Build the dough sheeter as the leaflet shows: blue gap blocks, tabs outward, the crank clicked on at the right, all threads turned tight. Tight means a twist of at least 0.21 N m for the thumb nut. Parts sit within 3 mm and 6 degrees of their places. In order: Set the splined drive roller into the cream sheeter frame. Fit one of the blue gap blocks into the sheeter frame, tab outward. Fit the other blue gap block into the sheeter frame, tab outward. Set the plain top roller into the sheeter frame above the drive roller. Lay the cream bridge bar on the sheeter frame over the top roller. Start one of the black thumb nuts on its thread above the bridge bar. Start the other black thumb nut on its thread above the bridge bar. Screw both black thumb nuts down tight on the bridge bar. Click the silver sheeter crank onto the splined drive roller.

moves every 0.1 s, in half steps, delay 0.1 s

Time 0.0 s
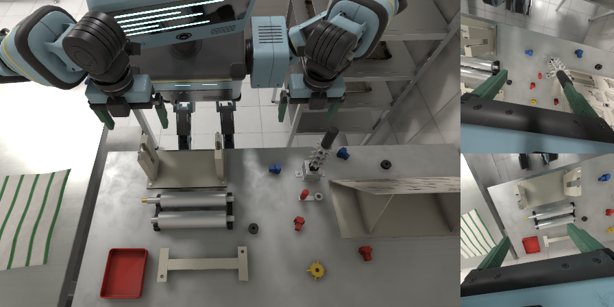C560 R445625341500600500600500501110e380600368 L545641356500600501600500502110e591600416

hold
R500494500e502508490 L500494500
R500482502e506516475 L500482502e494476509
R500468502e508506473 L500468502e490458514
R500454502498500500500e509482488 L500454502498500500500e488448514
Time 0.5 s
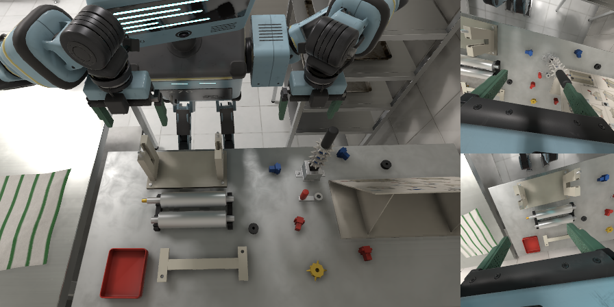C560 R445622341500600500600500501110e381601365 L545638357500600501600500502110e590598417

R501448502e508462502 L500448502e489448512
R501450502e506456508 L500450502e490450508
R500458500e504458507 L500458500e492452506
R500462500e501460506 L500462498e494454507
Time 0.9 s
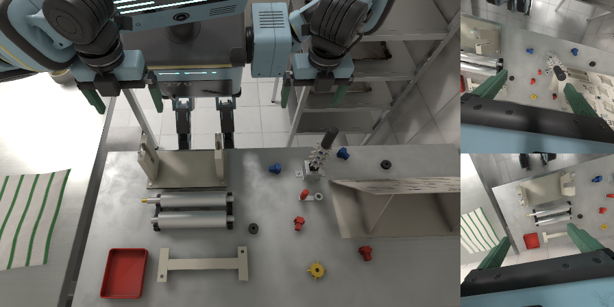C560 R445610342500600499600500501110e383595365 L545627357500600500600500502110e588586419

R500460500e502458507 L500460500e494454507
R500460500e502460507 L500460500e494454507
R500462500e502460507 L500462500e495454505
R500466498e501464506 L500466498e495454505
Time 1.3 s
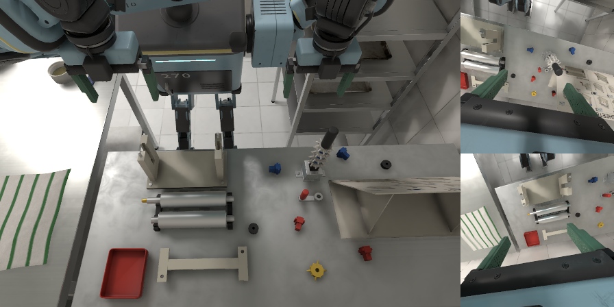C560 R445603342501600499600499501110e383586366 L545619357500600500600500502110e587576421

R501478496e497468503 L501478496e496456501
R499496494502500500500e496484499 L499494496502500500500e499472498
hold
hold
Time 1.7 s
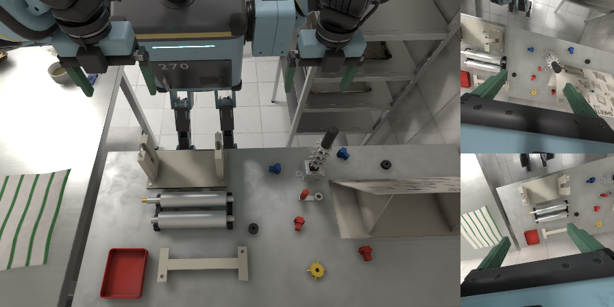C560 R445598341500600500600500501110e383579367 L545615356500600501600500502110e586567421

hold
hold
R507526498500514500460e494494507
R514556491500528500460e491498504
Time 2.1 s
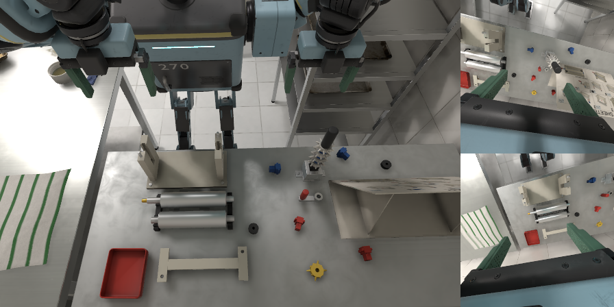C560 R446599341500600500600500500110e383580367 L545615356500600501600500502110e586567421

R520578486500538500460e491514494
R524592485500546498460e495524485
R525602483500550498500e498530481
R525600483500552500500e505528481
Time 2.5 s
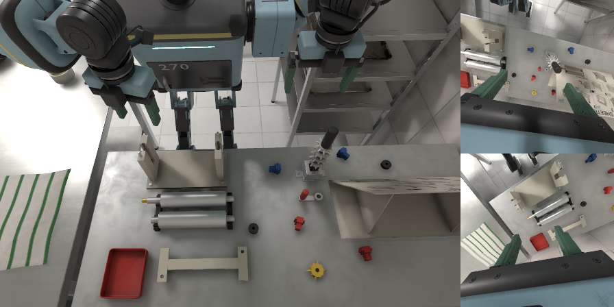C560 R450618338501600501595500469058e382582366 L545615356500600501600500502110e586567421

R527604484500552500500e509530480
R527602484499552498500e511534478
R525604483500552498500e515546473
R525602483500552500500
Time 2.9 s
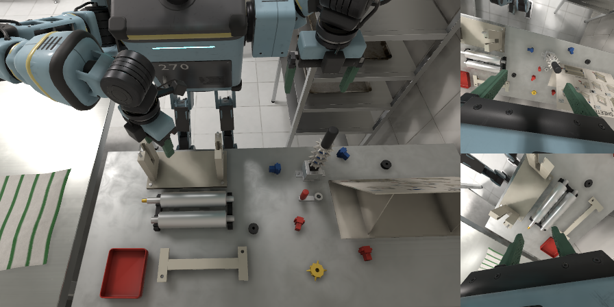C560 R456641334501600500575500434054e384589361 L545615356500600501600500502110e586567421

R525604483498552500500
R527604484498552500500
R527604484500552500500
R524602485500552500500
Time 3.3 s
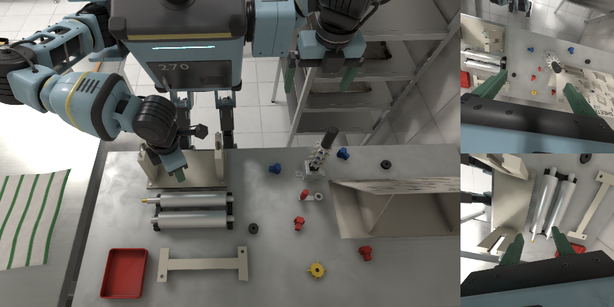C560 R461664331500600500544500410054e389599356 L545615356500600501600500502110e586567421

R520600486500550500500e530540485
R517594488498546500500e528536488
R512578493498536500500e521534491
R507558498498524500500e514528493
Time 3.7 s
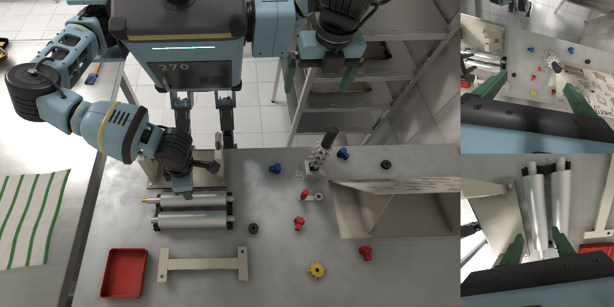C560 R466685328500600500509500400054e396608352 L545615356500600501600500502110e586567421

R502532499500512500500e505516497
hold
hold
hold
E498502
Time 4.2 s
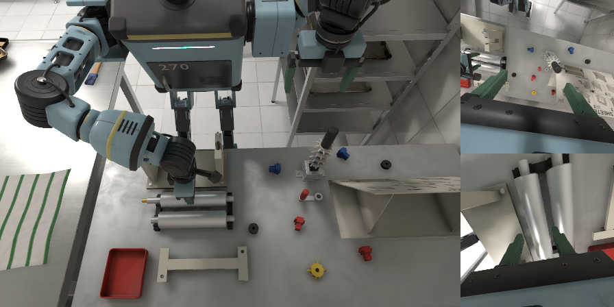C560 R466691328500600500501500400054e398612351 L545615356500600501600500502110e586567421

E484516
E464538
E449554
E452551
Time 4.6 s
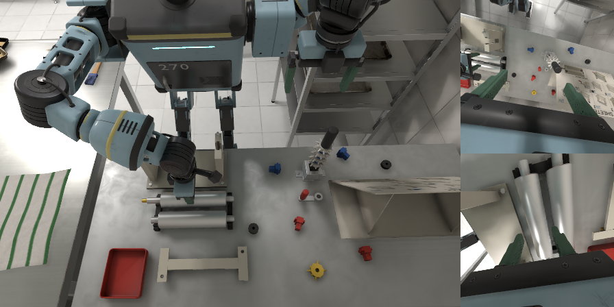C560 R466691328500600500501500400054e398612351 L545615356500600501600500502110e586567421

hold
hold
hold
hold
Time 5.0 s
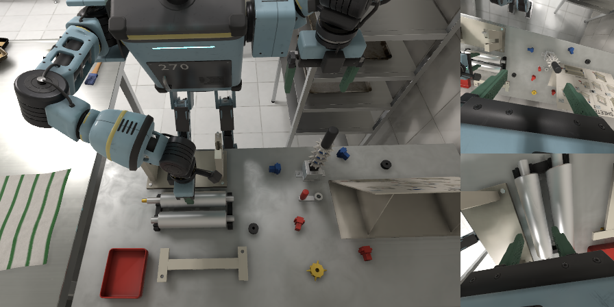C560 R466691328500600500501500400054e398612351 L545615356500600501600500502110e586567421

hold
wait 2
R498528500
R498554502
R498554502
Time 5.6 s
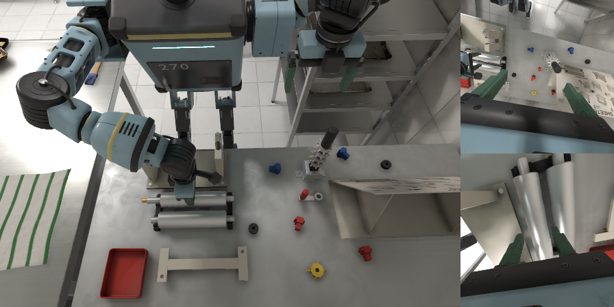C560 R466695328500600500501500400054e398613351 L545615356500600501600500502110e586567421

R500538500
R498532500
R500532500
R500532500
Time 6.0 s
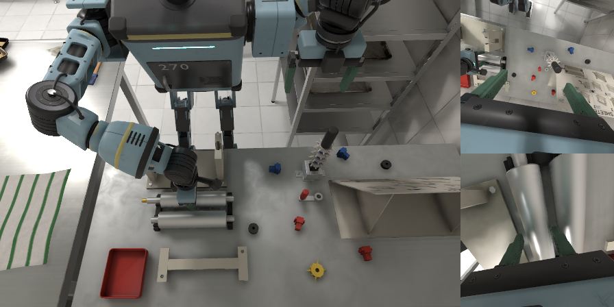C560 R466704328500600500501500400054e399619350 L545615356500600501600500502110e586567421

R500528500
R500516500
R500506500
hold
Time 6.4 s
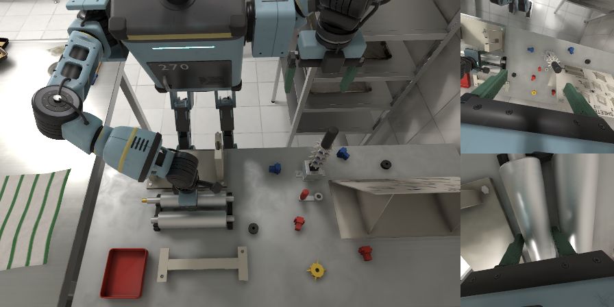C560 R466709328500600500501500400054e400623350 L545615356500600501600500502110e586567421

R500500500500500498460
R500500500500500498460
R500500502500500500460
R500500502500500500490
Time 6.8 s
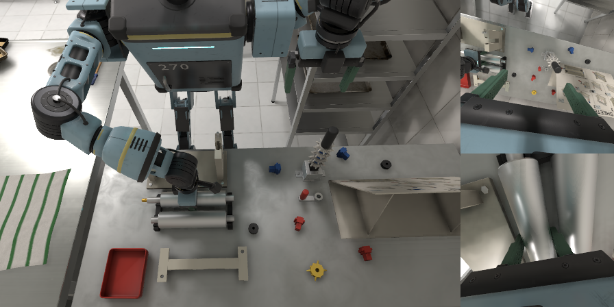C560 R466709328500600500501500400049e399623350 L545615356500600501600500502110e586567421

R500500500500500500490
R500500500500500500490
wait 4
R500476500
R500450500
R500422502e490448506
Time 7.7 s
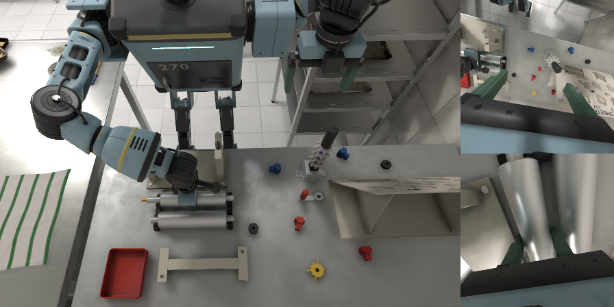C560 R465708328500600500501500400049e399622350 L545615356500600501600500502110e586567421

R496404504
R488396508
R480400514500500502500
R474404518
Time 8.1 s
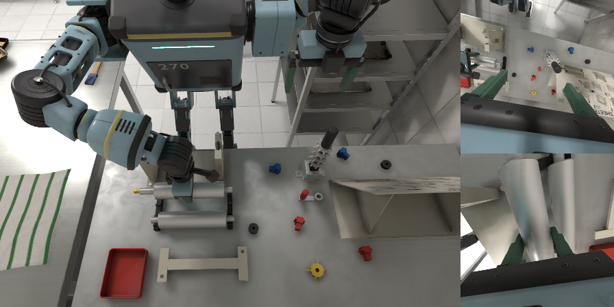C560 R464689329501600500501500400049e395611351 L545615356500600501600500502110e586567421

R474404524
R478410538
R481422556e468446526
R487446576e474454524
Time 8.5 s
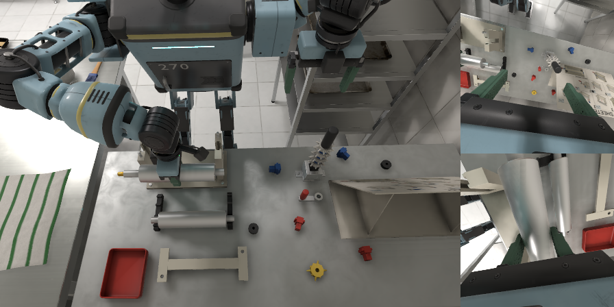C560 R459670334500600500501500400049e387600355 L545615356500600501600500502110e586567421

R493472588e484468518
R499504584e494486508
R501526570e502500500
R502540546e508510494
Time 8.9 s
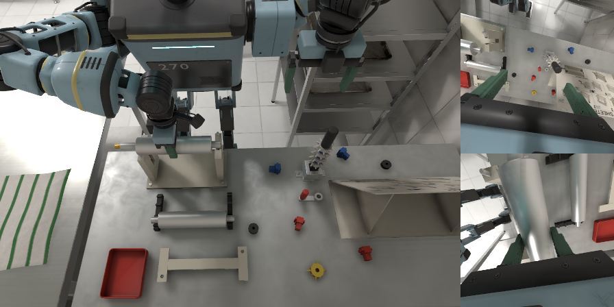C560 R457664352500600499501499400049e383593359 L545615356500600501600500502110e586567421

R502540520e510514492
R502522506e504510494
R500504502e500504498
Re500496502
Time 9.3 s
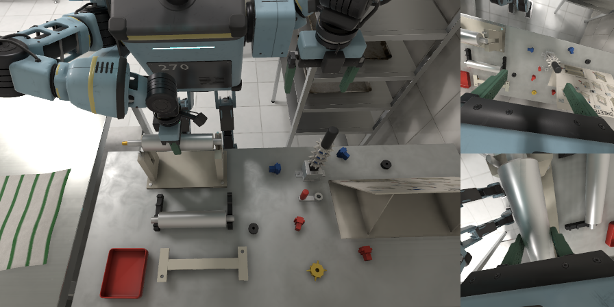C560 R458673358500600500501500400049e385595358 L545615356500600501600500502110e586567421

hold
hold
R500496500500500498500
R502498498
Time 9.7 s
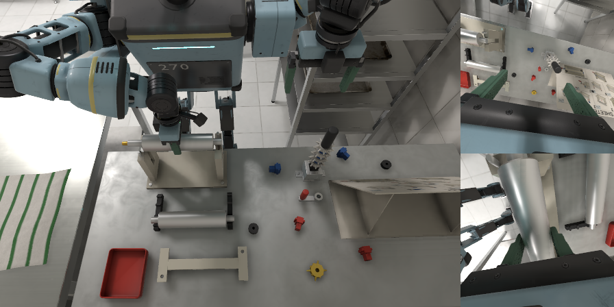C560 R458673358500600500501500400049e385595358 L545615356500600501600500502110e586567421

R504502498500500496500
R502506498
R500506500
R500504500
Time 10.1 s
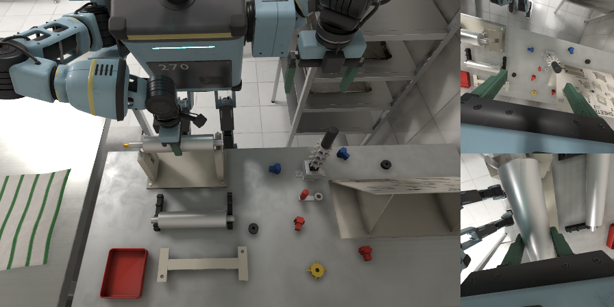C560 R458674358502600500501500400049e384597357 L545615356500600501600500502110e586567421

R502504500
R502504500
R500504502
R500504502
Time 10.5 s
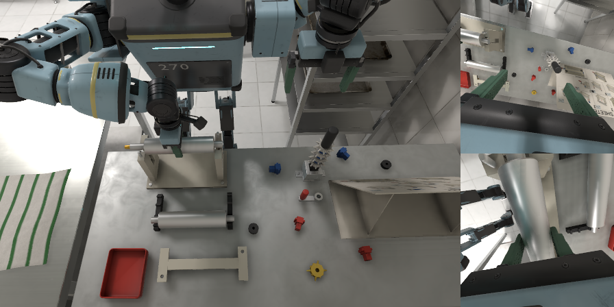C560 R458676358502600500501500400049e385598357 L545615356500600501600500502110e586567421

R500504500
R500504500
R500504500
hold
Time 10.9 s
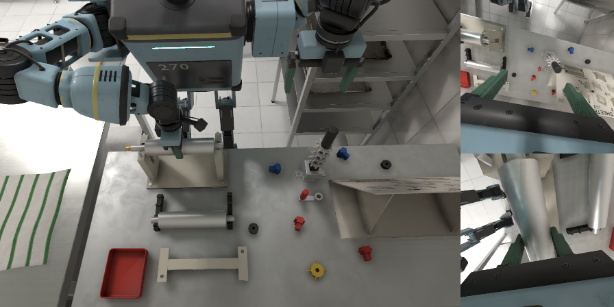C560 R458678358502600500501500400049e385599356 L545615356500600501600500502110e586567421

hold
hold
R500514502e508504498
R500532502e508512494
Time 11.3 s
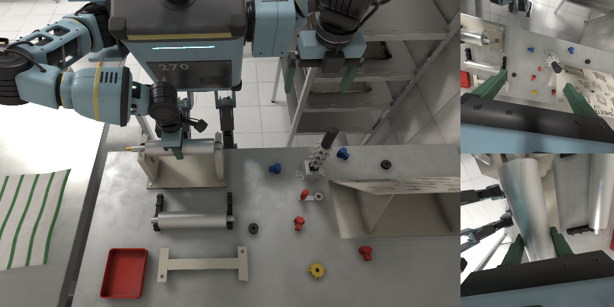C560 R458679358502600500501500400049e385599356 L545615356500600501600500502110e586567421

R500540500e510518492
R500538500
R500538502
R500536502
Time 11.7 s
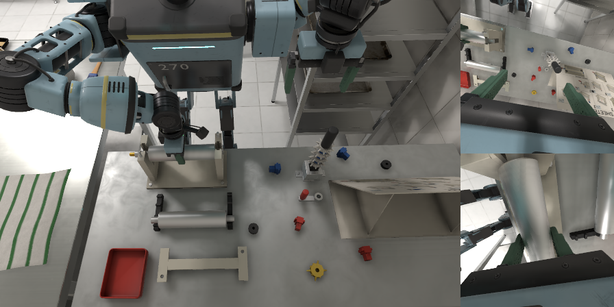C560 R458688358502600500501500400049e387603354 L545615356500600501600500502110e586567421

R500538502
R500534502
R500522502
R500510502
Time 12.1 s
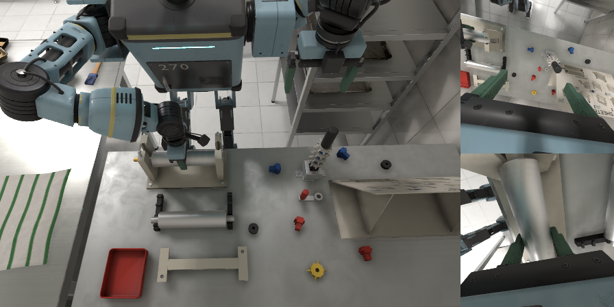C560 R458697358502600500501500400049e389609353 L545615356500600501600500502110e586567421

R500502500
hold
hold
hold
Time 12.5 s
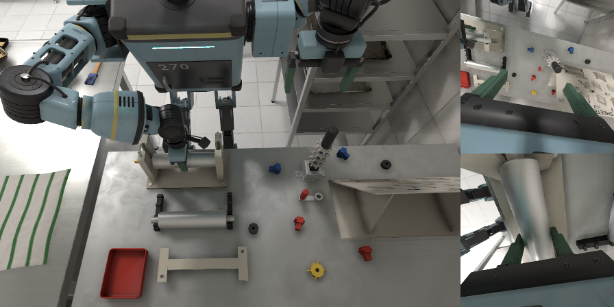C560 R458699358501600500501500400049e389610352 L545615356500600501600500502110e586567421

R500500500500500500515
hold
R500500502
hold
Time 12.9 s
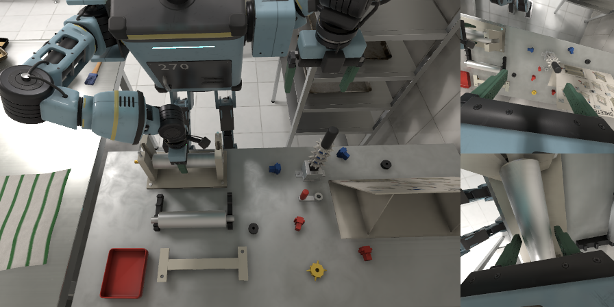C560 R458699358501600500501500400064e390610352 L545615356500600501600500502110e586567421

hold
hold
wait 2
L502500500
L506498502498500500500
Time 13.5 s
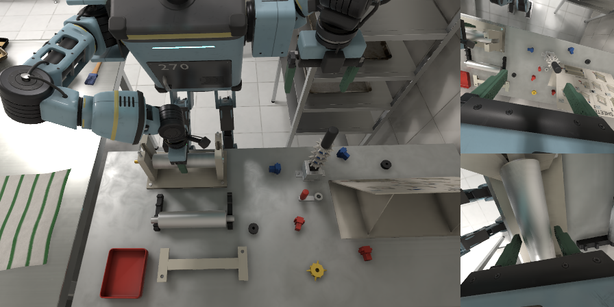C560 R458699358501600500501500400064e389610352 L545615356500600501600500502110e586567421

L512496502
L516496504496502500500e506502514
L518494504496502500500e506504518
L522492506496502500500e510506520
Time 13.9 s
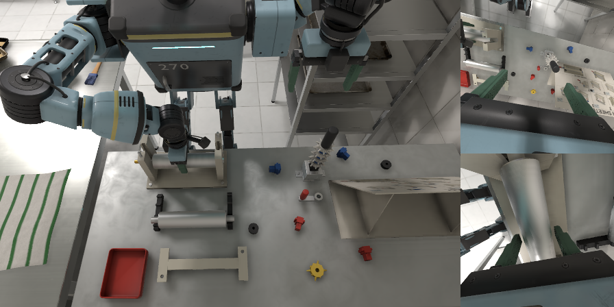C560 R458699358501600500501500400064e389610352 L547614357500600499600500501110e587568423

L526494508494502500500e512508524
L528492508492502500500e514510528
L532494510494504502500e516514528
L534494512494506502500e518516532
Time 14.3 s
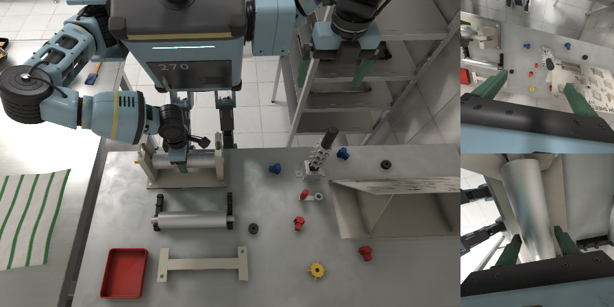C560 R458699358501600500501500400064e389610352 L552613358500600494600500500110e590570428

L536494512492506500500e518518534
L538496512490506500500e518522534
L538496514490506502500e520526536
L538498516490506502500e522530534
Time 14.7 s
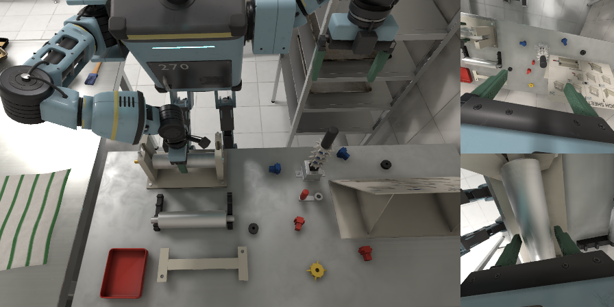C560 R458699358501600500501500400064e389610352 L560612361498599488600501495110e594574435

L538502514490508502500e522532532
L538504514490512502500e522536532
L536506514490512500500e522540530
L532508512490514500500e522542526
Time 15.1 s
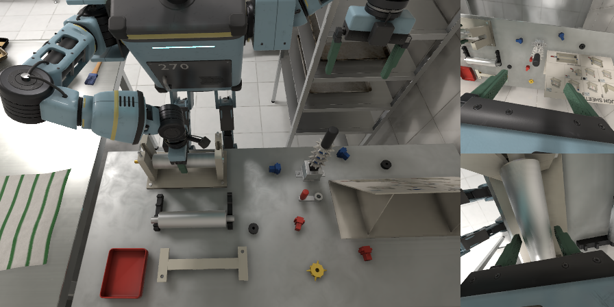C560 R458699358501600500501500400064e389610352 L568612364495598481599503488110e599582443

L530510510488516500500e520546522
L528514508488516500500e520550520
L522516506490518500500e520550514
L518514502488520500500e520550508
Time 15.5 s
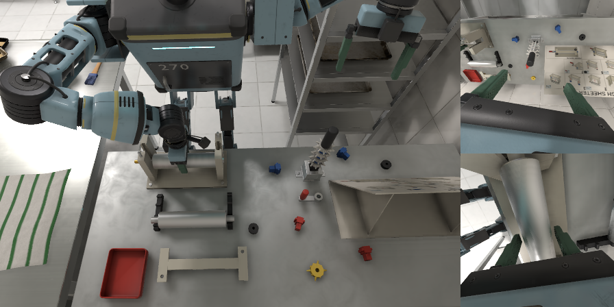C560 R458699358501600500501500400064e389611352 L575614367492596473597502476110e603593448

L512516498488524498500
L508518496488526498500
L504516492488526496500e516552490
L502500502500500500500
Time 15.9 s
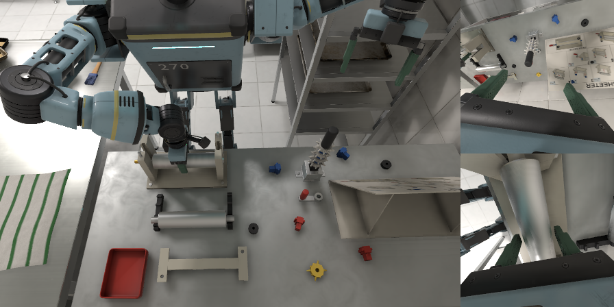C560 R458699358501600500501500400064e389610352 L578618366487593467591498460110e607603449

hold
L500500502
hold
hold
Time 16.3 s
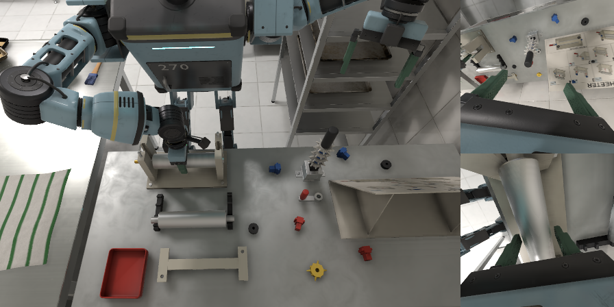C560 R458699358501600500501500400064e389610352 L578618366487593467591498459110e607603449

R500484502 L500508484506504498460e508508466
R500472502 L500520464510510496460
R500470500 L499528452514512496460e494466458
R500466500 L495532450512514496460e484446468
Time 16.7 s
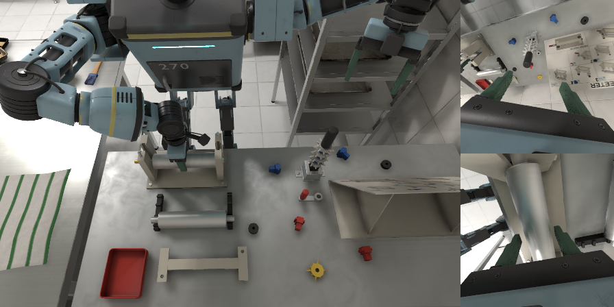C560 R458696358501600500501500400064e389608353 L578620363487595471590498456092e608603443

R496438498 L485546440506522498465e486458460
R488416496 L481560436502528500500
R472412488 L489560454500532500500
R456414480 L498548478498536498500
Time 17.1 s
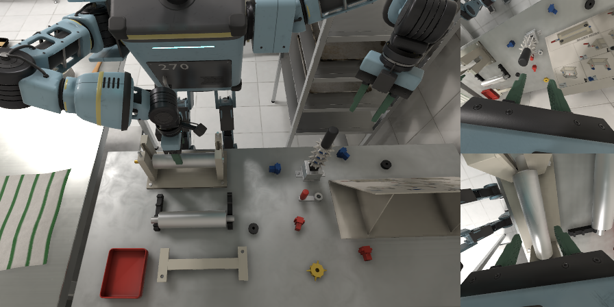C560 R457681357502600500501500400064e385601355 L575632349484597480580501440042e606594433

R448416477502500502500e440464533 L504534494498538498500
R442422477e440466537 L508524504498538498500
R432434475 L514520510498536496500
R420448471 L516520514500536496500
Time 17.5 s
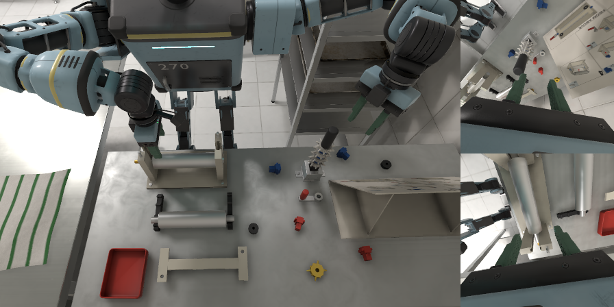C560 R444663352501600500501500400064e372593363 L576639348481597484560499420042e607599430

R412466467 L516518514500536496500e506520502
R406488467 L516520516500536498500e506520504
R406508467 L516520516500536498500e508528504
R408522465500500502500 L518520516500536496500
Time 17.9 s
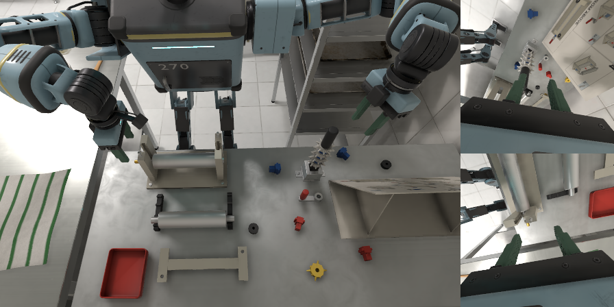C560 R425657345502600501501501400064e355595372 L580643352479597490535498406042e609605431

R410536465 L518522516502536496500
R414542467e456532532 L518520516502536496500
R416548467 L518520516500536496500
R420550469498500502500 L518520516500536498500e504524504
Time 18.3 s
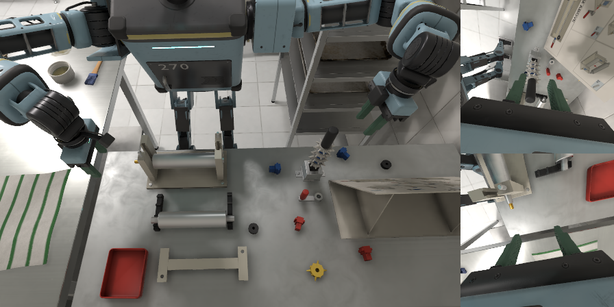C560 R405665338501600501501501400064e343602380 L584648355479598496508497400042e611612430

R424550471 L518520516500538496500e500492512
R432546475 L518518516500538496500e496470514
R444540479 L518520516500536496500e498482514
R458530484 L520520516502536496500e500496510
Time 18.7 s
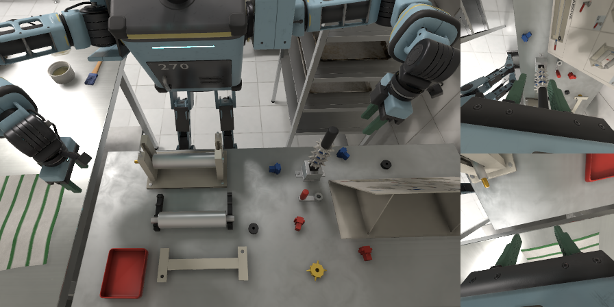C560 R390676332500600500501500400064e336609385 L587652359481598502479497402042e611613432

R480512490 L520520514500536498500e500498508
L520522514500536498500e498492506
R500500500 L518518514500536496500
L518520516500536496500
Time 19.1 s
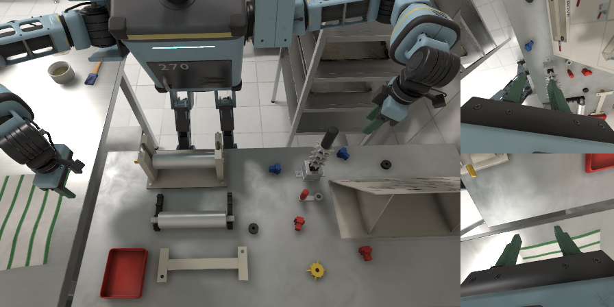C560 R386679331500600500501500400064e335612386 L592657362483598507453498412042e611612434

L516520514500536496500
R502500500 L516522512500536496500
L516528512500534498500
L514540510500530498500
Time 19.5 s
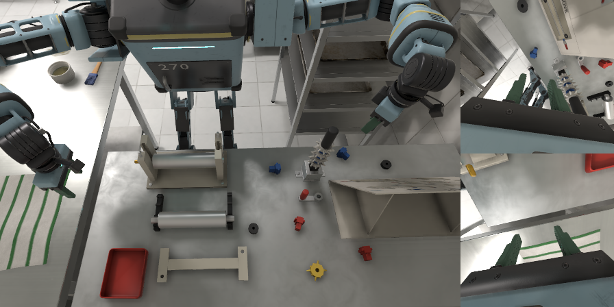C560 R386679331500600500501500400064e335612387 L595662365488599511430499428042e610610436

L510568506500516498500
L506594504
L504606502500500500500
L502606498
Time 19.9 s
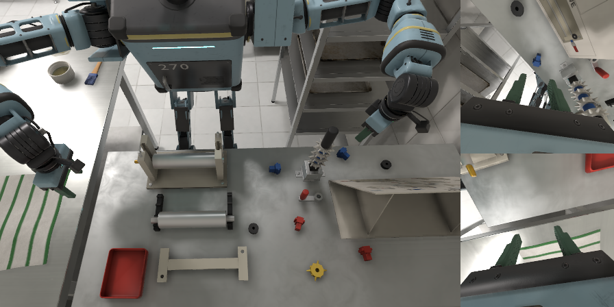C560 R386679331500600500501500400064e335612386 L597675366490599512423500436042e611611436

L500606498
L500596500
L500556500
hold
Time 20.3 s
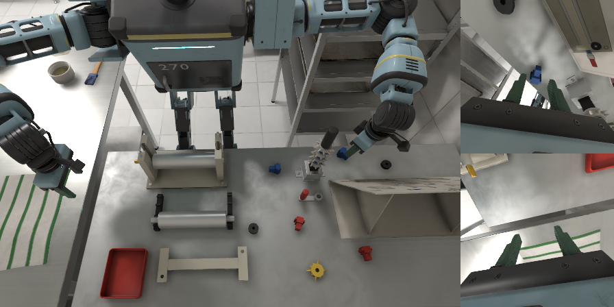C560 R386679331500600500501500400064e335612386 L597700367490599512423500436042e612619432

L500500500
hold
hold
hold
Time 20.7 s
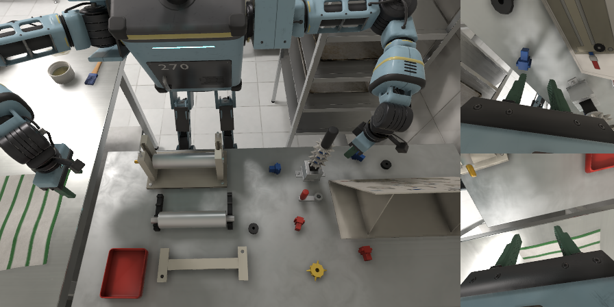C560 R386679331500600500501500400064e335612386 L597700367490599512423500436042e612619432

hold
L532500498500494500500
L562502497500490500500
L562514497500490500500
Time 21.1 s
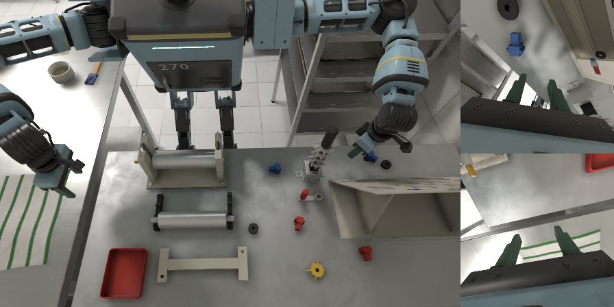C560 R386679331500600500501500400064e335612386 L602700366490599512425500434042e612619432

L546526498500492500500
L524536498
L508542500
L500546500
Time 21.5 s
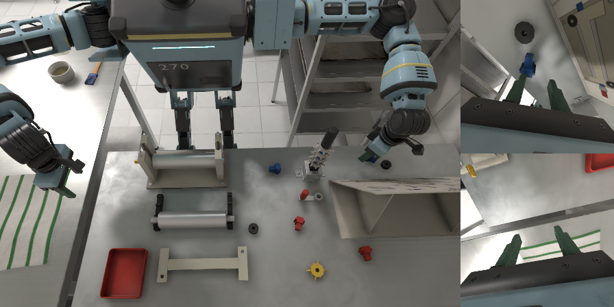C560 R386679331500600500501500400064e335612386 L610705366489599511428500430042e612622431

L500562500500500500460
R508500496500500502500 L500564500500500504460
L508508494500500502500
L504508490500500502513
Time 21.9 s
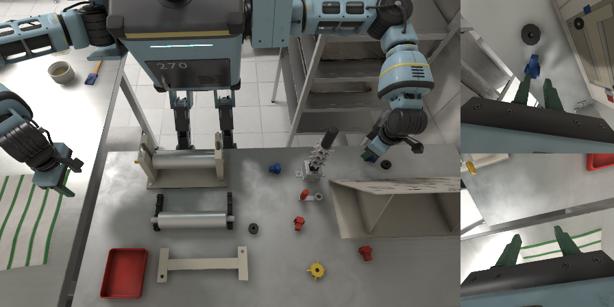C560 R385679332500600500501500400064e335612386 L611705367494599512429504430015e612623431

hold
hold
hold
hold
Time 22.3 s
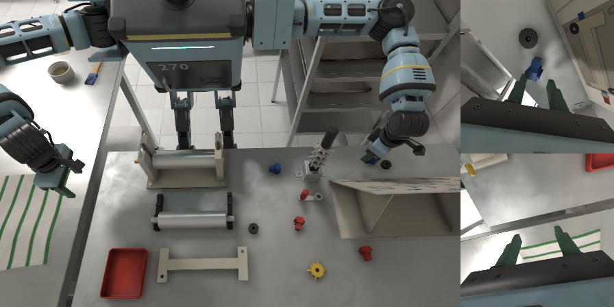C560 R385679331500600500501500400064e335612386 L612706366494599513429505430039e612624430

L498506500
L498504500
L498502502
L498500502
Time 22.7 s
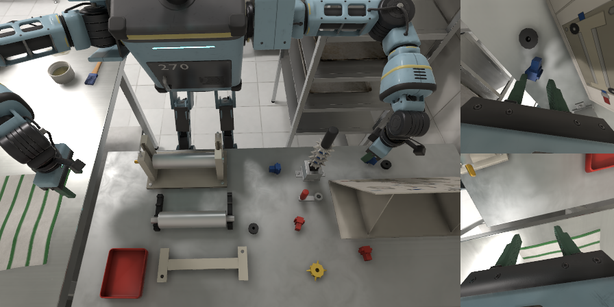C560 R386679331500600500501500400064e335612386 L612705365494599513429505430039e612623430

hold
L500502500500500502503
L500498500
L498492500
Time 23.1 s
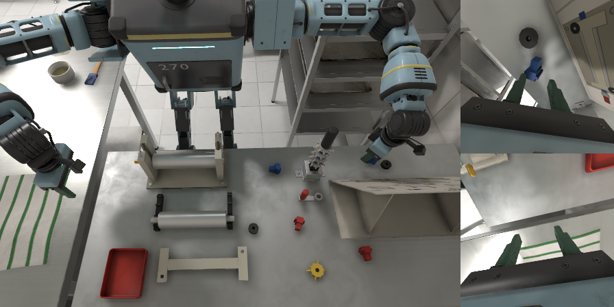C560 R386679331500600500501500400064e335612386 L612705366493599513429504430042e612623431

L504488496
L512484490498500502500
L522486484498500506500
L532488476498498508500
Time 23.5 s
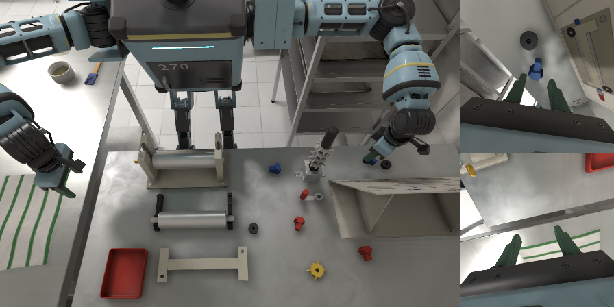C560 R386679331500600500501500400064e335612386 L614703364492599512429502430041e612623431

L526492480498498506500
L512496492
hold
L500500500
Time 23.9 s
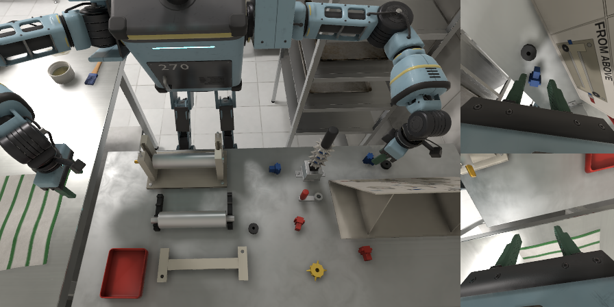C560 R386679331500600500501500400064e335612386 L618701361488599511430499429041e612627429

hold
L502512500
L502530502500496500500
L500540504
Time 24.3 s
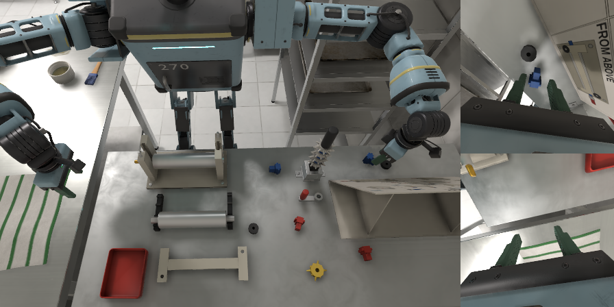C560 R386679331500600500501500400064e335612386 L618703361488599511430499429041e612628428

L500538502500498500500
L500534500
L500532500
L500524500
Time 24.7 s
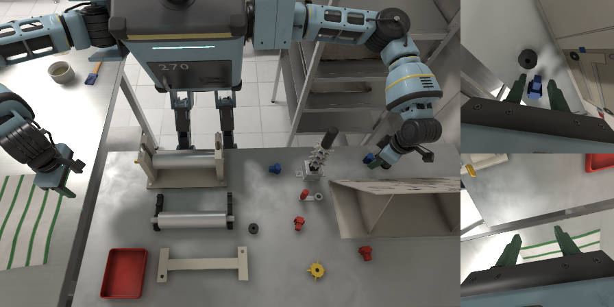C560 R386679331500600500501500400064e335612386 L618710361488599511431499428041e612631427

hold
hold
L500500500500500500460
L500500500500500500460
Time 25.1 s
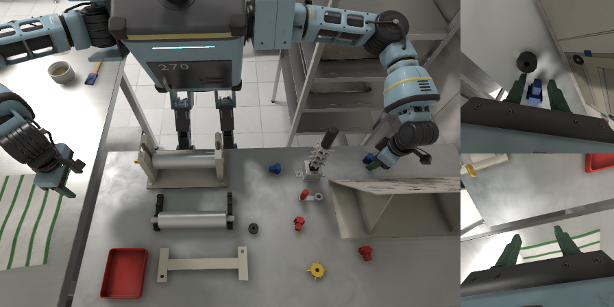C560 R386679331500600500501500400064e335612386 L618713361488599511431499428040e612633427

L500500500500500500467
hold
hold
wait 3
L500472494
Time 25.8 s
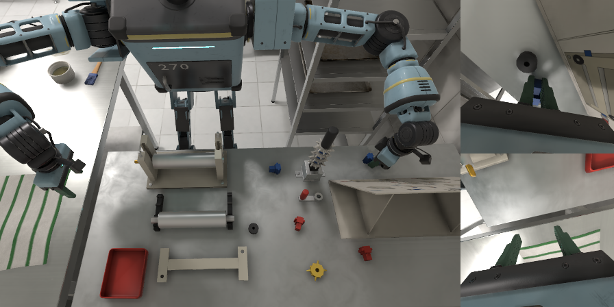C560 R386679331500600500501500400064e335612386 L618713361488599511431499428013e612633427

L498442490
L494426484500496500500
L486424478500494502500
L482422474500492502500
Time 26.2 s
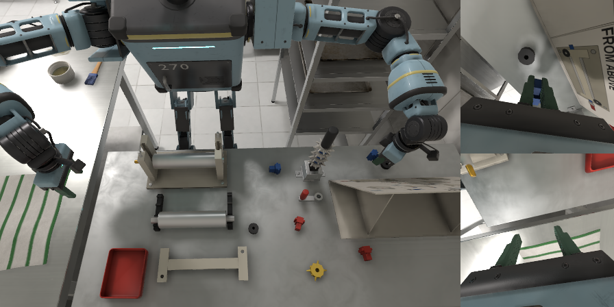C560 R386679331500600500501500400064e335612386 L618703359488599510432499427013e612630427

L480422470500490500500
L480422470502490500500
L480422470502492500500
L480422470500492500500
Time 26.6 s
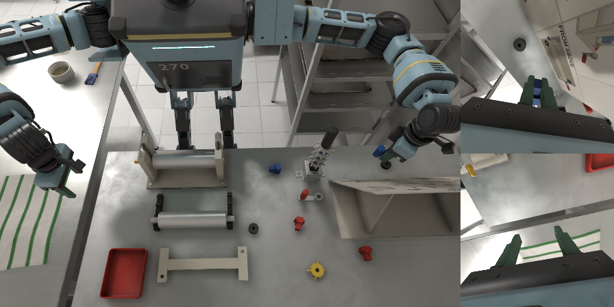C560 R386679331500600500501500400064e335612386 L614685353487599509437499422013e611633424

L480424472500490500500e490516458
L482434476502492502500e490502460
L486444480502494502500e492492464
L488450480500494500500e494484472
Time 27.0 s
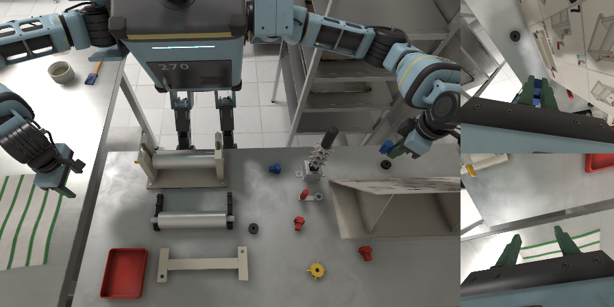C560 R386679331500600500501500400064e335611386 L610669346486599509442499418013e609636415

L486452480500494500500e496470478
L484452482500494500500e496462480
L482452482498494500500e498456484
L474448480498494500500e496452482
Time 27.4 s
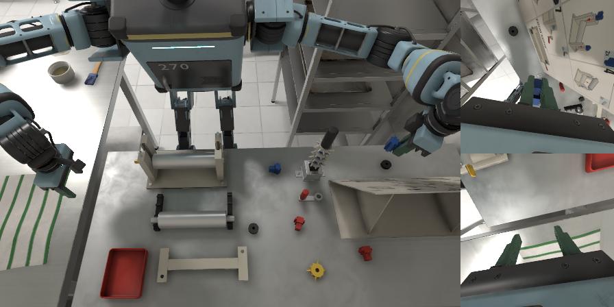C560 R386679331500600500501500400064e335611386 L607658342486599509446500416013e608630410

L460438480500490500500e492454478
R500498498500500498500 L438436479500486500500e490458478
R498504500 L418452485500480502500e492472482
L404464489500478502500
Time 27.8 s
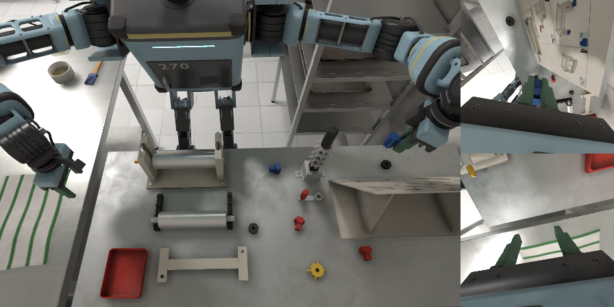C560 R386679331500600500501500400064e335611386 L598646338486599507453500412013e607621405

L398476495500478502500
L394484499500478502500
L394490503502478502500
L394494505502480502500
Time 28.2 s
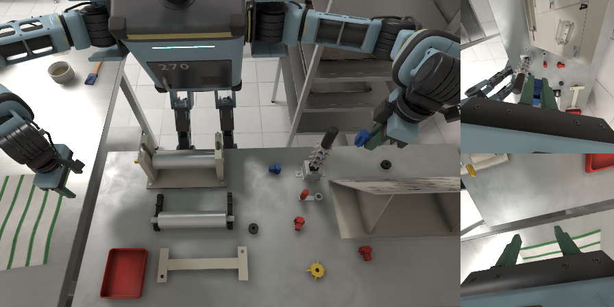C560 R386679331500600500501500400064e335612387 L576640336484599504469499405013e605618401

R500500500 L396498507500480500500e486488474
L396506511500482500500
L396514519500486502500
L400522525500490502500
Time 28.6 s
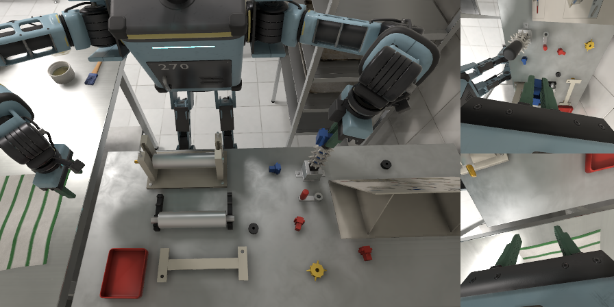C560 R386679331500600500501500400064e335612387 L553640338484599502483500401013e602617395

L404528527500490502500
L404532529500492502500e480496470
L404534531500492502500
L404532533500492502500
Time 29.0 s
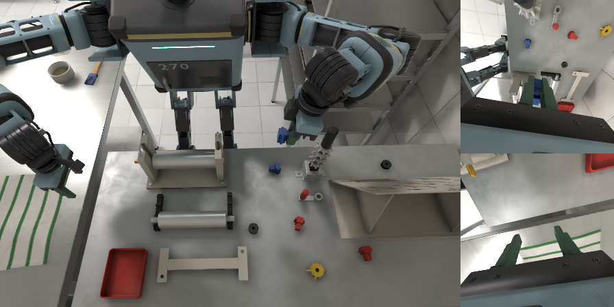C560 R386679331500600500501500400064e335612386 L531646344484599501491499400013e598617389

L406534533502492502500
L408536531502490500500
L408540531500490500500
L418544527500494502500e454500456
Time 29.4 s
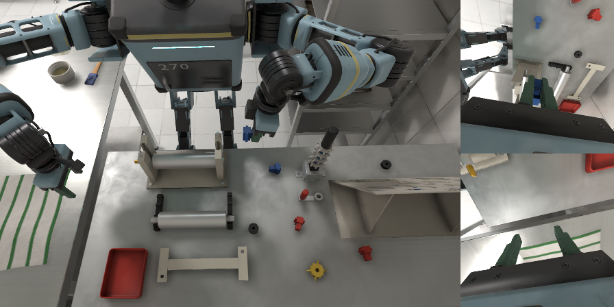C560 R386679331500600500501500400064e335612387 L511653352484599500498500400013e590617378

L438548523500496502500e462508466
L456550518
L466556514
L478542510
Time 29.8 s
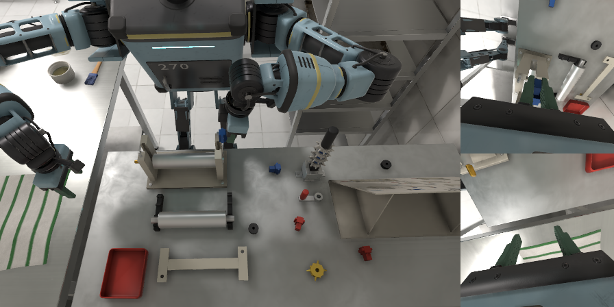C560 R385679331500600500501500400064e335612386 L497662357484599500501500400013e581619370

L490520504
hold
hold
hold
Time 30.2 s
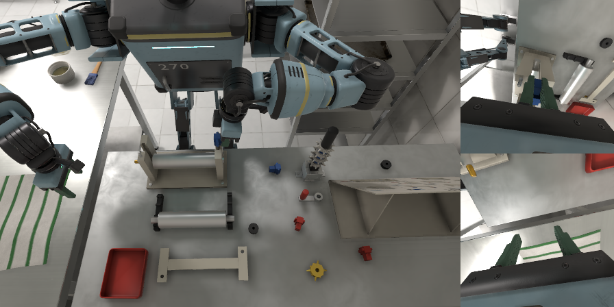C560 R386679331500600500501500400064e335612387 L493670359483599500501500400013e579622368

Le504476504
Le502458506
Le502452508
Le498452508
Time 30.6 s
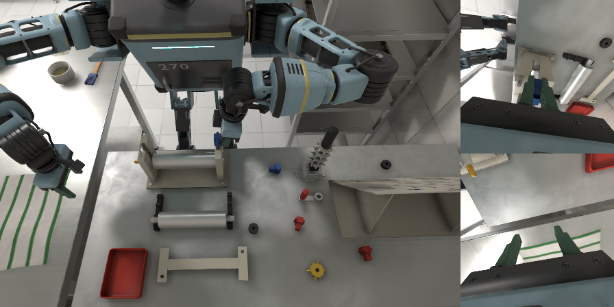C560 R386679331500600500501500400064e335612387 L493670358483599499501500400013e579618368

Le496452508
Le496456508
hold
L498498500
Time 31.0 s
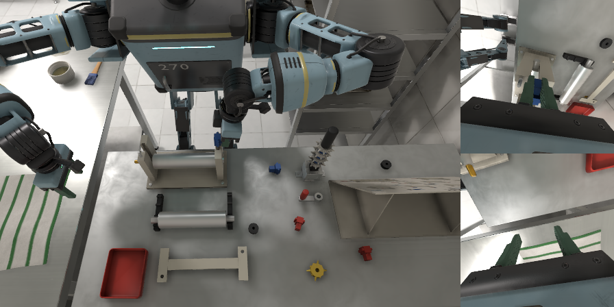C560 R386679331500600500501500400064e335612386 L493669358483599499501500400013e578608370

hold
hold
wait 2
L502504502
L502508502500500498500
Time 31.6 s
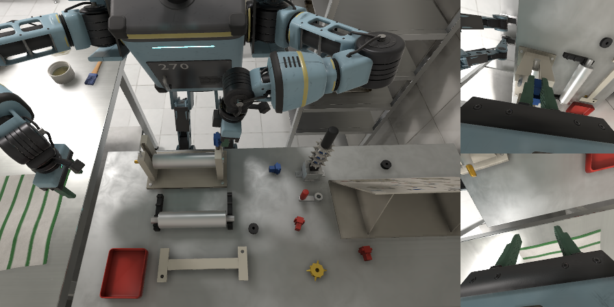C560 R386679331500600500501500400064e335612387 L493670358483599500501500400013e578607370

L502510502
L500510502502500498500
L500510502
L502512500
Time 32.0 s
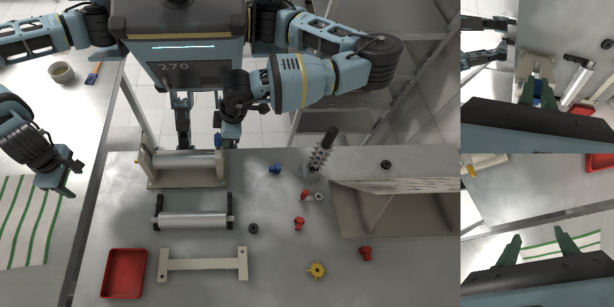C560 R386679331500600500501500400064e335612387 L493672359484599500501500400013e578608370

L502512500
L500512500
L500510500
L500510500
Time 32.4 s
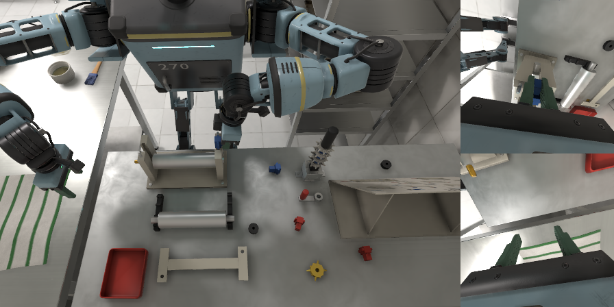C560 R386679331500600500501500400064e335612387 L494674359485599500501501400013e578609369

L500510500
L500510500
L500506500
hold
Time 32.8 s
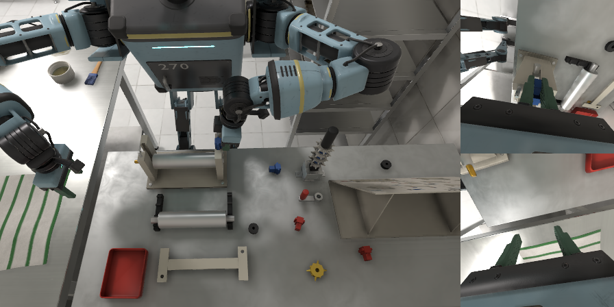C560 R386679331500600500501500400064e335612387 L494676359485599500501501400013e578610369

hold
L500518500
L500534500e494512494
L500540500e494512494
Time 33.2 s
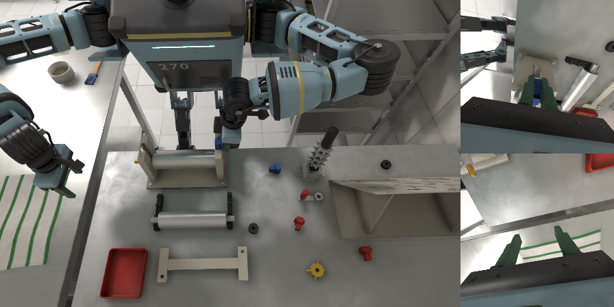C560 R386679331500600500501500400064e335612387 L493678359485599501501501400013e578611369

L500538500
L500538498
L500540500
L500534500
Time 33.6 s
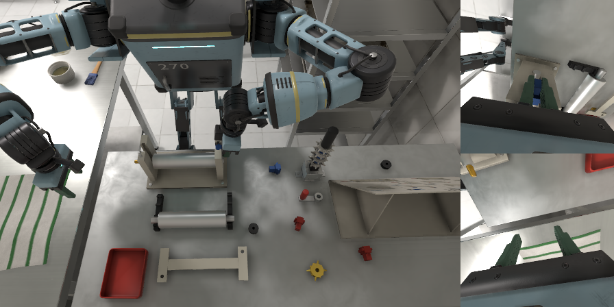C560 R386679331500600500501500400064e335612387 L494687359485599501501501400013e577615367

L500528500
L500520500
L502512500
hold
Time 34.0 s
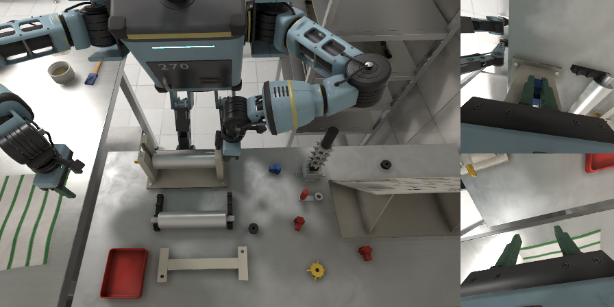C560 R386679331500600500501500400064e335612387 L493693359485599501501501400013e576619366

L502502500500500498500
hold
hold
L500504500500500500513
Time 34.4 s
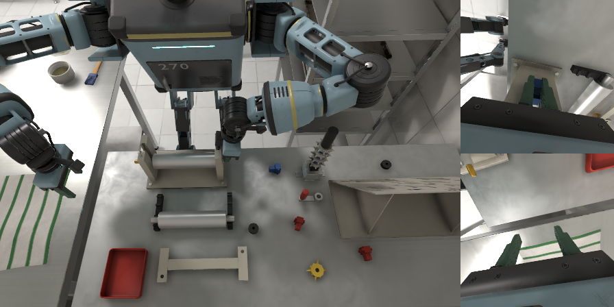C560 R386679331500600500501500400064e335612387 L493693359485599500501501400013e576619366

hold
hold
hold
hold
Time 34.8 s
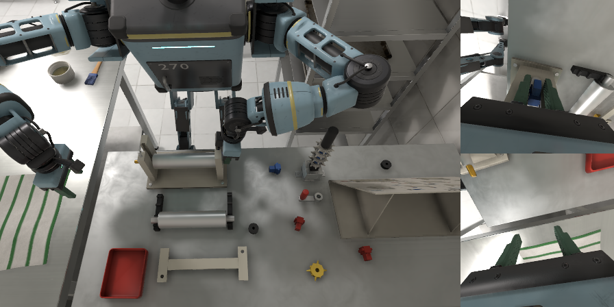C560 R386679331500600500501500400064e335612387 L494694359485599500501501400026e576619366

hold
L512476500
L528452500
L552442497
L572446491502500500516e559474559
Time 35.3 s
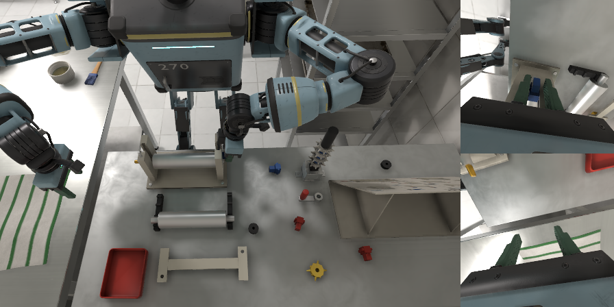C560 R386679331500600500501500400064e335612387 L495690359485599500501500400026e579617369

L586462481e563486567
L588478473e559502567
L578490475e547508557
L560494481498500498500
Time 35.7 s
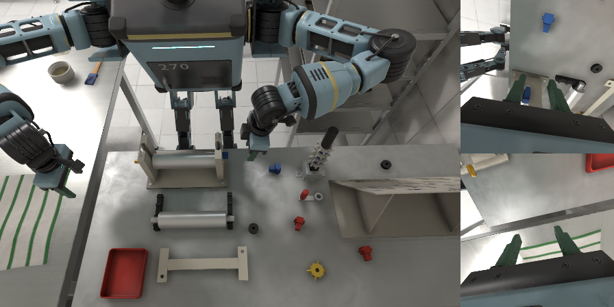C560 R386679331501600500501500400064e335612387 L514680355484599501501501400042e593614383

L532498490
L510498494
hold
hold
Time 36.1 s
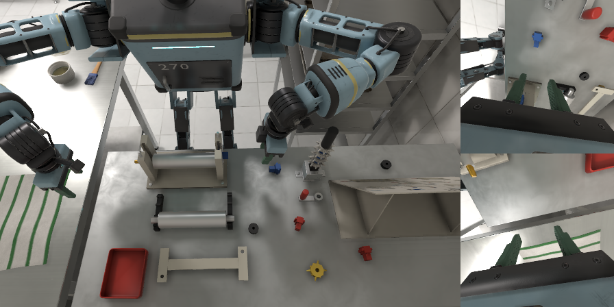C560 R386679331500600500501500400064e335612387 L522679352485599500501500400042e598615389

B499499500
B497495501
B492488501
L496498502 B487480501
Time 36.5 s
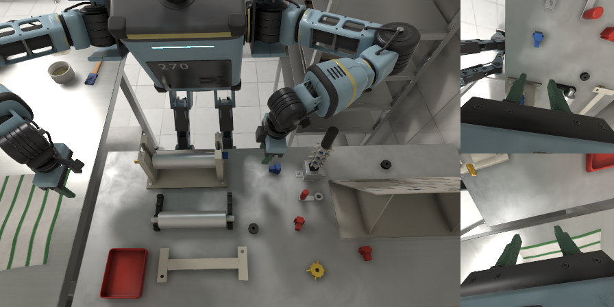C560 R385679331500600500501500400064e334612387 L522679353485599500501500400042e597615390

B484474502
B483471502
B484474502
B488479501
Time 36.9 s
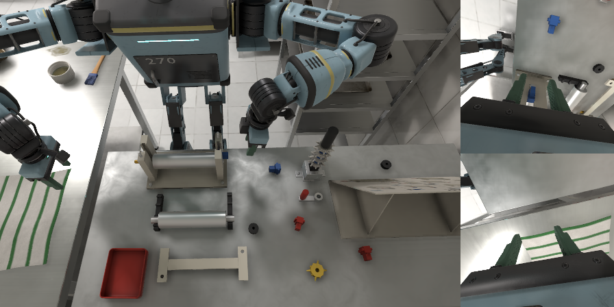C560 R373679338501600500502500400064e324612393 L509679361485599500502500400042e587615396

B493487501
hold
hold
hold
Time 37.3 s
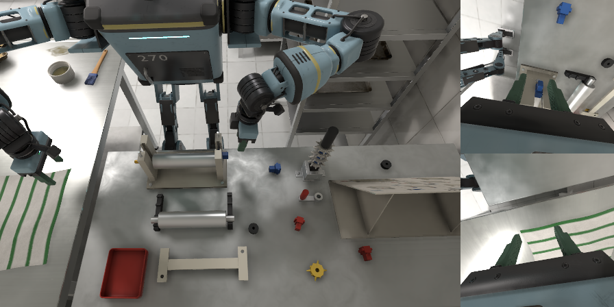C560 R369679341501600500502500400064e317612396 L505679363485599500502500400042e580615400

hold
hold
hold
hold
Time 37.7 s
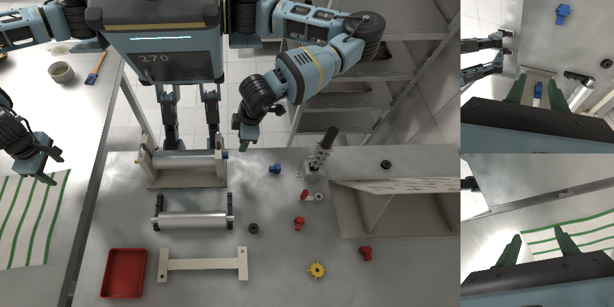C560 R369679340500600500502500400064e318612396 L505679363485599500502500400042e581615400

hold
L524514494500500492500
L548528489500500482500
L566542483502498476500
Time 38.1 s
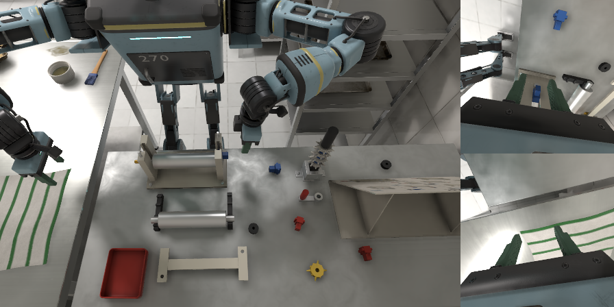C560 R369679340500600500502500400064e318612396 L509681362489599500502500400042e581615400

L578550480503498472500
L580556478501498474500e500510500
L574558479498500476500
L552556487498500482500
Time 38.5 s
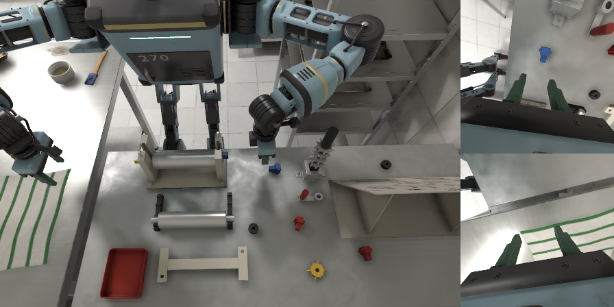C560 R369679340500600500502500400064e318612396 L523691358506600501503501400042e581618401

L528550493498500488500
L512528496
hold
L500502500
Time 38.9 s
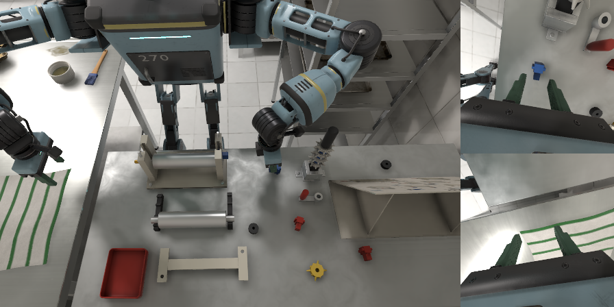C560 R369679340500600500502500400064e318611396 L531701356516599500503500400042e581621400

hold
L498504500
L498518500500496500500
L498536500500492500500
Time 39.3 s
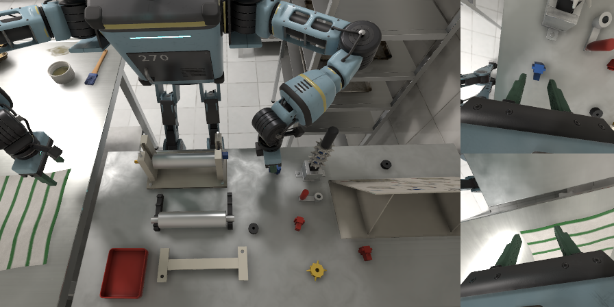C560 R369679340500600500502500400064e318611396 L531702356516599500503500400042e581622400

L498540500
L498536498500498500500
L500532500
L500530500
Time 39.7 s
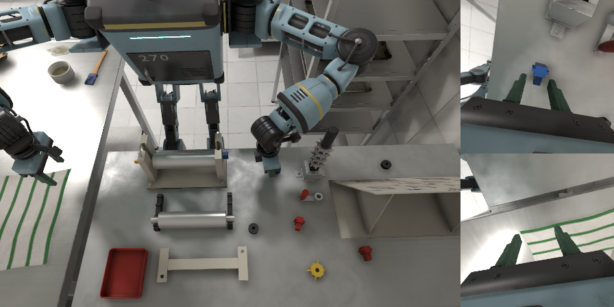C560 R369679340500600500502500400064e318611396 L530710356516599501507500400042e580625398

L500518500
hold
hold
L500500500500500500460
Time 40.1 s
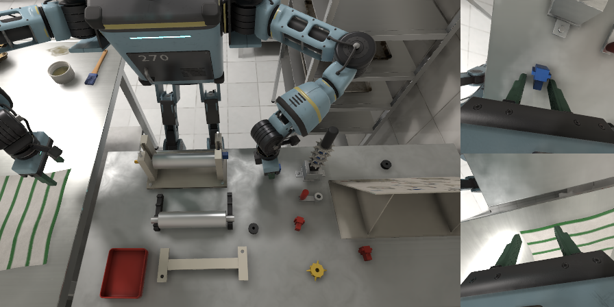C560 R369679340500600500502500400064e318611396 L531713356516599501507500400042e579627397

L500500500500500500460
L500500500500500500466
hold
hold
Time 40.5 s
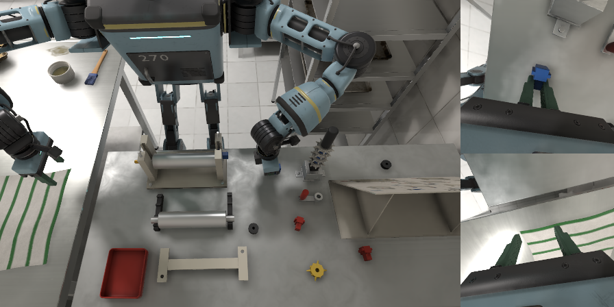C560 R369679340500600500502500400064e318611396 L531713356516599501507500400013e579627397

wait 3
L498470500e502482502
L496440500e504468506
L484418500
L472406497502502498500
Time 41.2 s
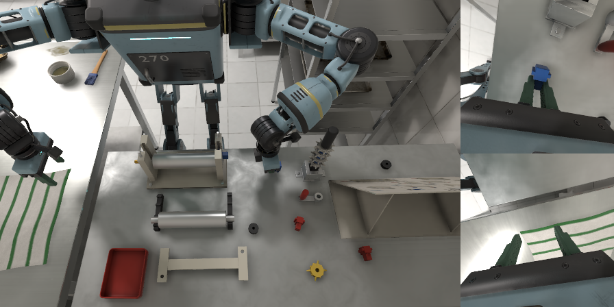C560 R369679340500600500502500400064e318612396 L530707356516599501507499400013e580623398

L458404495
L446408495502502498500
L440410495e463450465
L436412497
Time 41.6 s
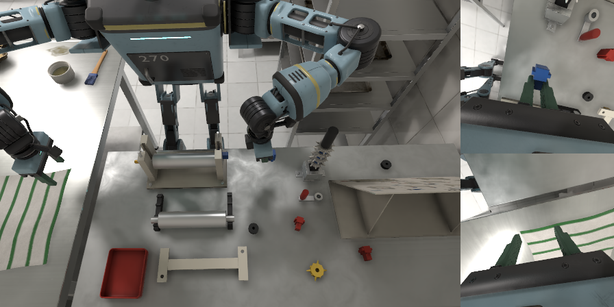C560 R369679340500600500502500400064e318612396 L522686355517599501506500400013e577615395

L432414501502500498500
L428420505502502498500
L420428506
L414438506e437454465
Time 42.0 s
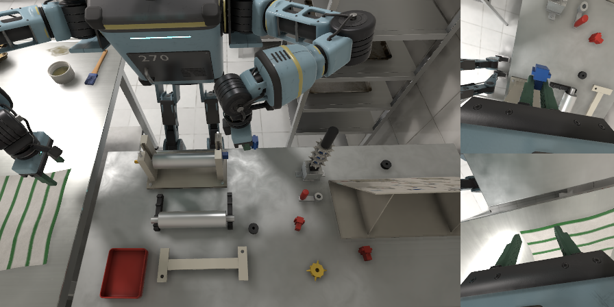C560 R369679340500600500502500400064e318612396 L509670355518598502505501400013e567605387

L406450506e425456463
L400462504502502500500e419466460
L394476500e413476460
L392488498500502502500e403484462
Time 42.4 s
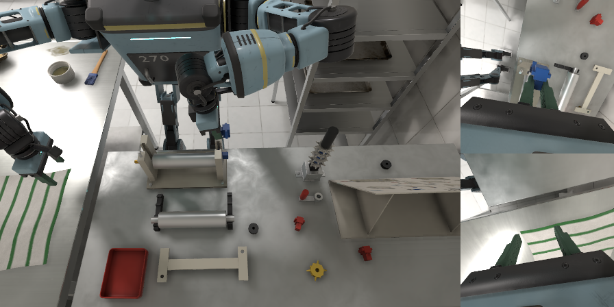C560 R369679340500600500502500400064e318612396 L487656356519598502504501400013e550596378

L392500498e405494466
L392506496e403502470
L392518496500502502500e402506476
L394526498498502504500
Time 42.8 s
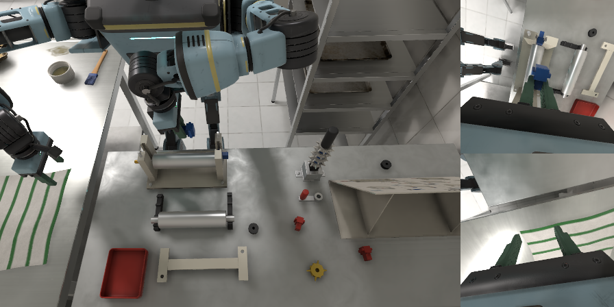C560 R369679340500600500502500400064e318612396 L463655356518598502503501400013e528594370

L396528504
L398532510498502502500
L404534512e408522498
L416538510500502504500e420520502
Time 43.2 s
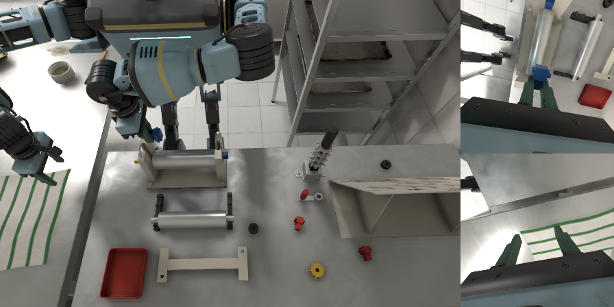C560 R369679340500600500502500400064e318612396 L440661357517598501502501400013e506598367

L442544507
L470544503498500502500
L490528502
hold
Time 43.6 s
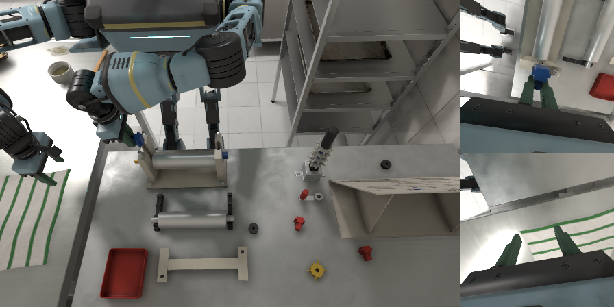C560 R369679340500600500502500400064e318611396 L427669358516599501501501400013e493603367

hold
hold
hold
L502504496
L502508496
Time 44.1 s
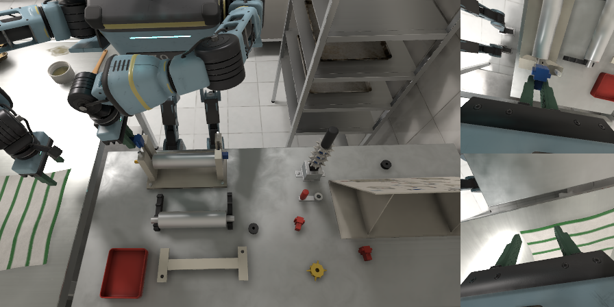C560 R369679340500600500502500400064e318611396 L426671359516599500501500400013e493603367

L502512496
L502512498
L502510498
L500510498
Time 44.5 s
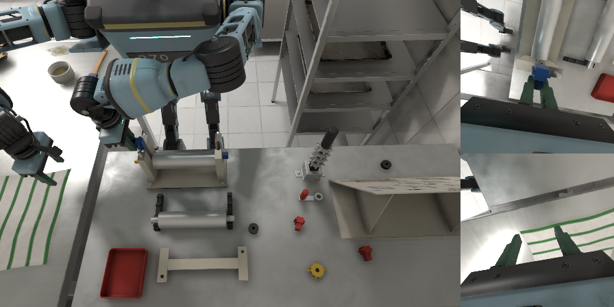C560 R369679340500600500502500400064e318611396 L426674358516599500501500400013e493605367

L500512500
L500512500
L500510500
L500510500
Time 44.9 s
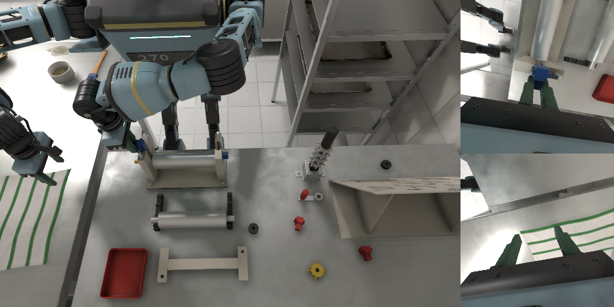C560 R369679340500600500502500400064e318611396 L426676358516599500501500400013e493606366

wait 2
L500500500
hold
L500504500
L500516500
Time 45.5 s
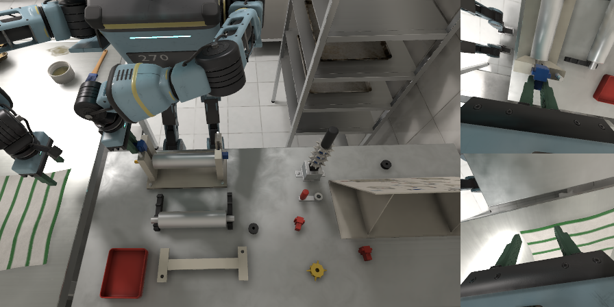C560 R369679340500600500502500400064e318611396 L426677358516599500501500400013e493607366

L500532500
L500538500
L500538500e494514498
L500538500
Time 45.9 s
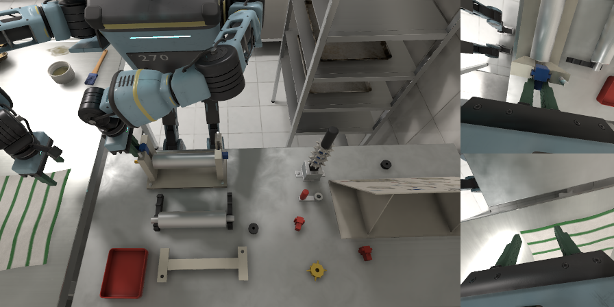C560 R369679340500600500502500400064e318611396 L426683358516599500501500400013e493610366

L500538500
L500534498
L500530498
L500520500
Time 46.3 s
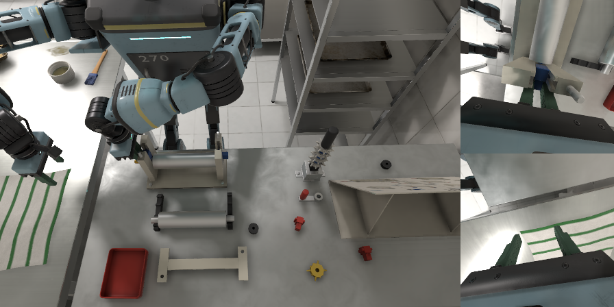C560 R369679340500600500502500400064e318612396 L427691358516599500501500400013e491614365

L500510500
L500506500
hold
L500506500500500500500
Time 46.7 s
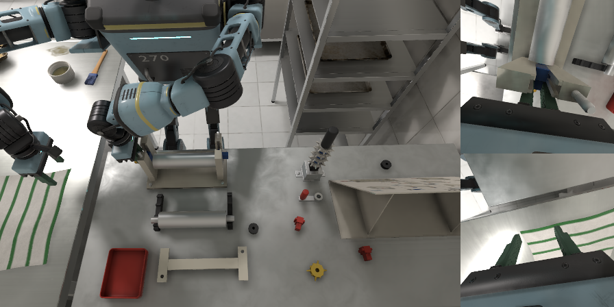C560 R369679340500600500502500400064e318612396 L426694358516599500501500400013e491616365

hold
L500500500
hold
hold
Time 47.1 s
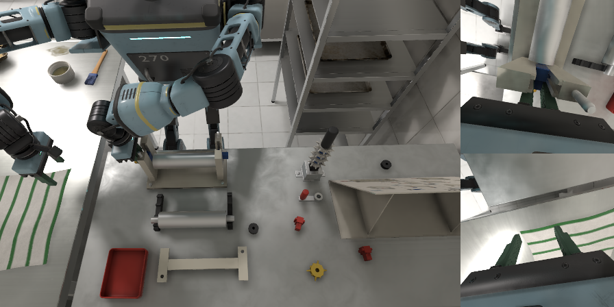C560 R369679340500600500502500400064e318612396 L426694358516599500501500400013e491616365

hold
L500500500500500500513
hold
hold
hold
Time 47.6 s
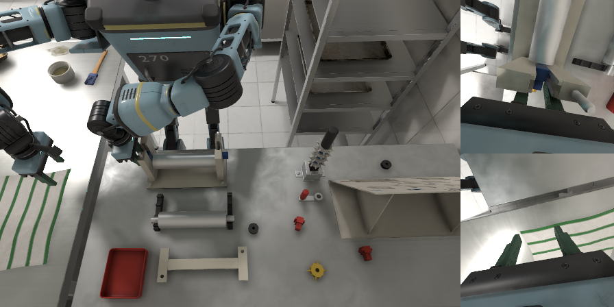C560 R369679340500600500502500400064e318612396 L426694358516599500501500400026e491616365

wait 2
L488480500
R504500500500500500497 L478456500
R520504496500502500500 L478432500500500504500
R542508491500506500500 L490418502500500506500e510454506
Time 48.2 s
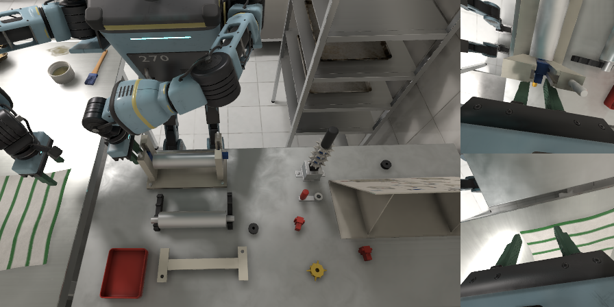C560 R369679340500600500502500400061e318612395 L424689358516599500501500400026e489614366

R562512483500508500500 L520414502500500508500
R576514481500508500500 L546418505500500510500
R584514480500510500500 L568430505502500512500
R588514480500512500500e563492443 L580442506502500510500e604466502
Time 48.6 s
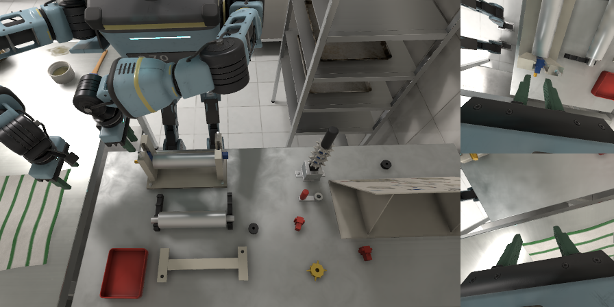C560 R382682337500600500497500400061e326611386 L427671358510600499501499400026e498604366

R588516480500512500500e569492445 L590458508500500508500e604472508
R588516480498510500500 L596472508500500508500e612486512
R584514480498510500500 L598482506500500506500e610492518
R576514482500510500500 L600486504500500504500
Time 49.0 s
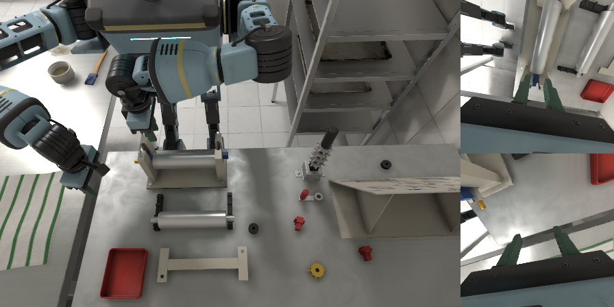C560 R401685332500600500488500401061e341610374 L446661360502600499501499400026e522598367

R562512485500508498500 L600488504502500504500
R546510491500506498500 L602492502
R526504495 L602494500500500500500e597508544
L602496498e591508550
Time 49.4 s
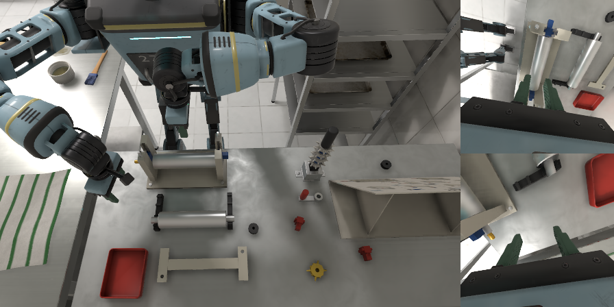C560 R415688329500600501482501402061e353612367 L469658361499600500501500400026e545600374

L602498498e587514554
L600502496e581520556
L596504492e569518555
L590508492
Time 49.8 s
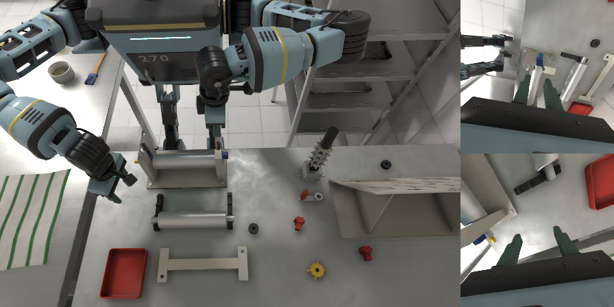C560 R416688329500600500481500402061e353612367 L491658360498600500501500400026e565603386

L574508493500500496500
L554508497
L528504499
hold
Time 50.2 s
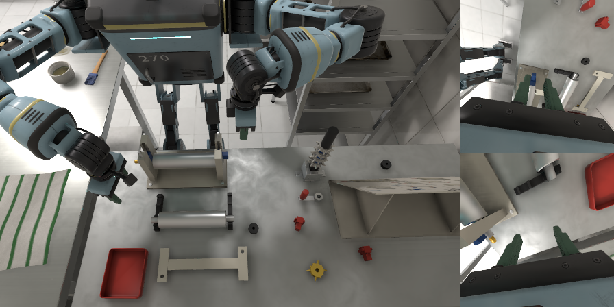C560 R416688329500600500481500402061e353612367 L507659359500600500501500400026e575607396

hold
L500500500
hold
B503504505
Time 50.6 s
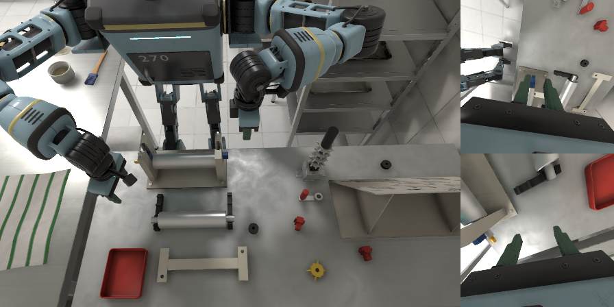C560 R416688329500600500481500402061e353612367 L508660359500600500501500400026e576607396

B508512515
B514520524
R508502496500500502500 B518526531
B520530536
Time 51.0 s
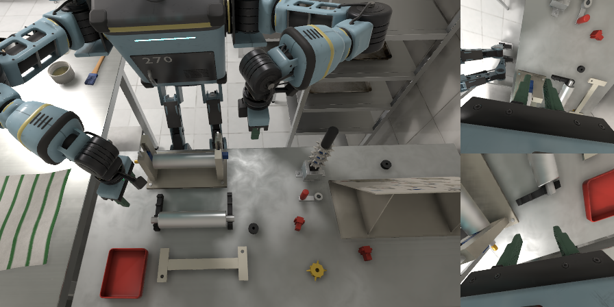C560 R425687325501600500485500401061e362612360 L516659359500600500505500400026e583607398

B520531537
B519529535
B516525530
B512518522
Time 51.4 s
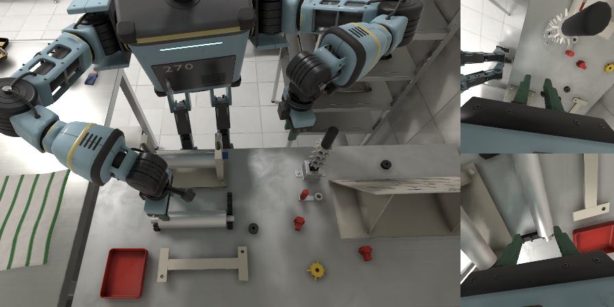C560 R455688315500600500496500400061e387612343 L541660358500600500516500401026e602607405

B507510513
hold
hold
hold
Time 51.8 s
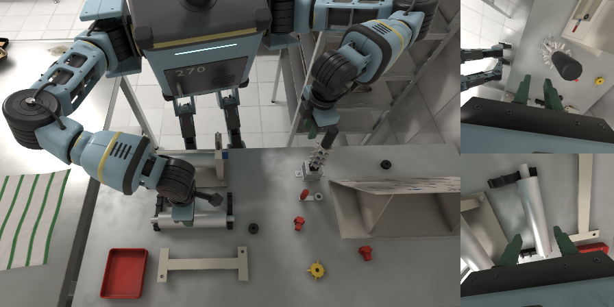C560 R467688311499600500501500400061e398612337 L551660359500600500521500402026e610607409

hold
hold
hold
hold
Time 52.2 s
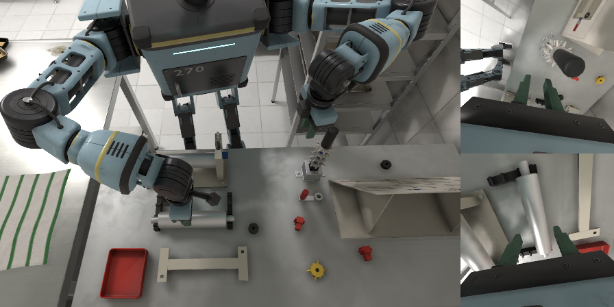C560 R466688312500600500501500400061e397612337 L551660359500600500521500402026e610607409

hold
R502530500
R502558500
R502564500
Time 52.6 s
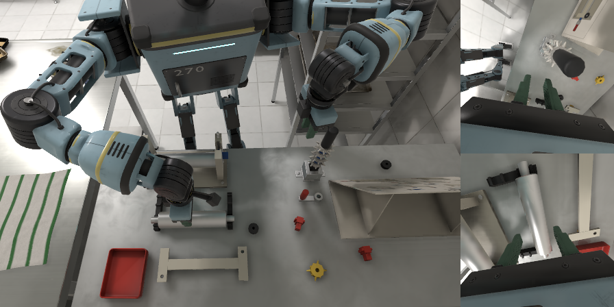C560 R466690312500600500501500400061e398613337 L551659359500600500521500402026e610607409

R502554500
R500548500
R500544500
R500540500
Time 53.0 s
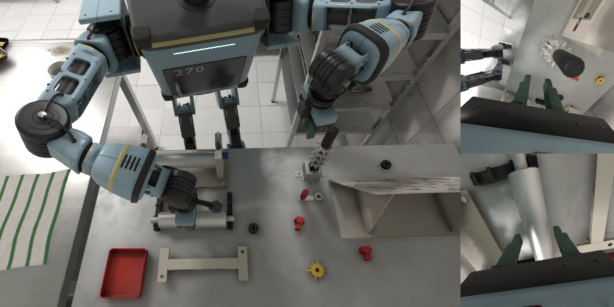C560 R466702312500600500501500400061e400620336 L551659359500600500521500402026e610607409

R500536500
R500522500
R500508500
hold
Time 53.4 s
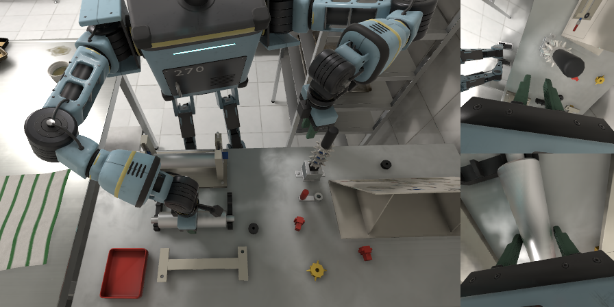C560 R466710312500600500501500400061e401624335 L551660359500600500521500402026e610607409

R500500500500498500460
R500500500500498500460
R500500500500500500460
R500500502500500500490
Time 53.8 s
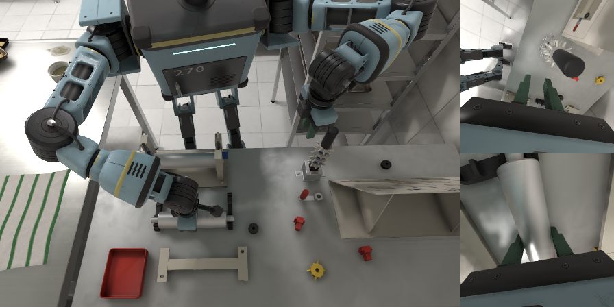C560 R466710312500600500501500400049e401624335 L551659359500600500521500402026e610607409

R500500502500500500490
R500500502500500500490
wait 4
R500474502
R499446506e489464504
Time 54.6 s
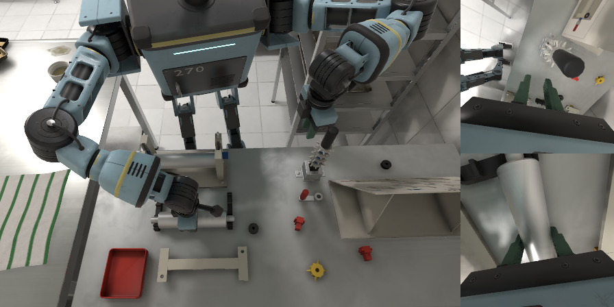C560 R466710312500600500501500400049e401624335 L551660359500600500521500402026e610607409

R497416516498500498500e476444509
R489402530
R485400542498500498500
R483404548499500496500
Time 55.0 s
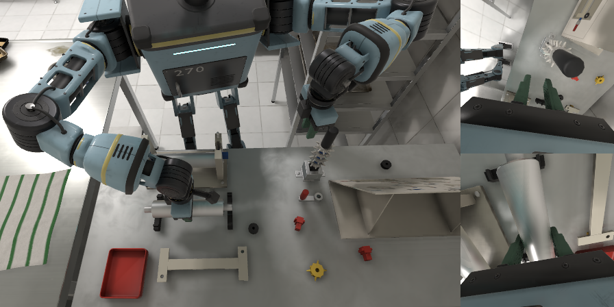C560 R465693317501600499501499400049e396615337 L551659359500600500521500402026e610607409

R483406551
R484406554e468450524 Le500500500
R486414563e474448525
R486426575e474456525
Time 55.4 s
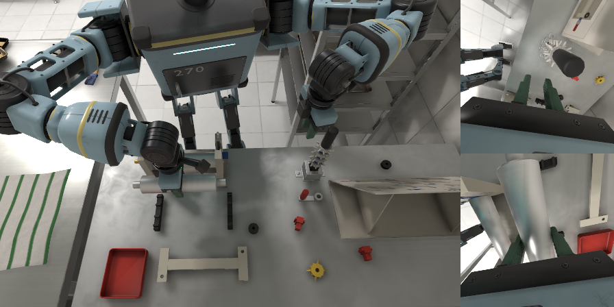C560 R461674328503600499501499400049e387604342 L551659359500600500521500402026e610607409

R487446587502500502500e479466520
R489468596e493474515
R494498595502500502500e503482507
R498522584e515492499
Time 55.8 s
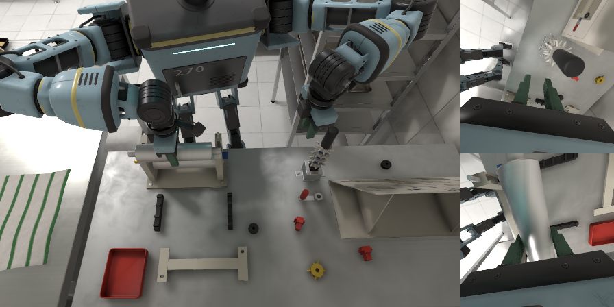C560 R458665347501600499501499400049e383597346 L551660359500600500521500402026e610607409

R500536555502500502500e519508490
R500540529e517518487
R500524510502500500500e508510493
Re502498500
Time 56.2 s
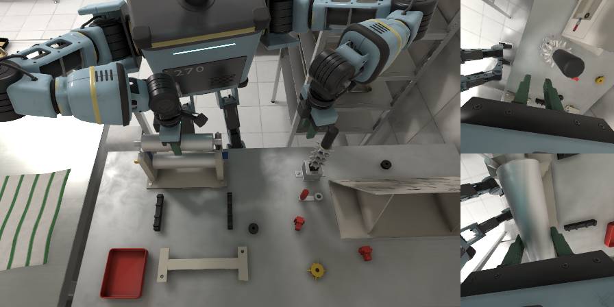C560 R458673358500600500501500400049e386598344 L551659359500600500521500402026e610607409

hold
hold
hold
R502500500500498498500
R504504501501498496500
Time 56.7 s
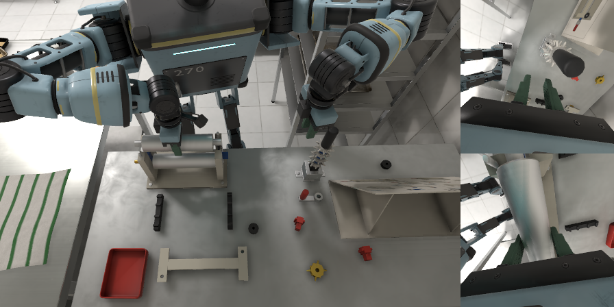C560 R458674358500600500501500400049e386598344 L551659359500600500521500402026e610607409

R502506500
R500506500
R500506502
R502506502
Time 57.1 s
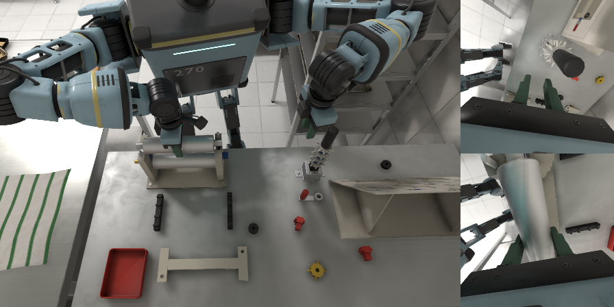C560 R459676358502600500502500400049e386600344 L551660359500600500521500402026e610607409

R502506500
R500506500
R500506500
R500506500
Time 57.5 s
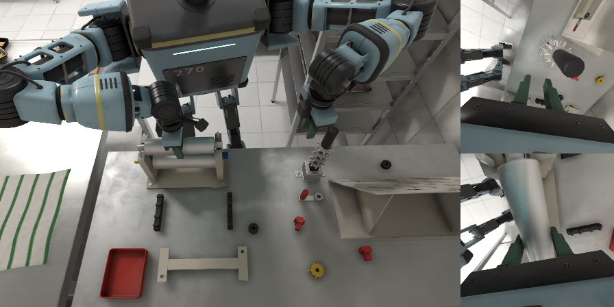C560 R459678358501600500502500400049e386601343 L551660359500600500521500402026e610607409

hold
hold
hold
hold
R500508502
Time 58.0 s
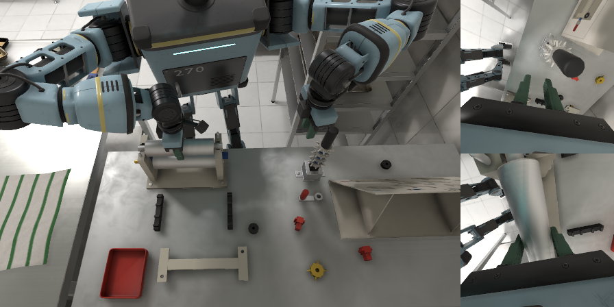C560 R459680358501600500502500400049e387602343 L551660359500600500521500402026e610607409

R500522502
R500524502
R500516502500498500500
R500508502
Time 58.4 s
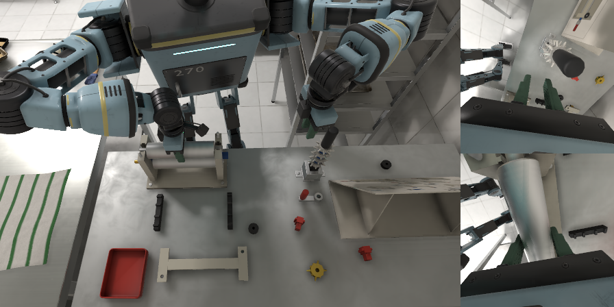C560 R459684358502600500502500400049e387604341 L551660359500600500521500402026e610607409

R500504502
hold
hold
hold
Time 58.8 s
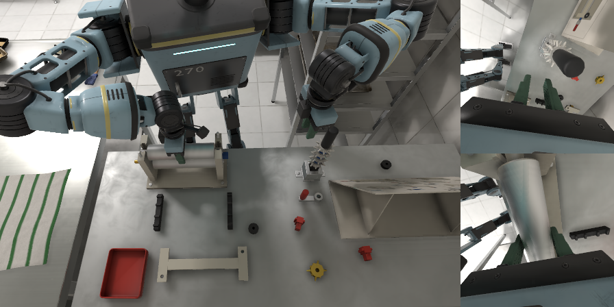C560 R459686358501600500502500400049e388606341 L551660359500600500521500402026e610607409

R500500500500498498515
hold
hold
R500500502500500500500
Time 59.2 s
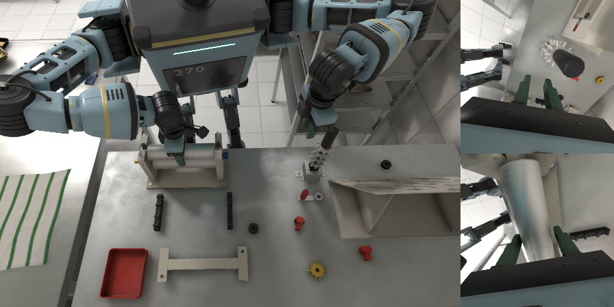C560 R459686358502600500502500400064e388606341 L551659359500600500521500402026e610607409

Re504494499
hold
hold
hold
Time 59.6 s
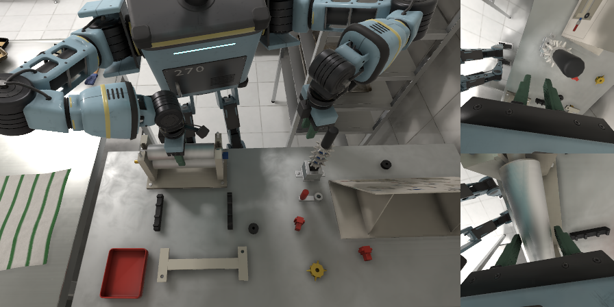C560 R459686358502600500502500400064e388605341 L551660359500600500521500402026e610607409

R500474500
R501446496
R503426486
R506422473500500500482e489458520
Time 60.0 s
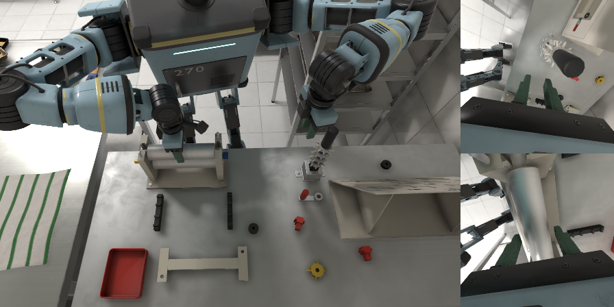C560 R459678357502600500502500400064e386602342 L551660359500600500521500402026e610607409

R515442442498500502500
R521470414
R524492401
R524504399
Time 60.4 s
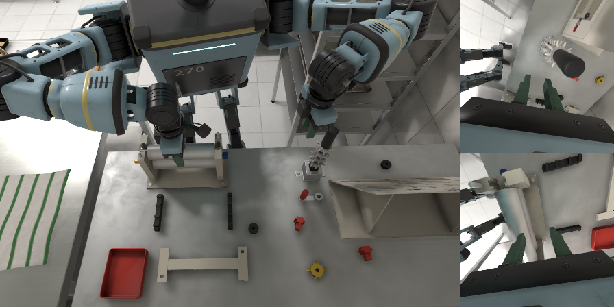C560 R462668343502600500502500400046e386597344 L551660359500600500521500402026e610607409

R524518401e532520483
R523528403498502502500e543520481
R523532403e543524481
R522530400
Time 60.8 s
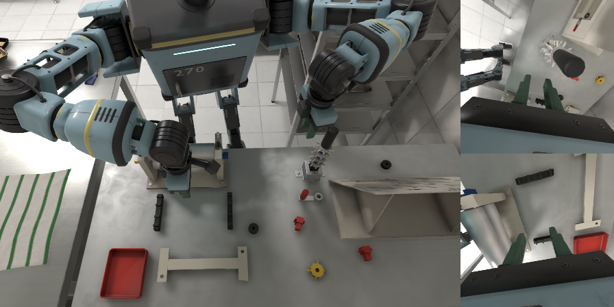C560 R467671324501600500502500400046e393602341 L551660359500600500521500402026e610608409

R519532402
R519530402
R519532402500500500500
R519536404
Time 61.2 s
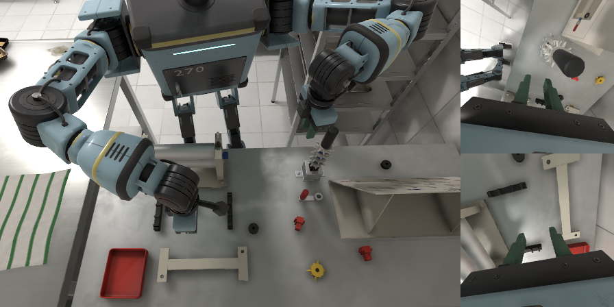C560 R471678300501600500501500400046e404609337 L551659359500600500521500402026e610607409

R517544414
R516552428498500502500
R511554451
R506550473
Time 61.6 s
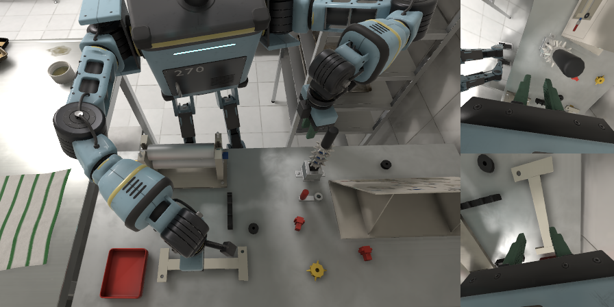C560 R474687284500600501501501400046e419619335 L551660359500600500521500402026e610607409

R503530488
R501510496
hold
hold
R500528500
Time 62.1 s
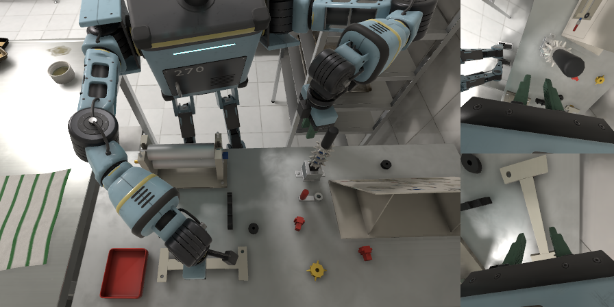C560 R475693280500600500501500400046e423624335 L551659359500600500521500402026e610607409

R498556500
R498564500
R498554500
R500548502
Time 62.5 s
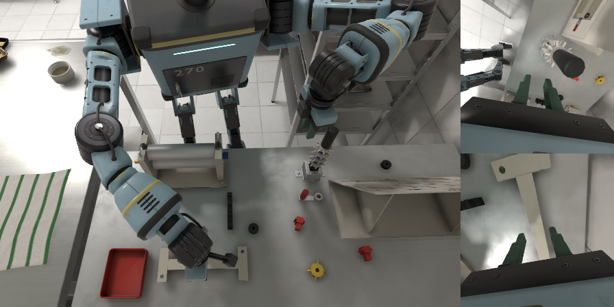C560 R475703280500600500501500400046e425630335 L551660359500600500521500402026e610608409

R500538500
R500522500
hold
hold
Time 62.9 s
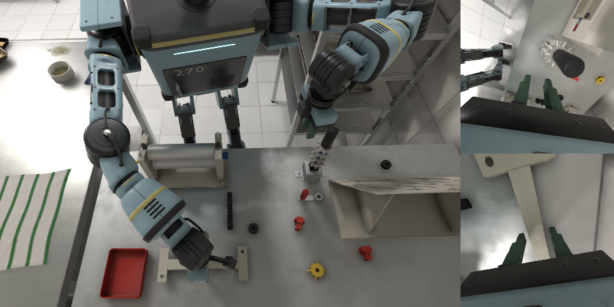C560 R475711280500600500501500400046e426635335 L551660359500600500521500402026e610607409

R500500500500500500460
R500500500500500500460
R500500500500500500460
hold
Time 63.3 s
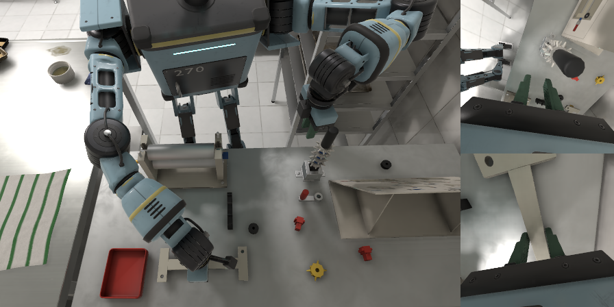C560 R475711280500600500501500400032e426635335 L551659359500600500521500402026e610607409

hold
hold
R500472500
R499442504e485456495
R496418520
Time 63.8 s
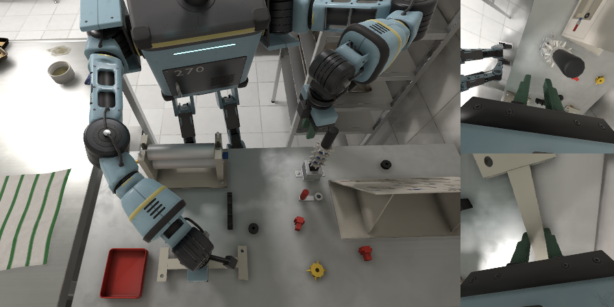C560 R475709280500600500501500400027e426634335 L551660359500600500521500402026e610608409

R491410543
R484414564
R481424578
R480430584
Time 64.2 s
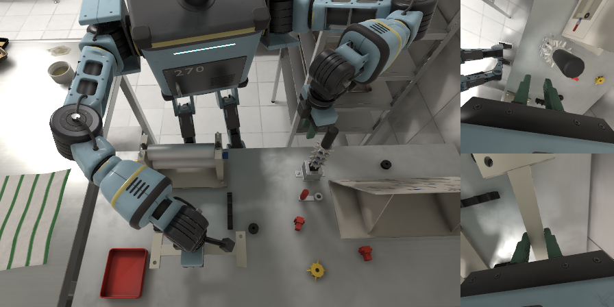C560 R473691288500600499501499400027e414619334 L551660359500600500521500402026e610607409

R481430586
R481432586
R479434588e449450520
R478438589e452452524
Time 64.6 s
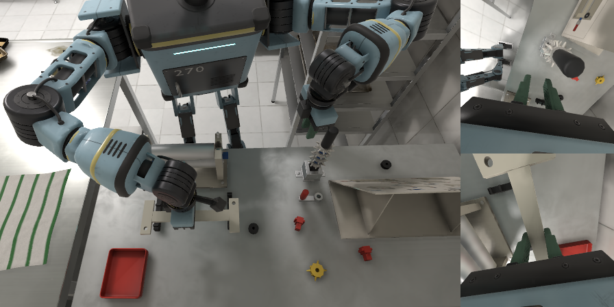C560 R469678305500600499501499400027e400607337 L551660359500600500521500402026e610607409

R480440594e454458525
R479448596e460464524
R479454598e464464525
R478466602e468470524
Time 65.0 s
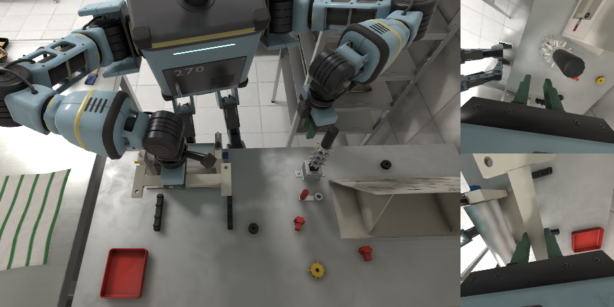C560 R464664327500600499501499400027e390598343 L551660359500600500521500402026e610607409

R479478604e473476521
R480504600e479486514
R483524588e490494506
R489540559e503506497
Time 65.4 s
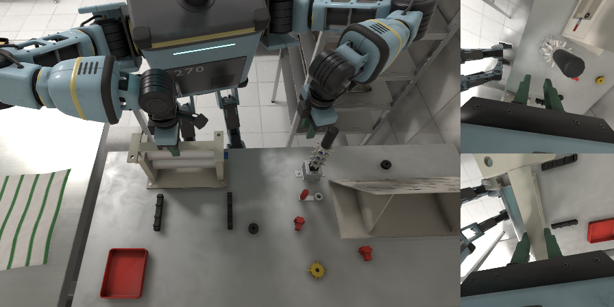C560 R460660349500600499501499400027e384593347 L551659359500600500521500402026e610607409

R496544530
R498528510
R500508502
hold
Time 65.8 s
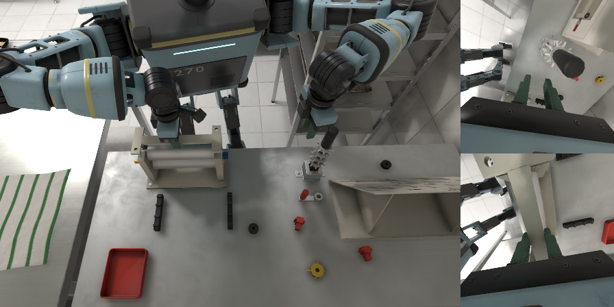C560 R458668358500600500501500400027e385595346 L551660359500600500521500402026e610607409

hold
hold
R502502500
R504508501
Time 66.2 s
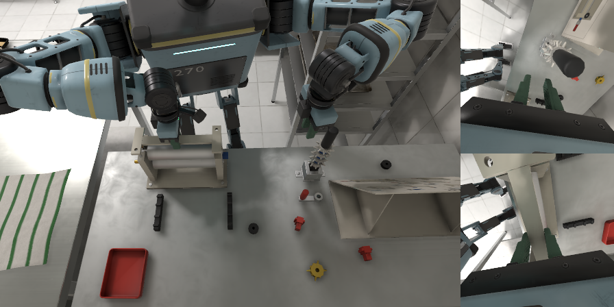C560 R458668358500600500501500400027e385595346 L551659359500600500521500402026e610607409

R504510501
R502510500
R500510500
R500510500
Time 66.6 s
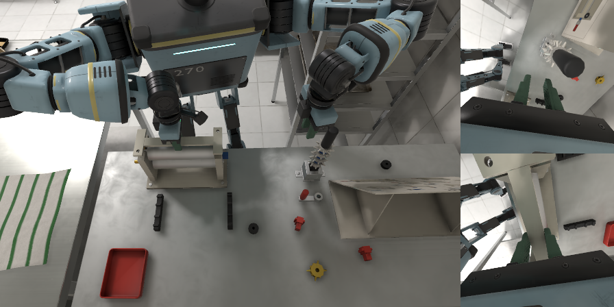C560 R459670358500600500501500400027e386596345 L551660359500600500521500402026e610607409

R500510500
R500508500
R500508500
R500510500
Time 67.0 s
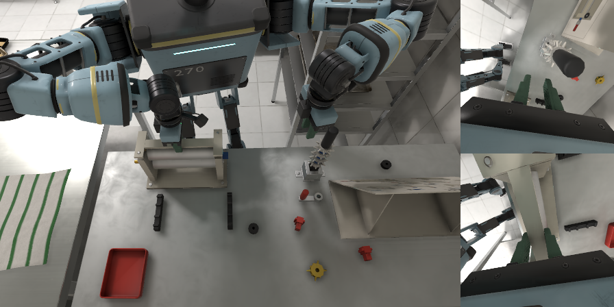C560 R459673358500600500501500400027e386597344 L551660359500600500521500402026e610607409

R500510500
R500510500
R500510502
R500508502
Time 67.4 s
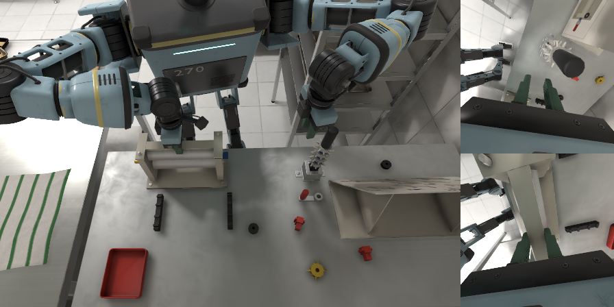C560 R459676358500600500501500400027e387599344 L551660359500600500521500402026e610607409

R500504500
hold
hold
R500498500
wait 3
R500500500500500500514
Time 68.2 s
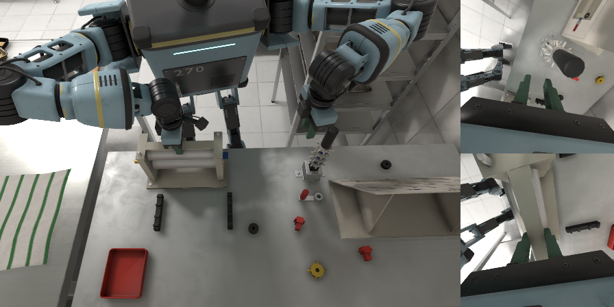C560 R459676358500600500501500400027e387599343 L551660359500600500521500402026e610607409

hold
hold
hold
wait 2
R500478500
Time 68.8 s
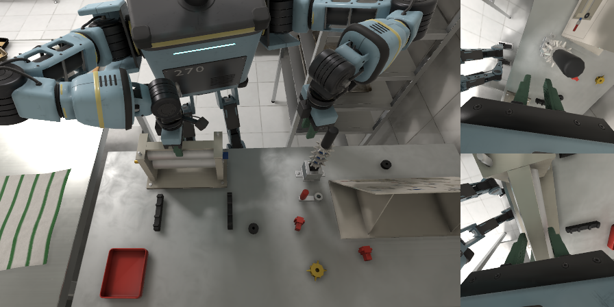C560 R459676358500600500501500400041e387599343 L551660359500600500521500402026e610607409

R503454495500498500504
R518448473500486502500
R533458450499474504500
R548480431499468504500e544496487
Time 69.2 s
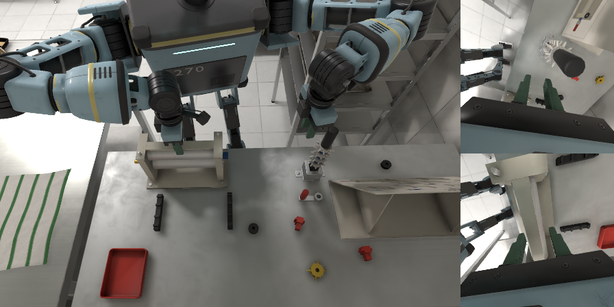C560 R461667354499600499509499400045e387596345 L550659359500600500521500402026e610607409

R554502422500468502500
R556520420500468502500
R554534424500466502500
R556544430500466502500
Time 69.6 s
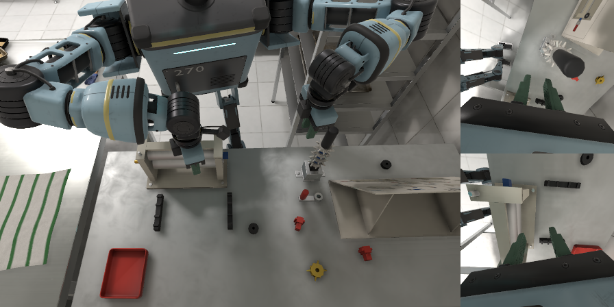C560 R473669337497600499533500406045e398598341 L551660359500600500521500402026e610607409

R561550436498466500500
R564550440498466500500
R568550443500468500500e576540490
R571550446500468500500e581540495
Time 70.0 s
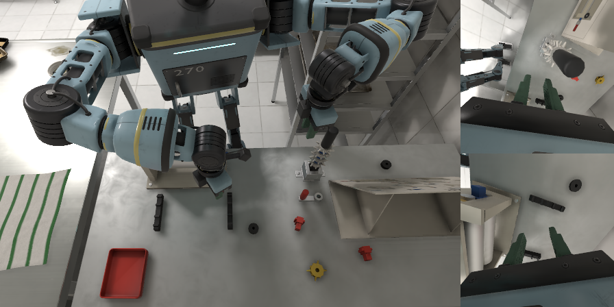C560 R486679323497600499556501417045e412608336 L551659359500600500521500402026e610607409

R573550448500466498500e582546499
R572550450500466498500
R571552454499466496500
R566560461499468496500
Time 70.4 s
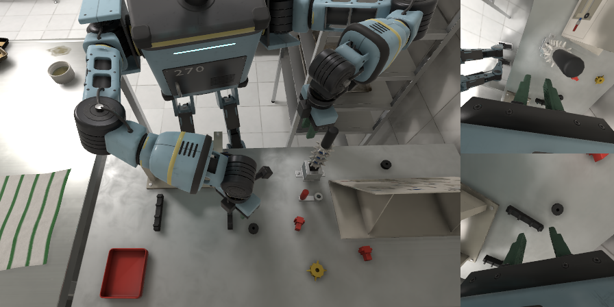C560 R501689311498600500575502434045e430617336 L551659359500600500521500402026e610607409

R554562469501472496500
R537558479500478498500
R521550488498486498500
R509530496498492500500
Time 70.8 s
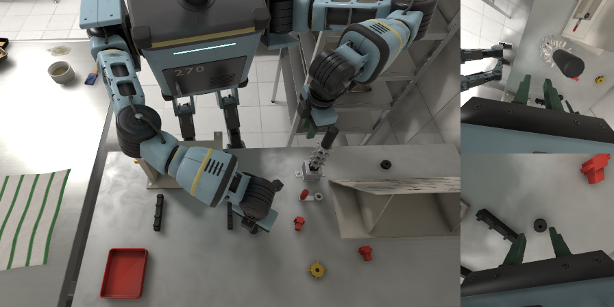C560 R512702306500600501586501449045e445629340 L551660359500600500521500402026e610607409

hold
hold
hold
R500508498500490500500
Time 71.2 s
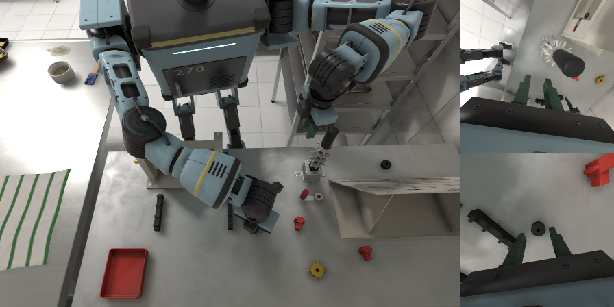C560 R512704305500600500587501451045e447632341 L551659359500600500521500402026e610607409

R500518498500478500500
R502524500500478498500
R500526500500486500500
R500530498500494500500
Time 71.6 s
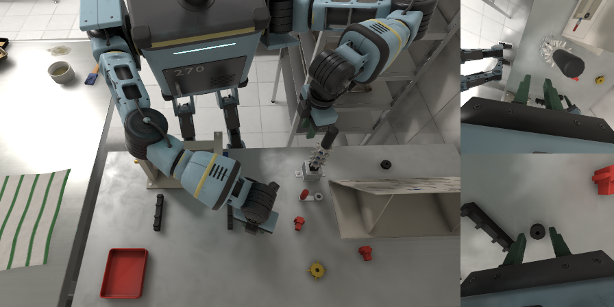C560 R512708305500600500592500462045e448634342 L551660359500600500521500402026e610607409

R502528500
R500518500
hold
R500500500
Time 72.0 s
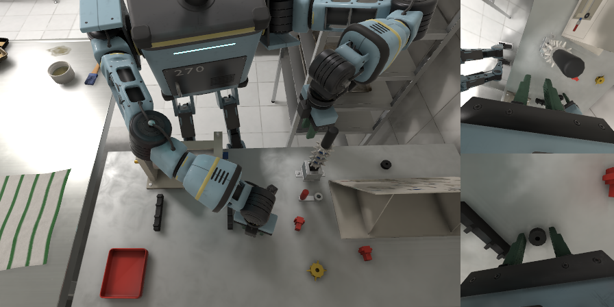C560 R512713305500600500593500464045e449637343 L551660359500600500521500402026e610607409

R500500502500500500460
R500500500500498500460
R500500498500500500463
hold
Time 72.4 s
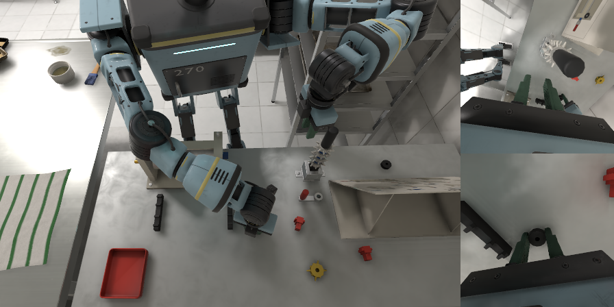C560 R512713305500600500594500465030e449637343 L551659359500600500521500402026e610607409

R500500502500500500500
hold
hold
hold
R500472500 L497474505502488498520
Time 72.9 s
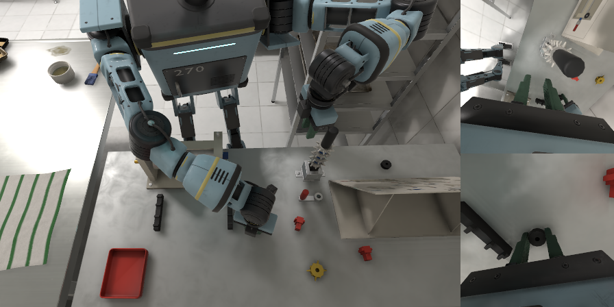C560 R512713305500600500594500465030e449637343 L551659359500600500521500402026e610607409

R496444501500496500500 L494446511504474499500
R479426510500484500500 L499424512507464497500
R460424522500472500500 L512416511509458496500
R442426530500466498500 L540420505509454496500e496466518
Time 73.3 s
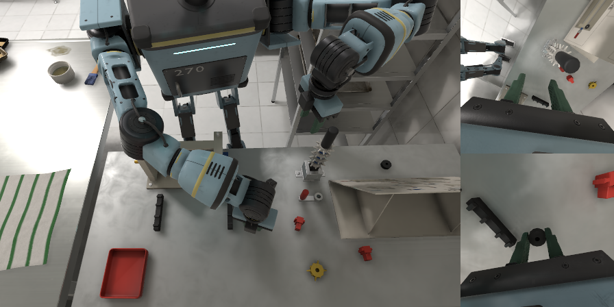C560 R511703306500600500595500470030e444631340 L550649361501600503537502407046e608603409

R430438540502464498500 L568438498509454496500e504478528
R422444547502464500500e403448485 L587466494508452493500e514498532
R420446546502464500500 L597492495506452493500e516510530
R420444546502464500500 L597518495506452493500
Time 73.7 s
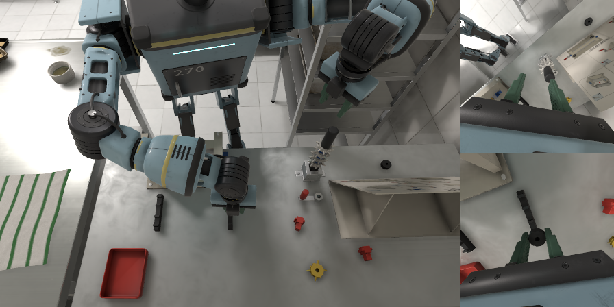C560 R496689314502600500600498496030e423619335 L563636361503599510567505426046e609599414

R422444547502464500500 L593538496504454493500
R422446547500464502500 L587554496502454492500
R420444546500464502500 L583560496500452492500
R418446546502464500500 L577568496500452492500
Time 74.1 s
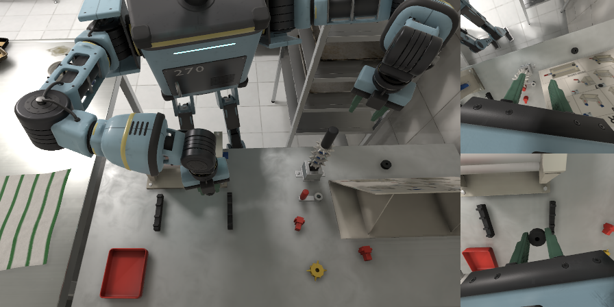C560 R481678323502600500598498519030e404610336 L582641360503599513587504451046e614605421

R416450545502466500500 L572572497498454491500e511524523
R414456545502466502500 L568574496497454493500
R412458546500464502500 L566576496495452495500
R410464546500464502500e414488545 L564580498493452494500
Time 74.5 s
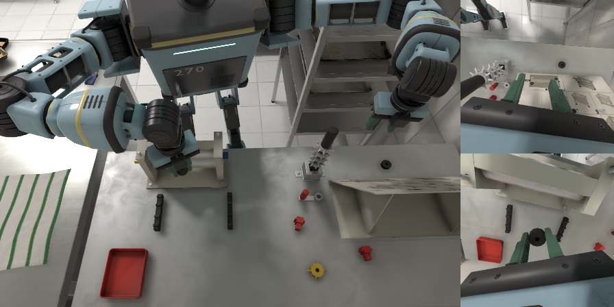C560 R461665335502600500588498547030e384606342 L600658359504599514599498490046e617611426

R408470546502464502500 L562580497493454494500
R411480542502466502500 L560580499493454496500
R414492537502468502500 L558582498491452496500
R428502529500474502500 L557584500488452497500
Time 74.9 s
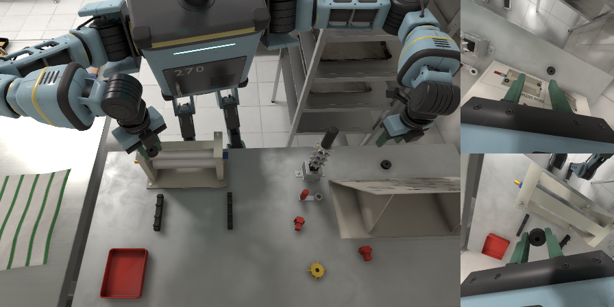C560 R442658345501600500572499569030e365606353 L614676359502599511596495526046e618618430

R446508523500480502500 L555582502490454500500e503520513
R473506512 L552578505490456500500e503516507
R491502504502496502500 L546574504490460500500
L532564503492470500500
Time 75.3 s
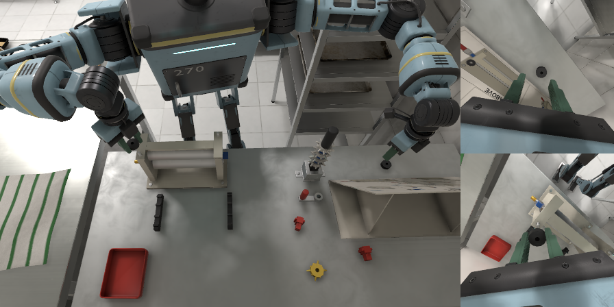C560 R430659350501600500561500579030e354610361 L626694359501600504581497558046e619623432

L518548502494480501500
L508526500498490500500
L502508500500496500500
hold
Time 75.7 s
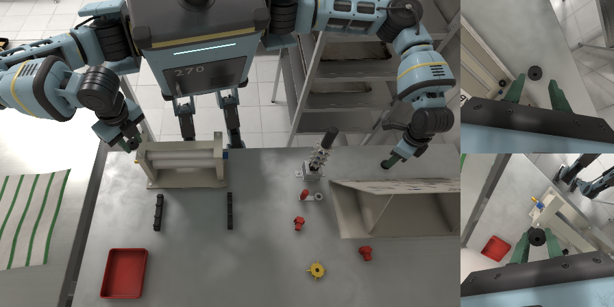C560 R430659350500600500561500579030e355610361 L631705360500600500570500571046e619626432

hold
L494518499500492500500
L488536499500486500500
L492542500500490500500
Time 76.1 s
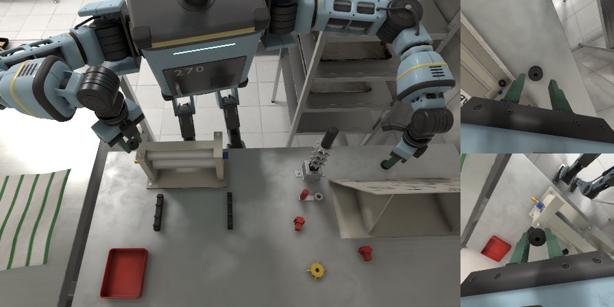C560 R430659350500600500561500579030e355610361 L630707360500600500568500574046e619626432

L496536499
L500520500
L500506500
R500500500
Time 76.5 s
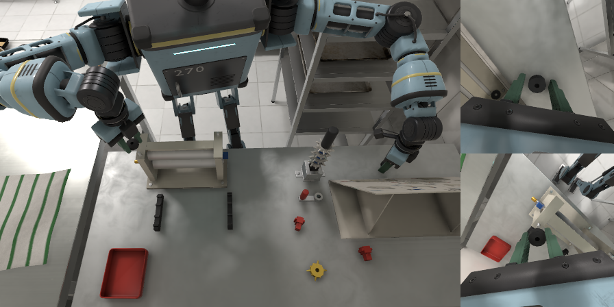C560 R430659350500600500561500579030e355610361 L629714360500600500564500577046e619628430

L500500500500500500460
L500500500500500500460
L500500500500500500462
hold
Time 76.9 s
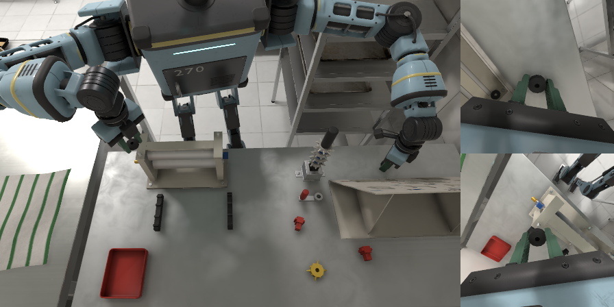C560 R430659350500600500561500579030e355610361 L629714360500600500564500577031e619628430

hold
hold
R498510500500486500500 L498470500
R498520500500472500500 L496440501502500500500
R498528500500474500500e498508502 L479420502505498503500e502474511
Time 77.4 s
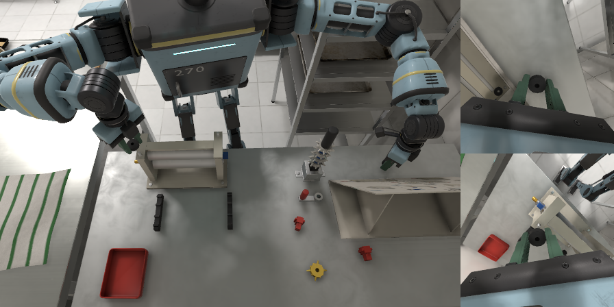C560 R430661350500600500555500584030e355610361 L629710360500600500564500576031e619628431

R498530500500482500500 L460412504511496505500
R498518500500490500500 L444412502515496505500
R500506500 L432416504515496505500
L425420506513494505500
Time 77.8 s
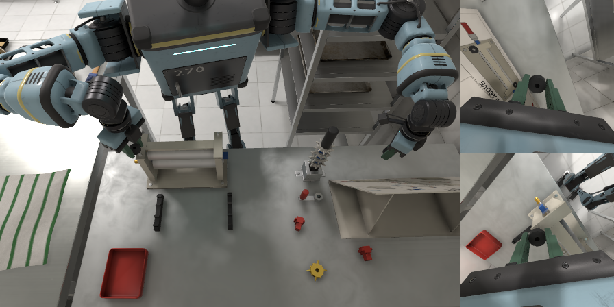C560 R430666350500600500544500590030e354612361 L620691360497600508562496578031e619623432

L422424510513494505500
L422426518513496505500e498476491
L423428526511496505500e497476497
L421432534509496504500e495478505
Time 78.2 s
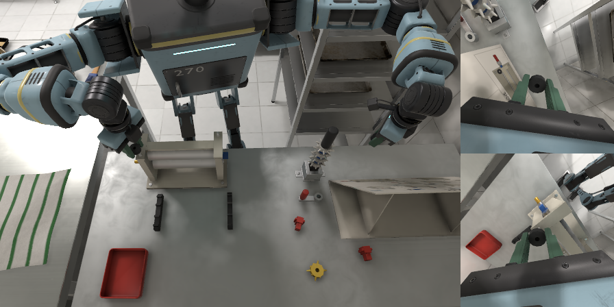C560 R430666350500600500544500590030e354612361 L605676362494599516560491580031e619618430

L420438540510496502500
L415442541508494502500
L410446536505494503500
L404454528506496501500
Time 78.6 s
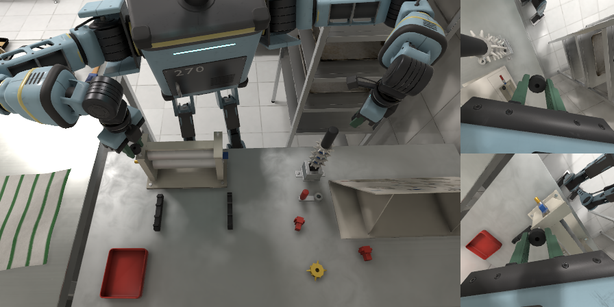C560 R430666350500600500544500590030e354612361 L585660371492597521556487581031e618614431

L399462521504496501500
L395472512502496500500e483464457
L392480505502496500500e477458448
L390490497500494500500e470458438
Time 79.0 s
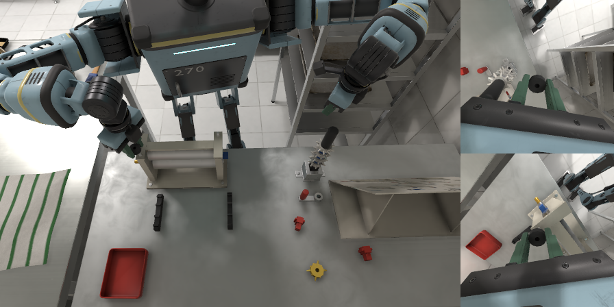C560 R430665350500600500545500590030e354612361 L564653375492597523554485583031e616608425

L390500488496494499500
L391506482494496499500
L392512480494496499500
L392514480492494498500e441466424
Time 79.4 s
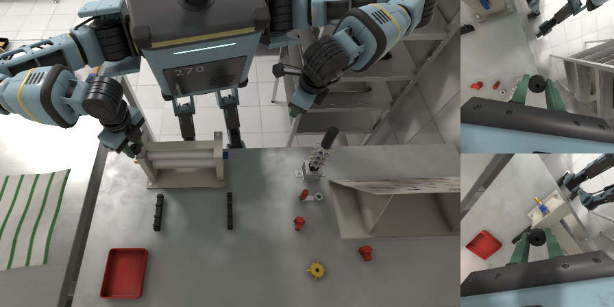C560 R430666350500600500545500590030e354612361 L540653373494598520551486585031e608599410

L391516484490494498500e432466426
L390518486490496498500e424470426
L390518486490496498500e415472428
L390518486488494497500e406470434
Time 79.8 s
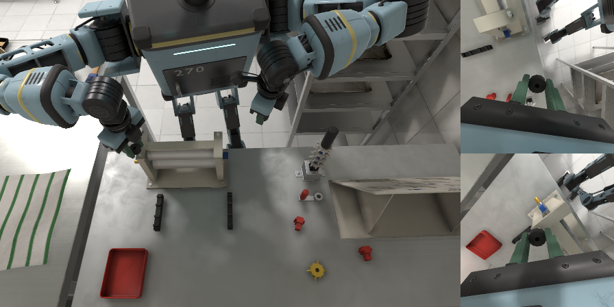C560 R430666350500600500545500590030e354612361 L517656369496599513547490588031e593592393

L392520489486494497500
L398522490486496497500
L408524492488498497500
L434532494492498500500
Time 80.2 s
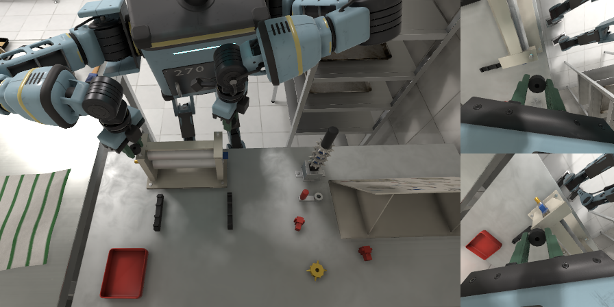C560 R430666350500600500545500590030e354612361 L495661367500600503544497590031e572586380

L462536496496498501500
L484524497498500502500
hold
L500502502
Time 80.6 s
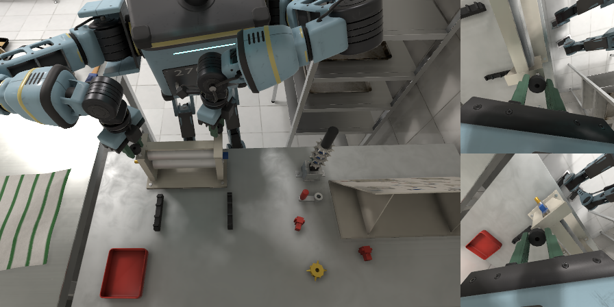C560 R430666350500600500545500590030e354612361 L488666366500600500544500590031e561587375

hold
hold
R502504500
R505506503498498500500
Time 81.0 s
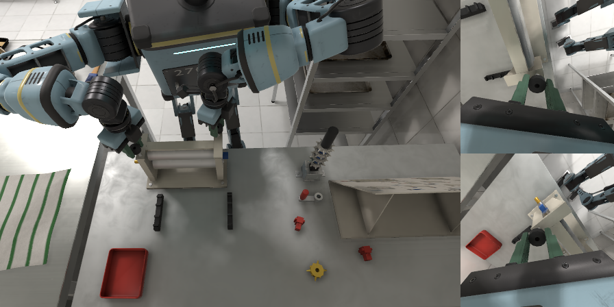C560 R430666350500600500545500590030e354612361 L488666366500600500544500590031e561588375

R505508503
R503508503
R502508502
R500510500
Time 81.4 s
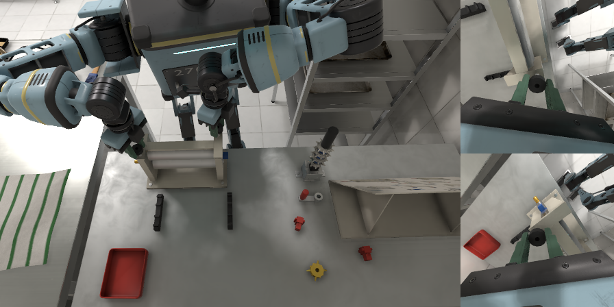C560 R431667350500600500544500590030e355613360 L488666366500600500544500590031e561588375

R500510500
R500510500
R500510500
R500510500
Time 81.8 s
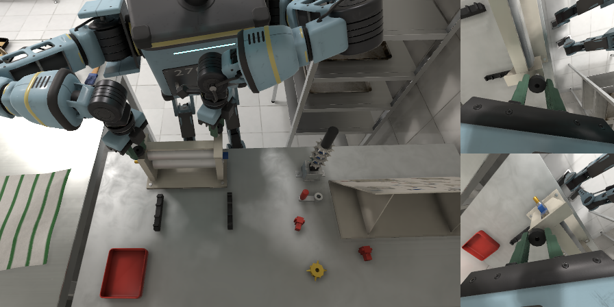C560 R431669350500600499544500590030e355613360 L488666366500600500544500590031e561588375

R500510500
R502510502
R500500500
hold
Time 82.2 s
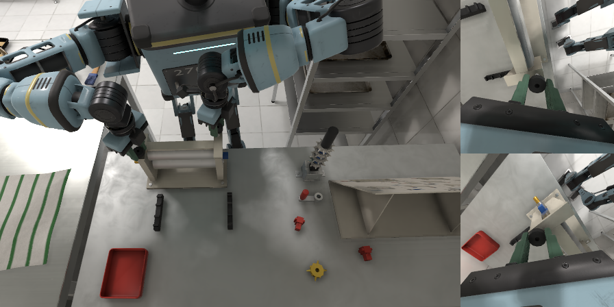C560 R431670350500600499544501590029e355614360 L488666366500600500544500590031e561588375

hold
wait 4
R502500502 L500502500
L500508502
L500512502500500498500
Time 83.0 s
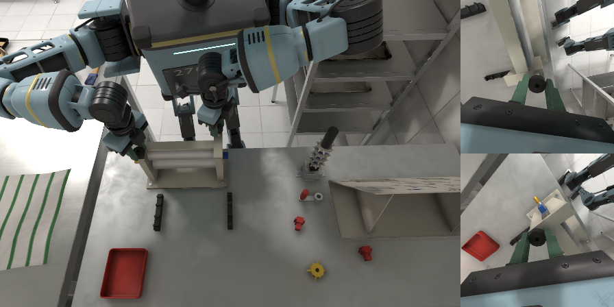C560 R431670350500600499544501590029e355614360 L488667366500600500544500590031e561588375

L500512502
L500510500
L500510500
L502512500
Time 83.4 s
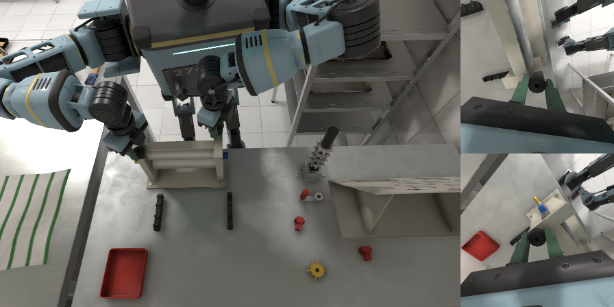C560 R431670350500600499544501590029e355614360 L488669367501600500544499590031e560589374

L502512500
L500510500
L500510502
L500508502
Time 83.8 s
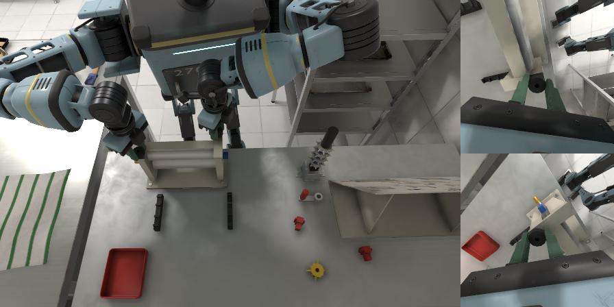C560 R431670350500600499544501590029e355614360 L488671366500600500544500590031e560590373

R500500500 L500500500
hold
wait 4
R500500500500508500500 L500500502500506500500
R500500500500544500500 L500500502500542500500
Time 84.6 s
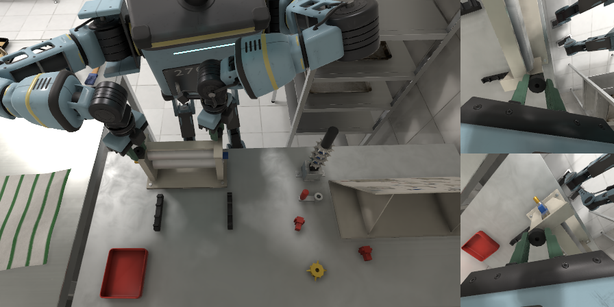C560 R431670350500600499544501590029e355614360 L488671366501600500544500590031e560590373

R500500500500582500500 L500500502500582500500
R500500500500598498500e500494502 L502500500500600500500e508526492
R500500500500602498500 L500500500500602500500
R500500500498602498500 L500500500500602500500
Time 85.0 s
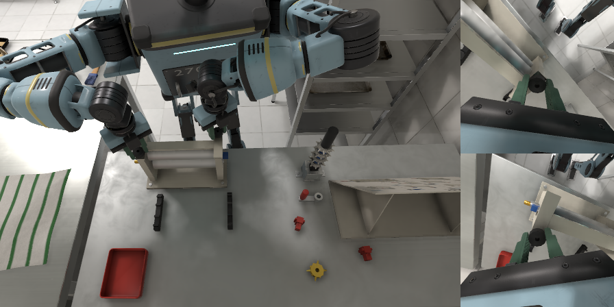C560 R431670350500600500587500548029e355614360 L488671367500600500587500549031e562594372

R500500500498602498500e500494502 L500500500500602500500e508522493
R500500500500602498500 L500500500500602500500
R498500500500604498500 L500500500500602500500
R498500500498604498500e497494503 L500500500500600500500e504520493
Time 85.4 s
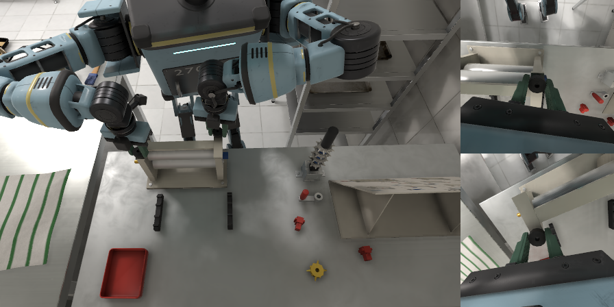C560 R431670350500600500596500473029e355613360 L488671367500600501596500473031e563600370

R498500500498602498500 L500500500498602500500
R498500500498602498500 L500500500498602500500e501516496
R498500500498604500500 L500500500500602500500
R498500500498602500500e500492502 L500500500498602500500
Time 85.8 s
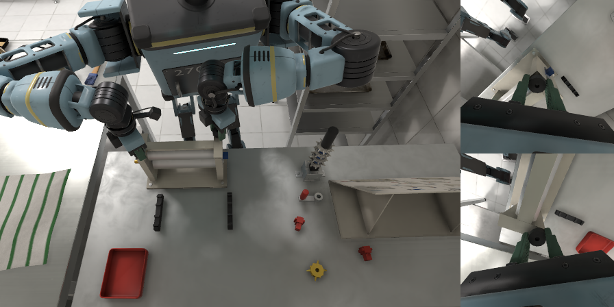C560 R431671350500600500549500413029e355612360 L488671367500600501551500414031e564604369

R498500500498602500500 L500500500498602500500
R498500502498602500500 L500500502498602500500e503516497
R498500502498602500500e500494502 L500500502498602500500
R498500502498604500500 L500500502498602500500
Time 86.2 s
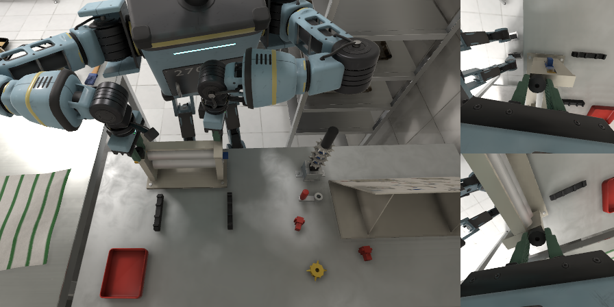C560 R431671350500600500474500403029e355611360 L488672366500600501476501403031e565608368

R498500502500604500500 L500500502498602500500e500512498
R498500502500602500500 L500500502498602500500
R498500502500602500500e500492502 L500500502498602500500
R498500502500602500500 L500500502498602500500
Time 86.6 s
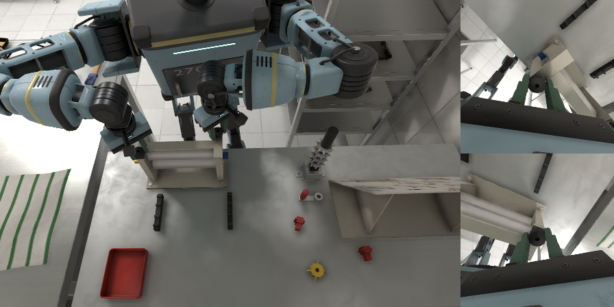C560 R431671350500600499413500450029e355610360 L488672366501600501415501448031e565611367

R498500502500602500500 L500500502500602500500e502510498
R498500502498602498500 L502500502500602500500
R498500502498604498500e499490506 L502500502500602500500
R498500502500604498500 L502500502500604500500
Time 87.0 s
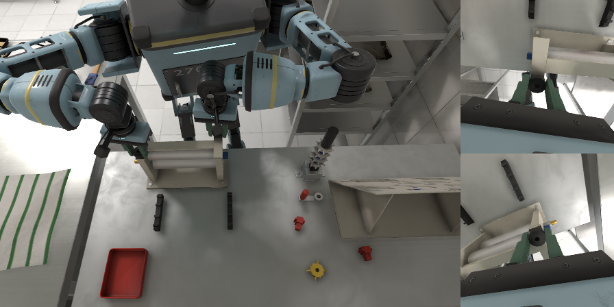C560 R431671350500600499403500525029e355609360 L488672366501600500402500522031e565614367

R500500502500602500500 L502500502500602500500e500506500
R500500502500602500500 L502500502500602500500
R500500502500596500500 L503500503500596500500
R500500502500560500500 L503500503500560500500
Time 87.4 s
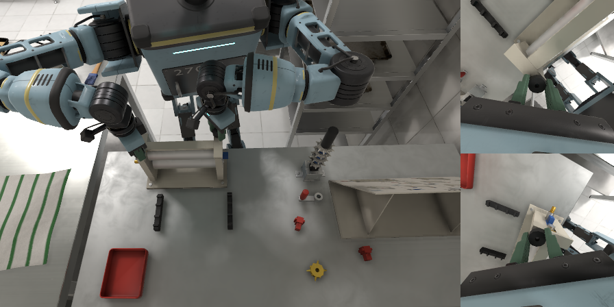C560 R431671350500600500448500586029e356607361 L488672366500600500446500584031e565617367

hold
hold
hold
R500498502500500500510 L503498503500500500510
R500496502 L503496503500500500508
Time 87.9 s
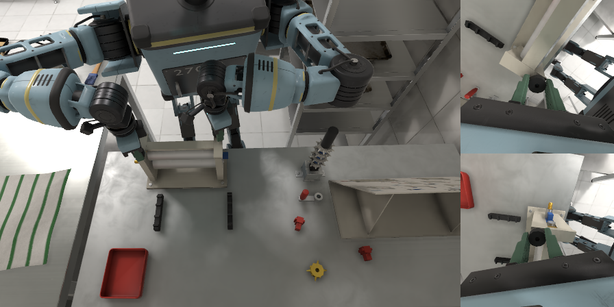C560 R431671350500600500464500593029e356607361 L488672366500600500461500592031e565618367

hold
R500498500498492500500 L500500500500492500500
R500500498500456500500e498498502 L498502498500456500500
R500500500500418500500 L498500498500418500500e500488500
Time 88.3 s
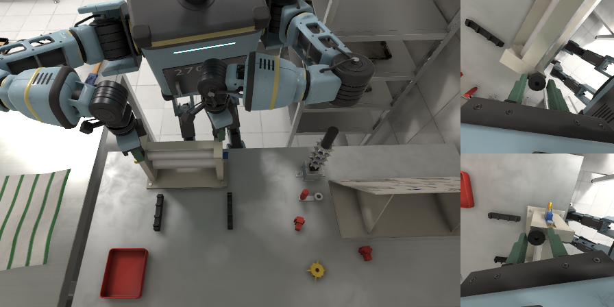C560 R431670350500600499462501592039e355607361 L488671367500600500459500591039e565618367

R500500500500402502500 L500500500500400500500
R500498500500398502500 L500498502500396500500e502484502
R500500500502396500500 L500500502502396500500
R500500500500396500500e500502500 L500500500502398500500e500484502
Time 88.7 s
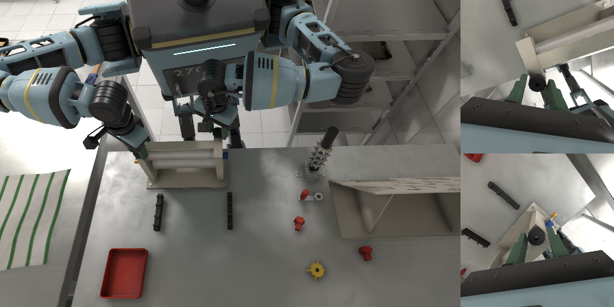C560 R431670350500600499412500547039e355608361 L488671367500600500410500544039e565615367

R500502500500396502500 L500500500500398500500
R500500500500396502500 L500498500500396500500
R500500500500398502500e498504500 L500500500500396500500
R500500500500398500500 L500500498500398500500e499480504
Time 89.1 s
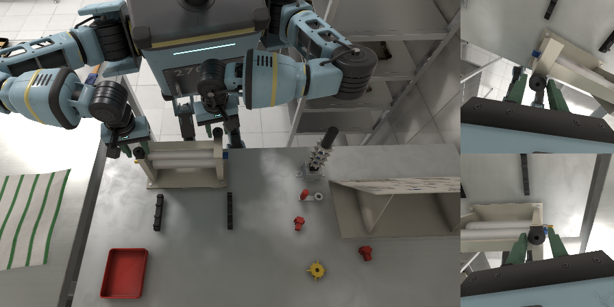C560 R431670350500600499405499470039e355609361 L488671367500600500405500468039e565612367

R500500500502396500500 L500500500500398500500
R500500500500396502500 L500500500500396500500
R500500500500398502500 L500502500502396500500e495482503
R500500500500398500500e502504500 L500500500500398500500
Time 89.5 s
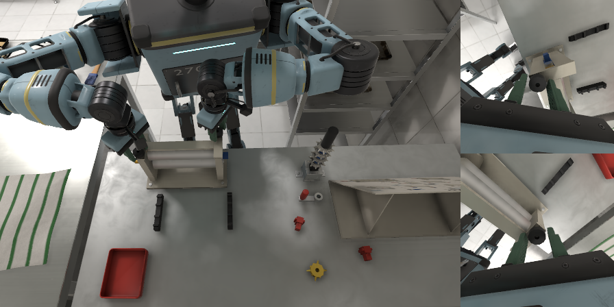C560 R430670350500600499453499412039e355610360 L488671367500600500456500410039e565609368

R500500500500398500500 L500498502500398500500
R500500500500396502500 L500498502500398500500
R500500500502396502500e502500500 L500502500500396500500
R500500498502396502500 L498500498500396500500
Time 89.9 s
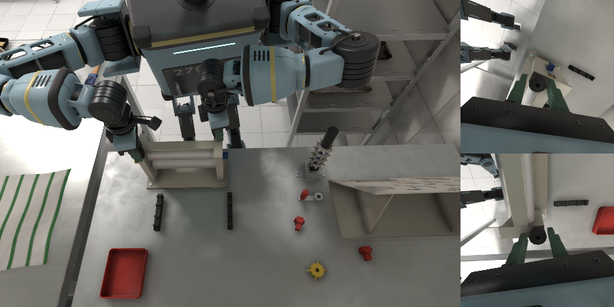C560 R431670350500600499520499402039e355612360 L488671367501600500523500403039e564605369

R500500500500398500500 L500500500500398502500e499480506
R500500500500398500500 L500500500500398502500
R500500500500396502500 L500498500502396500500
R500500500500396502500e500502498 L500500500502396500500e494476507
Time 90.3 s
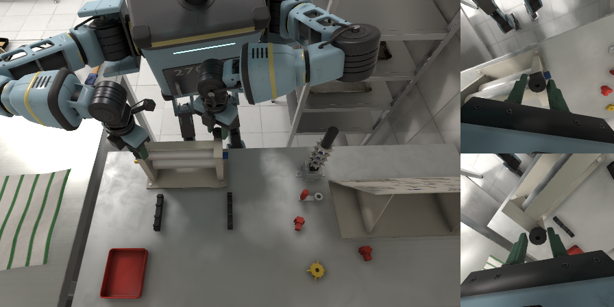C560 R431670350500600499583500444039e355612360 L488671367500600500585500447039e564601370

R500500500500398500500 L500500500500398500500
R500500500500398500500 L500500502500398500500
R500500500500396502500e502502498 L500500500500396500500e496472509
R500500500500396502500 L500500500500396500500
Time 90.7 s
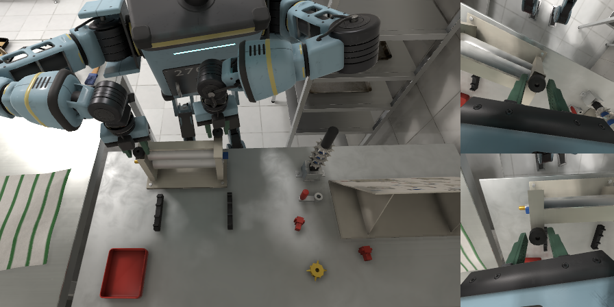C560 R431670350501600499596500529039e354614360 L488671367501600500595499532039e562596371

R500500500500398502500 L498498500500398502500
R500502500500404502500e502500498 L498500500500404502500
R500500500500440502500 L500500500500440500500
R500498500500480500500
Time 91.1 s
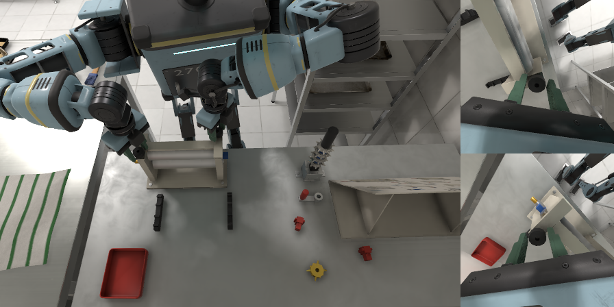C560 R431670350500600499549501587039e355614360 L488671367500600500546500589039e560590373

hold
R500500500500500500461 L500500500500500500461
hold
hold
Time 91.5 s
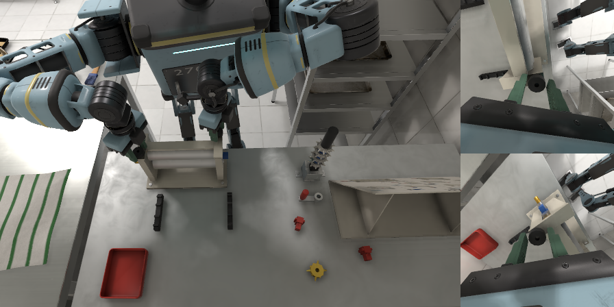C560 R431670350500600499540501591035e355614360 L488671367501600500538500593039e560589373

hold
R500500500500508500500 L500500502500508500500
R500500500500544500500 L500500502500544500500
R500500500500582500500 L500500502500582500500e510518494
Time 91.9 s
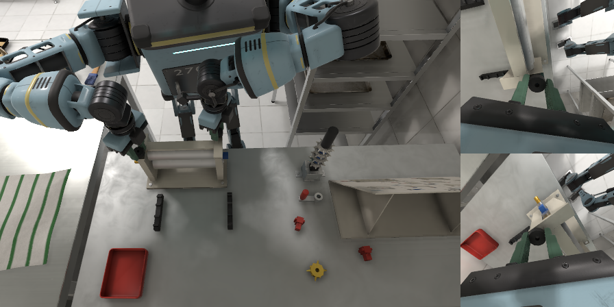C560 R431670350500600499542501591029e355614360 L488671366500600500539500592031e560589373

R500500500500600498500 L502500500500600500500
R500500500500604498500e498494502 L500500500500604500500
R500500500500604498500 L500500500500604500500
R500500500500602498500 L500500500500604500500e508522493
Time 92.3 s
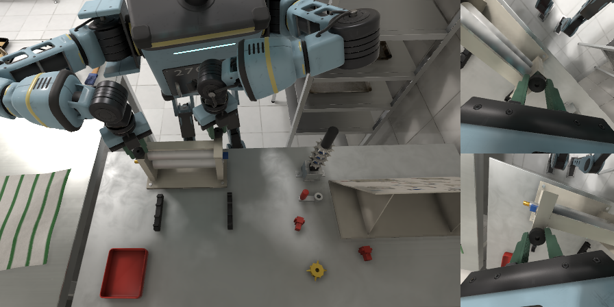C560 R431670350499600499591501542029e355614360 L488671367500600500589500545031e562595372

R500500500498602498500e497494503 L500500500500604500500
R498500500498604498500 L500500500500602500500
R498500500498604498500 L500500500498602500500
R498500500498604498500e496494507 L500500500498604500500
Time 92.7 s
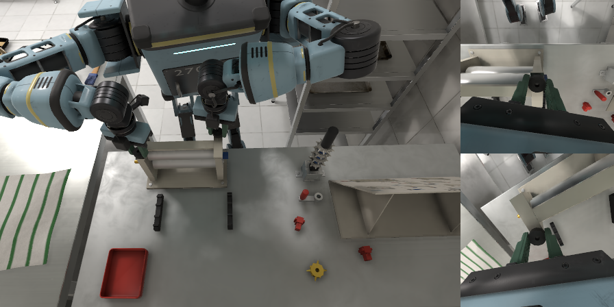C560 R431670350499600500594501466029e355612359 L488671367500600501595500469031e563600370

R498500500498604498500 L500500500500604500500
R498500500498604498500 L500500500500602500500e501516496
R498500500497602497500 L500500500498602500500
R498500500496602499500e497492503 L500500500498604500500
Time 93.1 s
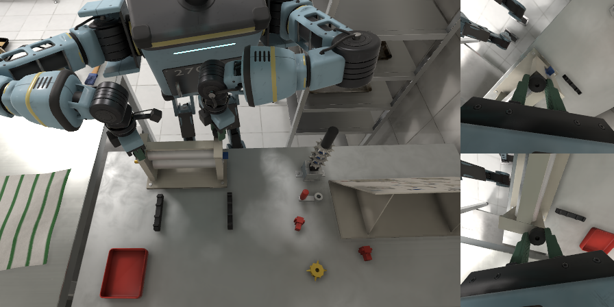C560 R431670350500600500542501409029e355612360 L488671367500600501545501411031e564605369

R498500502498604500500 L500500502498604500500
R496500501498604500500 L500500502498604500500
R496500501498604500500e500492502 L500500502498604500500e501514496
R498500502498604500500 L500500502498602500500
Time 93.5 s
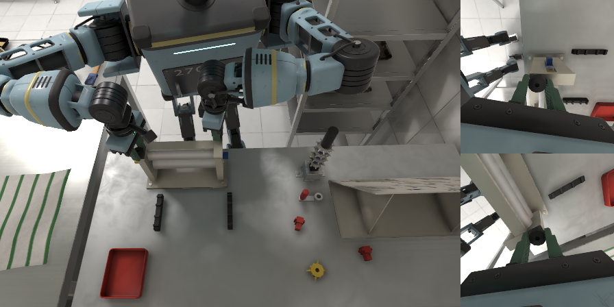C560 R431670350500600500466500406029e355611360 L488671366500600501469501405031e565609368

R498500502498602500500 L500500502498602500500
R498500502500602500500e500494502 L500500502500604500500e502512498
R498500502500604500500 L500500502500604500500
R498500502500604500500 L500500502500604500500
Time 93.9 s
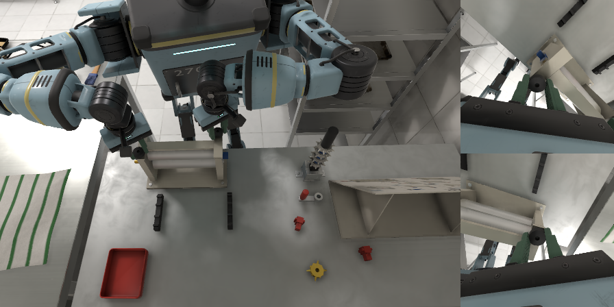C560 R431670350500600500410500457029e355609360 L488671366501600501411501455031e565612367

R498500502498602500500e499492504 L502500502500604502500e502510500
R498500502498602498500 L502500502500604502500
R498500502498604498500 L502500502500604500500
R500500502498604498500e499494504 L502500502500604500500
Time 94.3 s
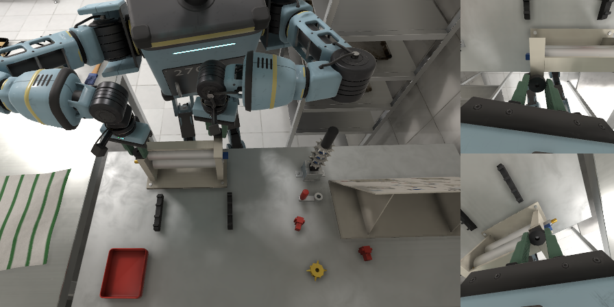C560 R431670350500600499406500534029e355608360 L488671366500600500405500531031e565615367

R500500502498604498500 L502500502500602500500e502512498
R500500502498596498500 L503500503500596500500
R500500502498560498500 L503500503500560500500
L503500503500520500500
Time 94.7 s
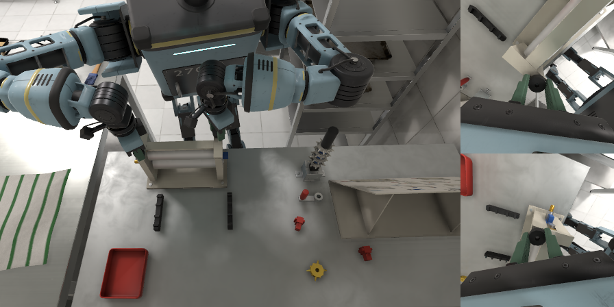C560 R431670350499600500456500590029e356607361 L488671366500600500453500588031e565618366

hold
R500500502498500500500 L503500503500500500500
hold
hold
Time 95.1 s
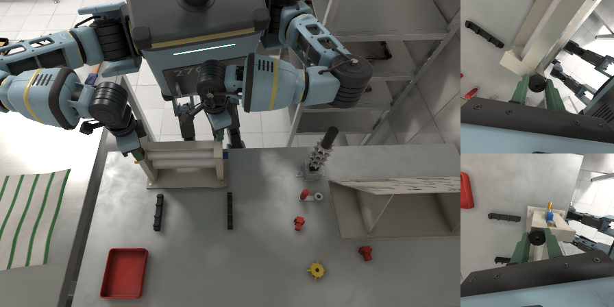C560 R431670350500600500465500594029e356607361 L488671366500600500461500592031e565618366

L500500500500500500500
hold
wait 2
R500500502498498500510 L502500502500500500510
L502500502500500500508
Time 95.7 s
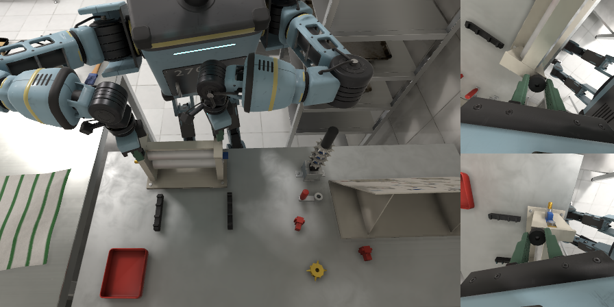C560 R431670350500600500465500594029e355607361 L488671366500600500462500592031e565618366

hold
hold
R500500498500498500500 L500500498500496500500
R500500500500464500500 L500500498500464500500
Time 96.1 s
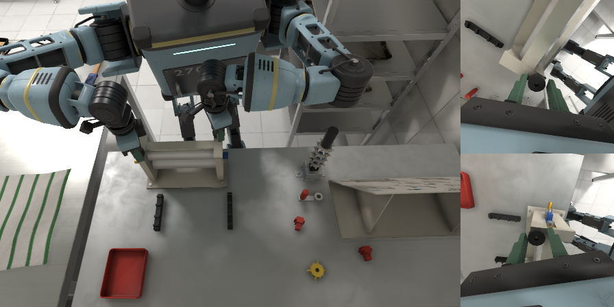C560 R431670350500600499464501593039e355607361 L488671367500600500462500592039e565618366

R500500500500422502500 L502500500500422500500
R500500500500402502500e500504498 L502500502500402500500e500486502
R502500500502398502500 L500500500500398500500
R500500500502398502500 L500500500500396500500
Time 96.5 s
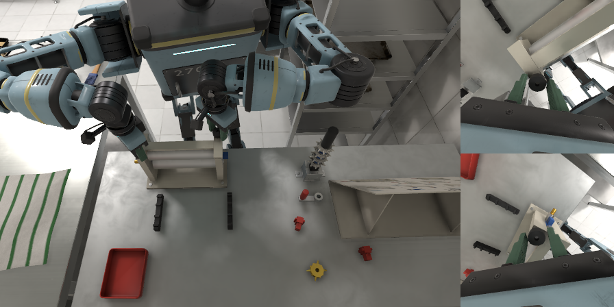C560 R431670350500600499425501566039e355608361 L488671367500600500423500564039e565617367

R500500500500398500500e498504500 L500500500502396500500e498486502
R500500500500396500500 L500500500502398500500
R500500500500396502500 L500500500500398500500
R500500500500398502500e498504500 L500500500500396500500
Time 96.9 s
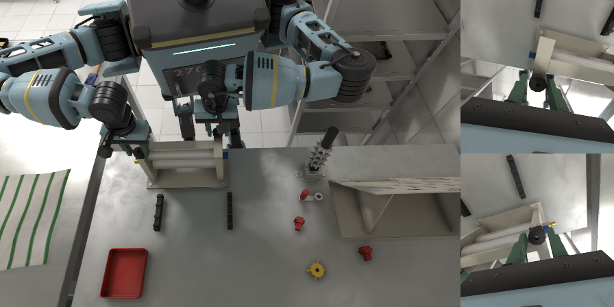C560 R431670350500600499400500504039e355609360 L488671367500600501400500500039e565614367

R500500500500396500500 L500500500500396500500e500484502
R500500500500396500500 L500500500500398500500
R500500500500398502500e498502500 L498500500500398500500
R500500500500398502500 L500498500500396500500
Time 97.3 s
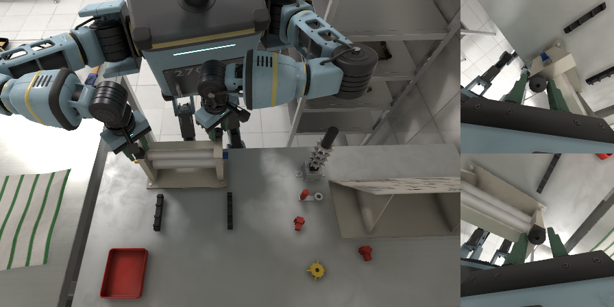C560 R431670350500600499434499425039e355611360 L488672367500600500436500423039e565612367

R500500500502396502500 L500500500500396500500e499480504
R500500500502396502500 L500502500502398500500
R500500500500396500500 L500500500500398500500
R500502500500398500500e498504502 L500500500500396500500e499480504
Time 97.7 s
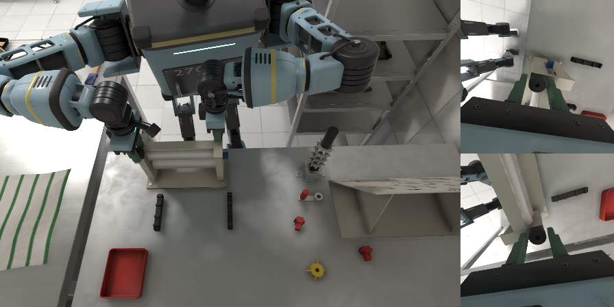C560 R431670350499600499506499400039e355612360 L488671367500600500509500400039e565608368

R500500500500398502500 L498498502500396500500
R500498500500396502500 L500498502500398500500
R500500500502396500500e500502500 L500500500500398500500e499478504
R500502500502398500500 L500502500502396502500
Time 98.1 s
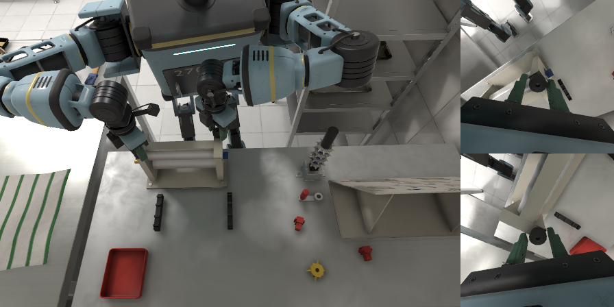C560 R431670350500600499575499434039e355613360 L488671367501600500577499436039e564604369

R500500498500398502500 L498500500500396502500e497480505
R500500500500396502500 L500500500500398500500
R500500500500396502500 L500498500500398500500e494476507
R500500500500398502500e498500500 L500500500502396500500
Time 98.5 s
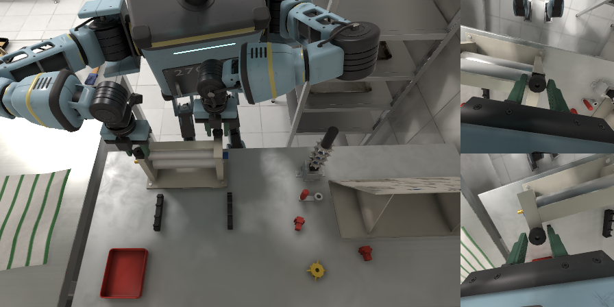C560 R431670350500600499600500506039e355614360 L488671367500600500600500509039e563600370

R500498500500398500500 L500500500502396500500
R500498500500396500500 L500498500500398500500e496472509
R500502500502400502500 L500500500500400500500
R500500500500432502500 L500500500500432500500
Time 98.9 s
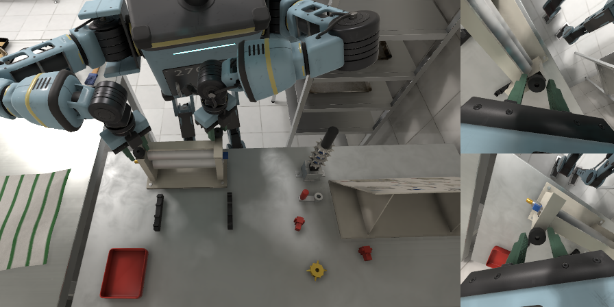C560 R431670350500600499566500575039e354615360 L488671367501600501564499577039e562594372

R500500500500474500500 L500500500500474500500
R500500500500496500500
R500500500500500500461 L500500500500500500461
hold
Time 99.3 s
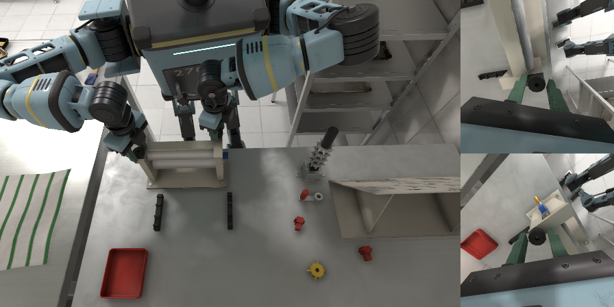C560 R431670350500600499541501591039e355616359 L488671367501600501537499593039e561592372

hold
hold
R500500500500504500500 L500500502500504500500
R500500500500536500500e502490500 L500500502500536500500
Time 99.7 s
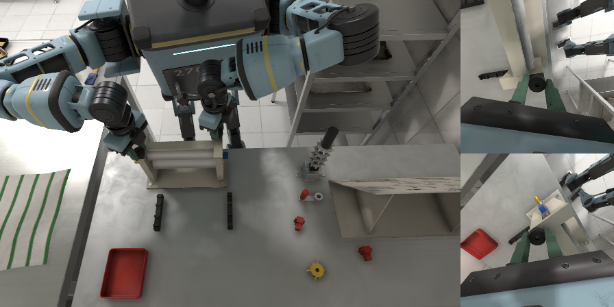C560 R431670350500600499541501591029e355616359 L488671366501600500538499593031e561592372

R500500500500576500500 L500500502500576500500e505514495
R500500500500598500500 L500500500500598500500
R500500500500602498500 L500500500500604500500
R500500500498602498500 L500500500500604500500e506522493
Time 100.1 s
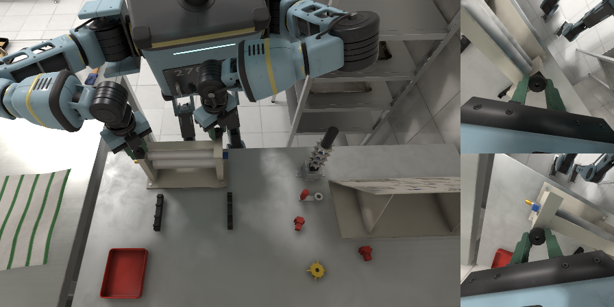C560 R431670350500600499584501554029e355614359 L488671367501600501582499557031e562595371

R500500500498604498500 L500500500500602500500
R500500500498604498500e498492502 L500500500500602500500
R500500500498604498500 L500500500500604500500
R498500500498604498500 L500500500500604500500e505520495
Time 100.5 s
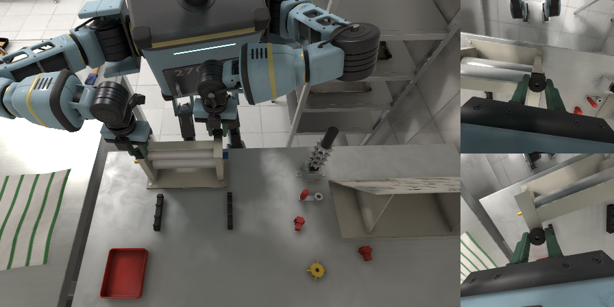C560 R431670350499600500599501489029e355613359 L488671367501600501600500492031e563600370

R498500500498602498500 L500500500500604500500
R498500500498602498500e497496503 L500500500500602500500
R498500500497604497500 L500500500500602500500
R498500500497604497500e497494505 L500500500500604500500e503516497
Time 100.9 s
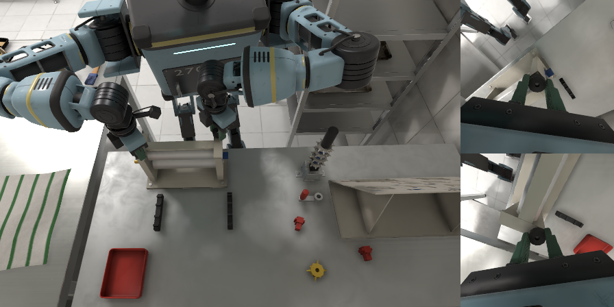C560 R431670350499600500555501416029e355613359 L488671367501600501557500418031e564605369

R498500500497604497500 L500500500500604500500
R498500500496604499500 L500500502500604500500
R498500502498602500500e497492503 L500500502500602500500e503516497
R498500502498602500500 L500500502500602502500
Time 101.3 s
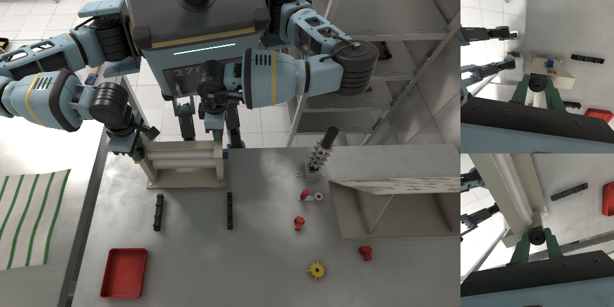C560 R431671350500600500489500401029e355612360 L488672366501600501492501400031e565609368

R498500502498604500500 L500500502500604500500e500512498
R498500502498604500500 L500500502500604500500
R498500502498602500500 L500500502500604500500
R498500502498602500500e500492502 L500500502500604500500e500510498
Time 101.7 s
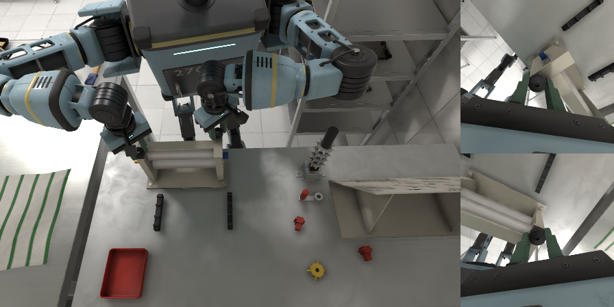C560 R431671350500600500416500446029e355610360 L488672366501600501418501443031e565612367

R498500502498604500500 L502500502500604500500
R498500502498604500500 L502500502500602500500
R498500502498604500500e499494504 L502500502500602500500e504514499
R498500502498604500500 L502500502500604500500
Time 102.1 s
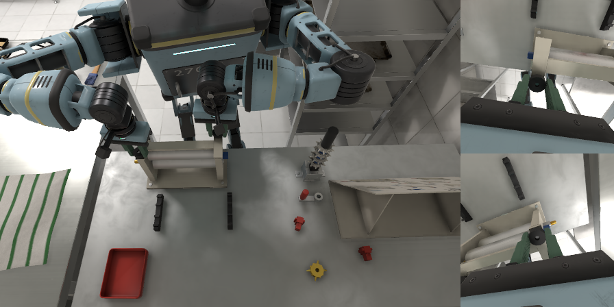C560 R431671350500600500402500521029e355610360 L488672366501600501402501517031e565616367

R498500502498602500500 L502500502500604500500e502512498
R498500502498602500500e499490504 L502502502500604500500
R498500502498600500500 L503502503500600500500
R500500502498568500500 L503502503500568500500
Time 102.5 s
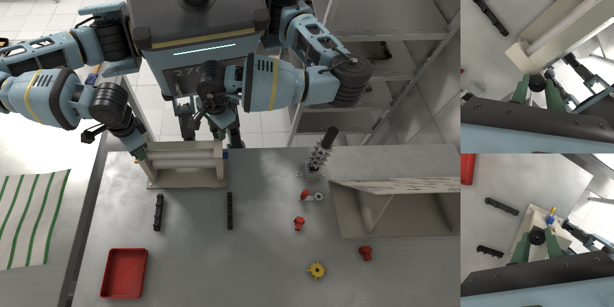C560 R431671350500600500445500584029e356608361 L488672366501600500443500582031e565618366

R500500502498528500500 L503500503500528500500
hold
hold
L500500500500500500500
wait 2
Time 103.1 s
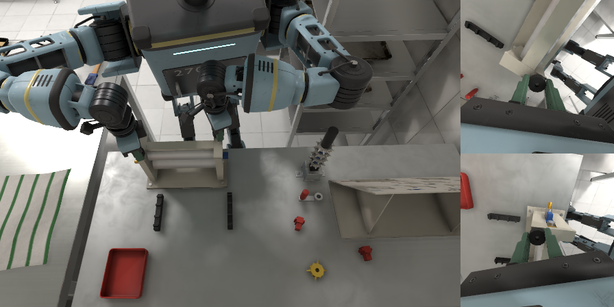C560 R431671350500600500465500594029e356607361 L488672366500600500462500593031e565619366

hold
R500500502498498500510 L502500502500500500510
L502500502500500500508
hold
hold
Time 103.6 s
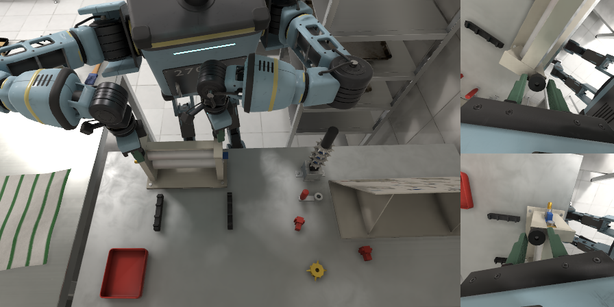C560 R431671350500600500464500593039e355607361 L488672367500600500462500593039e565619366

L498500498500498500500
R500500498500472500500 L500500498500470500500
R500500500500430500500 L502500500500430500500
R500500500500406502500 L502500502500404500500
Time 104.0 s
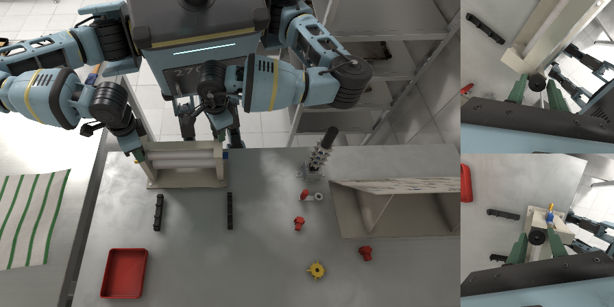C560 R431671350500600500450500586039e355608361 L488672367500600500447500585039e565619366

R500500500500398502500e500502500 L500500500500398500500e502486502
R500500500500396500500 L500500500500398500500
R500500500500396500500 L500500500500396500500
R500502500500398502500e501502496 L500502500500396500500e502490500
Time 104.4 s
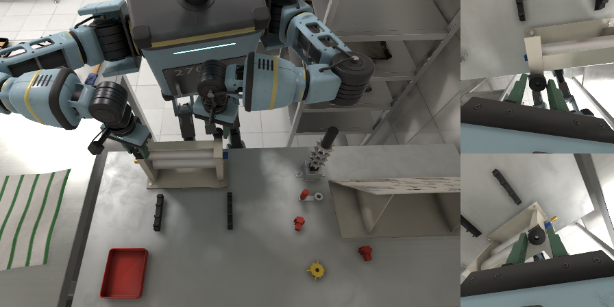C560 R431671350500600499404500527039e355609361 L488672367501600500403500524039e565617367

R500500500500398502500 L500500500500398500500
R500498500500396502500 L500500500502398500500e502484502
R500500500500396500500 L500500500502396500500
R500500500500398500500e502504500 L500498500500396500500
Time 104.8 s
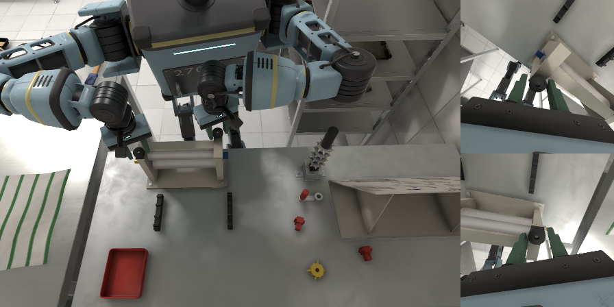C560 R431671350500600499413499451039e355610360 L488672367500600501414501448039e565614367

R500500500500398502500 L500500500500398500500
R500500500500396502500 L500500500500398500500
R500502500502396502500e500502498 L500500500500396500500e500486502
R500500500502398500500 L500500500500396500500
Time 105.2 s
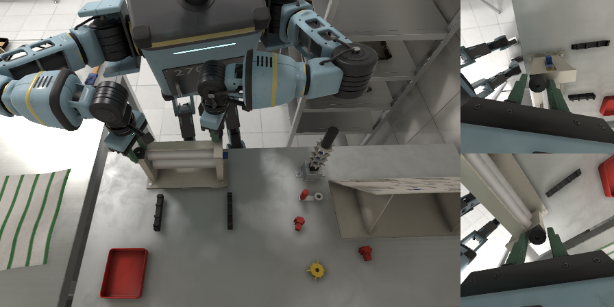C560 R431671350500600499473499404039e355612360 L488672367500600500476500403039e565612367

R500500500500398500500 L500500500500398500500e497480503
R500500500500396502500 L500500500500398500500
R500500500500396502500e501502496 L500498500500396500500
R500500500500398500500 L500500502502396500500
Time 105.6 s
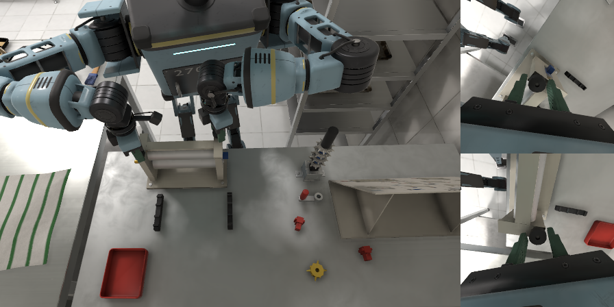C560 R431671350500600499549499413039e355613360 L488672367501600500552500414039e565608368

R500500500502398500500 L498500500500398500500
R500502500502396502500e502502498 L498500500500398500500e497478503
R500500500500396502500 L500500500500396502500
R500498500500396502500 L502500500500396502500
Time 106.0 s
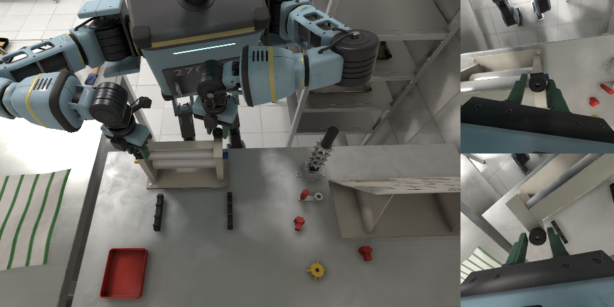C560 R431671350500600499596500473039e355614360 L488672367501600500597499476039e564604369

R500500500500398502500e498502498 L500500500502398500500e497478503
R500500500500398500500 L500500500502398500500
R500500500500396500500 L498500500500396500500
R500500500500396502500e500502498 L500500500500396500500e494476507
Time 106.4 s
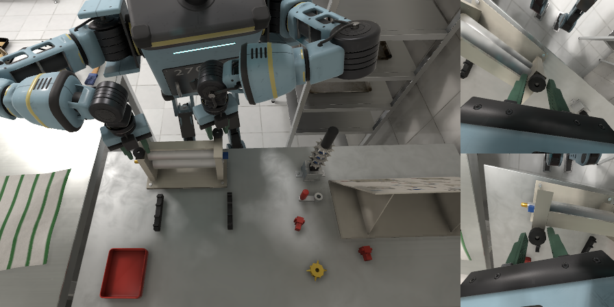C560 R431671350500600499592500540039e355614360 L488672367500600501590500543039e563599370

R500500500500398502500 L500498500500398500500
R500500500500424502500 L500500500500424500500
R500500500500466500500 L500500500500466500500
L500500500
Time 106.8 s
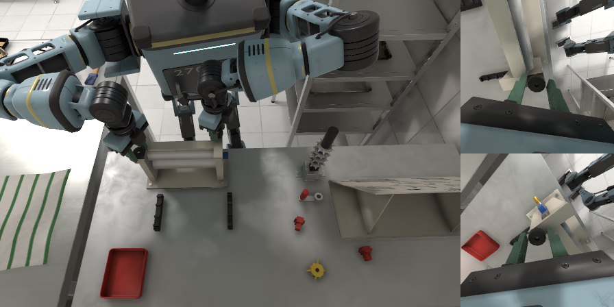C560 R431671350500600499541501591039e355615359 L488672367500600500538499592039e562595371

R500500500500500500461 L500500500500500500461
hold
hold
hold
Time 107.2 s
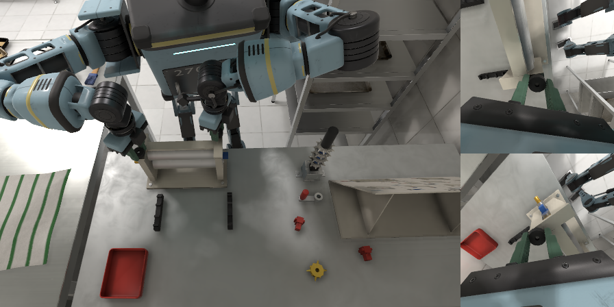C560 R431671350500600499540501592029e355616360 L488672366500600500537499593031e562595371

L500500502500502500500
R500500500500528500500 L500500502500528500500
R500500500500570500500e502492500 L500500502500570500500e503512497
R500500500500596498500 L500500502500596500500
R500500500500602498500 L500500502500604500500
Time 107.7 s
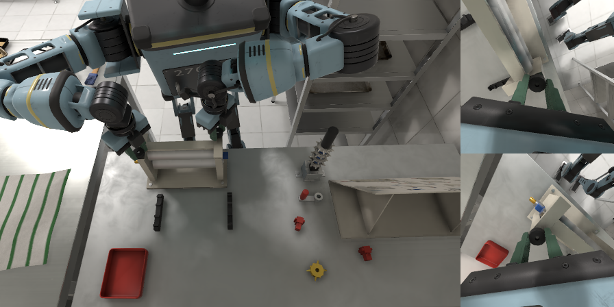C560 R431671350500600499569501573029e355615359 L488672367500600500566499575031e562596371

R500500500500604498500e498496502 L500500500500604500500
R500500500500604498500 L500500500500604500500
R500500500498604498500e497494503 L500500500500604500500e503516495
R500500500499604496500 L500500500500604500500
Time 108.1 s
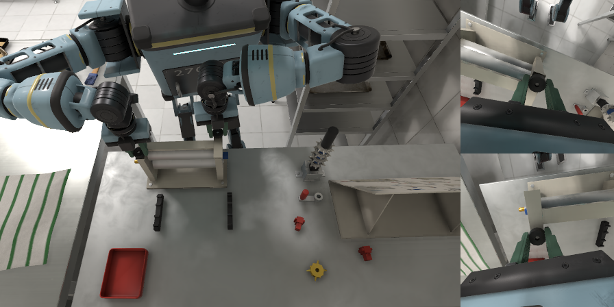C560 R431671350499600500600501503029e355614359 L488672367500600501600500506031e564602369

R500500500499602496500 L500500500500604500500
R498500500498602498500e495494503 L500500500500602500500e503516497
R498500500498604498500 L500500500500602500500
R498500500498604498500 L500500500500604500500
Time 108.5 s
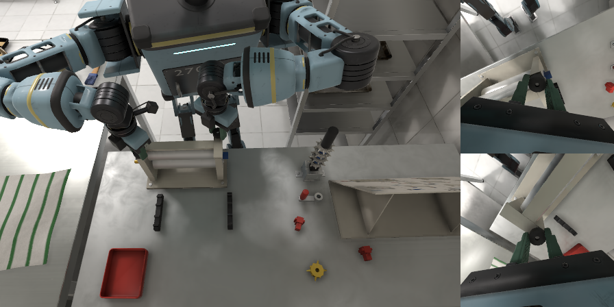C560 R431671350499600500573501431029e355613359 L488672367501600501575500434031e564606369

R498500500497604497500e497498505 L500500500498604500500
R498500500497604497500 L500500500500602500500
R498500500497602497500e497492505 L500500500500602500500e500510498
R498500502497602497500 L500500500500604500500
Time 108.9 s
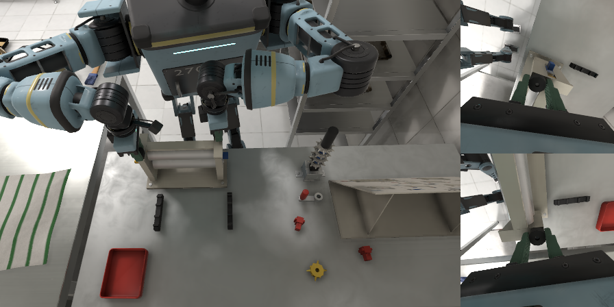C560 R431671350499600500502500400029e355612359 L488672367501600501506501400031e565610368

R498500502496604499500 L500500502500604500500
R498500502498604500500e497494503 L500500502500604502500
R498500502498602500500 L500500502500604502500e502514498
R498500502498602500500 L502500502500602500500
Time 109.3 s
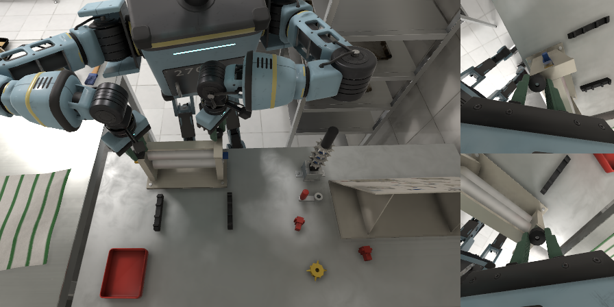C560 R431671350500600500431500428029e355611360 L488672366500600501433501425031e565613367

R498500502498604500500 L502500502498602500500
R498500502498604500500e499494504 L502500502498604500500e500506500
R498500502498604500500 L502500502500604500500
R498500502498602500500 L502500502500604500500
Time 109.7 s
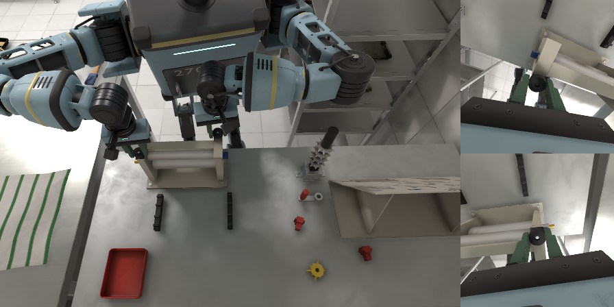C560 R431671350500600500401500488029e355610360 L488672366501600500401501484031e565616367

R498500502498602500500e499490504 L502500502500604500500
R500500502498604500500 L502500502500604500500
R500500502498604500500 L502500502500602500500e500504500
R500500502498602500500 L502500502500602500500
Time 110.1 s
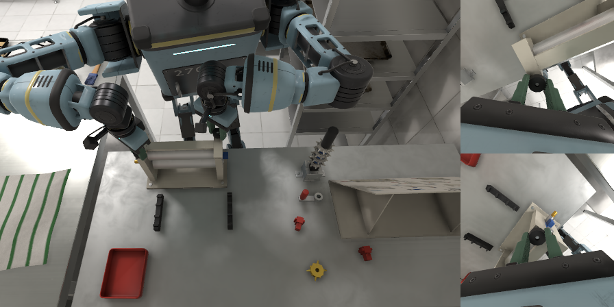C560 R431671350500600500428500569029e356608360 L488672366501600500425500567031e565619366

R500500502498576500500 L502500502500576500500
R500500502498534500500 L502500502500534500500
L502500500500508500500
hold
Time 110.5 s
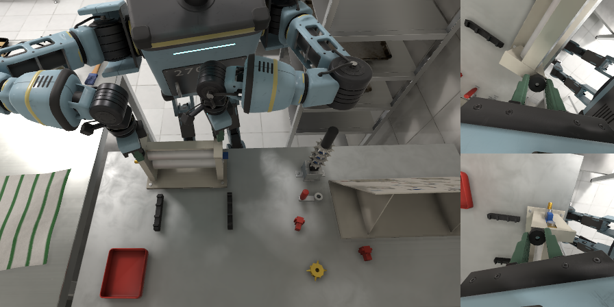C560 R431671350500600500464499593029e356608360 L488672366500600500461500592031e565620366

R500500502498500500510 L504500501500500500510
L504500501500500500508
hold
L500500502
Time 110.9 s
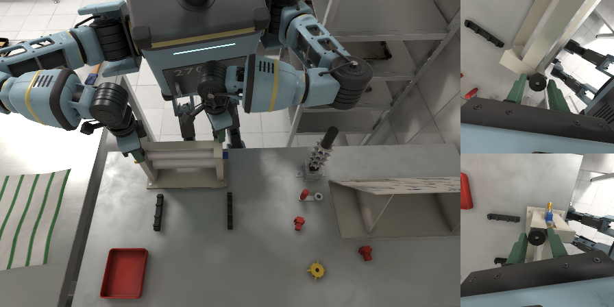C560 R431671350500600500465500593039e355608360 L488672367501600500462500592039e565620366

L498500500500498500500
R500500498498472500500 L498500500500472500500
R500500498500430500500e500502500 L500500500500430500500
R500500500500404502500 L500500500500404500500
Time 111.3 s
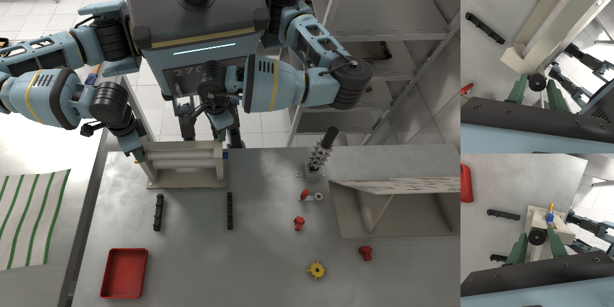C560 R431671350500600499457501590039e355609361 L488672367501600500454500589039e565620366

R500500500500398502500e500502500 L500500500500398500500e500484502
R500500500500398500500 L500500500500398500500
R500500500500396500500 L500500500500396500500
R500500500500396502500e502502498 L500500500500396500500
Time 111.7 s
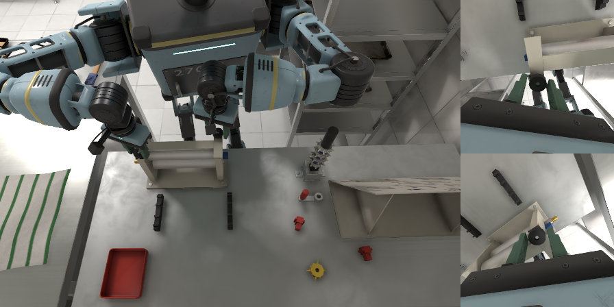C560 R431671350500600499404501527039e355609361 L488672367501600500403500524039e565617367

R500500500500396502500 L500500500500398500500
R500500500500398502500 L500500500500398500500e500484502
R500500500502398502500 L500500500500396500500
R500500500502396500500e500502500 L500500500500396500500
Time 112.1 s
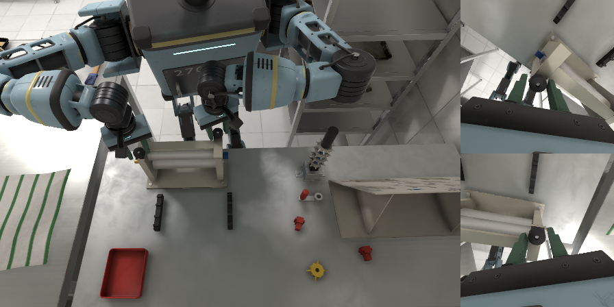C560 R431671350500600499408499460039e355611360 L488672367501600500410501457039e565615367

R500500500500396500500 L500500500500398500500
R500500500500398500500 L500500500500398500500e500486502
R500502500500398502500 L500500500500396500500
R500500500500396502500e500500500 L500498500500396500500e497480503
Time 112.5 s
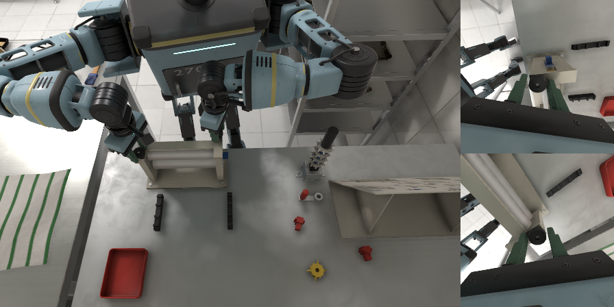C560 R431671350500600500473500404039e355612360 L488672367501600500476500403039e565612367

R500500500500396502500 L500500500500398502500
R500500500500398500500 L498500500500398502500
R500500500502398500500e498504500 L500500500502396500500e495482503
R500498500500396502500 L500500500502396500500
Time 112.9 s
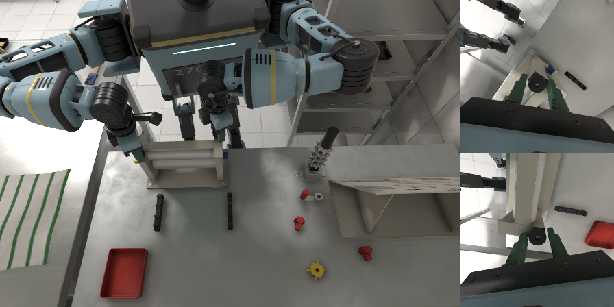C560 R431671350500600499549499413039e355613360 L488672367500600500552500414039e565609368

R500500500500396502500 L500500502500398500500
R500500500500398502500e500500498 L500500502500398500500
R500500500502398502500 L500500500500396500500
R500500500502396500500 L500498498500396500500e497478505
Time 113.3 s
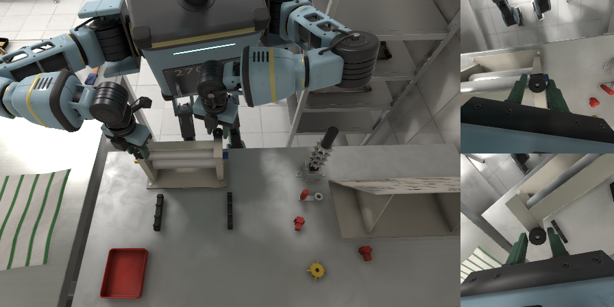C560 R431671350500600499596500473039e355613360 L488672367501600500597499476039e564605369

R500500500500396500500 L500500500500398502500
R500500500500424500500 L500500500500424502500
R500502502500466502500 L500500500502466500500
R500500500
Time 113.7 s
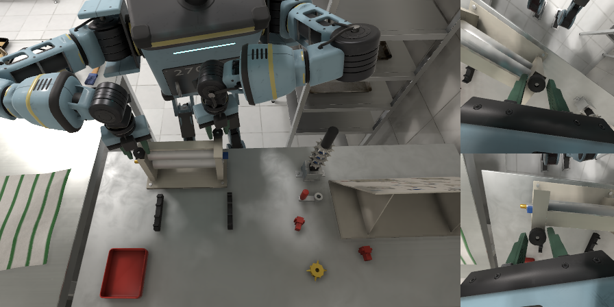C560 R431671350500600500594500535039e355615360 L488672367500600500592500538039e564601370

R500500500500500500461 L500500500500500500461
hold
hold
hold
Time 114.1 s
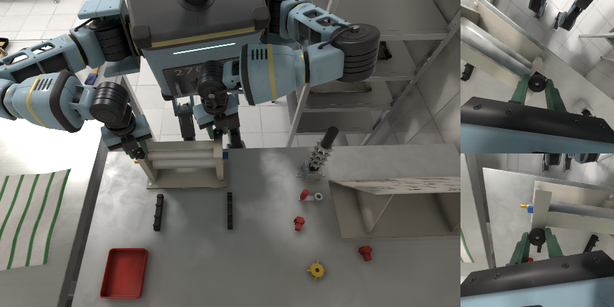C560 R431671350500600499593500536029e355615359 L488672367500600500592500539031e564601370

R500500500500502500500
R500500500500530500500 L500500500500526500500
R500500500500574500500e500492500 L500500500500566500500e499508496
R500500500500600498500 L500500500500590500500
R500500500500608498500 L500500500500596500500
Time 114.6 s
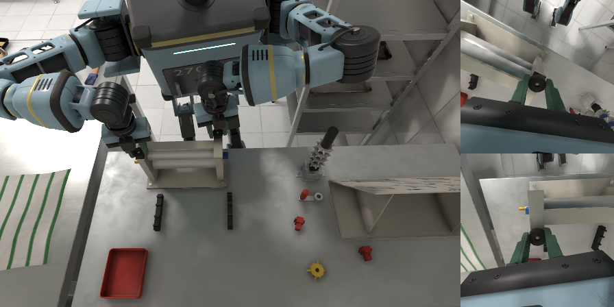C560 R431671350500600499599501510029e355614359 L488672367500600501599500517031e564602369

R498500500498610498500e497494503 L500500500498596500500e503514497
R498500500498610498500 L500500500498596500500
R498500500498610498500 L500500500498598500500
R498500500498610498500e497494505 L500500500500598500500
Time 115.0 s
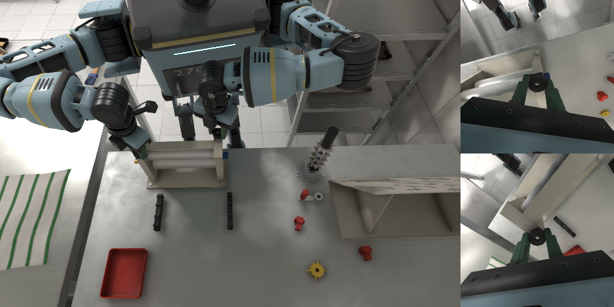C560 R431671350499600500581501442029e355613359 L488672367500600500589500455031e564606368

R498500500497610497500 L500500500500596500500
R498500500497610497500 L500500500498596500500e502510498
R498500500497610497500 L500500500498596500500
R498500502497608497500e494494507 L500500500498596500500
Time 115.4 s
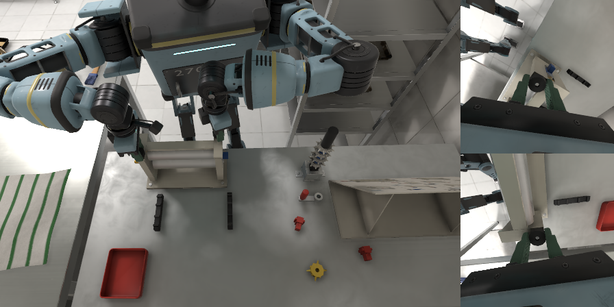C560 R431671350499600500501500400029e355612359 L488672367500600501527501404031e565610368

R498500502498608500500 L500500502498596500500
R498500502498610500500 L500500502498598500500e500510498
R498500502498594500500 L500500502498598500500
R498500502498568500500 L500500502498596500500
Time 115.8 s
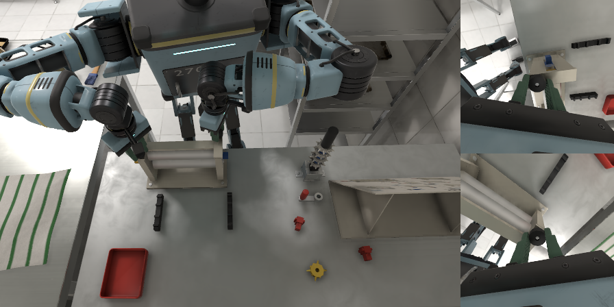C560 R431671350500600500427500432029e355611360 L488672366500600501455501411031e565613367

R498500502498552500500e499494504 L500500502498586500500e502510498
R498500502498546500500 L502500502498568502500
R498500502498546500500 L502500502500558502500
R498500502498548500500 L502500502500554500500
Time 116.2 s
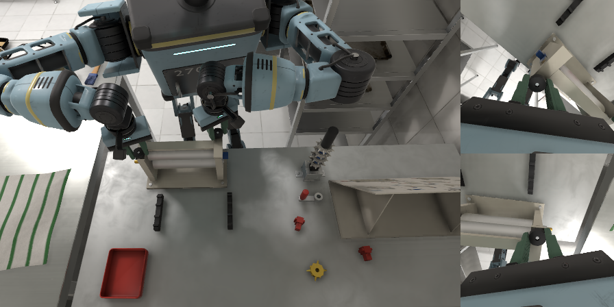C560 R431671350500600500405500470029e355610360 L488672366500600501411501455031e565615367

R498500502498548500500 L502500502500554500500e502500500
R498500502500548500500 L502500502500556500500
R500500502500536500500 L502500502500556500500
R500500502500518500500 L502500502500554500500
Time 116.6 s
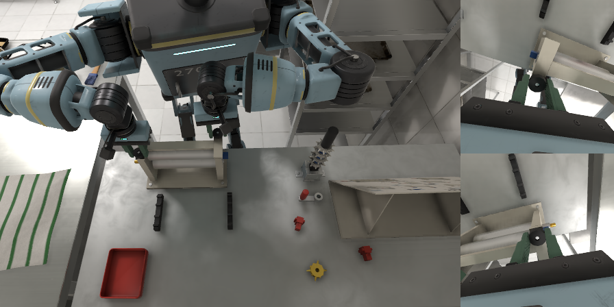C560 R431671350500600499400500504029e355610360 L488672366500600501400500494031e565616367

L502500502500546500500
L502500502500532500500
L502500502500522500500
L502500502500520500500
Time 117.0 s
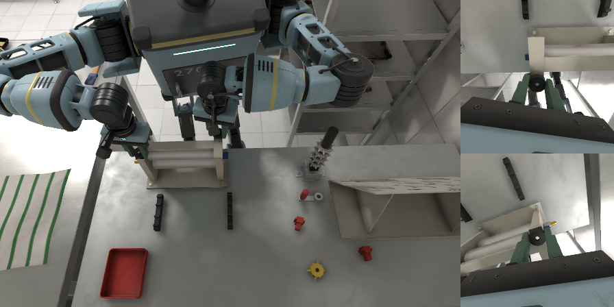C560 R431671350500600499401500511029e355610360 L488672366500600501403500526030e565618366

L502500500500518500500
L502500500500518500500
L502500500500514500500e498492502
hold
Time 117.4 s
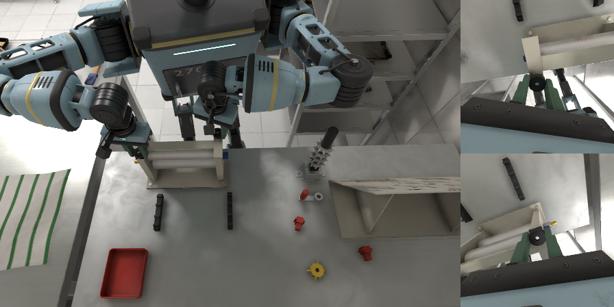C560 R431671350500600499401500511029e355610360 L488672367500600501408500539029e565619366

hold
R500500502500502500513 L502500500500502500513
hold
hold
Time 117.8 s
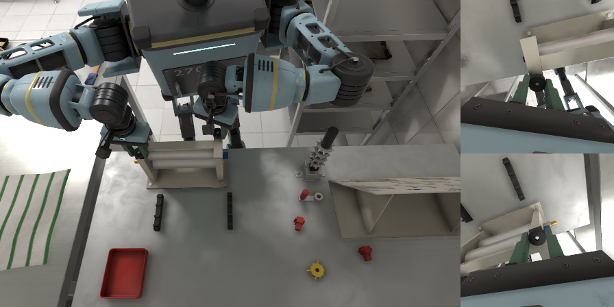C560 R431671350500600499401500512038e355610360 L488672367500600501409500541031e565617367

hold
hold
hold
R500472500500498500500 L500474500
R506446499500494500492e507470504 L506448501
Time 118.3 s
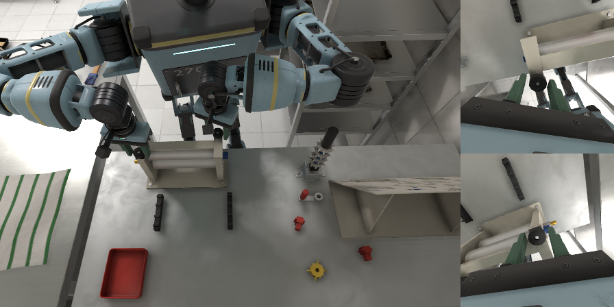C560 R431671350500600499401500512042e355610360 L488672367500600501409500542042e565617367

R534440493496480499500 L533438507
R567448486495464497500 L563444510
R593464479495456497500 L590460509
R602482475495454497500 L602480510
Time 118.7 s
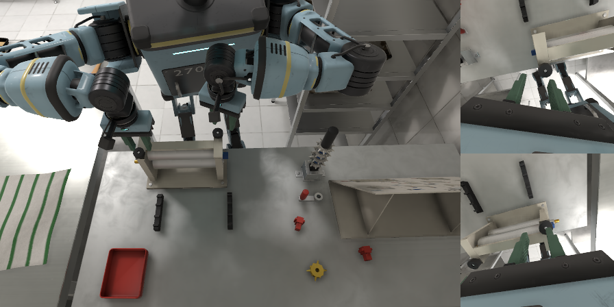C560 R438659348502600497400502497034e361603357 L495660368500600500409500542042e572612370

R604494474495454497500e588480452 L606492513e594506566
R604498472493456494500e589486458 L603498516e592508573
R603502469493456494500e586498461 L604504521498500498500e589514581
R603506469493456494500e583508467 L604506521e581522587
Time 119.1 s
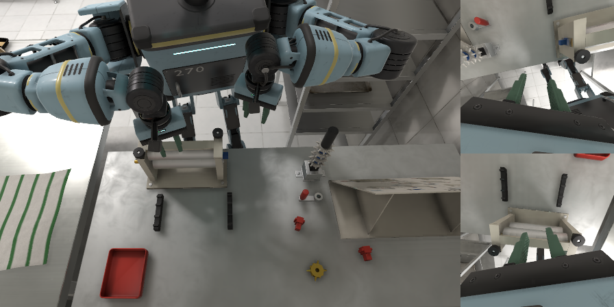C560 R461657342506600494407503463034e381598346 L518657370500600500409499542042e593613384

R603512469493454492500e582512471 L600506520e572520591
R602520473493454492500 L594508518e562516593
R601530479494456490500 L577508515
R601536485494456490500 L557506510
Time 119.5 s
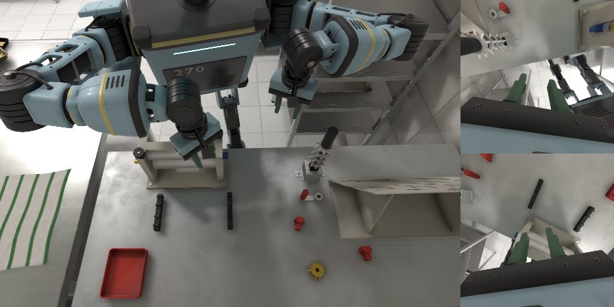C560 R483659336512599492426504433034e400601339 L540659375500600500409500542042e610617405

R600540491492456488500 L532504505
R599544495492456488500
R597550499493456486500
R594552502491456486500e566544498
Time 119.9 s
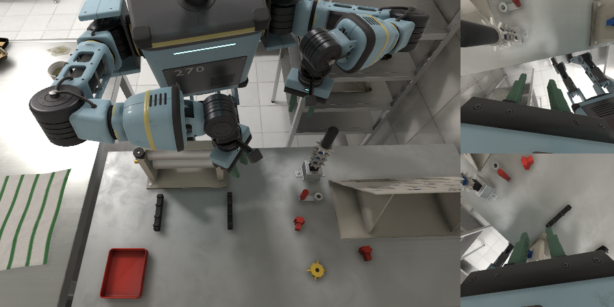C560 R505668334522597494452505412034e417609336 L548660376500600500409500542042e614619413

R589548505491458486500e559540503
R585540506491460486500e556538506
R573532504492468488500
R555524502494478490500
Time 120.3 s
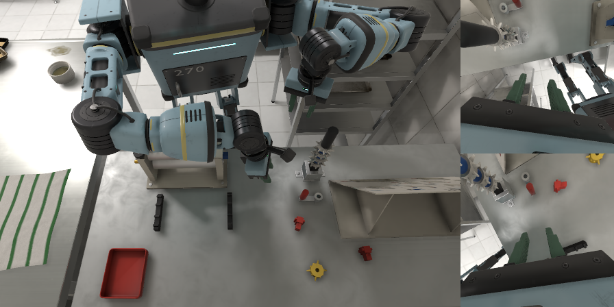C560 R525678335533594497483503401034e431618337 L547659376500600500409500542042e614619413

R529512500495488493500
hold
hold
hold
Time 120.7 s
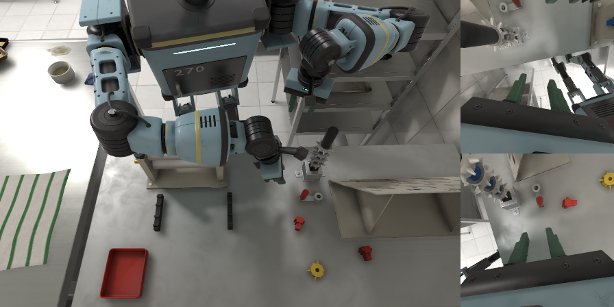C560 R533681335537593498494500400034e437622338 L547660376500600500409500542042e614619413

hold
B505505503
B512514508
B518522513
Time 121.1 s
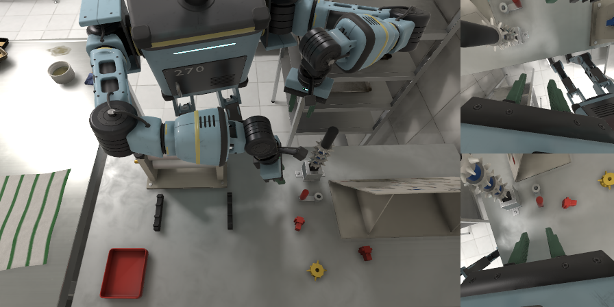C560 R533681335538593498494500400034e437622337 L548659376501600500409501541042e615619413

R509504496 B522525516
B521525515
B517520512
B509511507
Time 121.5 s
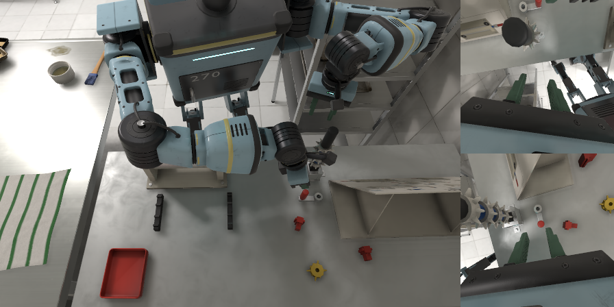C560 R551682331537593500499500400034e454622329 L564660373500600500407500537042e628619413

hold
hold
hold
hold
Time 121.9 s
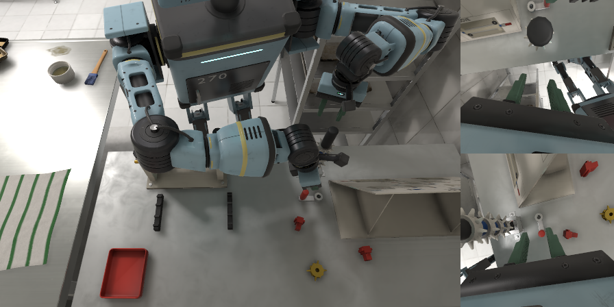C560 R555681330537593500500500400034e459622327 L567659373500600500407500536042e631619413

hold
hold
hold
R498528499
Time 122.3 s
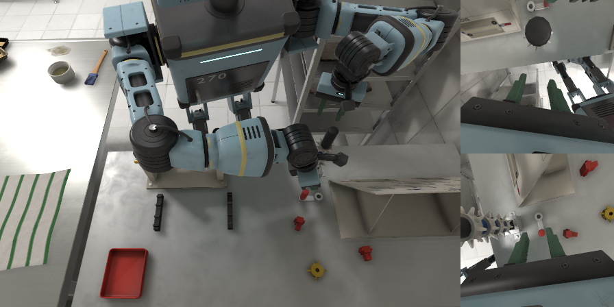C560 R555681330537593500500500400034e459622327 L567660373500600500407500536042e631619413

R499558496
R497570495
R497566495
R499558498
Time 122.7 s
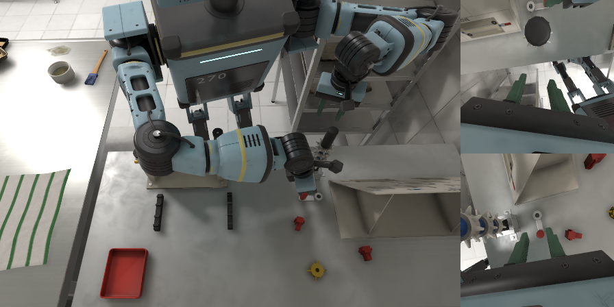C560 R555691330537593500500500400034e459628327 L567660373500600500407500536042e631619413

R501548498
R501544498
R500540500
R500522500
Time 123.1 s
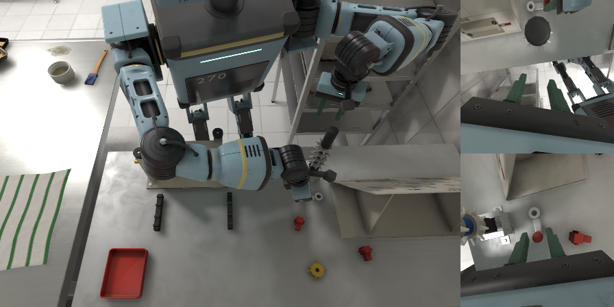C560 R555703329537593500500500400034e460634328 L567660373500600500407500536042e631619413

hold
hold
R500500500500502500466
hold
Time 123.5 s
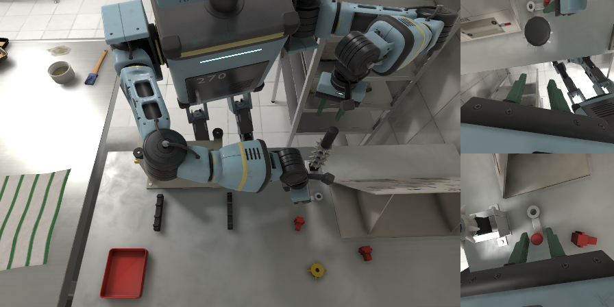C560 R555706329537593500500500400034e460636328 L567659373500600500407500536042e631619413

hold
hold
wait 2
R500476500
R494450500
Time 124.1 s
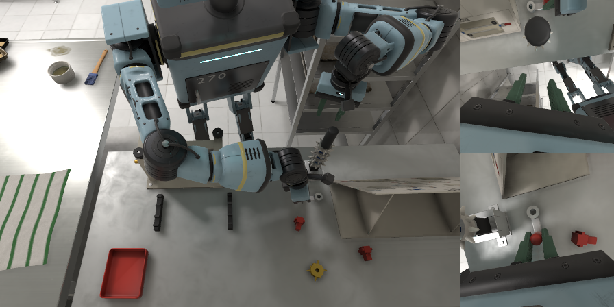C560 R555706329537593500499500400019e460636328 L567660373500600500407500536042e631619413

R472438494
R447442489500498500500
R423462485e425468479
R407484482e412478481
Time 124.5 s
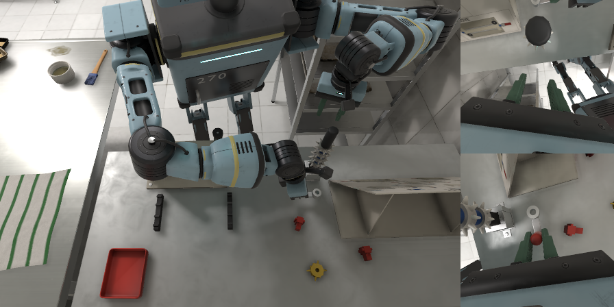C560 R549694328538593499500499400019e453629326 L567660373500600500407500536042e631619413

R403504481
R406518480502498501500
R416538483
R431550487
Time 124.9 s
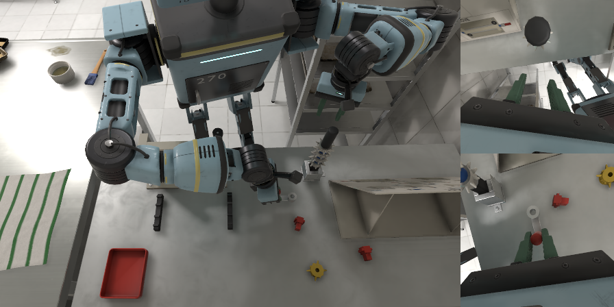C560 R528694324538593500501500400019e433627323 L567660373500600500407500536042e631619413

R456554494
R480546497
R494528500
hold
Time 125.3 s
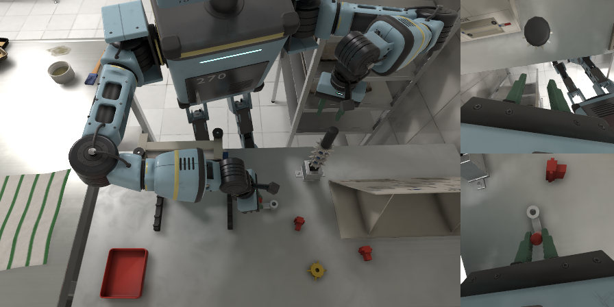C560 R518705323538593501501501400019e424633323 L567660373500600500407500536042e631619413

R500500500
hold
R500500500500500500515
hold
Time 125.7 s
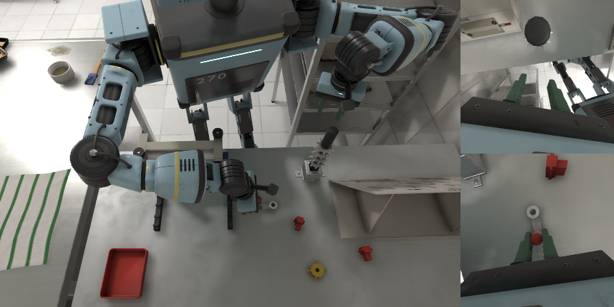C560 R518706323537593501501500400019e424634323 L567660373500600500407500536042e631619413

hold
hold
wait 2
R496476499e496476499
R494450498499500504500e496462499
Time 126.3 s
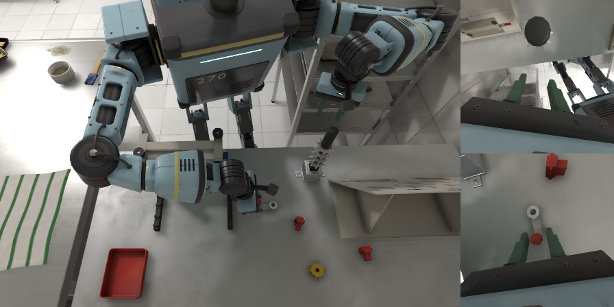C560 R517705323537593501501501400034e424634323 L567660373500600500407500536042e631619413

R507434498498500520500e538448496
R525438499499500539512
R544458500498500553500
R551482502498500560500
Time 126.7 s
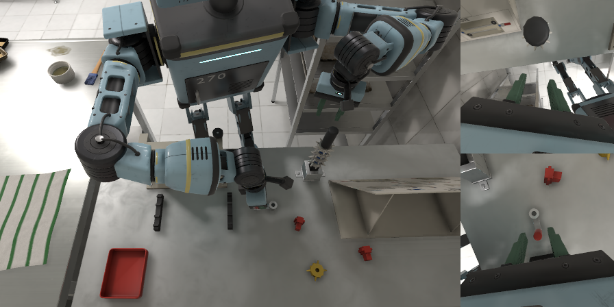C560 R520692322519598500501500400046e432623323 L567660373500600500407500536042e631619413

R545508504500500558500
R530528504500500552500
R513526504499500533500
R503510503499500512500
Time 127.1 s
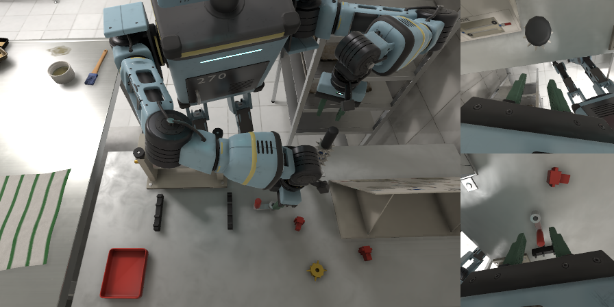C560 R529695323478598500501501400046e465621330 L567660373500600500407500536042e631619413

hold
hold
R498530499
R498558499500498500500
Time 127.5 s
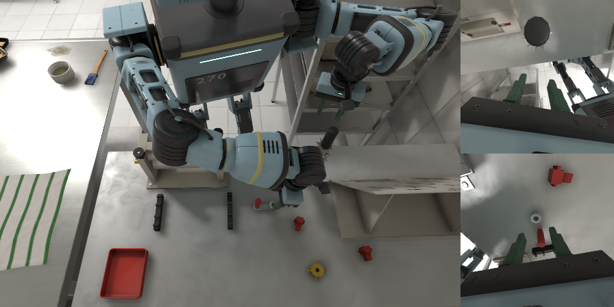C560 R529696323476597500501500400046e469622332 L567659373500600500407500536042e631619413

R498564501
R498554501
R498546501
R500538500
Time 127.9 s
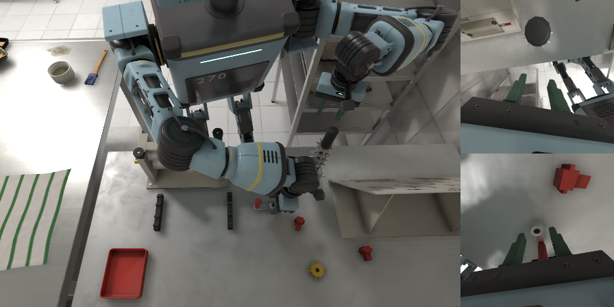C560 R528709323476597500502500400046e470630332 L567660373500600500407500536042e631619413

R502522499
hold
R500500500
R500500500500500500460
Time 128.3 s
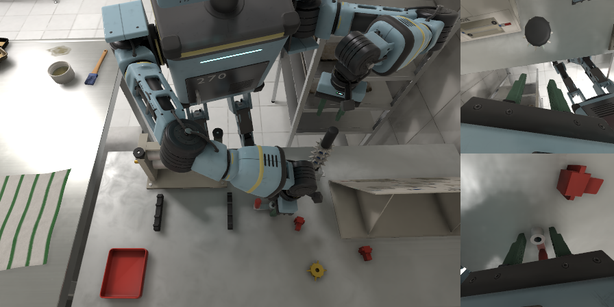C560 R528713323476597500502500400046e470633333 L567660373500600500407500536042e631619413

R500500500500500500460
R500500500500500500461
hold
hold
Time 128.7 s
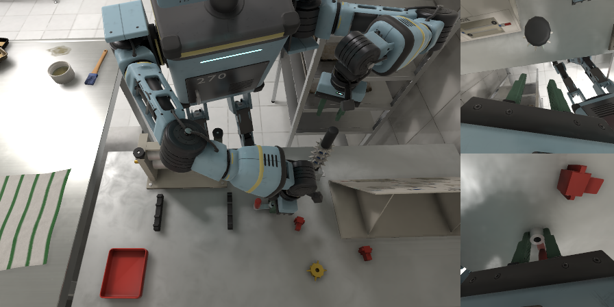C560 R528713323476597500502500400025e470633333 L567660373500600500407500536042e631619413

hold
R498472499
R492444500501500496500
R471432500505500489500
R446436501509502482500
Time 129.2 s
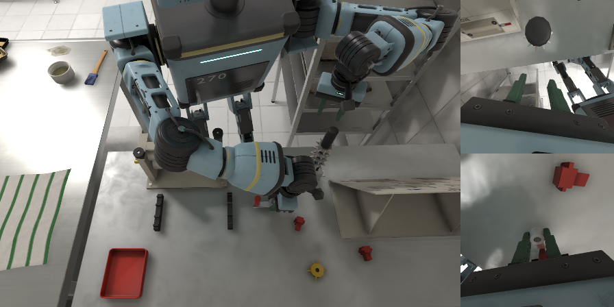C560 R527705323478598500502501400025e468629331 L567660373500600500407500536042e631619413

R425446500510502478500e377458464
R413456500513502477500
R408464501513502477500
R406470501511500476500
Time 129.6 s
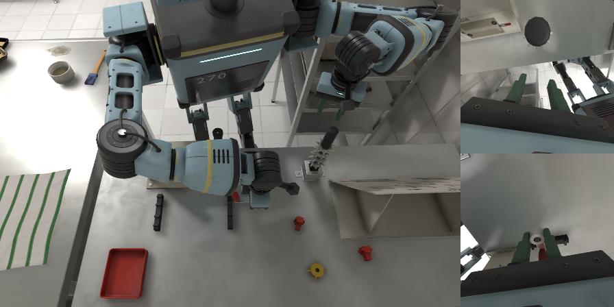C560 R510694323496600508501508400025e443621324 L567660373500600500407500536042e631619413

R404474500509500476500
R402478500509502476500
R402480500509502474500e359508537
R402484500508502473500e363510551
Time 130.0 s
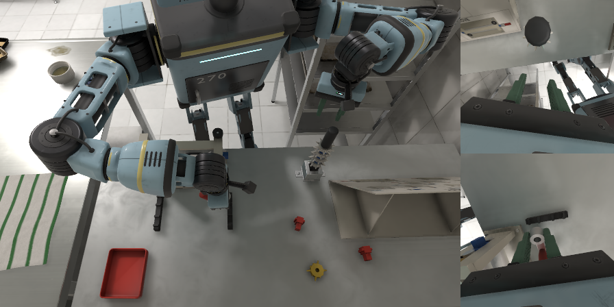C560 R492689323512598513502513401025e411621325 L567660373500600500407500536042e631619413

R403490498505502474500e370518563
R403496498506502472500e377522576
R402500500504502472500
R402504502504502472500
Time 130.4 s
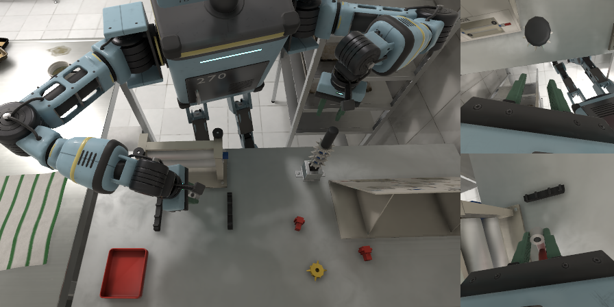C560 R468687323536592517504517402025e381624339 L567660373500600500407500536042e631619413

R404504502502502471500
R404504502500502471500
R405502507498502470500
R403504512498504470500
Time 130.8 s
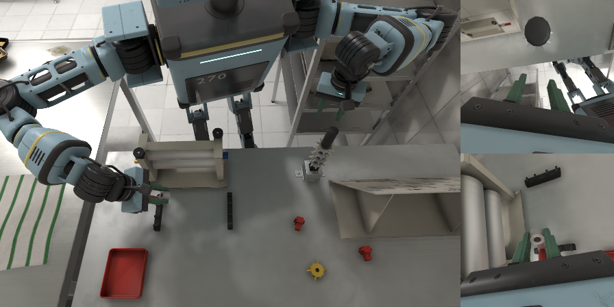C560 R446687324556581516506516401025e361629361 L567659373500600500407500536042e631619413

R405502519498504468500
R407502528497504468500
R415508543495504467500
R424514556495504467500e481496590
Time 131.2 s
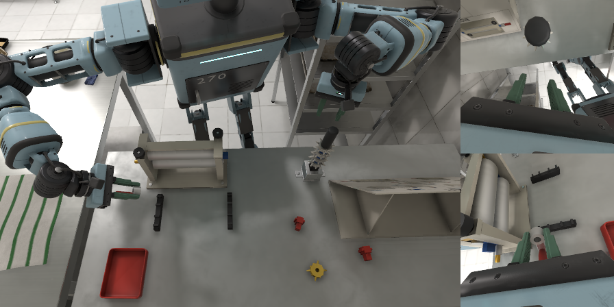C560 R426688329574566512506511401025e351628384 L567660373500600500407500536042e631619413

R432518564495504467500e488502582
R437522568493504467500e493508577
R442526573493504467500
R452528576495504467500
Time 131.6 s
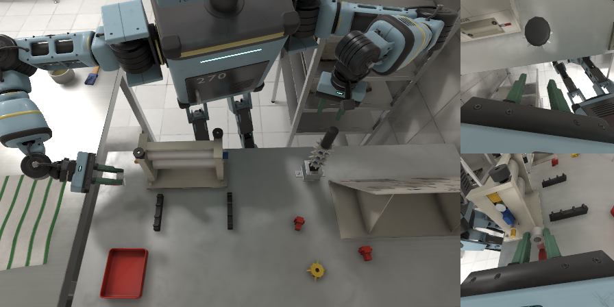C560 R413691342588548506504506400025e348628403 L567659373500600500407500536042e631619413

R481522567494504469500
R512520555495504474500
R533512532496502484500
R542504512
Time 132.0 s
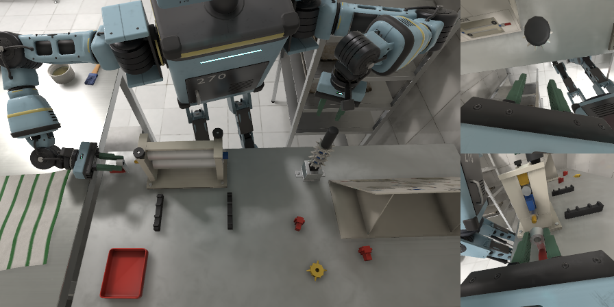C560 R409697357597525501501501400025e348630411 L567659373500600500407500536042e631619413

R531500502
hold
hold
hold
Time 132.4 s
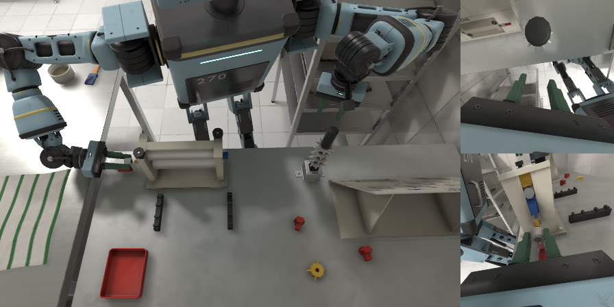C560 R414697358597524501501500400025e348630410 L567660373500600500407500536042e631619413

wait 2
R504498499501500498500
R509498498499500498500e499496487
R511498499499500498500e499488483
R511498499e499490489
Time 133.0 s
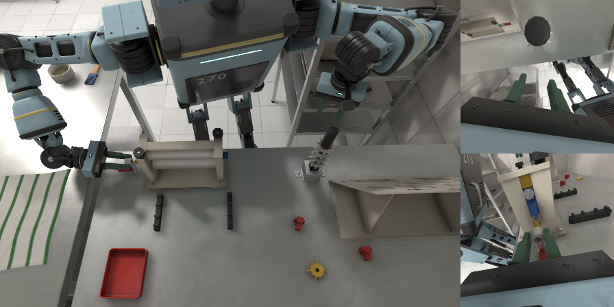C560 R415697358597523501501500400025e348630410 L567659373500600500407500536042e631619413

R511498499e500496492
R510498501e500496492
R510500501e499490487
R510500501e500492485
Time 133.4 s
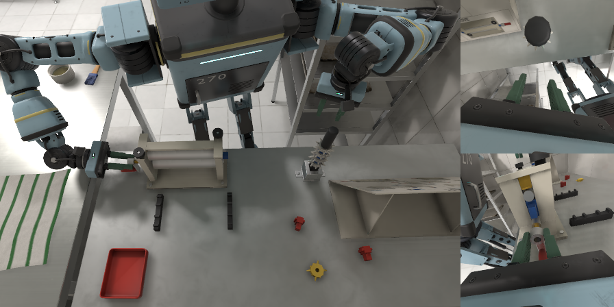C560 R417697358597523501501500400025e348628407 L567660373500600500407500536042e631619413

hold
hold
hold
R500500500
R504500499
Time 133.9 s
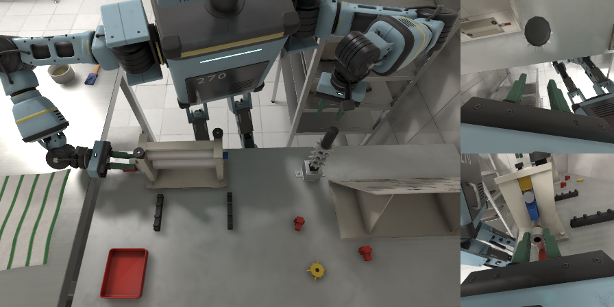C560 R419697358597523501501500400025e348627405 L567660373500600500407500536042e631619413

R508500500
R510498501
R510498501
R510500501
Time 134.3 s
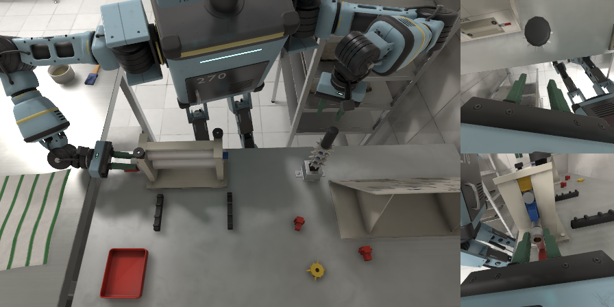C560 R420697358597523501501500400025e348627405 L567660373500600500407500536042e631619413

R510500501
R510500501
R515498500
R516498500
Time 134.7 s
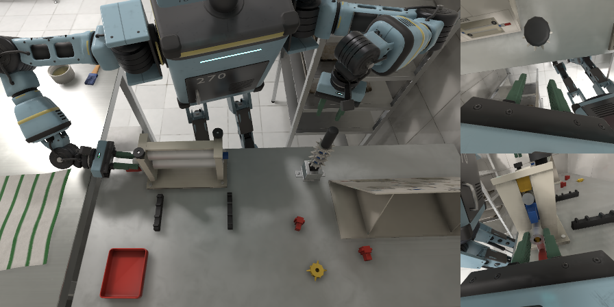C560 R421697358597523500500499400025e348627405 L567659373500600500407500536042e631619413

R516498500
R520498502
R523498500
R527498501e501498482
R529498502e501498482
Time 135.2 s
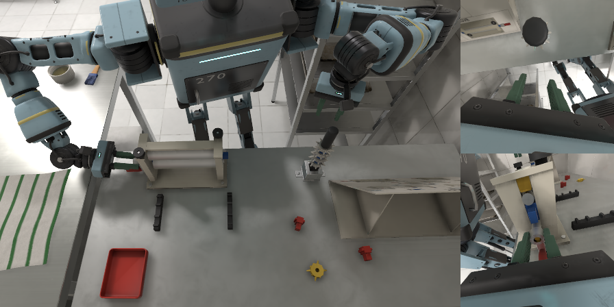C560 R422697358597523500500500400025e348627404 L567659373501600500407500536042e631619413

Re501496482
hold
hold
hold
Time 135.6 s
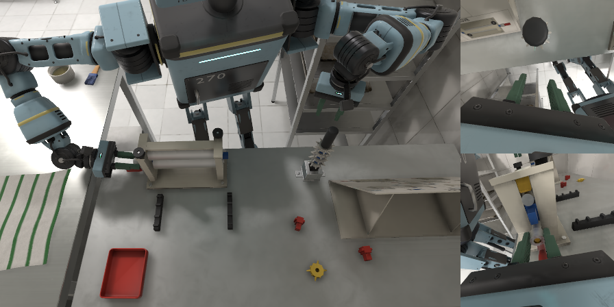C560 R423697357597524500500500400025e348626402 L567659373501600500407501536042e631619413

R512498501
R500498500
R494498500
R489498501
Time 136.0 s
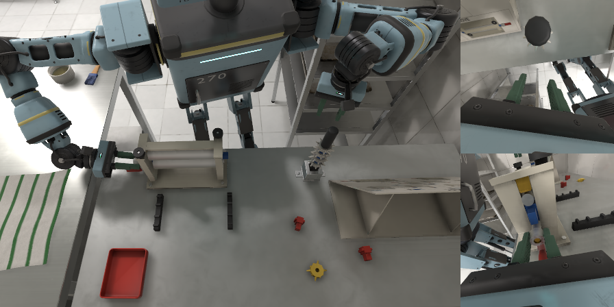C560 R423697357597524500500500400025e348626402 L567660373500600500407500536042e631619413

R489498501
hold
hold
R500500500500500500500
hold
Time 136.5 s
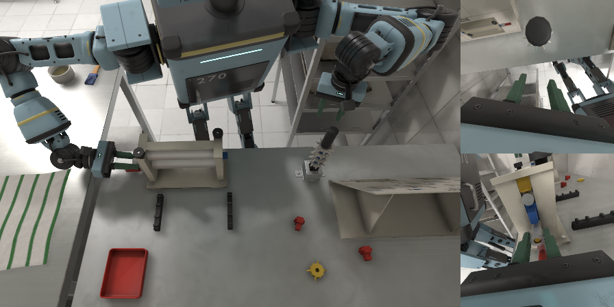C560 R422697357597523500500500400025e348626402 L567660373500600500407500536042e631619413

hold
hold
R498500501500500500515
hold
hold
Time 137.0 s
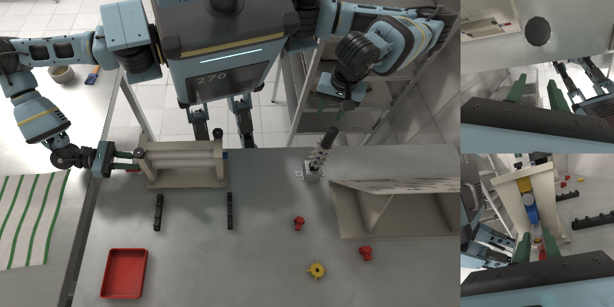C560 R422697357597523500501499400026e348626402 L567660373500600500407500536042e631619413

R500500500
R500500500
R484496500
R463494500501500498500
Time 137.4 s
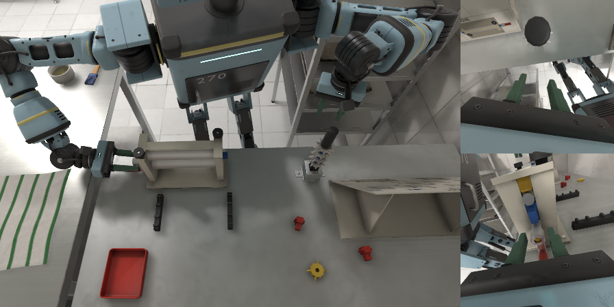C560 R421697358597523500501500400040e348626403 L567660373500600500407500536042e631619413

R454492500
R457488498
R454480500
R446472499
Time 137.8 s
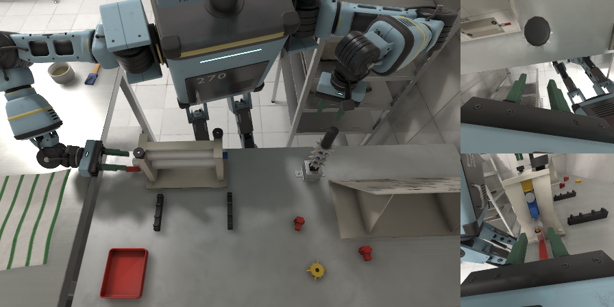C560 R411694358597523500500500400040e348624406 L567660373500600500407500536042e631619413

R444464499
R446460499
R465472500
R487490501
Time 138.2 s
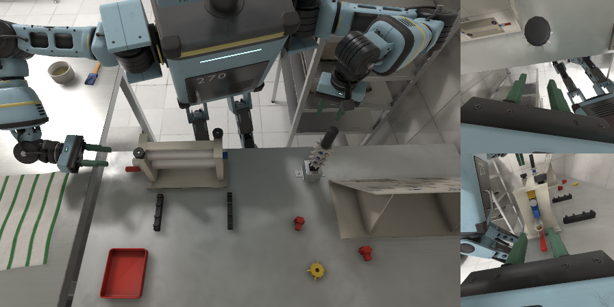C560 R400686358597523500500500400040e348621412 L567660373500600500407500536042e631619413

hold
R501500498
hold
hold
hold
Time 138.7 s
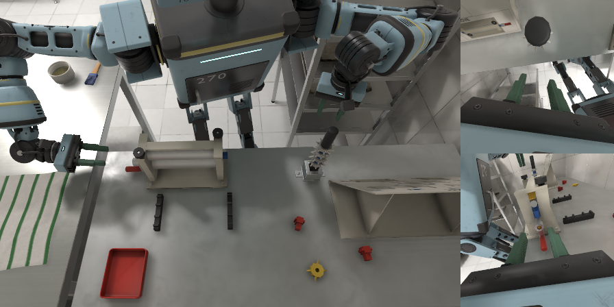C560 R399686358597523500501500400040e348620412 L567660373500600500407500536042e631619413

R502500499
hold
hold
hold
hold
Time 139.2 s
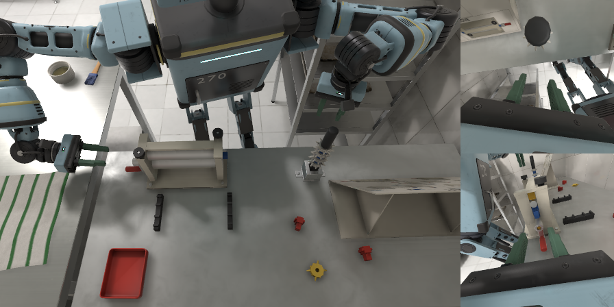C560 R399686357597523500501500400040e348620412 L567660373500600500407500536042e631619413

hold
hold
hold
hold
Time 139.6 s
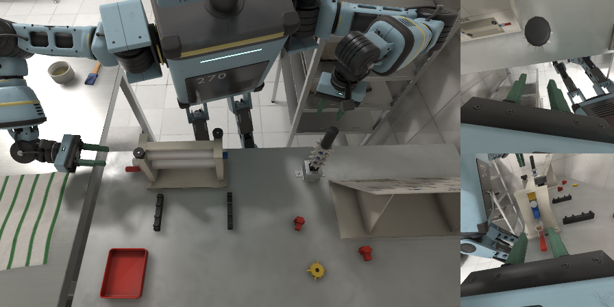C560 R399686357597523500501500400040e348620412 L567660373500600500407500536042e631619413

hold
hold
hold
hold
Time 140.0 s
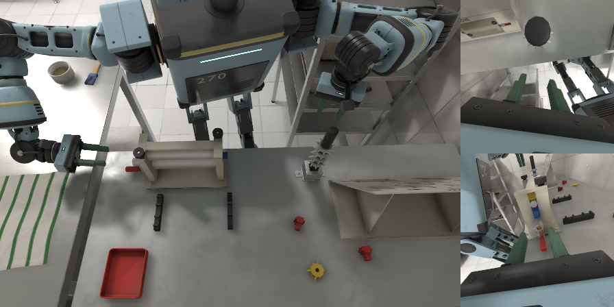C560 R399686357597523500501500400040e348620412 L567660373500600500407500536042e631619413

done
